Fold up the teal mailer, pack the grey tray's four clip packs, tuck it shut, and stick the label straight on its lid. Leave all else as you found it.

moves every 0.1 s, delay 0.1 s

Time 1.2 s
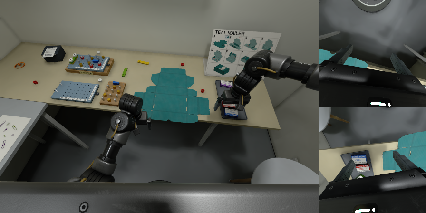C556 R582659350500600500400500500110e618565308 L467671328500600500400500500110e440640259 E500556

hold
L500499501
L501498504502502501500
L502495509505504501500
L503491515508506502500
L505486520510509503500
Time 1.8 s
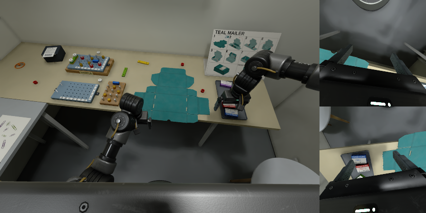C556 R582659350500600500400500500110e618565308 L467670331499600504400499504110e439639261 E500556

L508482525513512504500
L511478530516514504500e483494521
L515474533519517505500
L519468535522519506500
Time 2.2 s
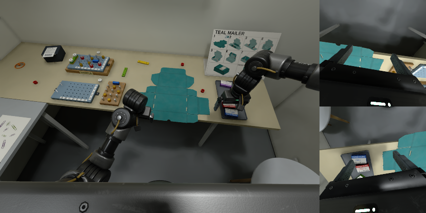C556 R582660350500600500400500500110e618565308 L471662342496597524402491520110e432637269 E500556

L523464535523522506500
L529460534525524506500
L534457530526527506500
L537457522526529506500
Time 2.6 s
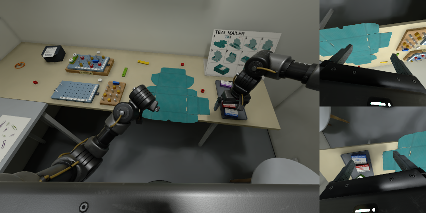C556 R582660350500600500400500500110e618565308 L481647356499583556414471543110e423630284 E500556

L538460513525532506500
L537467503523534507500
L532478493519535508500
L524489483515536510500e465457532
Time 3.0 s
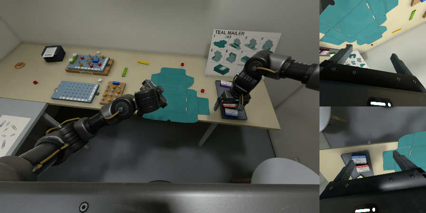C556 R582660350500600500400500500110e618565308 L496632360522562576442446561110e410615300 E500556

L513502475511537512500e464452529
L500511470506535513500e464446527
L489514468500531512500e467443524
L483510468495527510500e472440522
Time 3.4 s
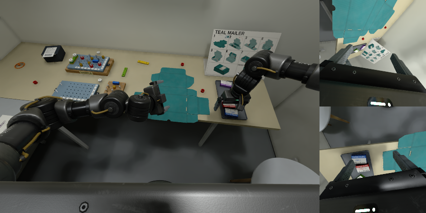C556 R582659350500600500400500500110e618565308 L500633350547558567486430570110e396594311 E500556

L481502469491522508500e479438520
L481492471487517506500e486437518
L481484473485512506500e493437516
L479481474484508507500e498438513
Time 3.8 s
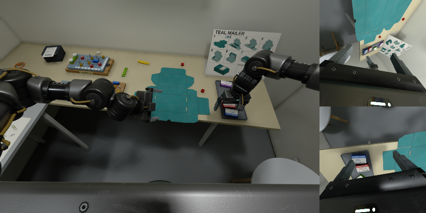C556 R582659350500600500400500500110e618565308 L492633338557570543514440579110e389569318 E500556

L476479476484504509500e501437511
L470479479484500511500e503437506
L465479481486497513500e503441503
L461480483487495514500e501447498
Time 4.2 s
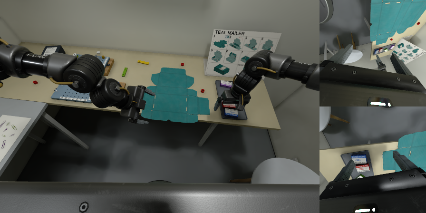C557 R582660350500600500400500500110e618565308 L481625329549584525524460589110e389546321 E500556

L458481486489492515500e501449495
L457482489491490516500e503454494
L458480491493489515500e503457492
L460481492494488515500e503462492
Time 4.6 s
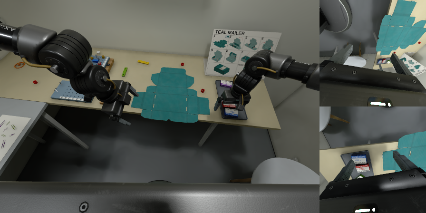C557 R582659350500600500400500500110e618565308 L464617323528595517519478596110e388527318 E500556

L463482494496488513500e503467491
L467483494497489512500e503471491
L472485495498491510500e503476492
L478488496499492508500
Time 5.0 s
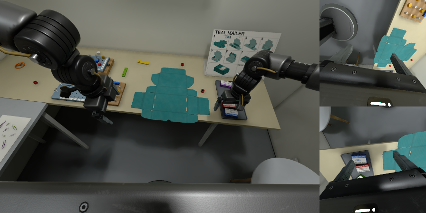C556 R582660350500600500400500500110e618565308 L449610321509599514507485599110e389515314 E500556

L484490498500494506500
L490494499500496504500
L495497499
hold
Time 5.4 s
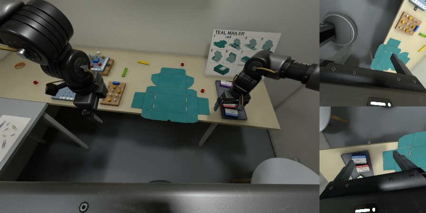C556 R582660350500600500400500500110e618566308 L443607320500599514500486599110e389511313 E500556

hold
R498497498500498500487
R489483490500485499500
R479467481501472497473e501469505
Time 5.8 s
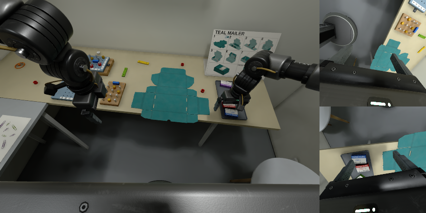C557 R582659349500600500400500498110e618564308 L443607320500599514500486599110e389511313 E500556

R473457476501465497500e495454510
R473455473501463496480e492447511
R472456474501462497500e488452509
R473458474501462497486e487454507
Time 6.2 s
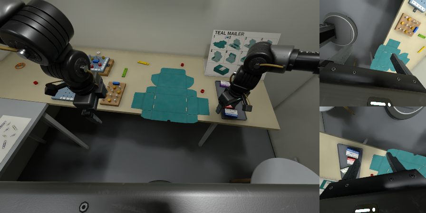C556 R571643340504600503413505451070e616546312 L443608320500599514500486599110e389512313 E500556

R473457475501463497500e485457506
R473456475502463498486e483459504
R472456474502463498500e480455502
R471456475502462498486e480454500
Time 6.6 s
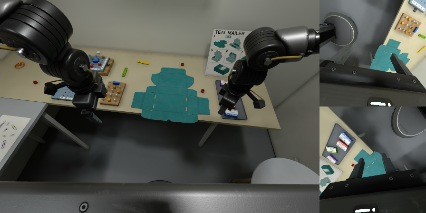C557 R560625330504600509449510414043e609528313 L443607320500599514500486599110e389511313 E500556

R470456475503462499500e481455496
R472460477503465500500e485463494
R482474484501477500500e491477496
R494490493
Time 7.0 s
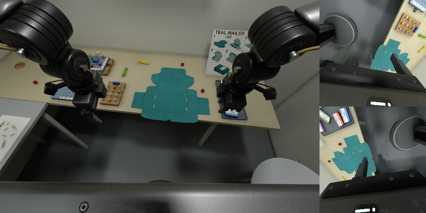C556 R549608320500599515496515401029e604513312 L444607320500599514500486599110e389511313 E500556

hold
R501500501500500500500
hold
R499502500e500503500 L499502500e501502500
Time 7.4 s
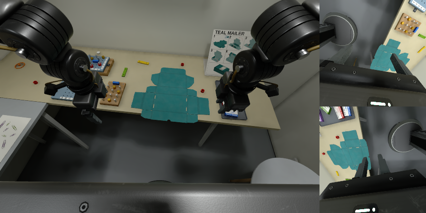C557 R548607319500599514500514401029e603513312 L443607320500599514500486599110e389511312 E500556

R499509499e500510500 L499509499e501508500
R500516500e500517500 L500516500e500516500
R500520500e500520499 L501520500e500520500
R500517501e500517499 L500517501e500517499
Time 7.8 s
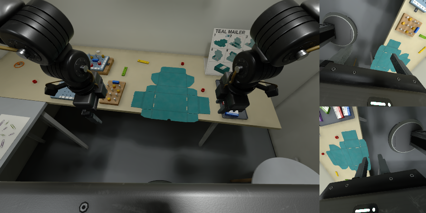C556 R549607320500599514500514401029e603514312 L443607320500599514500486599110e389513313 E500556

R500510500e500510499 L500510500e500510499
hold
hold
hold
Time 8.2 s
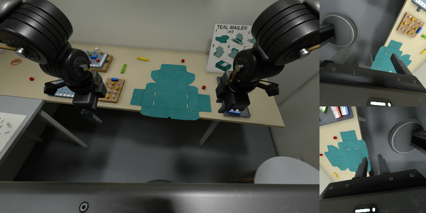C557 R548607319500599514500514401029e603512312 L443607320500599514500486599110e389511312 E500556

L500500500
hold
B502500499
B512500497
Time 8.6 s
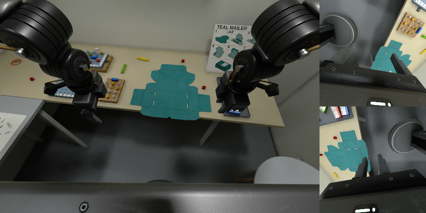C557 R548607319500599514500514401029e603513312 L443607320500599514500486599110e389511313 E500556

B526500494
B541500491
B552499489
B558499487
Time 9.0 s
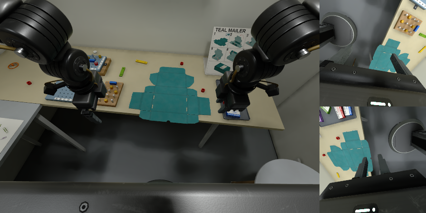C556 R549606320500599515500515401029e604513316 L443606320500599515500485599110e390511318 E500556

B559499487
B556499489
B547500490
B536500493
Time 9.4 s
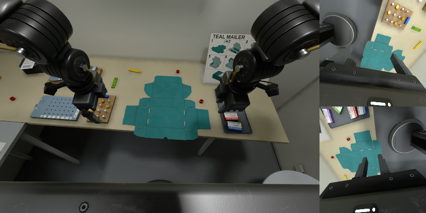C557 R548607319500599514500514401029e603512313 L443607319500599514500486599110e389511314 E500556

B521500495
B510500495
B511500493
B516500489
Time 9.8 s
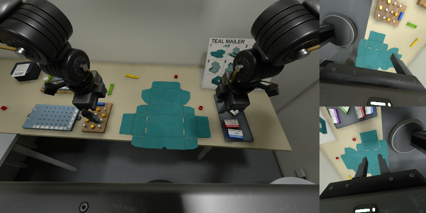C557 R549607319500599514500514401029e604513311 L443607319500599514500486599110e390511313 E500556

B516500489
hold
hold
hold
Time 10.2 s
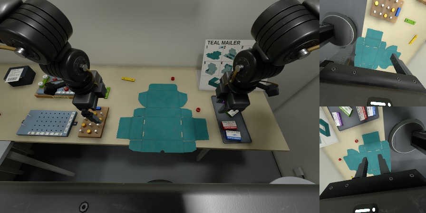C557 R548607319500599513500513401029e603512309 L443607319500599513500487599110e389511310 E500556

hold
hold
hold
hold
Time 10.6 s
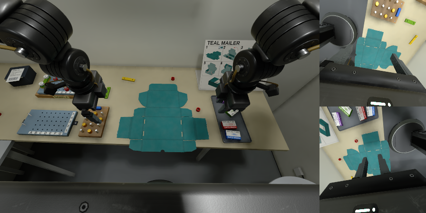C556 R549607320500599515500515401029e603513313 L443607320500599514500486599110e389511314 E500556

hold
hold
hold
R499515511499499498497 L502516511499501502483
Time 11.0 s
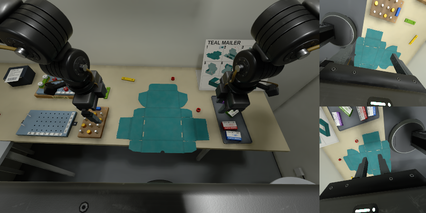C556 R548607319500599514500514401029e603513312 L443607320500599514500486599110e389511312 E500556

R498533525497499497500 L504533525498501503467
R497544535496499496500 L505544535496502504500
R497543536497498496494 L505543536496502505470
R497541532498498496500e479529517 L505541532497502505500e524529518
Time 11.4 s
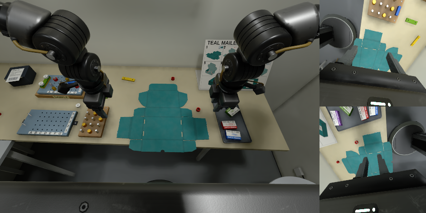C557 R547619329504599510502510400021e597525319 L445619329496599510503490599071e395523320 E500556

R497540529498498496497 L505540528498502504480e526529516
R497539529498498495500 L505539528498502504500
R497541531498498496497 L504540531498502504480
R497542533497498496500 L505542533498502504500
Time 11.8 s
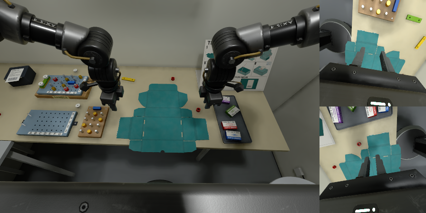C556 R546636342511599506505506400014e587537326 L447636342490599506506495600037e406536327 E500556

R497542533497498496500 L505543533497502504484
R496542529498499496500 L505543529498501504500
R497544524499499497500 L504543524499501504500e534533506
R498547515499499498500 L503547515e526537502
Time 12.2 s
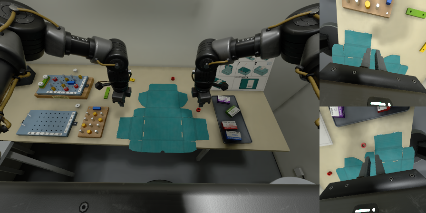C557 R545653353516599502507501400014e576551328 L448654354484599502508499600014e419549329 E500556

R499546508500499499497e484540499 L502546508500501501500e515542499
R500530503e494528498 L500531503e504531497
R499513500
hold
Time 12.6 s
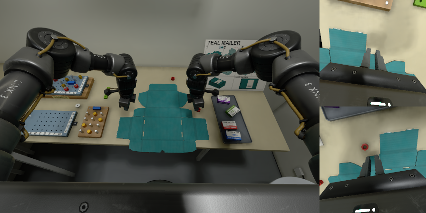C557 R545669357517598501508500400011e571562328 L449669357483598502509500600014e423561329 E500556

L500499498
hold
hold
hold
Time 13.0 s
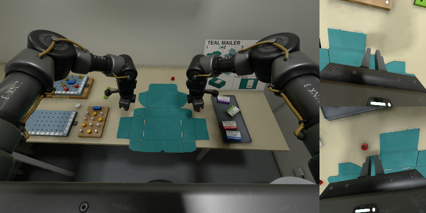C556 R545668357517599502509500400011e571562328 L449668357483598502509499600014e422561329 E500556

hold
R505497499500501500500 L505497502
R508498498 L509498504500501500500
R507510499500501500500 L509509504
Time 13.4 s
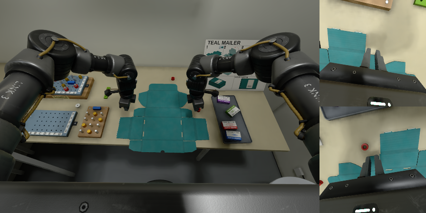C556 R546668357517598502508500400011e573561328 L450668358483599502509499600014e425561329 E500556

R502525500e495523497 L505524502
R498533500e492532495 L502533501
R497532500 L501533501
R497523500 L502524499e507523495
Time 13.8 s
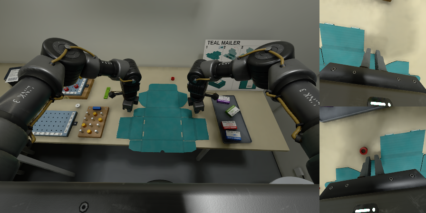C557 R546678356517599501507500400011e570572326 L452678359483598502510500599014e429570328 E500556

R498512500 L503512499e502516496
R496504499 L505503500e501509497
R494501499 L505501499e502506498
R495499500 L504499500e501504499
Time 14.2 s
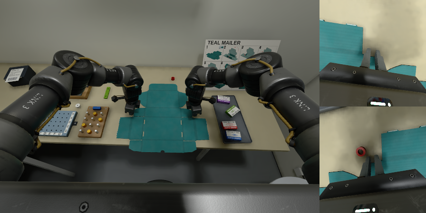C556 R545683356517598501507500400011e568574326 L454683359483598502510500599014e430575327 E500556

R497498501 Le499503499
R498497501 L503497500
R498496500501500501500 L502496500501501499500
R498497500507499501500 L502497500507502499500
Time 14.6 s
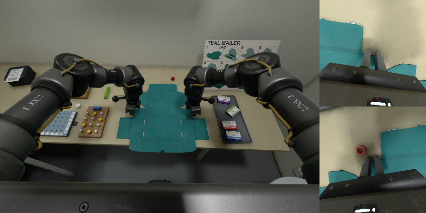C557 R545682357518598501507500400011e568574326 L454682359482598502510500600014e430575326 E500556

R498498500514497501500 L502499500513503498500
R498498500517497502500 L502499499517503497500
R498498500517498502500 L502498499517502497500
R497498499511503501500 L503498499511497498500
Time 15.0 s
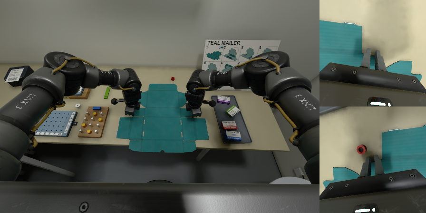C556 R545681357516597519510518402011e576573325 L454682359484597520513482597014e421575326 E500556

R497499498505508501500 L504499499504492499500
R498499499501511501500 L503500499501489499500
R499500500499511501500 L502500499499489498500
R498497500496508505500 L502497499495492496500
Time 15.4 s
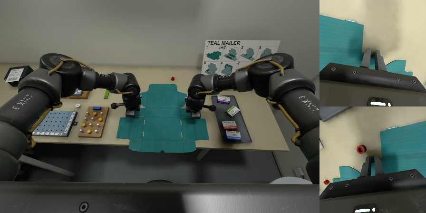C557 R545681356519595524499525403011e575575325 L454681358482595525502475597014e422576326 E500556

R496495499492505508500 L503494499491495493500
R495491499490502510500 L505491499489498490500
R493489499489501510500 L507489499489499490500
R491487500489501511500 L509487499489499490500
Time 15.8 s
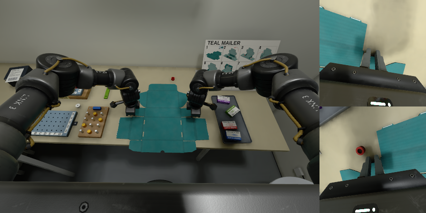C556 R544679356511599512491513401011e580573325 L454679358490599512494487599014e418574326 E500556

R488486500489501510500 L512486499489499491500
R484485500493500507500 L516485499493500493500
R480485500 L521485499
R475487500 L525487499499500498500
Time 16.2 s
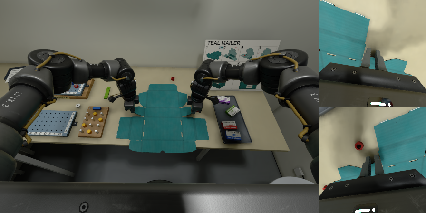C556 R541673356501600501490501401011e580570326 L458673358499600501493499600014e418571327 E500556

R473490501e482493505 L527491499499500499500
R472496502500496500500e476495505 L528496501500504500500
R470501502500492500500 L530501501500509500500
R470505502500493500500 L530505501
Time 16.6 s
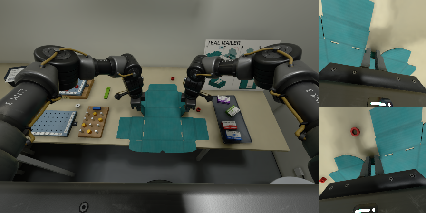C556 R530670356501600501494501400011e570568327 L469670358500600500497500600014e427570328 E500556

R473509501 L527509500500503500500
R478514500500499500500 L522514499
R482518500 L518517499
R487518500 L513518500
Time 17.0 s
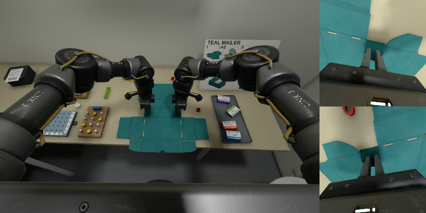C556 R520674357501600500498500400011e560572327 L479674358500600500502500600014e438574326 E500556

R491517500 L509518500
R495514500 L505514500
R498507500 L502506499
R503483498 L497483498e487484505
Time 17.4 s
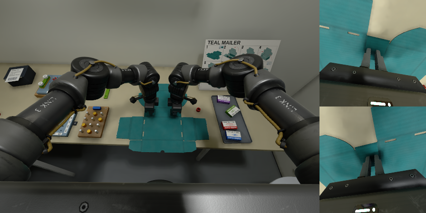C556 R516680357501600500498500400011e556576325 L482680358500600500501500600014e443578325 E500556

R509462494 L491462494e473470511
R516455483 L483455484e458467511
R522464470 L477464470e453476507
R527480459 L471481460500500501500e456484503
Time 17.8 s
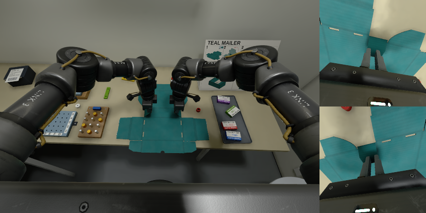C557 R520668352500600501498501400011e569566328 L478668353500600501502499600014e429568328 E500556

R529495454499501498500 L468495455499499502500e461492499
R529506451499503495500e526500495 L469506452499498504500
R529510450499503493500e515500497 L470509452499497506500
R528511450499504493500 L470511452499496507500
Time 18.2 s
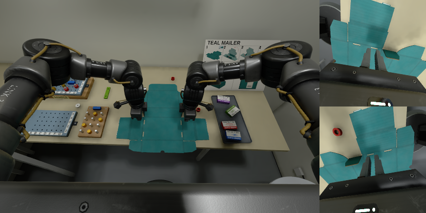C556 R532666334504600501496501400011e581565326 L466666335496600501500499600014e416567327 E500556

R527511450499504493500 L470511451499496508500
R528510450499504492500 L470511451499496508500e499504499
R526510454499503493500 L472510455500497507500e504501500
R517507470499502495500 L482505472500498505500
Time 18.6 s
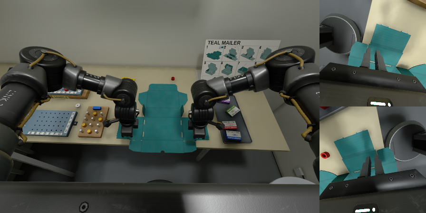C556 R543670314515599500491501400011e584570324 L454670316486599500494500600014e414569327 E500556

L493502488
R500500499 L499500499
hold
hold
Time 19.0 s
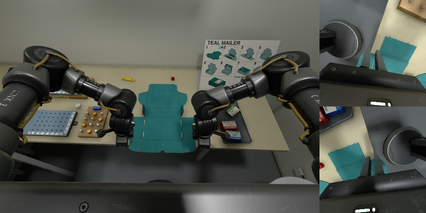C557 R546671308518598499490501401011e583572324 L451671311483598499493499600014e415570326 E500556

R498519500 L502519498
R497536500 L504536497
R497533499 L503534497
R497517501 L503517500
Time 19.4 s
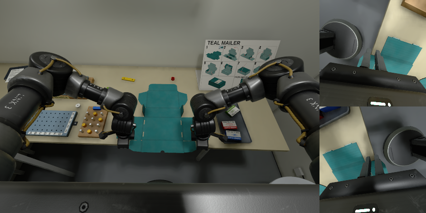C556 R546680309518598498490500401011e582579322 L451680310482598499493500600014e416578325 E500556

R495505500 L505505500
R494501499 L506500499
L505499499
R497498500 L503498500
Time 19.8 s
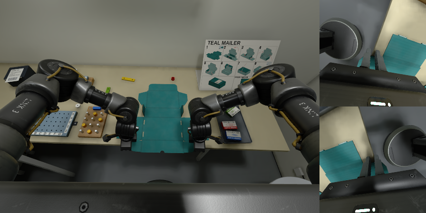C556 R544683309518598499490501401011e580581322 L453683310482598499493499600014e418580324 E500556

R497497500 L502497501
R497496500499500501500 L502496501499499499500
R498497500493501502500 L502497500493498499500
R498498500487503502500e505494501 L502498499487497498500
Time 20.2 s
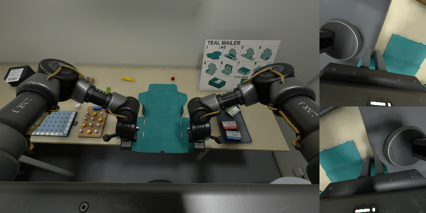C556 R544682308518598497490499401011e581580322 L453682310482598498493501600014e417579324 E500556

R498499500483503503500 L502499500483497498500
R498498501483502503500 L502499501483498498500
R497498501489497502500 L503498501488502499500
R497499501495492501500 L503498500495508499500
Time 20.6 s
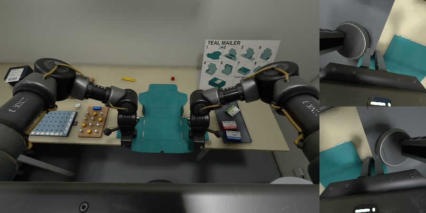C557 R544681308515596476487477403011e581579322 L453682310484596476490522597014e417578324 E500556

R498499500499489501500 L502499500499512499500
R498499501501489501500 L501499501501512498500
R498497501505492504500 L502497501505508496500e495493502
R497495501509495508500 L503495500508504492500
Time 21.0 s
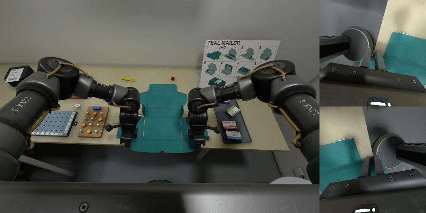C556 R544681309519596477501477403011e579578323 L453681311481596478505524597014e418577325 E500556

R496491501511498510500 L505492500511502490500
R494489500511499510500 L507489500511501490500
R491487501512499510500e519491496 L509486500511501490500
R488486501511499509500 L512485500510501490500
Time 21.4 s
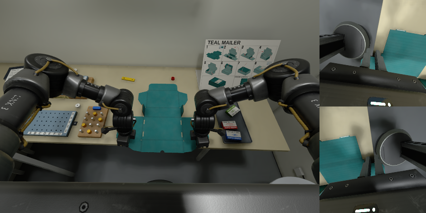C556 R543678309507599492506491401011e589575321 L454678311492599492509508599014e409574324 E500556

R483484501507500506500 L516485500507501493500
R480485501 L519485500
R475487501 L524487500
R474491501 L526491500499499499500
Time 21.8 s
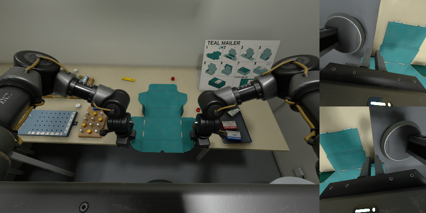C556 R537672310501600501507501400011e587572323 L460672311499600501510499599014e411571326 E500556

R472496500500504501500 L528496499500495499500
R470501499500508501500 L529501498500491500500e530502504
R471506498500507500500 L529506497500493500500
R474509499 L526509499
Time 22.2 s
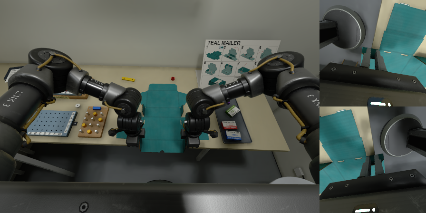C556 R526670309500600500500500400011e576574325 L471671310500600500502500600014e423572327 E500556

R478513500 L522514499
R481517500 L518517500
R486518500 L513518499
R491518500e491511497 L509517499
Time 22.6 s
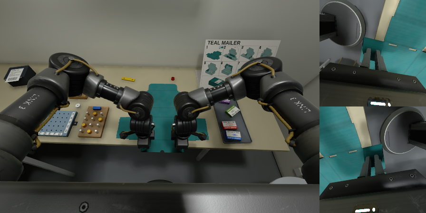C556 R517676309501600500499500400011e568579324 L480676310500600500501500600014e430578326 E500556

R496514500e495507498 L505514500
R499506501 L501506501
R503483502 L497484502
R508462506 L492463506
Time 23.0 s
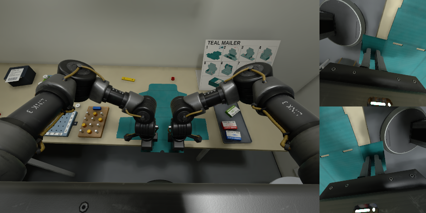C556 R516680309501600500499500400011e567579324 L481680310500600500501500600014e430579325 E500556

R516457517 L484456518
R524465527 L477464528
R533481534500500499500 L469481535500501501500e470475503
R539495535500499498503 L462496536500501503500e470483500
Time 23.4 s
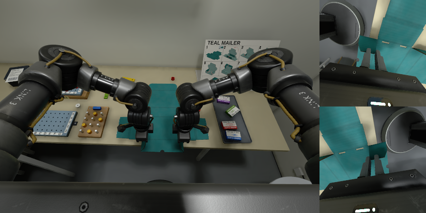C556 R523665317500600501499501400011e578567327 L474665318500600501501499600014e420566328 E500556

R547506527500498496500 L454506529500502505500e471493497
R552509519500497494505e528494493 L448509521500503506503e470495496
R555511512500496493500e526495493 L445510515500504507500
R555510512500496492500 L445510514501504507504
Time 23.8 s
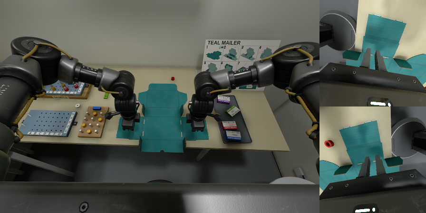C557 R542667327507600500502500400016e590564324 L455667329493600500505500600016e408563326 E500556

R556510512501497492500 L445511514501503508500
R553510512501497493500 L447510513501503507500
R534507507500498495500 L467506508500502505500
R514503503500499498500 L487502503
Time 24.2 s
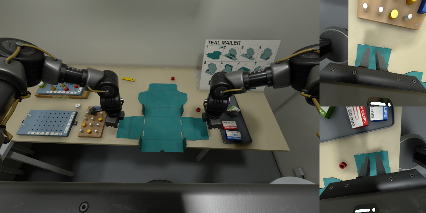C557 R564671332516599501507500400016e599564320 L434671334484599502510500600018e399563324 E500556

hold
L500500500
hold
hold
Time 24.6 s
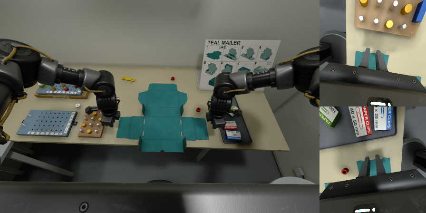C556 R565671332517598502507500400016e599564320 L432671335483598502510500599018e399563324 E500556

R497519501 L502519502
R495535503 L503536504
R496533502 L503534503
R496517502 L503517502
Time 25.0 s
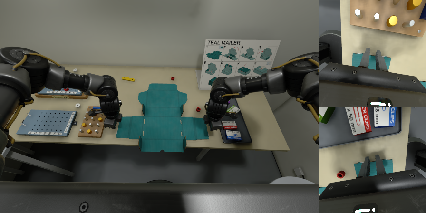C557 R564681333517598501507500400016e595572320 L433681335482598501510501599018e402571323 E500556

R495505500 L504504500e505501501
R494501498 L505500498e506499502
R496499499 L504499499
R498499500 L503499500
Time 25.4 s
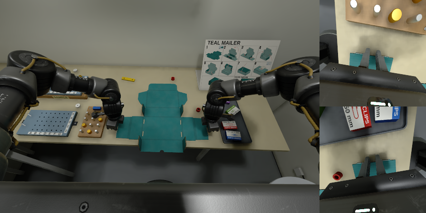C556 R563682333518598502507500400016e594573321 L434682336482598502510500600018e404572324 E500556

R498497501 L502498501
R498496500501500501500 L502497500501501499500
R498496500506499501500e504494500 L502496500506502499500
R499498500511498501500e508496498 L502497500511503498500
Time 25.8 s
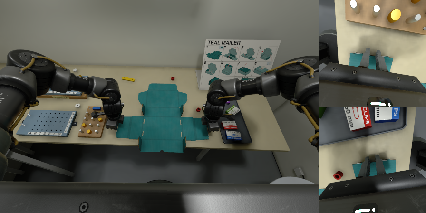C557 R563682333518598504507503400016e594572320 L435682336482598505511497599018e403571323 E500556

R499498500514497501500 L502498500514503498500e484506493
R498499499514498502500 L501499499514502498500
R497498499509503501500 L502499499510497498500e490511493
R497499499504509501500 L503499499505491499500
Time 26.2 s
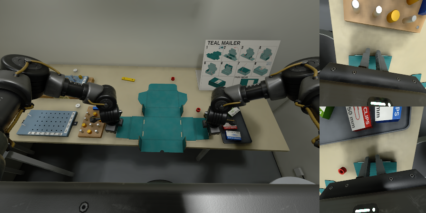C556 R563681333517596521508520402016e597573319 L435681336484596522512480597018e398574321 E500556

R498499500501512500500 L502499499501488499500
R500499499500511501500 L501499500499489499500
R499497499497508504500 L501496500497492496500
R498493499494504507500 L502493499494496493500
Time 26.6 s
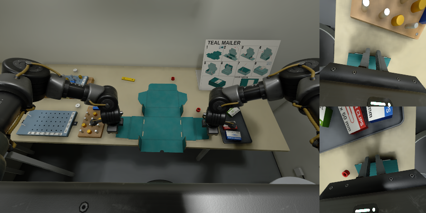C557 R563681333518597518494520402016e597573319 L434681335483597519497481598018e398575320 E500556

R497488500492502509500 L504488499492498492500
R495484499492501509500 L505484499491499491500
R492480500491501510500 L508479500490499490500
R489476500490501510500 L511476500490499490500
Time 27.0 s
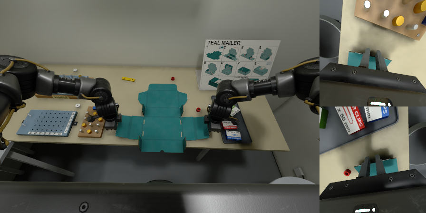C556 R561675333507600507490507401016e604568317 L436675335494600506494493600018e391570319 E500556

R486473500493500508500 L514474500493499493500
R485474499 L516474499497500497500
R481474500 L519474499e510483508
R478475500 L522474499e515481510
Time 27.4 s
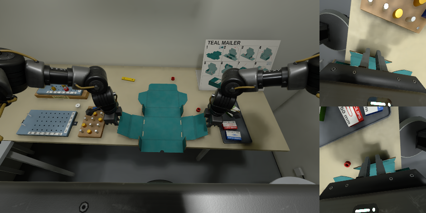C556 R556665333500600501490501401016e604562318 L442665335500600500493499600018e392564321 E500556

R473476501 L526476499e519486510
R470477501 L530478500e522489510
R467480501 L533481500e527489511
R469485501 L531485500500501500500e527491510
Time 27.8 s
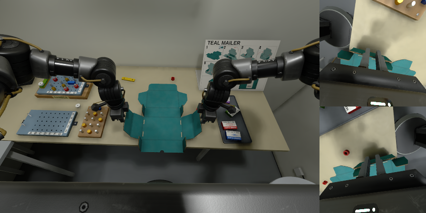C556 R544655333500600501490501401016e597557322 L453656335500600500493500600018e400558325 E500556

R495499501500495500500e493497503 L505498501500505500500
R525514501500491500500e516502493 L476513502500508500500
R539524500e530510486 L461525502500506500500
R536528499 L463529501500503500500
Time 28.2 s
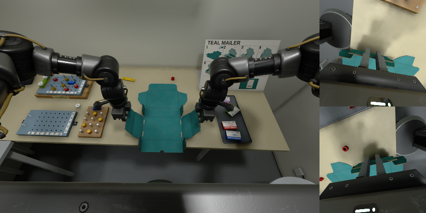C556 R549659333500600501498501400016e599558321 L448659335500600500501500600018e397560324 E500556

R529529499 L470529500
R523526498500499500490 L478522501500500499513
R517511487 L485496500
R513496474500500500483 L494469499500500498523
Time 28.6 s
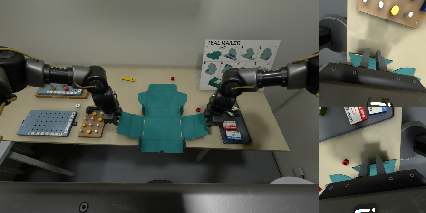C557 R559669331500600500499500400011e607564316 L438666335500600500502500600023e389564319 E500556

R506490465 L518465498500500494500
R499494462 L543480497500500491512
R493499463e499503500 L557493497500500489500e522504510
R489501465 L560497498500500489508
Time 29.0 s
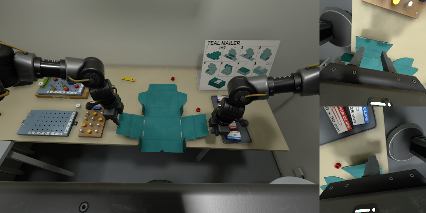C556 R560666317500600501498501400000e611564314 L452657335511599500502500600049e391560322 E500556

R485502466 L559499498499500488500
R482502466 L558501497499500488505
R477504470500500501500 L558506496500500488500
R471506476500500503500 L557512497500500489500e527522504
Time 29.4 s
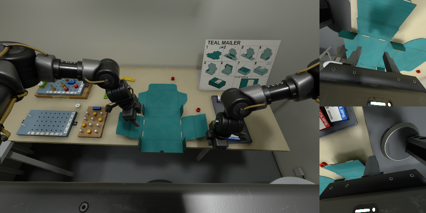C556 R553667304499600501498501400000e605568316 L476657334527596499502500600062e401566324 E500556

R467508484500500503500 L555518499500500489500e527524502
R464509489500500504500 L554522499500500489505
R463509491500500504500 L553523499500500489500
R463509490500500504500e469515507 L552522498500500489503
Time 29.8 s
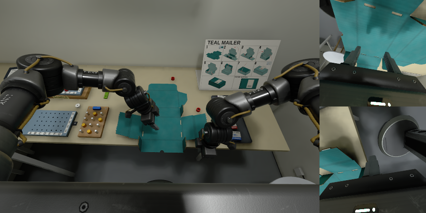C557 R538670298494600501498501400000e594575319 L498665333541591499502501600067e413577324 E500556

R463509490500500504500 L552522498501500489500
R465508490500500504500 L549521499501500490500
R477505495 L532514500500499493500
L512505500
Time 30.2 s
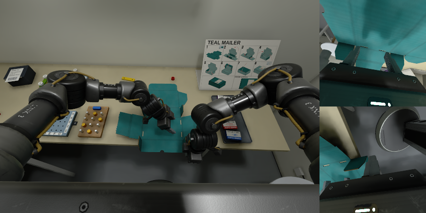C556 R525673294490599501498501400000e582580321 L517673333552585499502500600070e424588321 E500556

R499500500 L501501500
L499500500
hold
hold
hold
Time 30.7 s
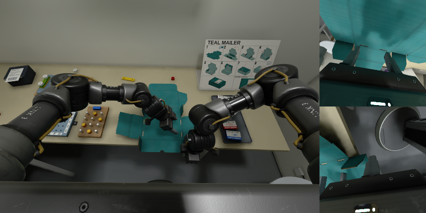C556 R525673295490599501498501400000e582581321 L517673333553585499501500600070e424589321 E500556

R501500500
hold
hold
hold
R503509504500499500500 L502512500e505504498
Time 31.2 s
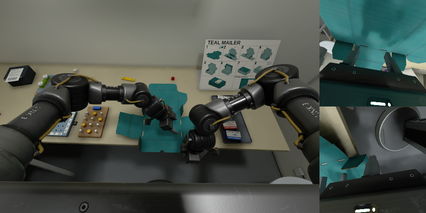C556 R525673295490599501498501400000e582581321 L517673333553585499501500600070e424589321 E500556

R505516508 L503523500500499500500e509512494
R505514510500499500500 L503525499e509513493
R502504509 L502518500
R500496508 L500509500
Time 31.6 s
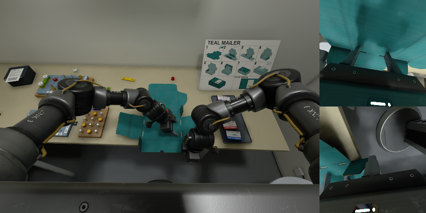C556 R526678298490599501499500400000e585583320 L518681333553585500500500600070e427593319 E500556

R499490509
R500486511 L498507499500500501500
R500483514
R500481518
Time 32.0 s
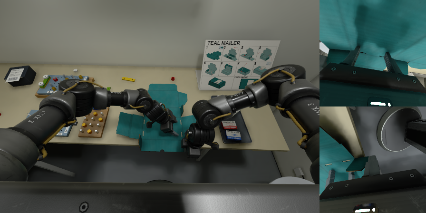C556 R527673302490599500500500400000e586578322 L518681333554584500500500600070e427593319 E500556

R500481523
R500484529
R500488534e503480505
R500494536
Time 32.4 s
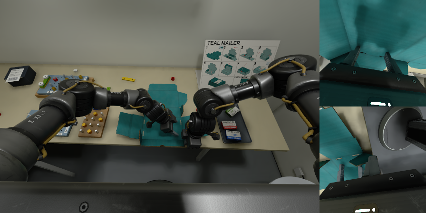C556 R527667311490599500500500400000e588571324 L518681334554584500500500600070e427593320 E500556

R500499536
R501505533
R501506527
R501493509
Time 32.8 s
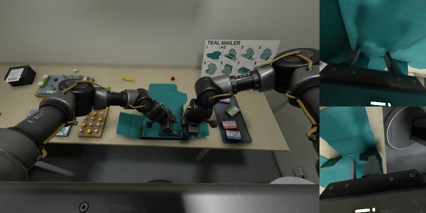C556 R527667323490599500500500400000e588569324 L518681333554584500500500600070e427593320 E500556

R501478497500500501500
R502476511501500502500
R502485536
R501495552501500501500e497488503
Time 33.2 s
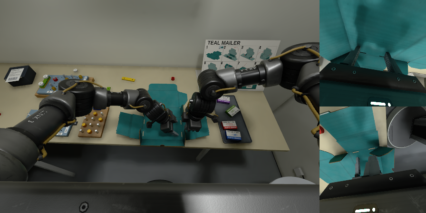C556 R527660329488599501499501400000e590564325 L518681334554584500500500600070e427593320 E500556

R500500556502500501500e491493504
R500503555e486495505
R500503555503500501500
R500503556
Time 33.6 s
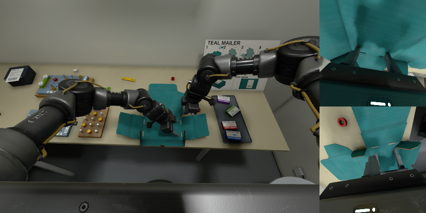C556 R527660351487599503500503400000e585561326 L518681333554584500500500600070e427593319 E500556

R500505555503501500500
R499514549503501500500
R499526539504501500500
R499540520
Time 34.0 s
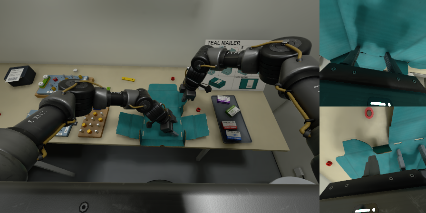C556 R527665370486599507499507400000e574566328 L518681333554584500500500600070e427593319 E500556

R500545503
R500533492501500500500
R500513490502500500500
R500496492504501500500
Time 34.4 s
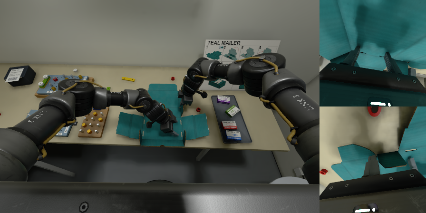C556 R527677370486599509499509400000e571574326 L518681333554584500500500600070e427593319 E500556

R500489492505501500500e519489500
R500485491507501500500e521486500
R500482488509501500500
R500482483510501500500
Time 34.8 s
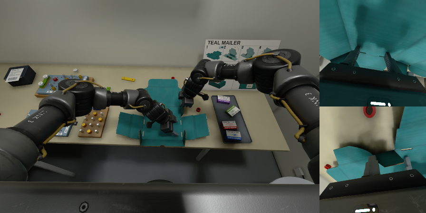C556 R527672366487597520497519402000e580570325 L518681333554584500501500600070e427593319 E500556

R500483479510501500500
R500485475510501500500
R500489471510502501500
R500494469511502501500
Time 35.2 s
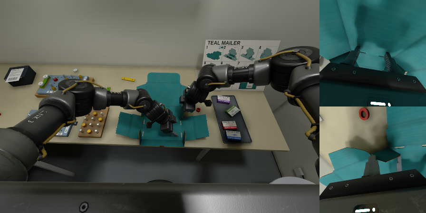C556 R527665358487593536495535407000e588568324 L518681333554584500501500600070e427593319 E500556

R500500467511501500500e508507496
R500506467511501499500
R500510470510501499500
R500510480506501500500
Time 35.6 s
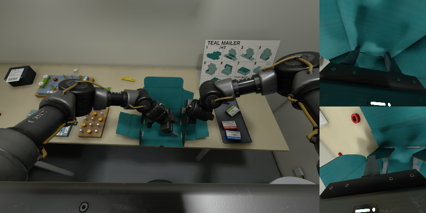C556 R527666346488585551493550414000e591573322 L518681333554584500501500600070e428593320 E500556

hold
hold
hold
L495488500500499502500
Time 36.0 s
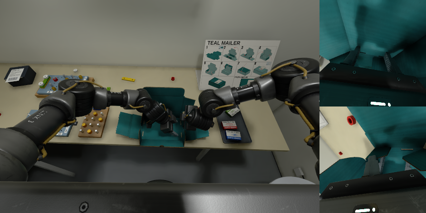C556 R527667344488584553492552415000e591575321 L518681333554584500501500600070e428593320 E500556

L489470498500499504500
L478462496501500508497
L465467492500500513500
L457472490500500516500e488463513
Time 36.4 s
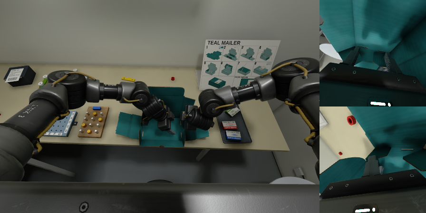C556 R527667343488584553492552415000e591574321 L509669331544590500500500600067e422584323 E500556

L454474490500500516500e490463512
L453479488500500516500e490467509
L451483485500500516500
L450491482500500515500
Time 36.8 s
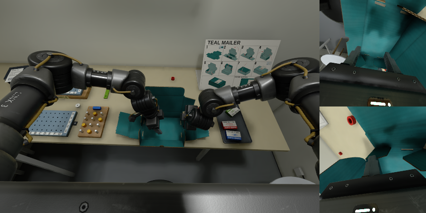C556 R527666343488584553492552415000e590574321 L491660326524597501500499600067e417570327 E500556

L451499481499501514500
L457512485499500511500
L467521493500500509500
L481517505500500507500
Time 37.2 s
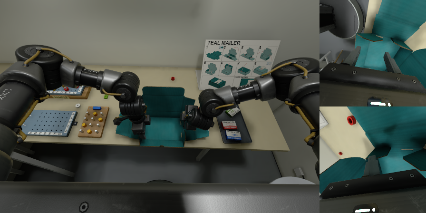C556 R527666344488584553492552415000e591574321 L474664320509600501500499600067e412570326 E500556

R501502499500500500500 L493507517500500506500
L500501523500500504500
L501503523e508493503
L500506523e504498501
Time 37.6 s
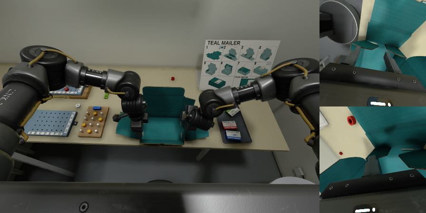C556 R527666344488584553492553415000e590575321 L472665327503600500500500600068e415569327 E500556

L499509522e504503500
L500510516501500502500e508505500
L501510510501500503497e513504501
L505509504
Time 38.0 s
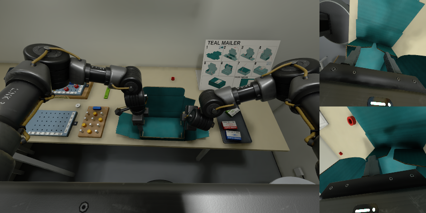C556 R527667343488584553492553415000e591575321 L472667334501600500500500600067e419569328 E500556

R501501499498501500500 L507509501501500501500
R506491494492506501500 L507508498
R512480488485512503500
R518479483479518504500
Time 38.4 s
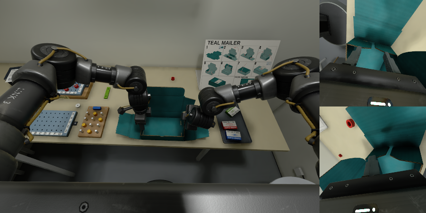C556 R529663341490588546484544411000e592571322 L474667335499600500501500600063e422569328 E500556

R522488479476523505500e511478501
R526494481477527505500
R528497487480530504500
R531499494485532503500
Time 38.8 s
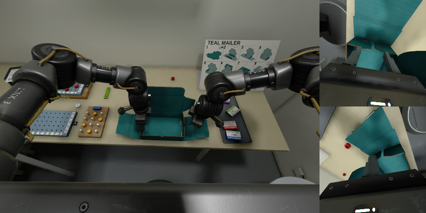C556 R539659334495598520450515414000e598565321 L474667335499600500501500600063e422569328 E500556

R533501498490534502500
R534501500492536501500
R534501501492536501500
R534501502492535501500e520497489
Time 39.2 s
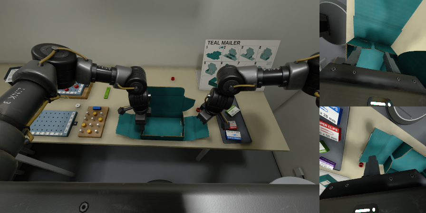C556 R552659333499600508415504447000e607565316 L474667335499600500501500600063e422569328 E500556

R532505501493534500500e518500489
R525521501495526500500e510511491
R518537500497516500500e506521491
R510531500499507500500
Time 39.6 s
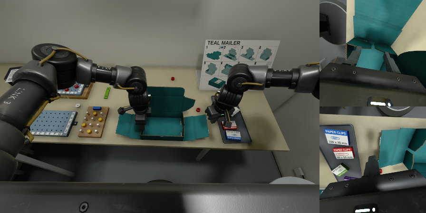C556 R563667334500600500402500481000e612569313 L474667335499600501501499600063e422569328 E500556

R504513501500502500500
R500501501
hold
hold
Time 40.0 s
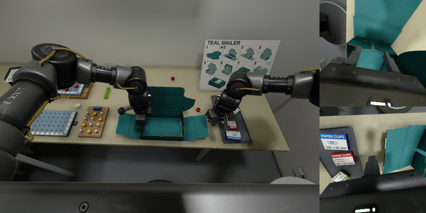C556 R564670334500600500401500483000e612571312 L474667335499600501501499600063e422569328 E500556

hold
hold
R499500500
R498500501
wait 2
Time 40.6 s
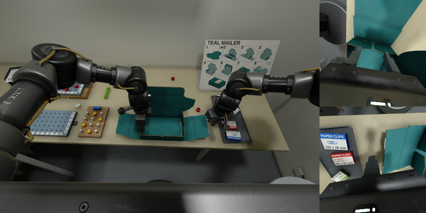C556 R564670334500600500401500483000e611571312 L474667335499600501500499600063e422569328 E500556

hold
R496509494500507500500
R491516490500514500500
R486510492500512500500
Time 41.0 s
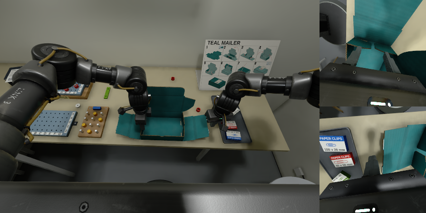C556 R562673332500600500400500492000e610574312 L474667335499600501500499600063e422569328 E500556

R483495498500505500500
R479475501
R477462502500500500516
R475463502e487477514
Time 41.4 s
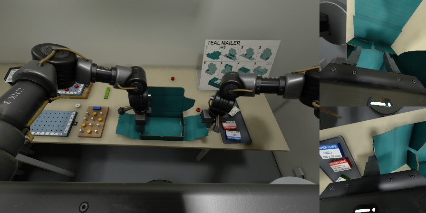C556 R554666331500600500400500497000e606571315 L474667335499600501500499600064e422569328 E500556

R478471502499500500532e483480514
R477479502e481481514
R475484502500500500528e478482514
R472489502e473487514
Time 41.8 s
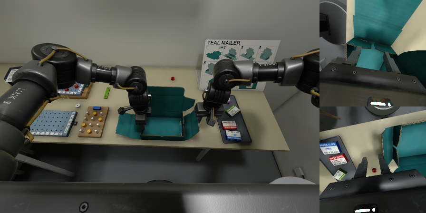C556 R545656332500600500400500497045e599562321 L474667335499600501500499600063e422569328 E500556

R470493502500499500515
R471496503
R474499502500500501504
R476505502500500507500
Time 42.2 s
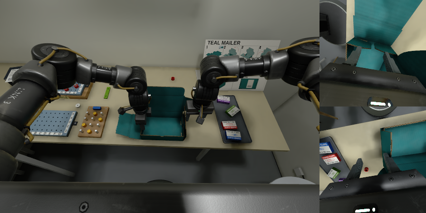C556 R534654332500600500400500496064e589561325 L474667335499600501500499600063e422569328 E500556

R477512501500500513500
R478520502500500517500
R479524502501500517503
R482524501501500511500
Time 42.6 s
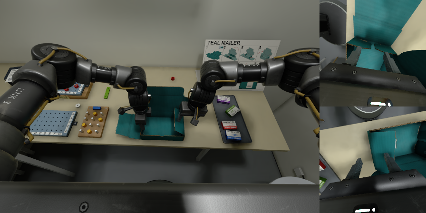C556 R525661333480598500402480497066e594570321 L474667335499600501500499600063e421569328 E500556

R486520500 L500507498
R488516500500500497500e482506505
R491513500499500492489
R495512500499500487500
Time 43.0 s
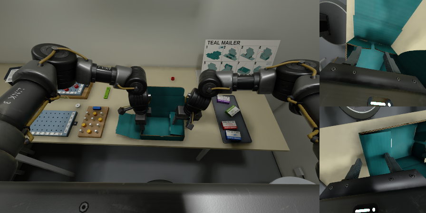C556 R520667333481598501402481497062e588574322 L474667335499600501500499600063e422569328 E500556

R499512500499500484489
R503514500500500483500
R505516500500500484493
R508516498500500489500
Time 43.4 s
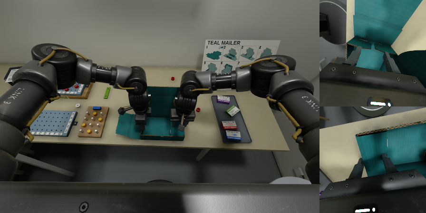C556 R521672333503600500400503497046e572575326 L474667335500600501500499600063e422569328 E500556

R509515497499500494487
R512512498499500494500
R510507499499499491490
R509503500500499490500
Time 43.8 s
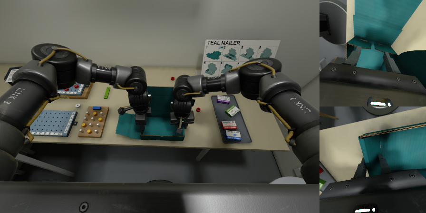C556 R524676332512599499401512497029e566577325 L474667335499600501500499600064e421569328 E500556

R509501500500500491500
R509502500500500493500
R508502501500499495490
R508502501500499496490
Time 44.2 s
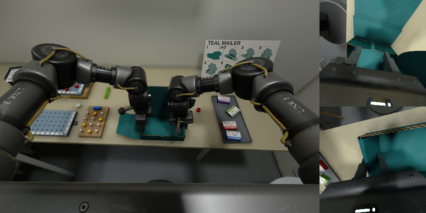C556 R525676332518598499402518497029e564577326 L474667335500600501500499600063e422569328 E500556

R506505501500499497490
R506509501500499496490
R505513501500499496490
R505517501500499496490
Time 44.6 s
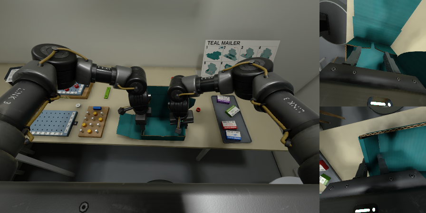C556 R525676333518598499402518497027e564578326 L474667336500600501500499600064e422569329 E500556

R506519501
hold
R506518501500499497500
R506515501
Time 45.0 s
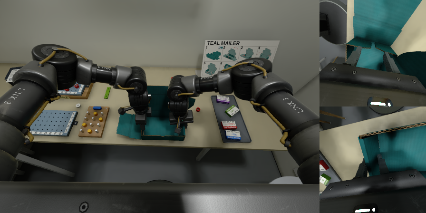C556 R525676333518598499402518497027e563578327 L474667336500600501500499600062e422569329 E500556

R506513501500499497515
hold
hold
R502503501
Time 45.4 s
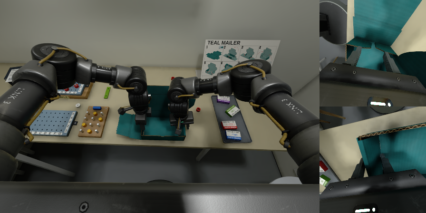C556 R526679332520598499402520497043e562579325 L474667335499600501500499600063e422569328 E500556

R501497501
R501490500500500502500e506490503
R500488501500500503500
R501492501
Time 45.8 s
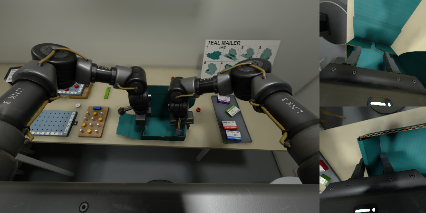C556 R526676332518598499402518497043e564577326 L474667335500600501500499600063e422569328 E500556

hold
hold
hold
R498482495497479502500
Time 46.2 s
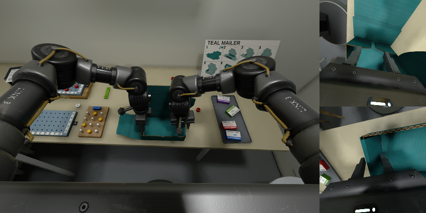C556 R526676332518598499402518497043e565576326 L474667335500600501500499600063e422569328 E500556

R497465489494459504500e506460510
R497462489492447503500e501452511
R498473493491446501500
R497487497491446500500
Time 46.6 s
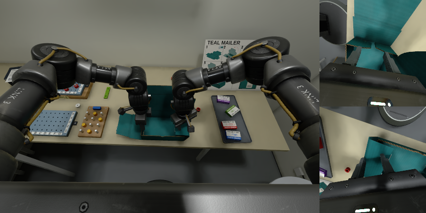C556 R525662328514599500423511437042e566561330 L474667335499600501500499600063e422569329 E500556

R498498501492447500500
R498504501492447500500
R499505502493451500500
R499508501495468500500
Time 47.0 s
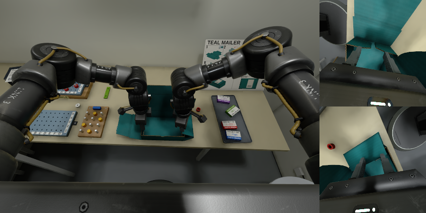C556 R524662328514599500484502401042e563558330 L474667335499600501500499600063e422569328 E500556

R500511501498486500500
R500512501
R500511501
R501513501
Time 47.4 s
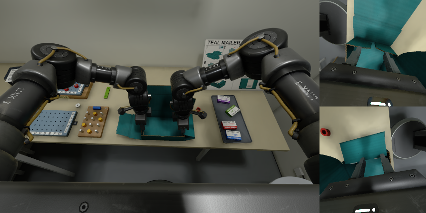C556 R524665328514599500497500400042e563560330 L474667335500600501500499600063e422569329 E500556

R501515501
R502516501
hold
hold
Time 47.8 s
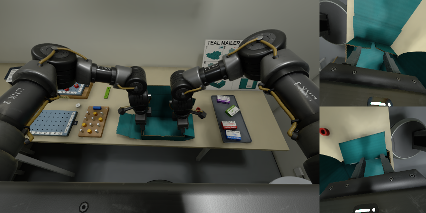C556 R524665328514599499497499400042e563561330 L474667336500600501500499600063e422569329 E500556

R503494500502506503506
R504474500503513506517
R505467501503522508500
R504474501502528509528
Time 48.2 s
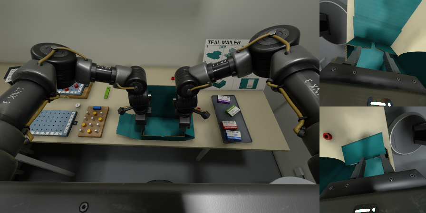C556 R525657327507600499481501402057e571556329 L474667335499600501500499600063e421568328 E500556

R504487501500533509500
R504495502500535510511e534504492
R504500503498535510500e534506491
R504501504497534511510
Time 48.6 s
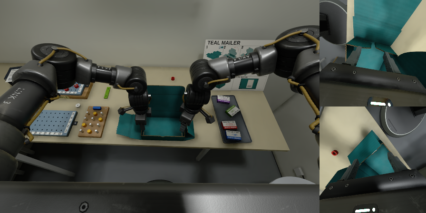C556 R527654328493600499438495422082e585557327 L474668335500600501500499600063e422569328 E500556

R505504505494532513500
R505506507492531516509
R505508508491530518500
R505508509491530518509
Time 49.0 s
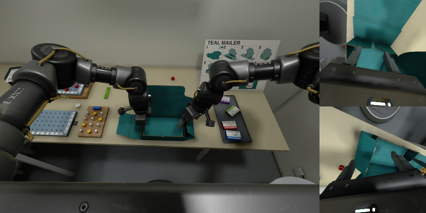C556 R528656330472596497414473457101e602564319 L474667335500600501500499600063e422569328 E500556

R505507510491530518500e540521471
R505507510491528517500e534520472
R503505507495518511500e522512481
R501503503498508505500
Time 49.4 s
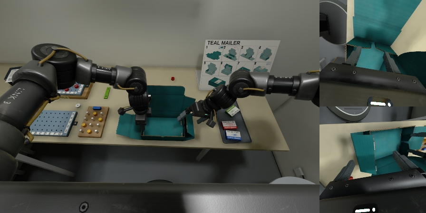C556 R531658333451587501413451494110e615572309 L474667335499600501500499600063e421569328 E500556

hold
hold
hold
hold
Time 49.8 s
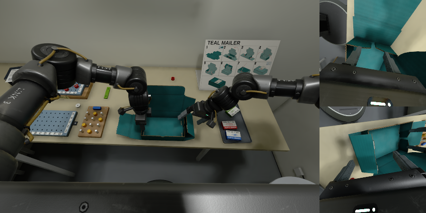C556 R530658333450587501413450495110e616572308 L474667335499600501500499600063e422569328 E500556

hold
R500501502
hold
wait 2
R502509500500500506500
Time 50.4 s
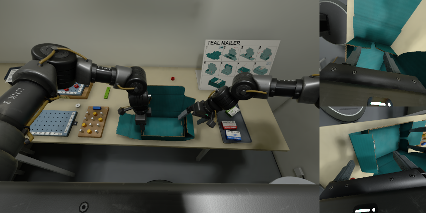C556 R530658333450587501413450495110e616572309 L474667335499600501500499600063e422569328 E500556

R503517501500500511494
R500521500500500513500
R492517501501500511491
R486508501500500506500
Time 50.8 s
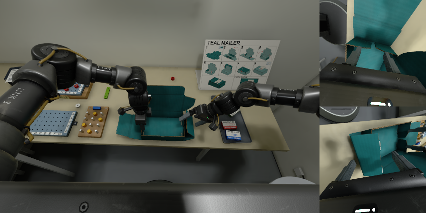C556 R530665333437578502422438495100e619580303 L474667335499600501500499600063e421569328 E500556

R484498501500500502490
R485492502
R487493501500500500480
R488497501500500497500
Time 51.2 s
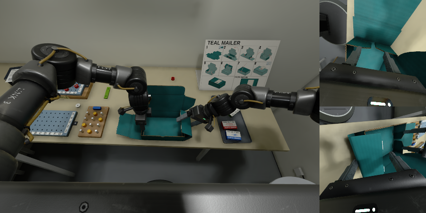C556 R524663333436577502423436495076e617581304 L474667335499600501500499600063e422569328 E500556

R490502500500500494479
R494506500499500490500
R496508500499500487495
R496508500499500483500e471490523
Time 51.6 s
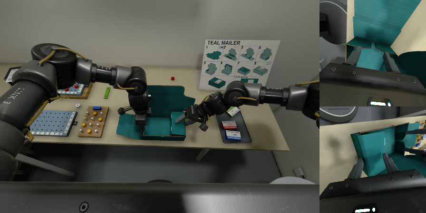C556 R522665333446584501416446495052e610580310 L474667335499600501500499600063e422569328 E500556

R496507500499500481500e465487526
R496506501499499481500e461487526
R496506501499499482503
R497505502500500484500
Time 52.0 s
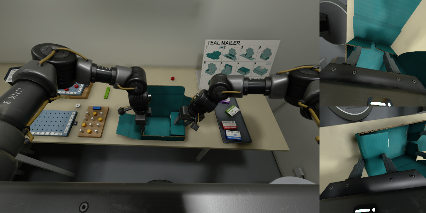C556 R521667333470595500405470495053e596575319 L474667335499600501500499600063e422569328 E500556

R499506502500500485500
R501509501499500484500
R502511501499500483500
R503514501499500482500
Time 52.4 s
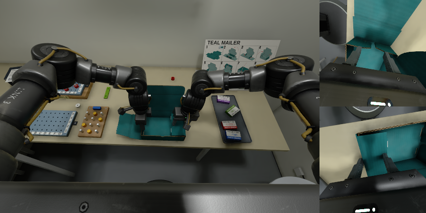C556 R521670333491600500400491495055e580573325 L474667335499600501500499600063e422569328 E500556

R505515501500500483490
R507516499500500489500
R510515498500500495477
R512511498500500494500e492502500
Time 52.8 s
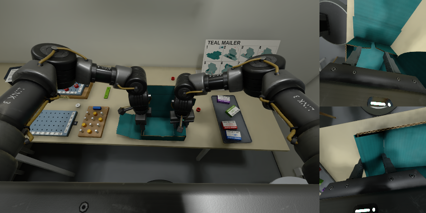C556 R524675332508600500400508495035e570576326 L474667335500600501500499600063e422569328 E500556

R511505500500500491490
R508501501499500490500
R508501501499500491500
R508501501
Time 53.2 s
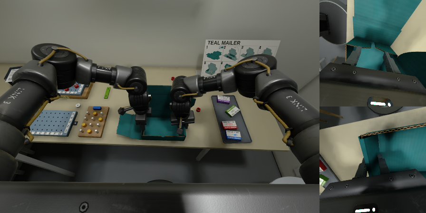C556 R526676332518598499402518496029e564576326 L475667335500600501500499600063e422569328 E500556

R507502501500499496494
R507502501500499497490
R505502501500499497490
R505505501500500497490
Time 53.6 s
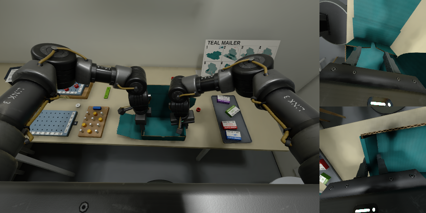C556 R527676332519598499402519496022e563575327 L474667335500600501500499600063e422569328 E500556

R504508501500500497490
R504512501
R502515501
R503516501
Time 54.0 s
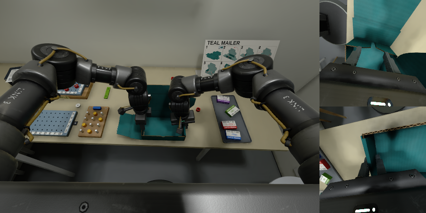C556 R527677333520598499402520497019e563576327 L474667336500600501500499600063e422569329 E500556

R502516501
R502513500500499499490
hold
R501510500499498498512
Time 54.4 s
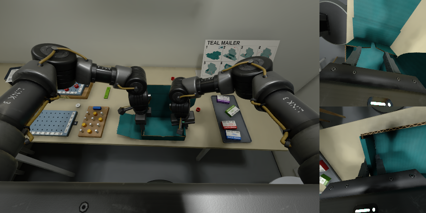C556 R527678333519598500402519497017e564577326 L474667335499600501500499600063e422569329 E500556

hold
hold
hold
R499494501500500500512
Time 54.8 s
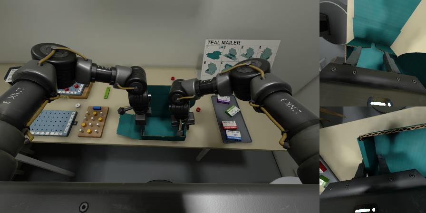C556 R528681332520598499402520495030e562578325 L474667335499600501500499600062e422569328 E500556

R497485500500500502500
R497484501500500503500
R498491501
hold
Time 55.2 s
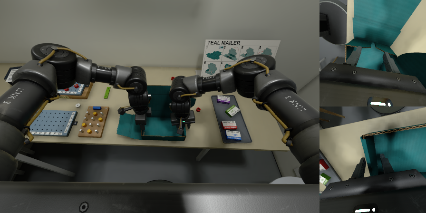C556 R527676332518598500402518495042e565575326 L474667335499600501500499600062e422569328 E500556

hold
hold
R498482494497479502500
R497465489494459504500e510469507
R497463490492448503500e506462508
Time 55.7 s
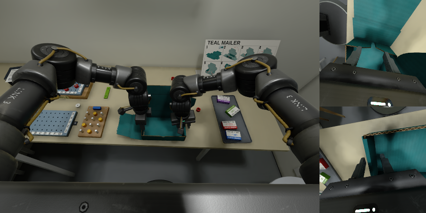C556 R526671330516599500404516477042e567569328 L474667335499600501500499600062e422569328 E500556

R498474493492448501500
R498488497492447500500
R498498500492447500500
R499504502492447500500e490490502
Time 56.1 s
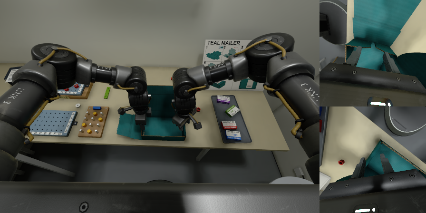C556 R525662327514599500444508417042e566561329 L474667335499600501500499600062e422569328 E500556

R499505503493451500500e490490502
R499507502495467500500e493497501
R499510501e498508499
R500512501e497509499
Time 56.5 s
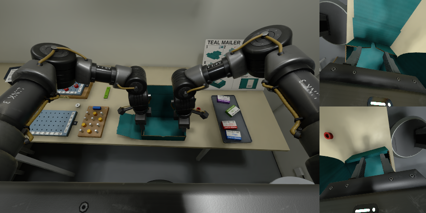C556 R525663328514599500498500400042e564559330 L474666335499600501500499600062e422568328 E500556

R501511501e497508499
R500511501e498508499
R500513501500500500500e500512498
Re498509499
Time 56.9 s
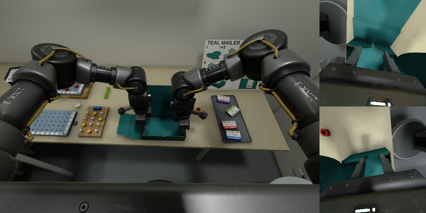C556 R525667328514599500498500400042e563561330 L474667335500600501500499600062e422569329 E500556

R501512501
hold
hold
L493494499499493499493
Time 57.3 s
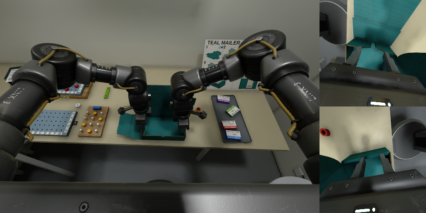C556 R525666329515599500498500400042e563561330 L474667335500600501500499600062e422569329 E500556

R501511501 L486482498499484498477
L478479500499475498500
L473484500499469498469
R501510501 L470492501499467498500e466495493
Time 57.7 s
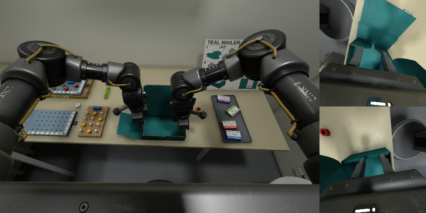C556 R525666328515599500498500400042e563561330 L468660334501600500475500597036e410566327 E500556

L469496502499467499489e466497491
R501509501 L468498503499466500500
L467501502499466501492
R501508501 L466502503499466501500
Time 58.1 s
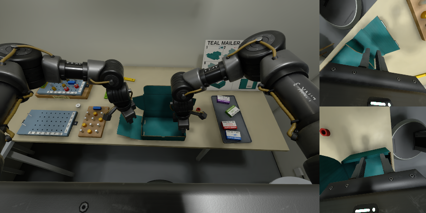C556 R525667328515599500498500400042e563561330 L455659334503600501434501575011e397566323 E500556

L465503502499467502491
L465503503499467502500
R501507501 L467507503500469501500
L474522503500476501500e484511489
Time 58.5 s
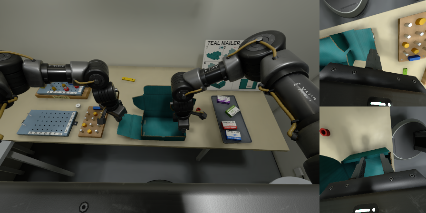C556 R525667328514599500498500400042e563561330 L441660335500600500407500537000e386568318 E500556

R501506501 L484536501499486501500e495519492
L492530501e501516496
L498513501500499500500
hold
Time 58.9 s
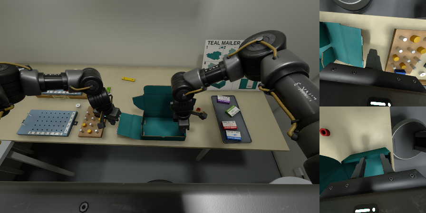C556 R525667328514599500498500400042e563561329 L434670334500600500402500519000e385573315 E500556

hold
L500501501
hold
hold
L501502503
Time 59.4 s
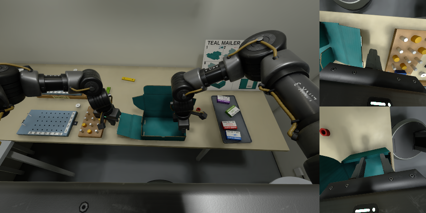C556 R525667328514599500498500400042e563561329 L434670335500600500402500520000e385573315 E500556

hold
hold
hold
L504509500500492500500
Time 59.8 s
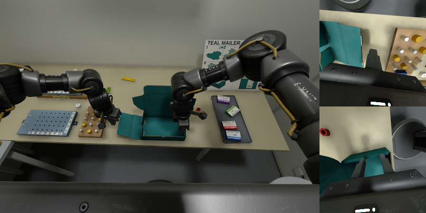C556 R525667328514599500498500400042e563561330 L435671335500600500402500520000e385573315 E500556

L508516500500486500500
L512510500500489500500
L516495501500495500500
L520476500
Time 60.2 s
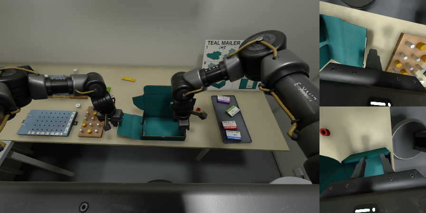C556 R525667328514599500498500400042e563561329 L438674335500600500400500506000e388577316 E500556

L524463500500500500516e514477514
L525463500e516470516
L523471501500500500532e519473515
L523480501e520482512
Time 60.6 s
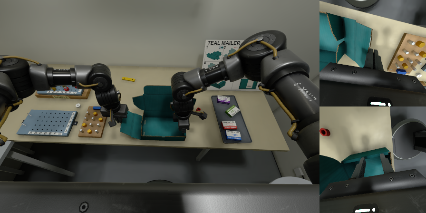C556 R525667328514599500498500400042e563561330 L447661335500600501400500506017e394567322 E500556

L525485501499500500524e522486511
L528489501e526489511
L530493500500501500514
L529497500
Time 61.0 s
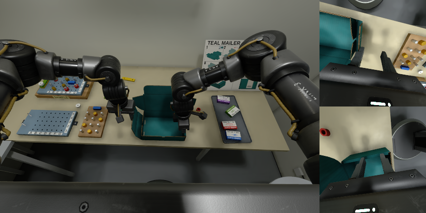C556 R525667328514599500498500400042e563561330 L457655334500600500400500505055e404562326 E500556

L526500500500500499505
L525506501499500493500
L524512501499500487500
L522520501499500483500
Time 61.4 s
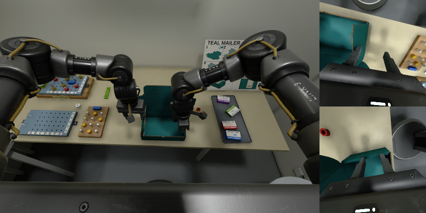C556 R525666328514599500498500400042e563561330 L467655334505600500400505506064e407566326 E500556

L521524501500500483500
L518524501500500489500
L514521500500500496491
L512517500500500503500e519507503
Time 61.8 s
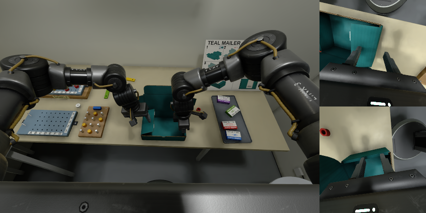C556 R525667328515599500498500400042e564561330 L475664334524597500403524506064e404576323 E500556

L509514500500500508500
L505512501500500513500
L500513501500500516500
L498514501500500518500
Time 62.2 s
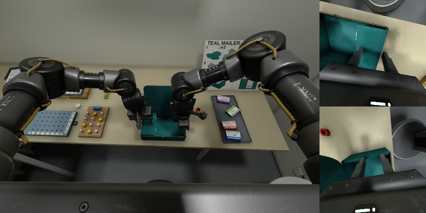C556 R525667328514599500498500400042e563561330 L478670334512599500401512506055e417576326 E500556

L495515501501500517490
L493515500501500511500
L488516500500500506488
L486511500500500506500
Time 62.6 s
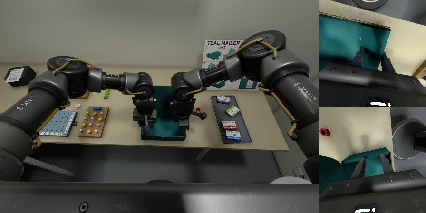C556 R524667328514599500498500400042e562561330 L476675334493600501400493506039e427578326 E500556

L487506501500500509491
L491502501500500510500
L490502501500500510490
L490502501500501507490
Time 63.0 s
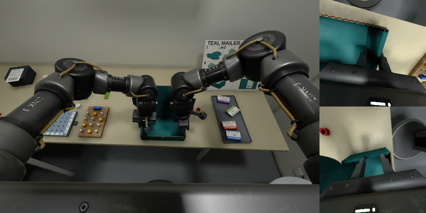C556 R524667328514599500498500400042e562561330 L473677334484599500401484505029e433579326 E500556

L490504502500501505490
L491508502500501504490
L493512501500501504490
L492515501500501504490
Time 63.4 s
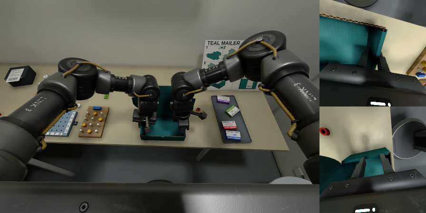C556 R524667329513599500498500400042e563561330 L472676334482598500402482505022e434579326 E500556

L492518501
L492519501
L492520501
hold
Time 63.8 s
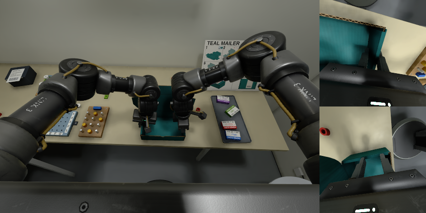C556 R524667329514599500498501400041e563561330 L472678335482598501402482505019e434580326 E500556

L496510501500501503510
Le507500500
hold
hold
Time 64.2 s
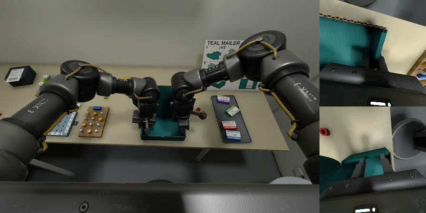C556 R525666328514599500498500400041e563561330 L471680334480598501402480506027e435580326 E500556

L500500501500500501513
L502491500500500499500
L504483500500500497500
L503486501
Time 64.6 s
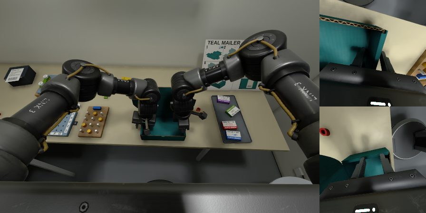C556 R525666328514599500498500400041e563561330 L471678334481598501402481506042e434578326 E500556

hold
L501500501
hold
hold
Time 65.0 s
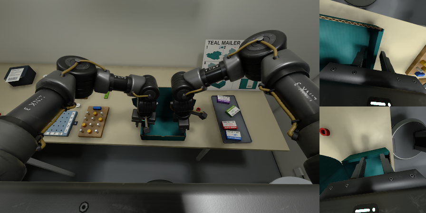C556 R525666328514599500498500400041e563561330 L472676334482598501402482506042e433577326 E500556

hold
L502485495497517498500e494483505
L503469489494534496500e492464510
L502466489493543497500e495459510
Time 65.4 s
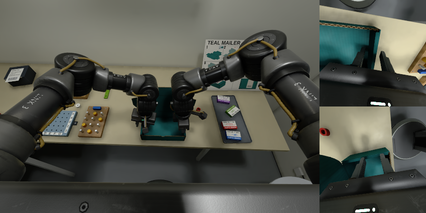C556 R525666328514599500498500400041e563561329 L472670331485599501405485527042e431571328 E500556

L502476492493543499500
L502486497493543500500
L502492500493543501500
L501497500493544501500
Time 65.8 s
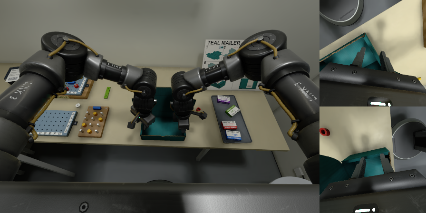C556 R525666328514599500498500400041e563561330 L473662329486599501438491578042e432561330 E500556

L501501501493544500500
L501503502494543500500
L501504502494540500500
L501507501496526500500
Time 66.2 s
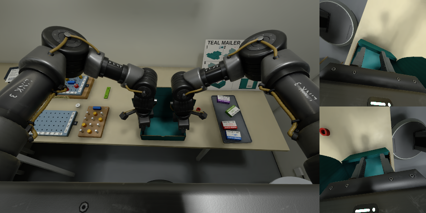C556 R525666328514599500498500400041e563561330 L473663329486599501493498600042e434559330 E500556

L500511501
L501512501500502500500
L500511501
L500511501
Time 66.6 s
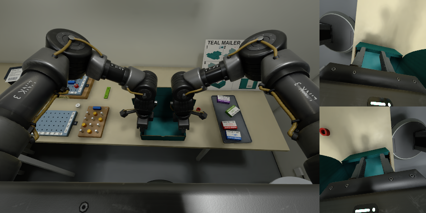C556 R525666328514599500498500400041e563561330 L473666329486599501503500600042e435561330 E500556

L500514501
L499514501
hold
hold
R503486500500498500500 L498493501500502500500
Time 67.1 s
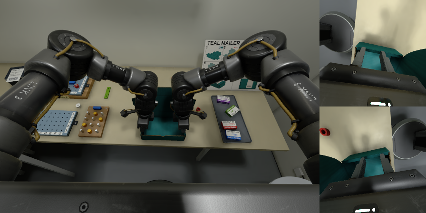C556 R525666329514599500498501400041e563561330 L473666330486599501503500600042e435561331 E500556

R505466499500494500504 L495474500500506500503
R510452499500483500500 L488457499500516500500
R515452494500472500506e510477501 L481452494501526499506e479455502
R518454491500465500500e518457497 L477453492501533499500
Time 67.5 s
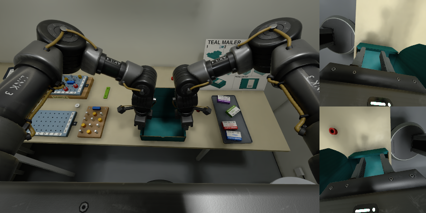C557 R527653327514599502514500401048e569549329 L470655328486599502518500598048e429549329 E500556

R519456493500463500503 L475455492500536500503
R520458495500464500500 L475458494499536501500
R518460494499464500503 L475457495499536501503
R519459494499463500500 L476457494500536500500
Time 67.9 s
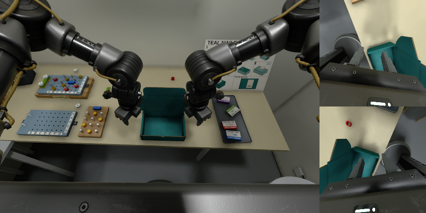C556 R535635324511599509561501420054e579531327 L460637326489599509563499578054e417532328 E500556

R518458493500463500503 L477457492500536500503
R518458492500464500500 L477457492500536500500
R518458492500464500503e535465476 L476456492499536501503e459463476
R518459493500464499500 L476457493499536500500e457466471
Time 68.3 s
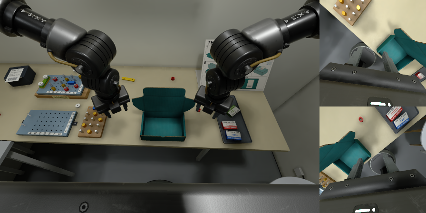C556 R543618322505599513592501461060e593517319 L451619323495599514593499537060e401517320 E500556

R517461494500465500500 L478460493500534500500
R511475496500477500500 L485475495500522500500
R504491498
L500500501
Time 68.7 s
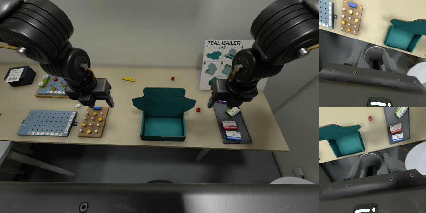C556 R548605320499599515600501499060e603510312 L443606321501599515600499499060e389510312 E500556

hold
hold
R517513508500495500505
R534525515501490500510
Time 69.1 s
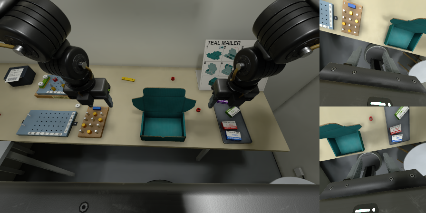C557 R548606320499599514600501500060e605512310 L443606320501599514600500500060e389510311 E500556

R544532521502488500500
R545533523502487500515
R544533523502487500500e539532478 L501500501
R542532521503487500505e534528476
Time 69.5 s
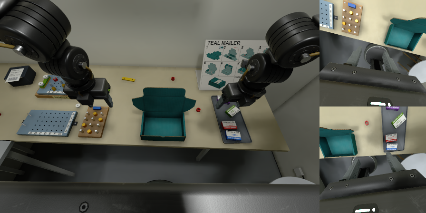C557 R565619328497599515599501517075e622527303 L443606320500599514600500500060e388510312 E500556

R541530521503487500500
R541530521503487500505
R542531522503487501500
R543533522503487501505
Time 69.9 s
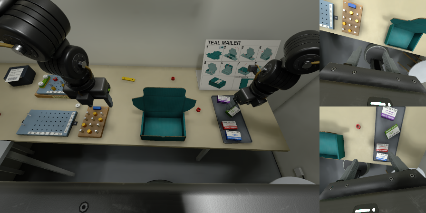C556 R582631337494598518594500534085e634537294 L443605320501599514600499500060e389509312 E500556

R542532522502487501500
R541531521502487500505e510524489
R539533521502488501500
R535537518502489501500
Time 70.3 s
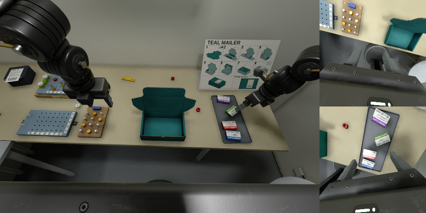C556 R599644346489598518586500551095e638547289 L443606320500599514600500500060e389509312 E500556

R525545513502492501500
R512548507502496500500
R503533503
R499513501
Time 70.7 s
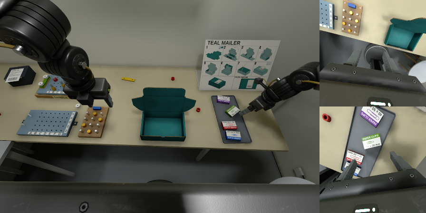C557 R608663350486597519581500558095e635557292 L443606320500599514600500500060e388510311 E500556

hold
R498499499
hold
hold
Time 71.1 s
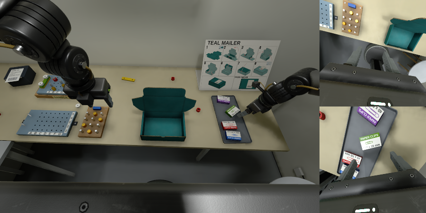C556 R608664351487597519581499558095e636557292 L443606320500599514600500500060e389510312 E500556

R491509513
R482518524
R479528527
R484531521
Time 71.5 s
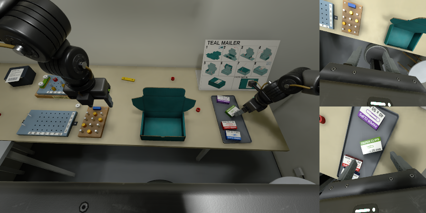C556 R604668357486597519581500558095e628562300 L443606320500599514600500500060e389510312 E500556

R492529511
R498522503500500500471
R501512499
hold
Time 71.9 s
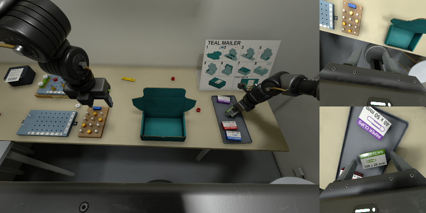C557 R601679360486597519581500558090e623569303 L443606320500599514600500500060e389510311 E500556

R500500500
hold
hold
R500500500500500500493
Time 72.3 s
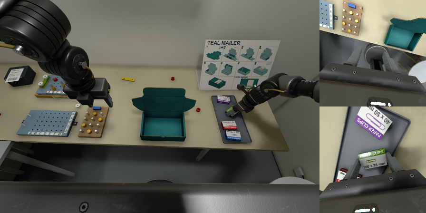C557 R601680360487597519581500558071e623569303 L443606320500599514600500500060e389510312 E500556

R500500500500500500504
R500497498
R498481492500503500500
R496465482500507500500e522473485
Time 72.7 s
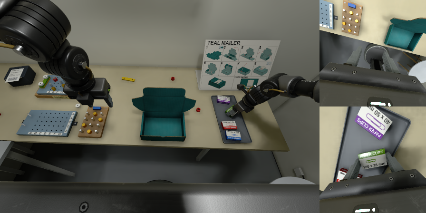C557 R601679360487597519581500558071e625567302 L443606320500599514600500500060e389510312 E500556

R492466466500514500500e527475478
R489479450500520500500e528486471
R487488442500524500500e525495470
R487491443500524500500e520498474
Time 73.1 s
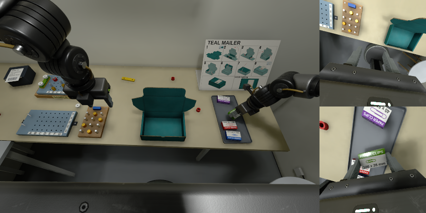C556 R598667345492597522592499539071e636560292 L443606320500599514600500500060e389509312 E500556

R487494443500524501500e514500479
R487497442499524501500
R487497442499524500500
R488498445499522500500
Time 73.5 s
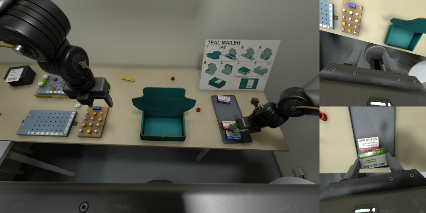C557 R593665322499597524600500506071e640561284 L443606320500599514600500500060e389509311 E500556

R492498464500515500500
R497500485
hold
hold
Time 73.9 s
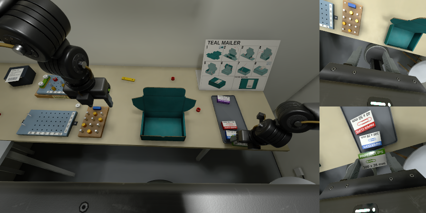C556 R590664309503597524599500489071e641562284 L443606320500599514600500500060e389509312 E500556

hold
R501506515
R502513529
R502521533
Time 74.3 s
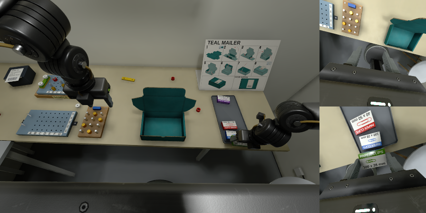C556 R590666313503597523599500489071e639563286 L443605320500599514600500500060e389509312 E500556

R502524527
R501519516
R501511506500500500525e495505505
R500504499e498500503
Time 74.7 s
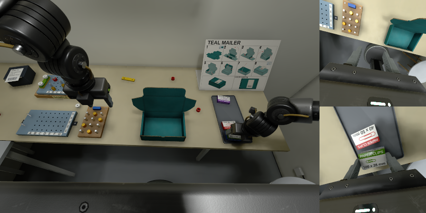C557 R591674322503597523599500489071e636567289 L443606320500599514600500500060e389509311 E500556

R500501499
hold
hold
hold
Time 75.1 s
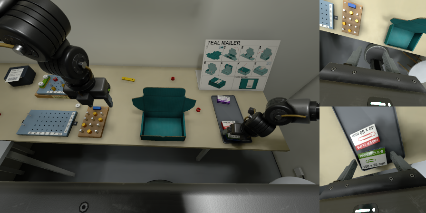C556 R591675322503597523599499489096e635567290 L443606320500599514600500500060e389509312 E500556

R500501499
R500508499
R500515500500500500470
R500513500
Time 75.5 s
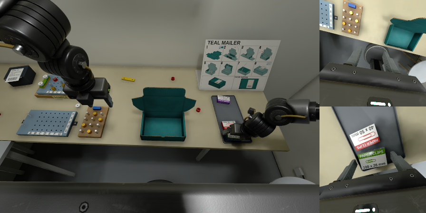C556 R591677322503597523599499489096e635569290 L443606320500599514600500500060e389509312 E500556

hold
hold
hold
hold
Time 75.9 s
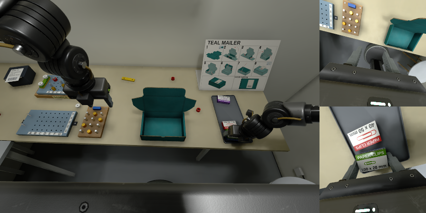C556 R591679322503597523599500489071e634570290 L443606320500599514600500500060e389509311 E500556

hold
R499500500500500500493
R499497500
R500483500
R500468501501498500500
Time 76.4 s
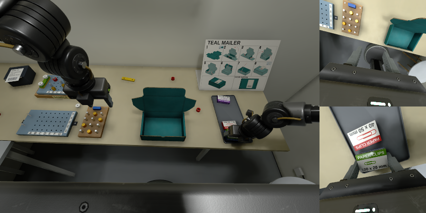C557 R591679322503597523599499489071e635569290 L443606320500599514600500500060e389509311 E500556

R498463504500492500500
R498467506500487500500
R498479506500489500500
hold
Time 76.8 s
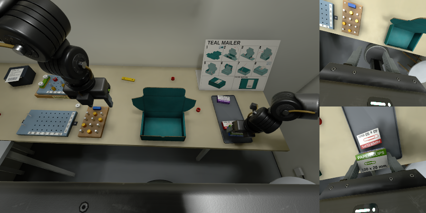C556 R590665324500597524600500501071e638561288 L443606320500599514600500500060e389509312 E500556

hold
hold
hold
hold
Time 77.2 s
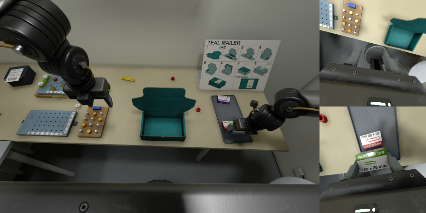C556 R590664324500597524600500503071e638561288 L443606320500599514600500500060e389509312 E500556

hold
R500499499
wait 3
R500506515e493500510
R500513529500499500500
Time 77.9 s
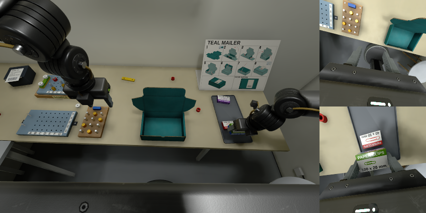C556 R590665326500597523600500503071e637561289 L443606320500599514600500500060e389509312 E500556

R500520534
R500524528
R500519516
R500511505501500500524
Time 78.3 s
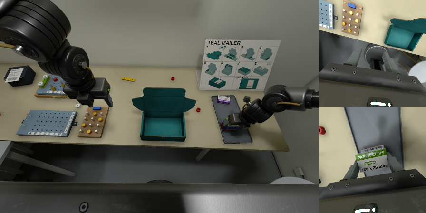C557 R590674336499597523600500504071e632566295 L443606320500599514600500500060e389509311 E500556

R501504499
hold
R500500500
R499502500
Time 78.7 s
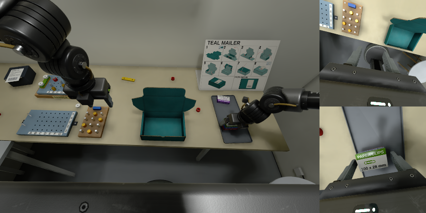C556 R590675337499597524600500504095e632567295 L443606320500599514600500500060e389510312 E500556

R500509500
R500515500500500500471
R500513499
hold
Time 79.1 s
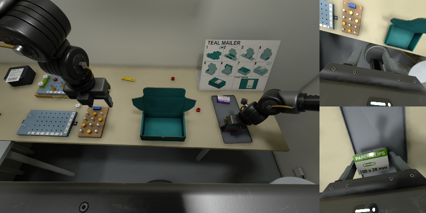C556 R590679337499597524600500504076e630570296 L443606320500599514600500500060e389510312 E500556

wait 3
R500500499500500500492
hold
R500497500
R500482504
R500466512500502500500
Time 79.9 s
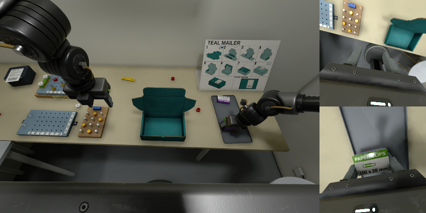C556 R590679337499597524600500504072e631568295 L443606320500599514600500500060e389510312 E500556

R499466526500506500500e495478512
R499474538500509500500
R498484546500511500500
R498489549500511499500
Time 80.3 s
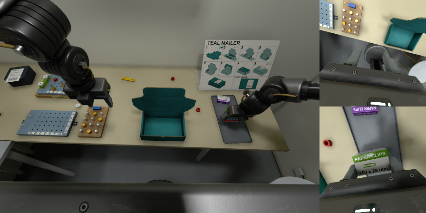C556 R590667348501597524600500495072e627562302 L443606320500599514600500500060e389510312 E500556

R499494549500511499500
R499495546500510500500
R499497529500507500500
R500498511
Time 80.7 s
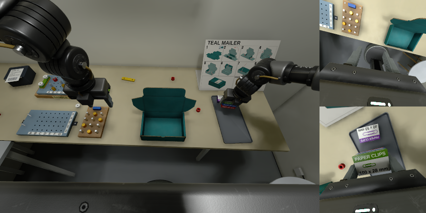C557 R590665367504597522598500480072e616563310 L443606320500599514600500500060e389510311 E500556

hold
R501499499501500500500
hold
hold
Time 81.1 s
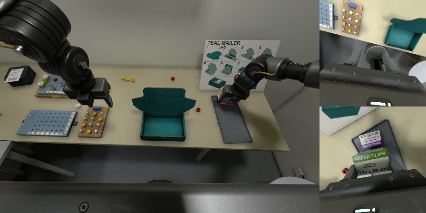C556 R590664368505597523598500479072e616563311 L443606320500599514600500500060e389510312 E500556

R502506515500499500500
R505513529500498500500
R506521533500498500500
R506523527
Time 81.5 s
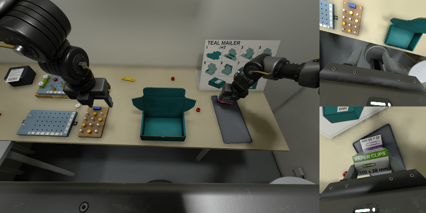C556 R591668375505597523598500481072e609567315 L443606320500599514600500500060e389510312 E500556

R504520515
R502511506501499500524
R500504500
hold
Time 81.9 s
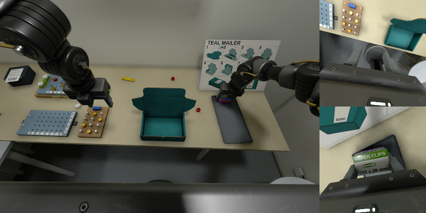C557 R593675381504597523598500482072e604572316 L443606320500599514600500500060e389510311 E500556

hold
hold
hold
R500501500
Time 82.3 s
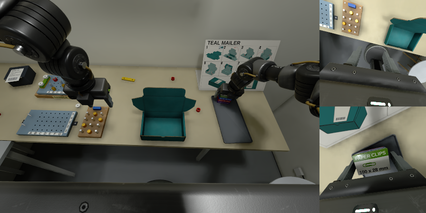C557 R592675381504597523598500482096e604572316 L443606320500599514600500500060e389510312 E500556

R500508500
R500515499500500500470
R500513499
R500505501
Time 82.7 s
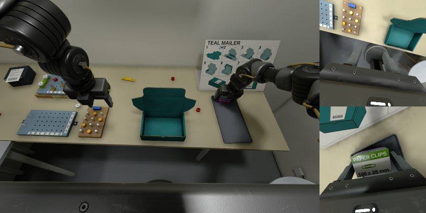C556 R592679381504597523598500482096e602575316 L443606320500599514600500500060e389510312 E500556

hold
hold
hold
hold
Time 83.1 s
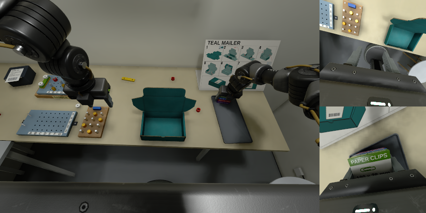C556 R592679381504597523598500482072e601575316 L443606320500599514600500500060e389510312 E500556

hold
R500496499500500500490
R499479499500499500500
R498458498500497500500e519466499
R493446493500492500500
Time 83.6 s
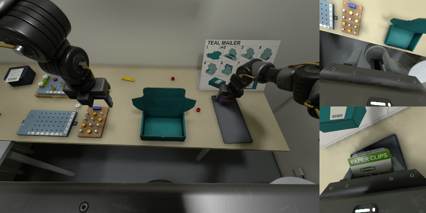C557 R592672380504597523599500484072e605569316 L443606320500599514600500500060e389510311 E500556

R489446486500488500500
R485449481499483500500
R483450480499481500500
R481452478499479500500
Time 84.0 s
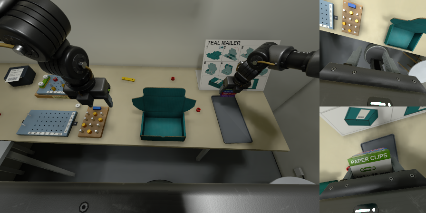C556 R587651374499597524600500505072e615553312 L443606320500599514600500500060e389509312 E500556

R480453477500477500500
R477459473500474500500
R475464470500471500500e511473489
R473469467499469500500
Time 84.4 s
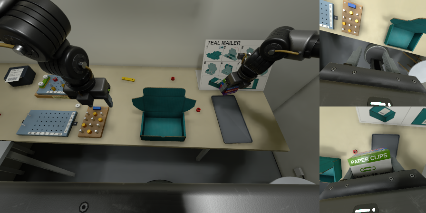C556 R578634363492597523592499539072e622542307 L443606320500599514600500500060e389509312 E500556

R473473467499469500500
R472475466499468500500
R472475466499468501500
R472475466499468501500
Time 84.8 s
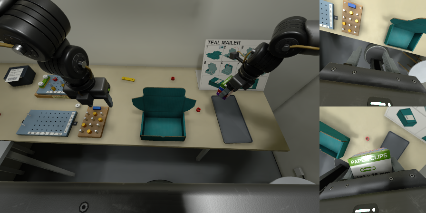C557 R567624350483597516567499574072e624534304 L443605320500599514600500500060e389509311 E500556

R472475466500468500500
R473476466500468500500
R473475466500468500500e492479501
R473475465499468500500
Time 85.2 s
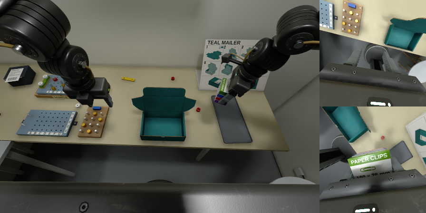C556 R557614337478597508529499596072e623528303 L443606320500599514600500500060e389509311 E500556

R475477467499470500500
R483485478499480501500
R493493491
hold
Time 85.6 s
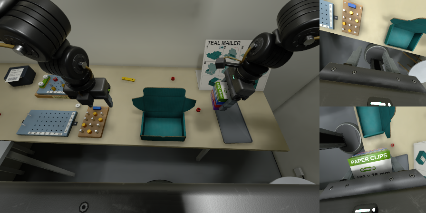C556 R550608328477597501501500600072e621523304 L443606320501599514600500500060e389510312 E500556

R500500501500500500500
R500500500
hold
hold
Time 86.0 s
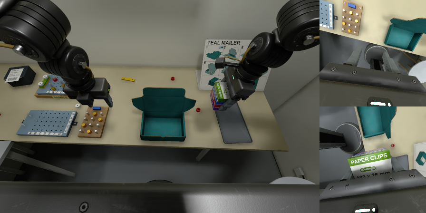C557 R550608327477597501501500600072e620523304 L443606320500599514600500500060e389509311 E500556

hold
R500499500
R497501500
R481513500
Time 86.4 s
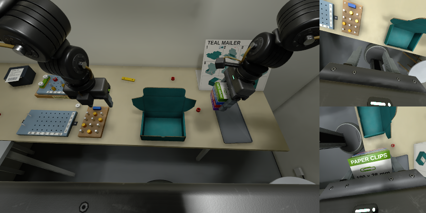C556 R549609328477597501501499600072e620523304 L443606320500599514600500500060e389509312 E500556

R462526499
R451533499
R449533500500501500500e454519533
R450533500e451522530
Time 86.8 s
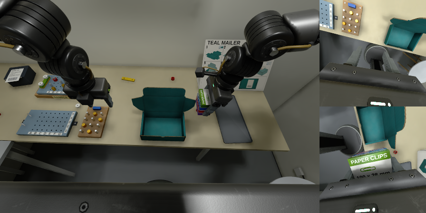C557 R533620327477597500501500600072e605530317 L443606320500599514600500500060e389509311 E500556

R452534499e450525527
R452533498e451527522
R452534499e449529518
R451535500e451529515
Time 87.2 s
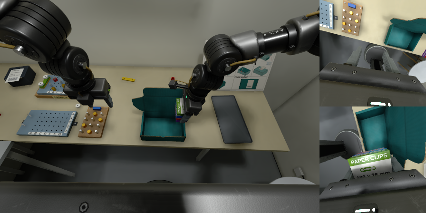C556 R512634327477597500502500600072e584540327 L443605320500599514600500500060e388509311 E500556

R453534502501501501500
R458539506
R464544510500501500500
R474549514
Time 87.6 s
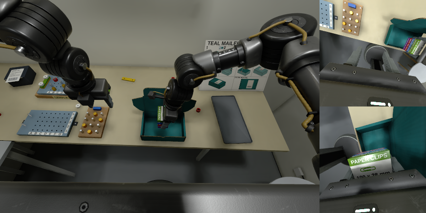C556 R495651329477597500503500600072e566555329 L443606320500599514600500500060e389510312 E500556

R483553514
R492557510
R498554505
R502541501
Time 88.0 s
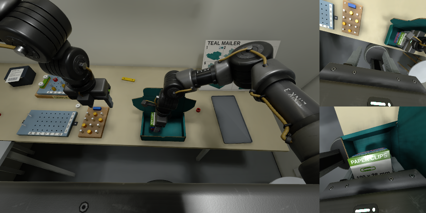C557 R490673333477597500503501600072e557572327 L443606320500599514600500500060e389510312 E500556

R502525501501500500511
R502510501
hold
R501500500
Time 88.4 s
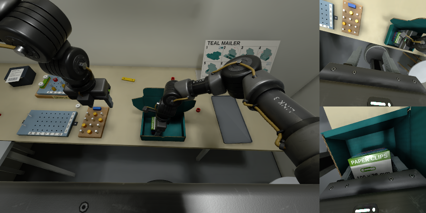C556 R490680333477597501503500600083e556576326 L443606320500599514600500500060e389510312 E500556

R500498500
R500485500
R500472500
R500476500
R501490499
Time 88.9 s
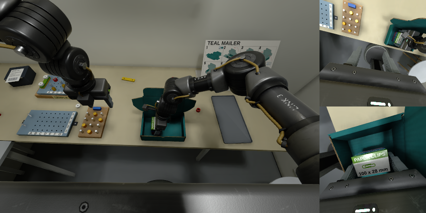C557 R490673333477597501503499600083e558571327 L443606320500599514600500500060e389510312 E500556

hold
R500500501500500500484
hold
hold
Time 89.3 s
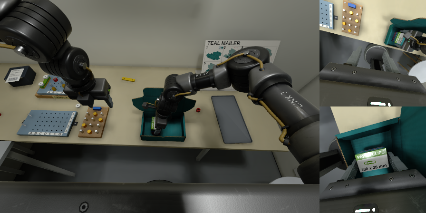C557 R490672333477597501503500600080e558571327 L443606320500599514600500500060e389510312 E500556

hold
hold
hold
R503499499500500500492
R514494499
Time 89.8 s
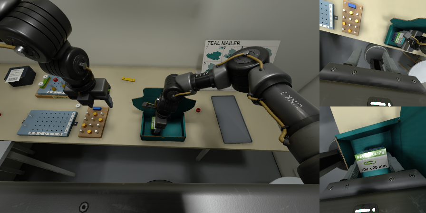C556 R490672333477597501503500600071e558571327 L443606320500599514600500500060e389510312 E500556

R527489499e527487503
R539491499e536486502
R542499498
R532516499
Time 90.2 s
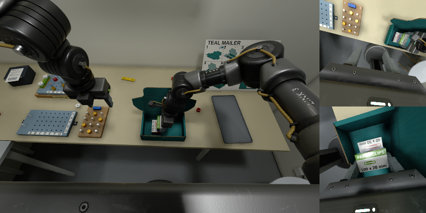C556 R502668333477597501503499600071e571566328 L443605320501599514600500500060e389509311 E500556

R516531500
R505532499
R501521500500500500511
R500509500
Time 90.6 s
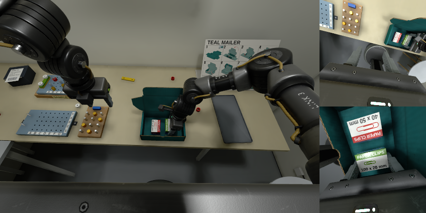C557 R508678332477597501503500600071e573573325 L443605320500599514600500500060e389509311 E500556

hold
hold
hold
hold
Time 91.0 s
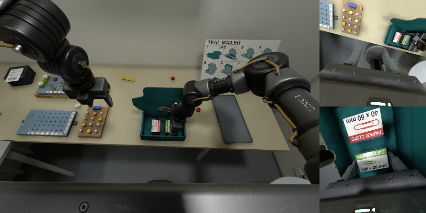C556 R508680332477597501503500600082e573574326 L443605320500599514600500500060e389509312 E500556

R499479500 L506508507500515500495
R500459500 L513515513500530499490
R503448501 L517519517500538499500
R506449501500500500490 L517519517501539499487e502519509
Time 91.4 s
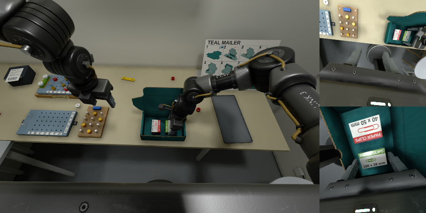C556 R509670333477597501503500600082e576565327 L447609324505599513596499474051e389516314 E500556

R512449502499500499500 L518519516501539499500
R519452503499500498477 L518518515501538499495
R526455504499500498500 L517519515500539498500
R530458504499500498480e526463493 L516519516500539498495
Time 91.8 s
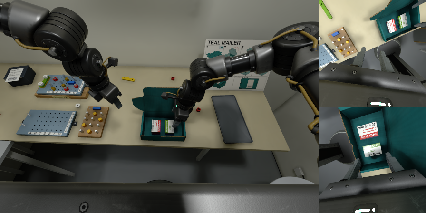C556 R514650333478598501503500600060e584549327 L454617330512599509569498428040e391524318 E500556

R535462506498500498500e528465490 L516519516500539498500
R538465508498500497485e529467488 L516518516500538499495
R538471512498500497500e525474488 L515519519500536499500
R535476520498499497500 L515518526500533499500
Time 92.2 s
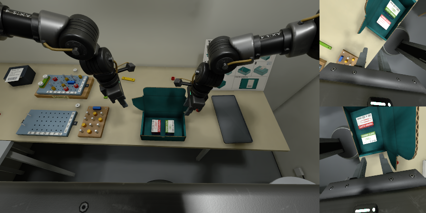C556 R528634336481598499503502600031e595536322 L460625337516599500523497403030e397530322 E500556

R524490533 L509517537500521499500
R511502542 L505513545501509499500
R502505531 L500508533501502500500
L499503514
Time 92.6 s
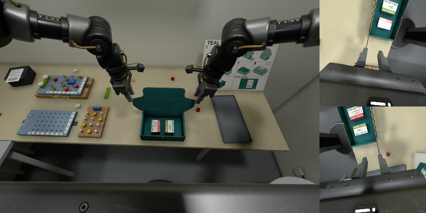C556 R536631350483599497503503600031e594535322 L463631352517598496497497400030e405534326 E500556

R499500500
R500499497
hold
hold
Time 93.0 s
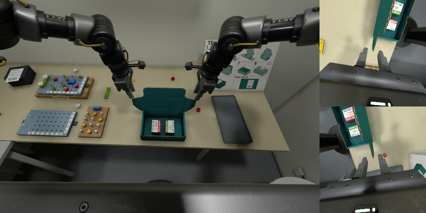C556 R536632351483599497503503600031e594535323 L463632353517599497497497400030e405534326 E500556

hold
R499501502
hold
hold
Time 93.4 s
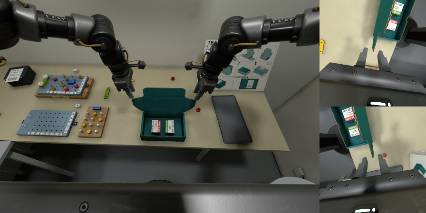C557 R536632351483599497503503600031e594535322 L463632353517599497497497400030e405534326 E500556

hold
hold
hold
R498517498500501500497 L504517498
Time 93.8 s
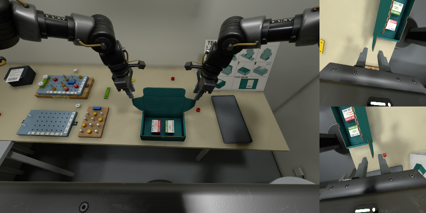C556 R536632351483599497503503600031e594535323 L463632353517599497497497400030e405534326 E500556

R497532496 L508532496
R497533497500500500500 L508534496
R498521500501500500486 L505521500500500500484
R498510500 L502510499
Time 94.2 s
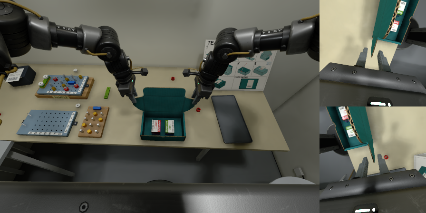C557 R535642350483599497503503600021e592543324 L466642352517599496497497400030e408542327 E500556

R499503498500500500500
hold
R500499499500500500486 L499499500500500500486
hold
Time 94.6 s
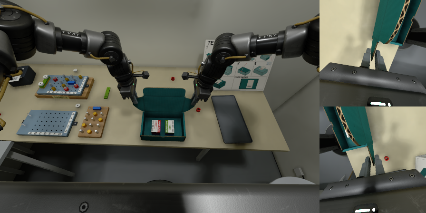C556 R535644350483599498503503600007e592544325 L466644352517599496497497400007e409543328 E500556

hold
L500500500
R500500499500502500500 L500500499500498500500e500497500
R500500496501511500500 L500500495501489500500
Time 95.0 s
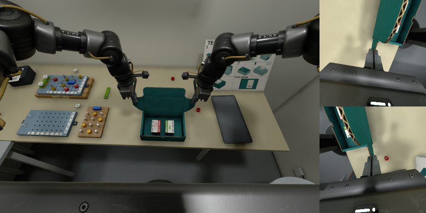C556 R535644350483599498503503600002e592544324 L466644352517599496497497400002e409543328 E500556

R499500492501521500500 L501500492501479500500
R498500490501527500500e507502497 L502500489501473500500
R497500490501529500500 L502500489501471500500
R496500491501529500500 L503500489501471500500
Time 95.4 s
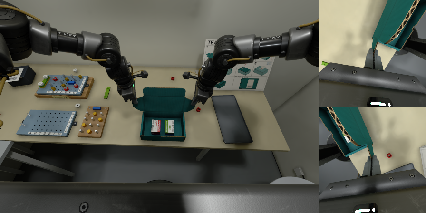C556 R535642347484599504532501595002e595543323 L466642349516599503526499404002e405543327 E500556

R495500491501528500500 L504500491500472500500
R495500491500529500500 L506500491500472500500e507502502
R494500491501529500500 L506500491501471500500
R493500492501529500500 L507500491501471500500
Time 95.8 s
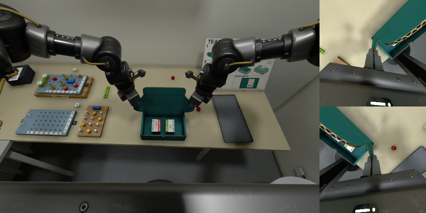C557 R533643343487599511567500575002e593546324 L468643345513599510562500421002e407545327 E500556

R492501492501528500500 L507502492501471500500
R492500494501529500500 L508500494501471500500
R491500495501529500500 L508500494501471500500
R491500496501529500500 L509500495501472500500
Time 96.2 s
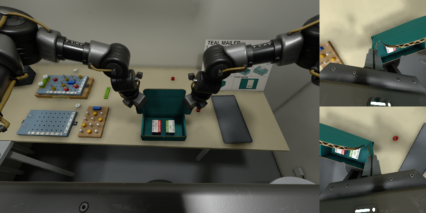C556 R530644341493598517590499543002e587548326 L471643342508598517588501452002e412548329 E500556

R491501496501528501500 L509501495501472499500
R491501497501528501500 L509501497501471499500
R491501497502527501500 L509501496502473499500e522501503
R494503493505518501500e481501503 L505504493506482499500
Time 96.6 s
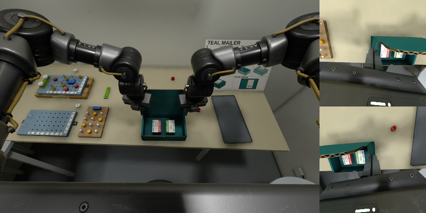C556 R526644339500598520600500504002e579550328 L475644341502598520600500490002e420549330 E500556

R497506488510507500500e480498503 L502507488510493499500
R500509485511501499500e479497503 L500509485512499499500e516503502
R500510485511500499500e477503503 L499511485511500500500e523501502
R500511486510500500500e475508502 L499512486510500500500e525504499
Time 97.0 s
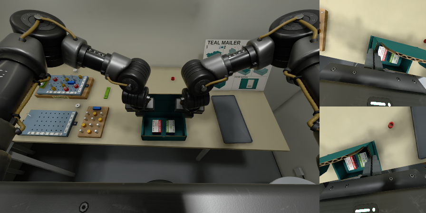C556 R525646335502594535600501494002e571549330 L476646337501594535600499501002e428549331 E500556

R500513487510500500500e467508502 L499514487510500500500e526511499
R500514488509500499500e458506501 L499515487509500500500e532510497
R500514490509500499514e453506499 L499515489509500500500e538509496
R500510493e469504498 L499511493e524504497
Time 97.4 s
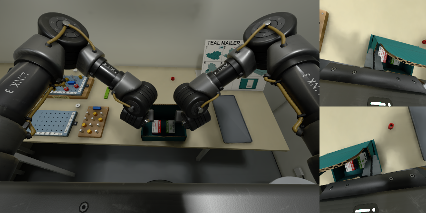C556 R524650331502586550600502494002e554552330 L476650332501586551600499501002e443553330 E500556

L499507497500500500500e507502499
R500501501499500500500
R501498500500500500503
R507484491e484478499
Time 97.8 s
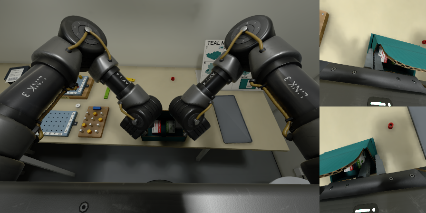C556 R525652329502585553600502494019e551553330 L475651331501584554600499501002e446553329 E500556

R515471484498500501505e484461499
R521473487494501505500e530462501
R523487494490502511500e592482499
R519495501486502517500e628497490 L501504500497500500500
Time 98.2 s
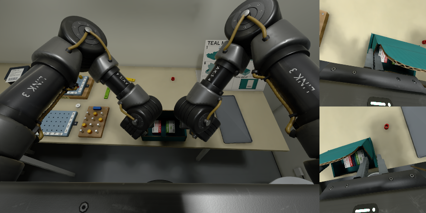C556 R531643325498587549600506493025e564540330 L476651331501584555600498500002e447553330 E500556

R510499502484502522500e632510474
R500499502483502525503
R495498502481502527500
R495497503479503529500
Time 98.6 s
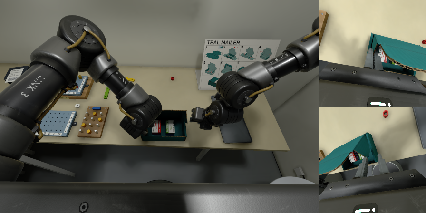C556 R533642324473592529593532485028e607546317 L475651331501584554600499500002e445553329 E500556

R497496504479503530500
R499496504479503531500
R499495504479503530500
R499494504479503530504e519523478
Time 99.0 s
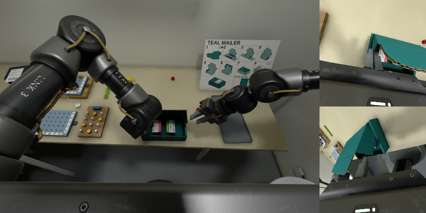C556 R532641325439579505574559467028e627556302 L475651331501584554600499500002e445553329 E500556

R498493505479503530500
R500494505479503529503
R501493505479503529500
R502492505479503529500
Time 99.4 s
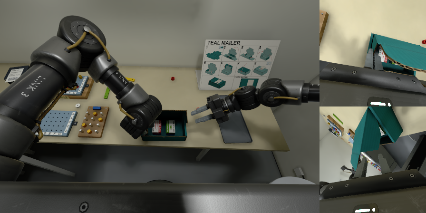C556 R532638327412547489545570445033e630567296 L476651331501584554600499500002e445553329 E500556

R502492505479503529500
R501492506479503529503
R502492506479503529500
R497491505480503526500
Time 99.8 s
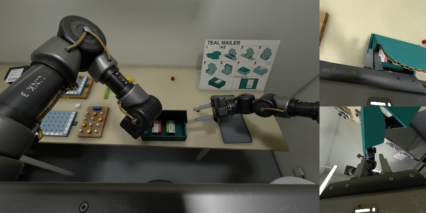C556 R533635329401505485515563423036e627587290 L476651331501584554600499500002e445553329 E500556

R482490502485502520500
R472489501490502513500
R479493500495501507500
hold
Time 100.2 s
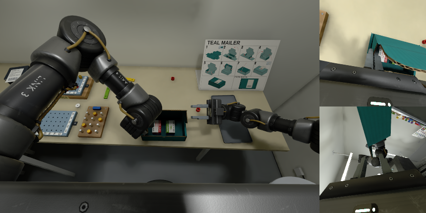C556 R527631330403478489499549413036e621600286 L476651331501584554600499500002e445553329 E500556

hold
hold
hold
R482496500500499500500
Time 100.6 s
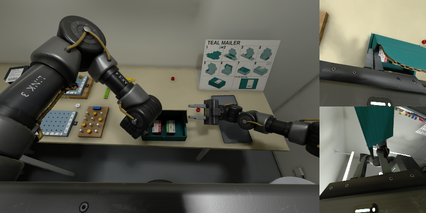C556 R526631330403476489498548412036e620601286 L476651331501584554600499500002e445553329 E500556

R468492498500498500488
R472493497501498500500
R489499498502500499476
R499502498
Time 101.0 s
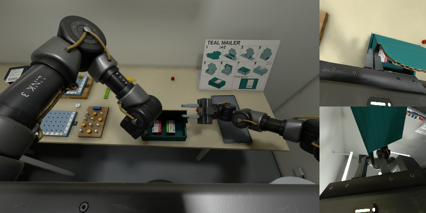C556 R518629329404477487500549413018e618601289 L476651331501584554600499500002e446553329 E500556

R501501498501500500488
R500501499501500500500
R499502499502500500500 L498503499498500500514
L500503499498499500500
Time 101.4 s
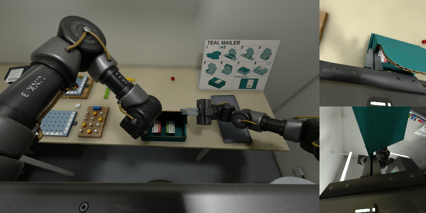C556 R517629328403477488499551414002e618601289 L476651331501584554600499500002e445553329 E500556

R500501499 L502501496498498500515e506498499
L500489489e518480497
L494476483498499500522e522465495
Re499498503 L481472487e511458496
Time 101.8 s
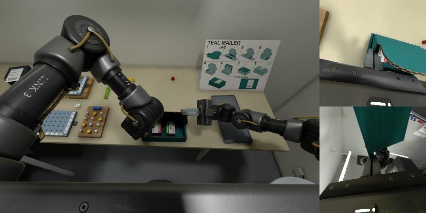C557 R518629327404476486499552414002e618601288 L476649328500585553600499502003e452547327 E500556

R499504499502501498500 L469478492499499498508e490465500
R499508494512500499500 L472486493495492492500
R500511491523500499500 L484487492492485486487
R501515487530500499500 L494489490490481483500
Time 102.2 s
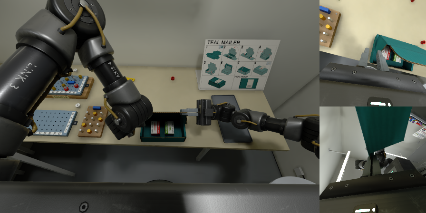C556 R517630326403479485499561421002e618598291 L466640324502587550599492510012e443535329 E500556

R502517485532499499500 L496488488489479482496
R502516487533499500500 L497487487489479481500
R501516489534500500500 L497487487489479481495
R500516490534500500500 L500490488489478482500
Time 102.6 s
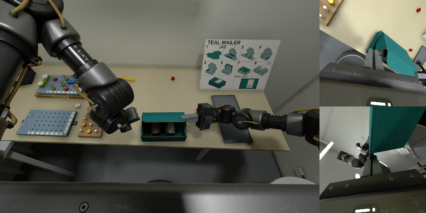C556 R517636320403488477500589454002e617593296 L464635319512591539587471540000e421532329 E500556

R499516491533500499500 L506493489489478485500
R500517492533500499500 L517499490489476488500
R501517494533500499500 L526503491489475491500
R501517495533500499500e495486512 L530506491489474493500e535497503
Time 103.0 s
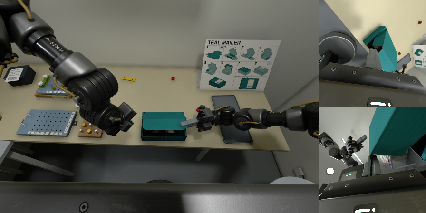C556 R518642317403499475500600498002e617589300 L469633315520593531562464570000e420531328 E500556

R501517496533500499500e495487511 L530506491489473493500e534498502
R500517497533500499500e498492505 L529506491489474493500e528501501
R500517499533500498500e502497500 L529506491488474493500e523505501
R499517500533500498500e503499498 L530506491488474492500e520506501
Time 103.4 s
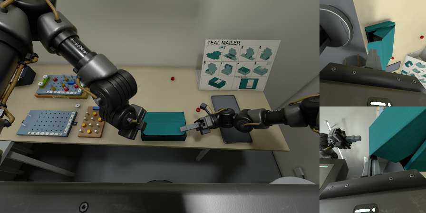C556 R517649315403510477500591542002e616587302 L480636311519595523529472592000e432531329 E500556

R500515500529500498500e503501498 L530507492489475493500e518509501
R500506499509500499500e504503496 L526509496494484495500e517512502
R500496498487500499500 L521512500498493498500e515515501
R500490498474500499500 L518514502e517513500
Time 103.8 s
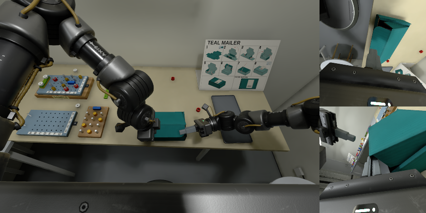C556 R517653315403516480500578563002e617588300 L492639309521596517499483598000e439536329 E500556

R500489497472500500500 L517515503
R500489497471500500500 L518515503500501500500
R500490498474500500500 L517514502
R500493498483500500500 L511511502
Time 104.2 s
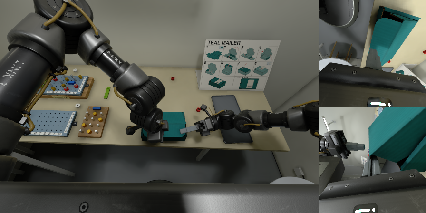C556 R517649314403507476500596527002e618591297 L499645310521596517499483599000e445542329 E500556

R499497499493499500518 L504509502
L500505501
hold
L499502501
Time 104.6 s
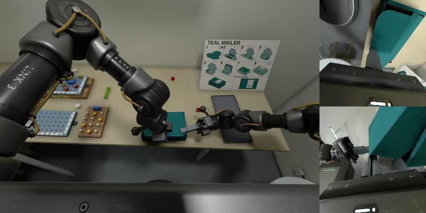C556 R518648314403505475500599517009e617592297 L501648311521596517499483599000e446544329 E500556

hold
hold
R504500501
R522499506500501499500
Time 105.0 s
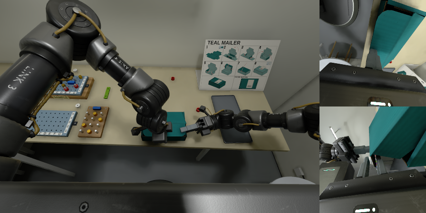C556 R517648314403505474500599517020e617591297 L501648311521596517500483599000e446544329 E500556

R540499513500501497513
R539501522501503487500
R525503530501505477520
R511504534501507469500
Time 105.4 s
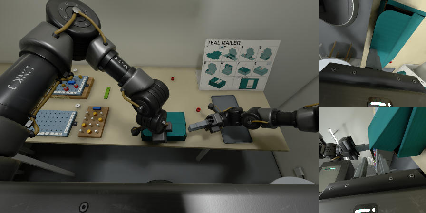C556 R530648320404516478512598518040e623581297 L501648311521596517500483599000e446544329 E500556

R505505535501507465513
R503505534501507464500
R504505534501507465513
R506504534501507465500e470457532
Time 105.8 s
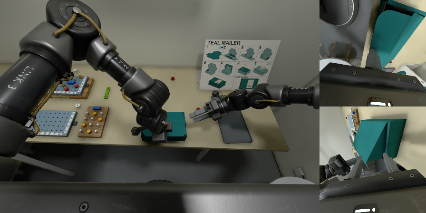C556 R533650334420559487557581515065e620564307 L501648311521596517500483599000e446544329 E500556

R507503534501508465512e461458534
R507502534501508465500e455469532
R506502533501507464513e444476533
R507500533501507464500
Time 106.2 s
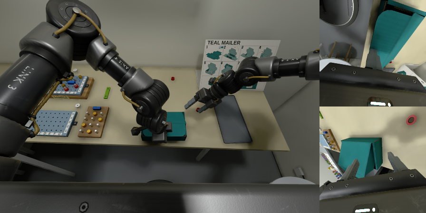C556 R536651348456590495589545508089e603550320 L501648311521596517500483599000e446544329 E500556

R504501531501507466504
R487507523501506473500
R466516512501504482500
R453522501
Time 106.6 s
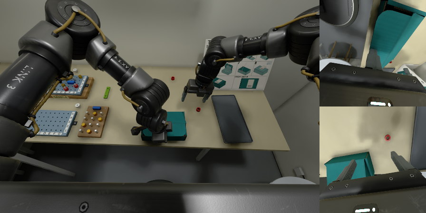C556 R535652359496600499600504500099e573547329 L501647311521596517500483599000e446543329 E500556

R448525496
R448527493500500500500
R449529492
R454534491
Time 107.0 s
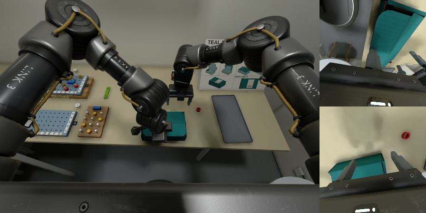C556 R514662358500600499600500499099e552558329 L501647311521596517500483599000e446543329 E500556

R461537491
R477526491e477527491
R491511492 L500502500
L500506501
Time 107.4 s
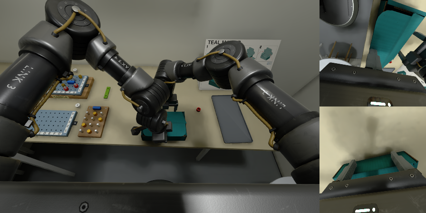C557 R501675354500600499600500499099e542569326 L501648311521596517500483599000e446544329 E500556

L501511503
L501514506
R500500499 L500515509
L500513511
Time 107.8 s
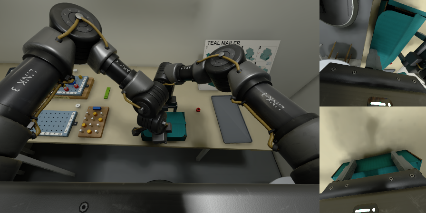C556 R501675354500600499600500499100e542569326 L501652312521596516500483599000e445549329 E500556

L500512513
L500511513
L500510512
L500511508
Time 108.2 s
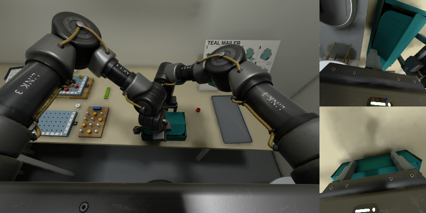C556 R501675354500600500600500499099e542569326 L501657316521596516500483599000e443552330 E500556

L500512503e502508499
L500514500
L500515498
L500516495e498519499
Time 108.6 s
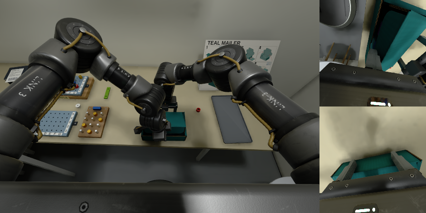C556 R501675354500600500600500499099e542569326 L501662317521596516500483599000e443556329 E500556

L500515494e494525498
L500510495e495519498
L500504499e497509499
Le500503499
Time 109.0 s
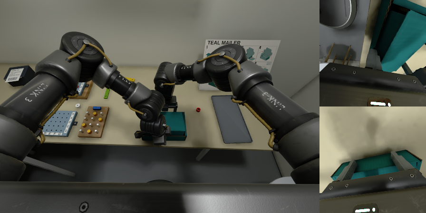C556 R502675353500600499600500499100e543569326 L501666315521596517500483599000e442563328 E500556

hold
hold
L500481497
L500463495e503469503
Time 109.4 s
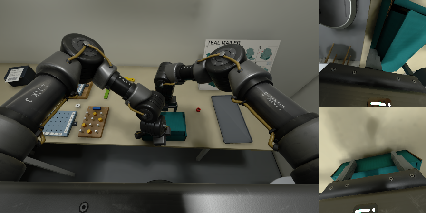C556 R501675353500600499600500499099e542568326 L501666315521596517500483599000e442562329 E500556

L501457502497500501500e499461504
L501466511493500503500e495466503
L500483522489501505500e493479502
L500501526486501506500
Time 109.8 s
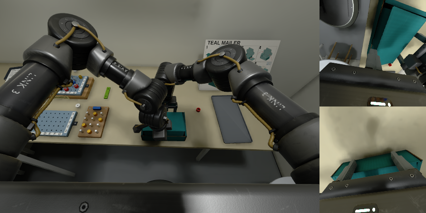C556 R501675353500600499600500499099e542569326 L501651317519598511500489599000e440549330 E500556

L500520515490501504500
R500499502 L501531500
R500495505 L500532493
R501489508 L500527494
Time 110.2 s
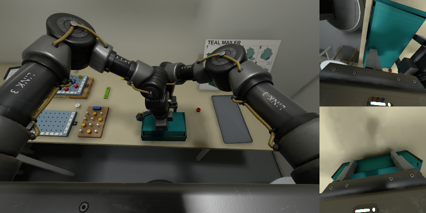C557 R501674353500600499600500499099e542568326 L501659321514599499502500600000e441556329 E500556

R504481509 L500519497
R507475507 L500513498
R509472505 L500508500
R510473504 L500507500
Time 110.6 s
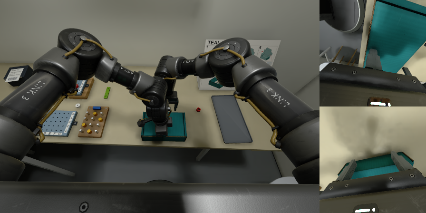C556 R503666357500600500600500499099e546561328 L501666320514599500502500600000e442561329 E500556

R506482503 L500505500
hold
hold
hold
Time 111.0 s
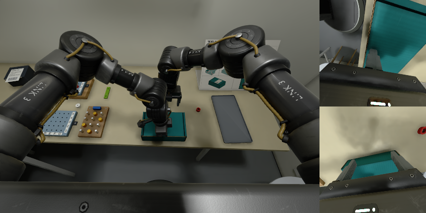C556 R505660358500600500600500499099e548558329 L501667321514599500502499600000e442562329 E500556

R500482500 L498483500e499484502
R502463499500502502491 L494463500e493467504
R510456497503508507500 L484451501501500501500
R519461493504515513481 L473455499501499502500
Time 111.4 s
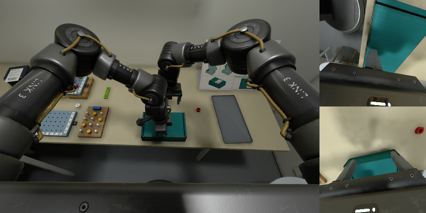C557 R506651357498600500600502497099e556550329 L499658320514599500501500600000e439551329 E500556

R525467491506521519500 L465459500502499503500
R528471492507523522485 L462464501502500503500
R530473491507524523500 L460465502503500503500e469463496
R529472491507524523489e583504470 L459465501503500503500
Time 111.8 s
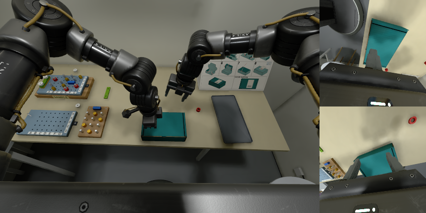C557 R516638355474596513591529470069e591548325 L485641320511599503501496600000e426537329 E500556

R528472491507524522500 L458465500503500503500
R529471491507524522489 L458465500502500503500
R531471492507524522500 L458465500502500503500
R532471493507524523490 L459465501503500503500
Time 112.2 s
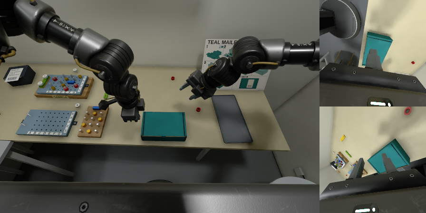C556 R528626351454582535563557448047e620551309 L468626321507599508501492600000e411522325 E500556

R532472493507524522500 L460466501503499504500
R533472493507524522489 L459465501503499504500e466468478
R532471493508523522500 L459465500502500503500e464467473
R532473493508522521500 L461467500502500503500e464472472
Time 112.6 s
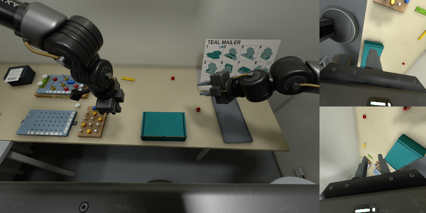C557 R541614348448562559523576440026e639558287 L452613321503599512501488599000e396510315 E500556

R521483495505515514500 L475480500e477486482
L490492501e492494493
hold
hold
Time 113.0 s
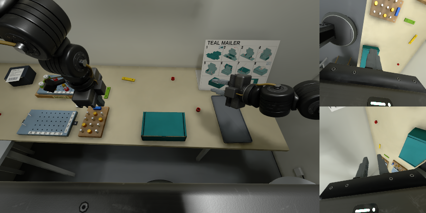C556 R548608347450550571499582442026e644560279 L443606321501599514501486599000e390506311 E500556

R500501501
hold
hold
L500499497
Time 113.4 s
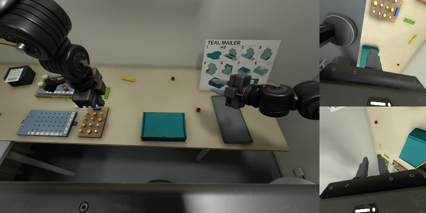C556 R548608347450550571499582442026e644560278 L443606321500599513501487599000e390506311 E500556

L500499498
L500499499
hold
hold
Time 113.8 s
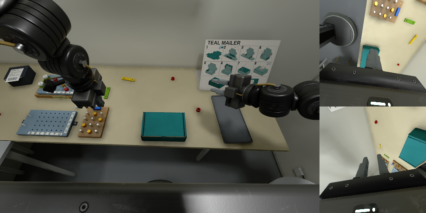C557 R548609347450550571499582442026e644560278 L443605320500599513501487599000e390506310 E500556

hold
B501500502
B502500506
B504500513
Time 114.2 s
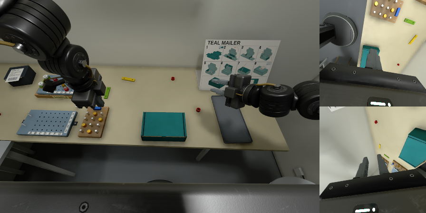C556 R548608347450550571499582442026e644560279 L443605321500599513501487599000e390506310 E500556

B506500520
R498500501 L498500500 B508500527
B510500533
B512500540
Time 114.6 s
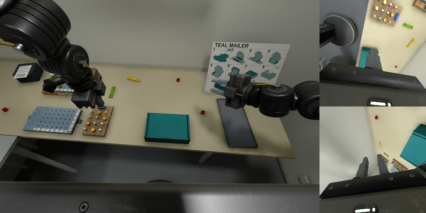C556 R548608347450550571499582442026e643560281 L443605320500599513501487599000e389506309 E500556

B513501545
B515501551
R499500500 B517501556
B519501561
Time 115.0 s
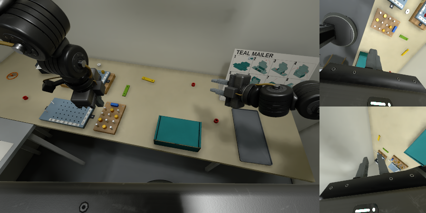C556 R548608347450550571499582442026e642560283 L443605320500599513501487599000e388506309 E500556

B520501566
L499500500 B521501571
L499500499 B522502575
B523502579
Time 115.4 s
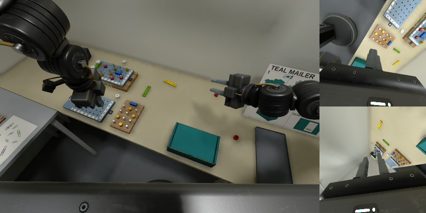C557 R547609347450550571499582442026e642561284 L443605320500599513501487599000e387506308 E500556

R498499500 B524502580
B524502582
L499500500 B525502585
B525502586
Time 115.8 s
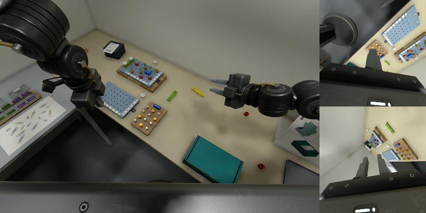C557 R547609347450550571499582442026e641560284 L443605320500599513501487599000e387506308 E500556

B526503588
B526503589
B526503587
B526502585
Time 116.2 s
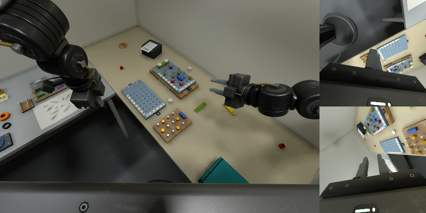C557 R547608347450550571499582442026e641560285 L443605320500599513501487599000e387506308 E500556

B525502583
B525502584
B524502582
B523502580
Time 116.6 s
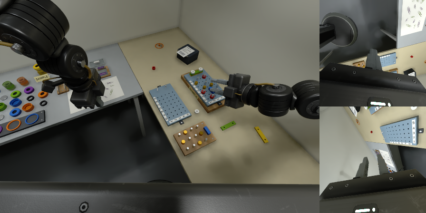C557 R547609347450550571499582442026e641560284 L443605320500599513501487599000e387506308 E500556

B522502576
B521502572
B520502566
B518502562
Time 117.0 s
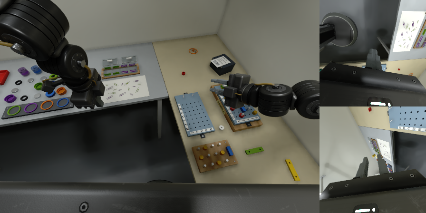C557 R547609347450550571500582442026e642560283 L443605320500599513501487599000e388506308 E500556

B517502558
R501500499 B515502552
L500500500 B514502546
B512502541
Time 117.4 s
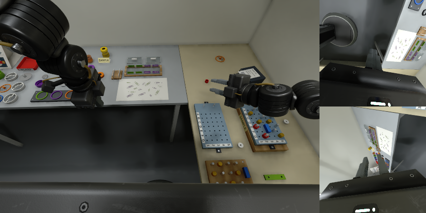C557 R548609347450550571500582442026e643560282 L443605320500599513501487599000e388506309 E500556

B510502534
L501499499 B508501528
B506501522
L501499499 B504501516
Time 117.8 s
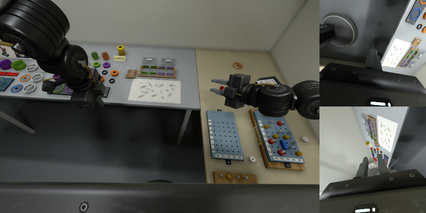C557 R548609347450550571500582442026e644560279 L443605320500599513501487599000e390506309 E500556

R501499498 L501500500 B502501510
L501500500
hold
hold
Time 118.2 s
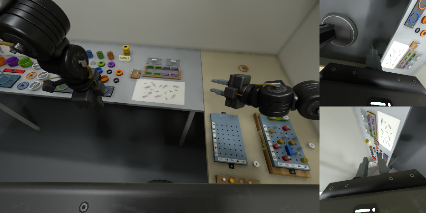C557 R548608347450550571499582442026e644560278 L443605320500599513501487599000e390506310 E500556

R500500500
hold
hold
hold
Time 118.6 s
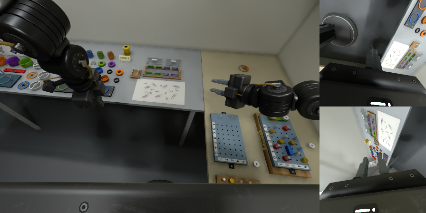C556 R548608347450550571499582442026e644560278 L443605320500599513501487599000e390506310 E500556

hold
B500500500 E498499
E483492
E455478
E420461
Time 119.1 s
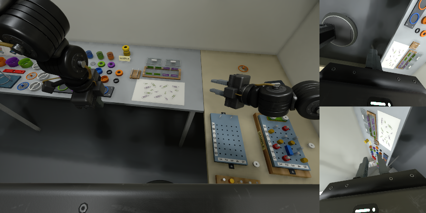C556 R544609348448550569501582442026e642561283 L440606319500599513498487599000e388506307 E499556

E389446
E369436
E365434
E378440
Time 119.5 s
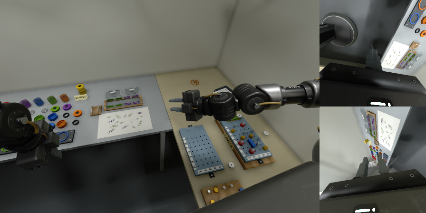C543 R488614355423550539526582449026e605566338 L407610283494599512455487588000e365511249 E473543

E404453
E441471
hold
hold
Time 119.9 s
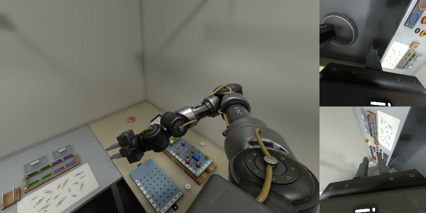C532 R440618340414550507544582462026e554570370 L393615243490599509425487564000e367515196 E451532

hold
hold
hold
hold
R507508521502510500500
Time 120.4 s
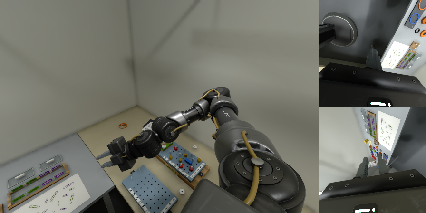C531 R437618339413550505545582463026e551570371 L392615241490599509423487563000e367516193 E449531

R513515543503519499503
R518520555504525499500
R519519556504525499505
R520520554505525499500
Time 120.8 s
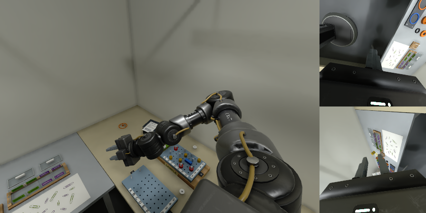C531 R443625358420550533534583455031e556575369 L392615241490599509423487563000e367516193 E449531

R519519553505525499500e500514497
R519520552505526499500e495515498
R519519553504525499503e491514499
R520519552504525499500e489515499
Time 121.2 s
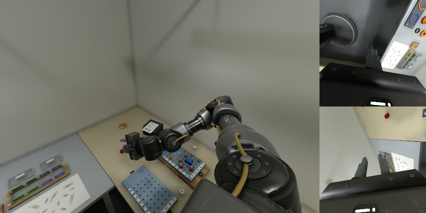C531 R451633380437548561519586452034e555580368 L392615241490599509423487563000e367516193 E449531

R520518553505525500500e484515500
R521519551505525499500
R521518551504525499504
R521519551504526499500
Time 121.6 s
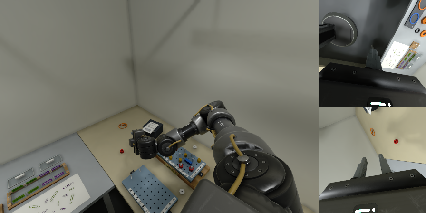C531 R460641401462544581503588453038e550586368 L392615241490599509423487563000e367516193 E449531

R521518551505526499500
R521518549505525499500
R521519549504525499503
R520521548504525499500
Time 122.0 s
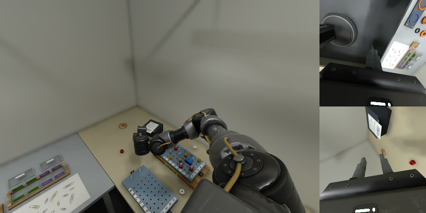C531 R468649422494539592488591461041e541595366 L392615241490599509423487563000e367516193 E449531

R519524543504523499500
R514535529503516500500
R507542515501508500500
R502531505500503500500
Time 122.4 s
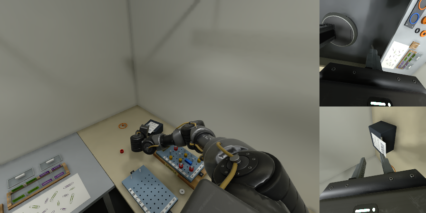C531 R475662435516535592481593468041e530606360 L392615241490599509423487563000e367516193 E449531

R500512501
hold
hold
hold
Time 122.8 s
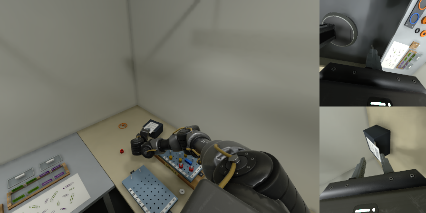C531 R475665435517535592480593468041e528608359 L392615241490599509423487563000e367516193 E449531

hold
hold
R500499500
hold
hold
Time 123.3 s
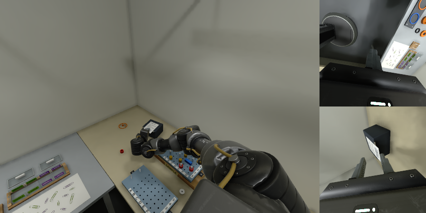C531 R475665435517536592480593468041e528608359 L392615241490599509423487563000e367516193 E449531

hold
R497507510
R495513520
R498515526500499500500
R502512526
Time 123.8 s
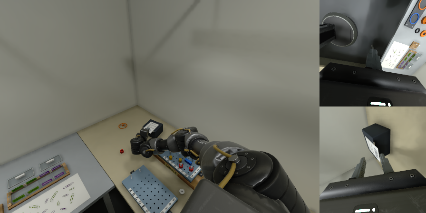C531 R473668440517536592480593468041e522611357 L392615241490599509423487563000e367516193 E449531

R504508521
R503505514500500500460
hold
R501501502
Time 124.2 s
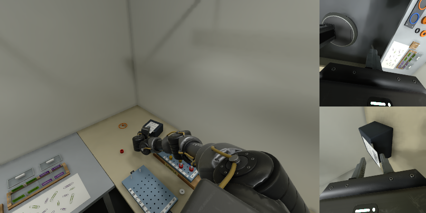C531 R475671448516535592480593468041e517612355 L392615241490599509423487563000e367516193 E449531

hold
hold
hold
R500498500
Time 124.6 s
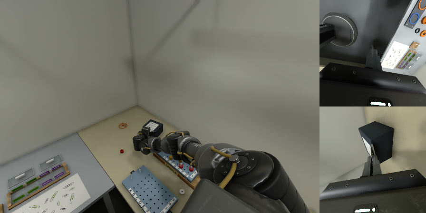C531 R475672448516535592481593468000e517612355 L392615241490599509423487563000e367516193 E449531

R500490498
R499479495
R497465488500499500500
R494453481500497500500
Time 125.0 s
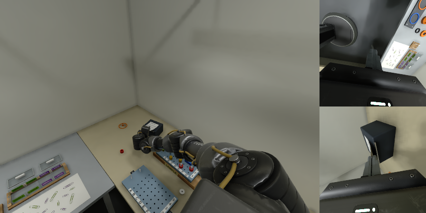C531 R474666446516536592481593468000e523608358 L392615241490599508423487563000e367516193 E449531

R487456469499487499500e543471518
R479466458497477499500e545470516
R475477450496470499500
R471482446495467499500
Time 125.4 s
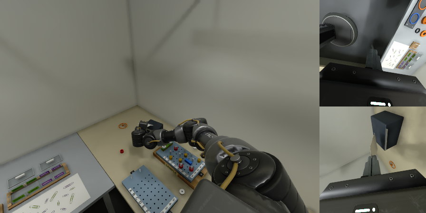C531 R468650433496538592489592462000e541597365 L392615241490599508423487563000e367516193 E449531

R471484444495465498500
R470484443495464498500
R471485442495465498500
R470484441495465499500
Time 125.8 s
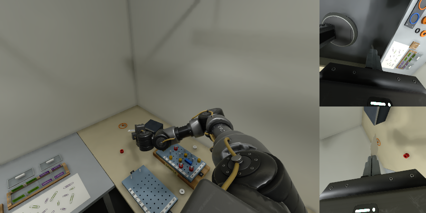C531 R457644410456545578511589456000e553588366 L392615241490599509423487563000e367516193 E449531

R470484440494464499500e518479502
R472484439494463499500e511478503
R474484439494464498500
R475484438495464498500
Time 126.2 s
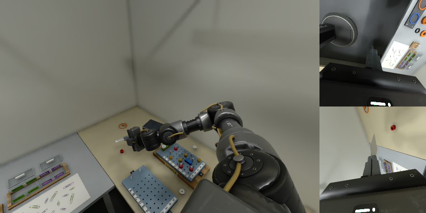C531 R445637386426550545534585461000e558581367 L392615241490599509423487563000e367516193 E449531

R475484437494464498500
R477485441494466499500
R485489461496477499500
R494496484
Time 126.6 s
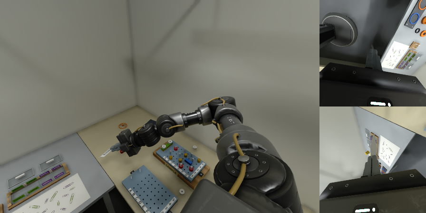C531 R436631362416553504551582475000e555578369 L392615241490599509423487563000e367516193 E449531

hold
hold
hold
hold
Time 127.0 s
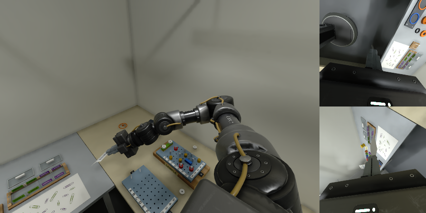C531 R436631361416554501552582476000e555578369 L392615241490599509423487563000e367516193 E449531

hold
B499500497
B497500491
B495500483
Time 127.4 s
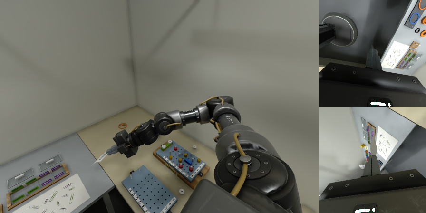C531 R436631361416554500552582476000e556578369 L393615241490599509423487563000e368516193 E449531

R502499500 B493500476
B490500470
R502499500 B488500463
L501500500 B486501457
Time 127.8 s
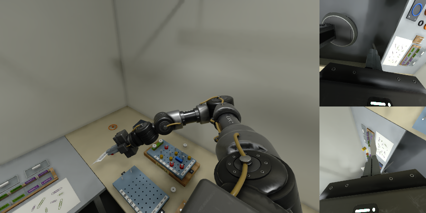C531 R436631361416554500552582476000e555578369 L392615241490599509423487563000e367516193 E449531

B485501451
R501500501 B482501446
L501499501 B481501441
B479501437
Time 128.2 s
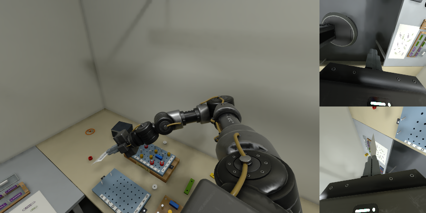C532 R436631361416554500552582476000e556577368 L393615241490599508423487563000e367516193 E449531

B478501431
B477502427
R501499499 B476502423
B474502421
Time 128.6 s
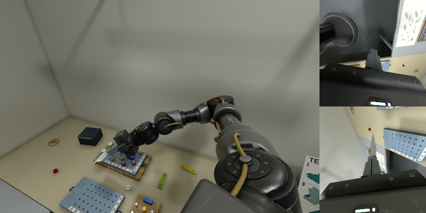C531 R436631361416554501552582476000e556577369 L393615241490599508423487563000e367516194 E449531

B474502419
R501499499 B473502416
B473502414
B472502413
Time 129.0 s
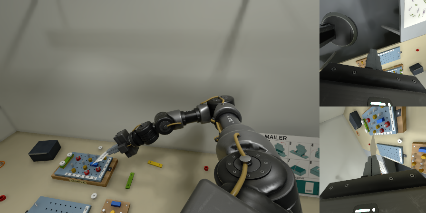C532 R436630361416554500552582476000e556577368 L392615241490599508423487563000e367516194 E449531

B472503412
R500500499 B472503411
B472503413
B472503416
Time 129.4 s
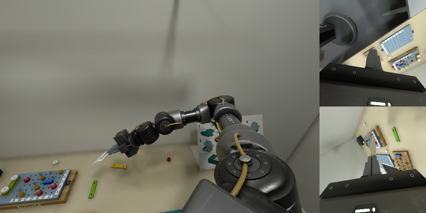C532 R436631361416554500552582476000e556577368 L392615241490599508423487563000e367516193 E449531

B473502418
B474502420
B475502421
B476502422
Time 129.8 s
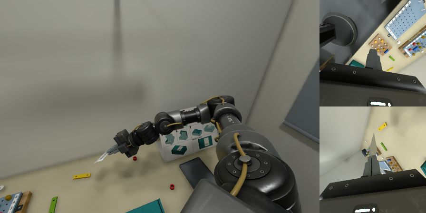C531 R436630361416554500552582476000e556577369 L392615241490599508423487563000e367516194 E449531

B477502427
B478502432
B480502437
B482502442
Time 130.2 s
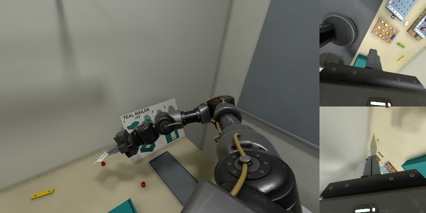C532 R436630361416554500552582476000e555577368 L392615241490599508423487563000e367516194 E449531

R498500499 B483502447
B485502453
B487502459
R499500499 L499500499 B489501465
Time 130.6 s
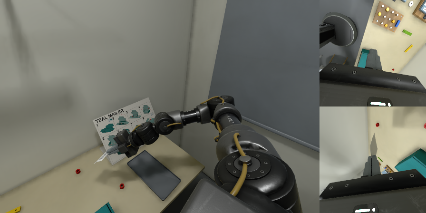C531 R436630361416554500552582476000e555578369 L392615241490599508423487563000e367516194 E449531

B491501471
R498500499 B493501478
B495501483
R498500500 L500500499 B498501491
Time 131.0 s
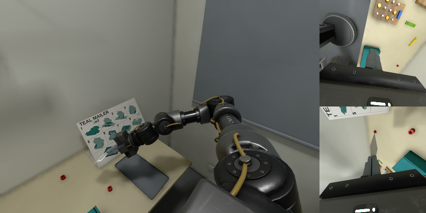C531 R436631361416554500552582476000e555578369 L392615241490599509423487563000e367516194 E449531

L500500499
hold
hold
hold
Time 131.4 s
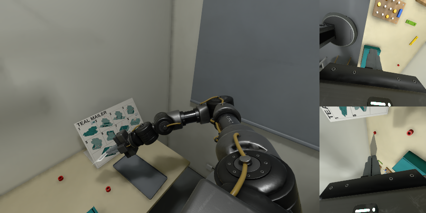C531 R436631361416554500552582476000e555578369 L393615241490599509423487563000e367516193 E449531

hold
hold
hold
hold
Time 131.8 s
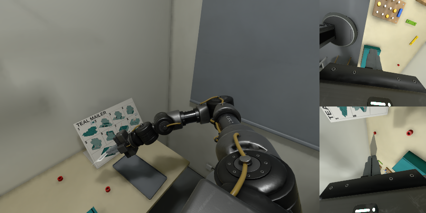C531 R436631361416554500552582476000e555578369 L392615241490599509423487563000e367516193 E449531

B500500500 E501501
E517508
E545522
E580539
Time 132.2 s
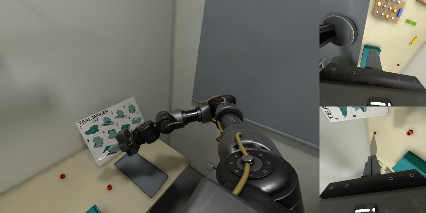C533 R444630364416554505551582473000e563577365 L394615247490599509427487567000e365515201 E453533

E611554
E630564
E635566
E623560
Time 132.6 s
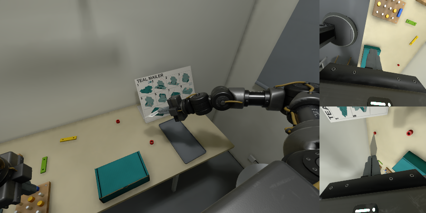C547 R516624375429554545532582452000e622571319 L416609295496599513468487594000e370509268 E481547

E596547
E559529
hold
hold
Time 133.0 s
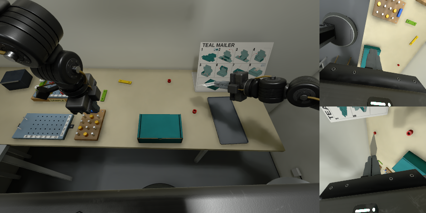C556 R562621363447554565515582445000e644568276 L442605320500599513500487599000e389506309 E500556

hold
hold
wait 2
R482507489504502500500 L509513504499500499500
R464513478508505501500 L519527509498501497500
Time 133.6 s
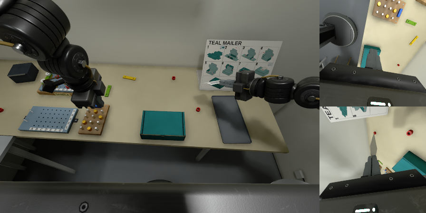C556 R564621362448554566514582445000e644569274 L443606320500599513501487599000e391507311 E500556

R453519470510507501500 L524535512497501496500
R454518471510507501500 L524534513497501496500
R454518470510507502500 L524534512497501497500
R455516470510507502500 L524533511498501497500e519527516
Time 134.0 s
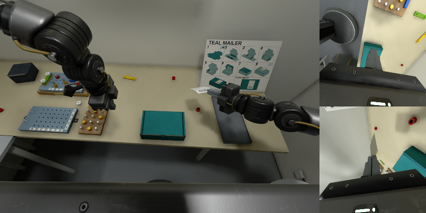C557 R545627350453544577509589455000e637589274 L453619325505599509501491600000e398520320 E500556

R455517469510507501500e450582482 L524533510498501496500
R456517470511507501500e439583473 L524532511498501496500
R456518471511507501500 L524533511498501496500
R455518471511508501500 L524534512498501496500
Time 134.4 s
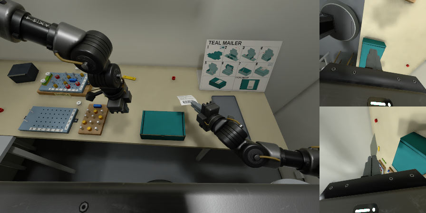C556 R527634338460531586504594467000e614620264 L463633330510599505502495600000e405532326 E500556

R456518471511508501500 L524533511497501496500
R459523472510507501500 L524533511497501497500
R469534479508505500500 L524533511498501497500
R482542488505503500500 L523531511498501497500
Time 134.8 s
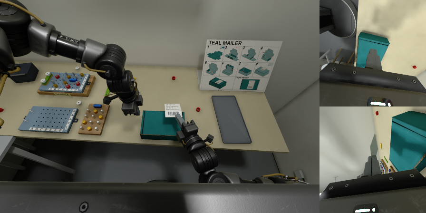C556 R511643327468519593500598480000e591637249 L473646335515599501504499600000e413545329 E500556

R493531495e490504495 L515520508499500497500
hold
R499501500
L499499499
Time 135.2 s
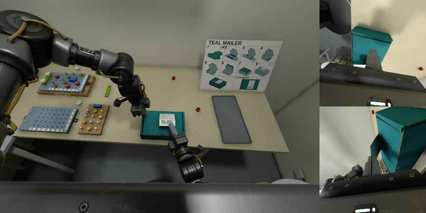C557 R507653325470516594499599483000e588638247 L477653337518598499504500600000e415550329 E500556

hold
hold
hold
R501500500 L500500502
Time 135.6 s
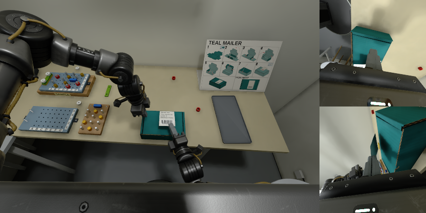C557 R507653325470516594499599483000e588638247 L478653337518598500504500600000e415550329 E500556

L500500502
hold
hold
R501503499 L512503503500500503500e522498503
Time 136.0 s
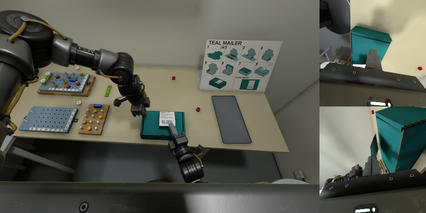C556 R508653325470516594499599483000e588638247 L478653338518598500504500600000e415550329 E500556

R501506499500501500500 L523506506500500505500
R501509498 L532507507500500507500
R501509498 L532508507500500507500
R500511497 L536508507501500507500
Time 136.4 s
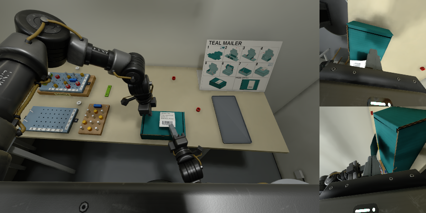C557 R508656324471516594499599483000e587638246 L487656340511599499504500600000e432551330 E500556

R499513496 L539511506501500507500
R499515496 L539518504501500506500
R500514496 L534524503500500505500
R501510497 L520524502e529525489
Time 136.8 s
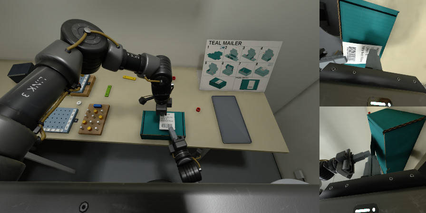C556 R508661323471516594499599483000e586639245 L502662342502600500504500600000e455559327 E500556

R500504498500500500510 L507518501e511519494
R499499500500500500508 L499510501501500500500e501511498
R498497500500500500509
R500496501
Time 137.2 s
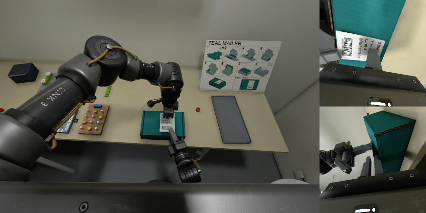C556 R508663323471516594499599483007e587639245 L506666343500600500504500600000e458563326 E500556

R502497499 L499507500
R506496485
R509494471499500500503 L499506500
R509492471 L499502499
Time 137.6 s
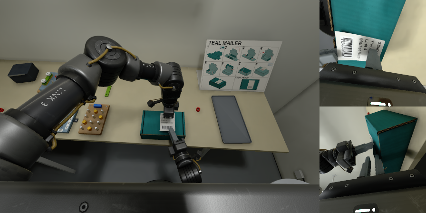C556 R509661318470516594499599483016e589639240 L506666343500600500504500600000e458563326 E500556

R506491481500500500503e507498489 L499497496
R504490488 L498496484
R503490489 L497498474
R502494492 L498504477
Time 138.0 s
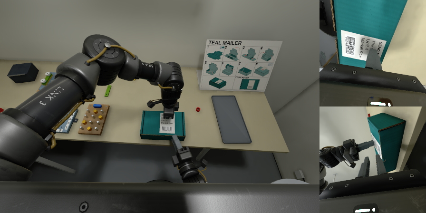C557 R511657310470517594499598482019e591638235 L505665338500600500504500600000e455562326 E500556

L499508489
R500500500 L500508498
R500500500500500500503
R501497496 L500501499
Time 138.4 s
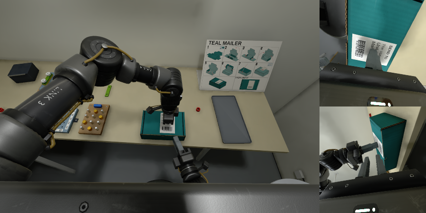C556 R512656309471516594499598483019e592638236 L505667335500600501504499600000e455563326 E500556

R503493491500500500506 L500496496
R504490488e504498485 L499495483
R504490488 L499497473
R502494491 L499504477
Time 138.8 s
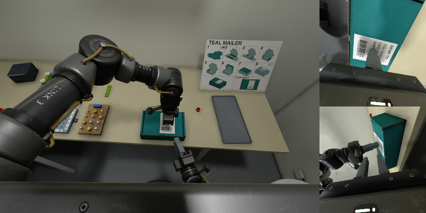C557 R513653305471517594499598482025e593637230 L505665330500600500504500600000e453563326 E500556

L499509490
L499509499
L500506501
R500500501
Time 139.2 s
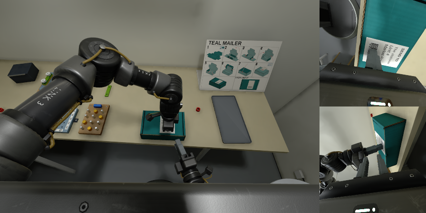C556 R514652304471516594499599483025e594637230 L505667326500600500504500600000e454565326 E500556

hold
hold
hold
R510495503500500500506 L497486501500500500510e497487503
R520490505500500500512 L492467500500500499517e487472507
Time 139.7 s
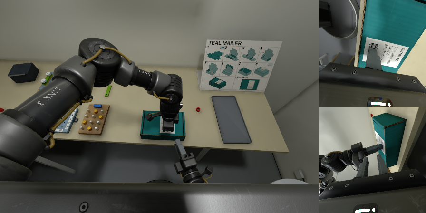C556 R515652304471516594499598483025e595637230 L504666326500600500504500600000e453563327 E500556

R526487506 L480458500501500498500
R525487504500500500507 L467464496502500498519
R524486504 L458469495503500497500
R524486505500500500506 L455472495503500497519
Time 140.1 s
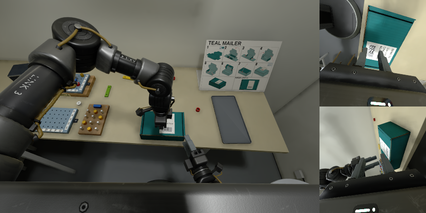C556 R525647306470516594499598483043e605632231 L493651325503600503504496600034e438551330 E500556

R524488506 L456474496502500497500e449476501
R523489505 L459476496502500497500e451477498
R516492503 L474484497
L489494498
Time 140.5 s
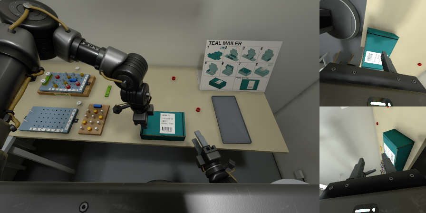C557 R534642308470517594499598482049e614627233 L477641323507599507504493600050e420543330 E500556

hold
hold
L501501500
hold
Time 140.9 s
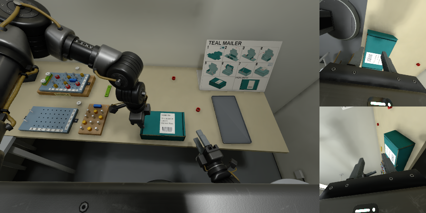C557 R534642308470517594499598482049e614627232 L477641323507600506504493600050e419543329 E500556

hold
R499500499 L499501499
R499500499
hold
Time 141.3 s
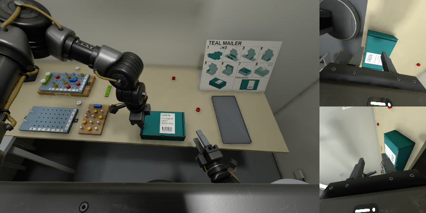C557 R534642307470516594499598483049e614627232 L477641323507600506504493600050e420543330 E500556

hold
hold
hold
hold
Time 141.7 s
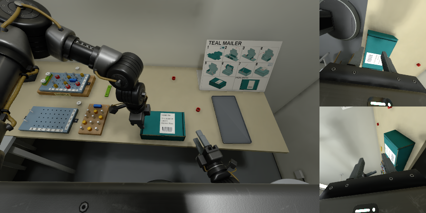C557 R534642307470516594499598483049e613627232 L477641323507600506504493600050e420543330 E500556

hold
hold
hold
hold
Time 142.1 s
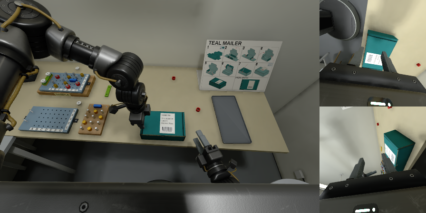C557 R534642307470516594499598483049e613627232 L477641323507600506504493600050e420543330 E500556

done
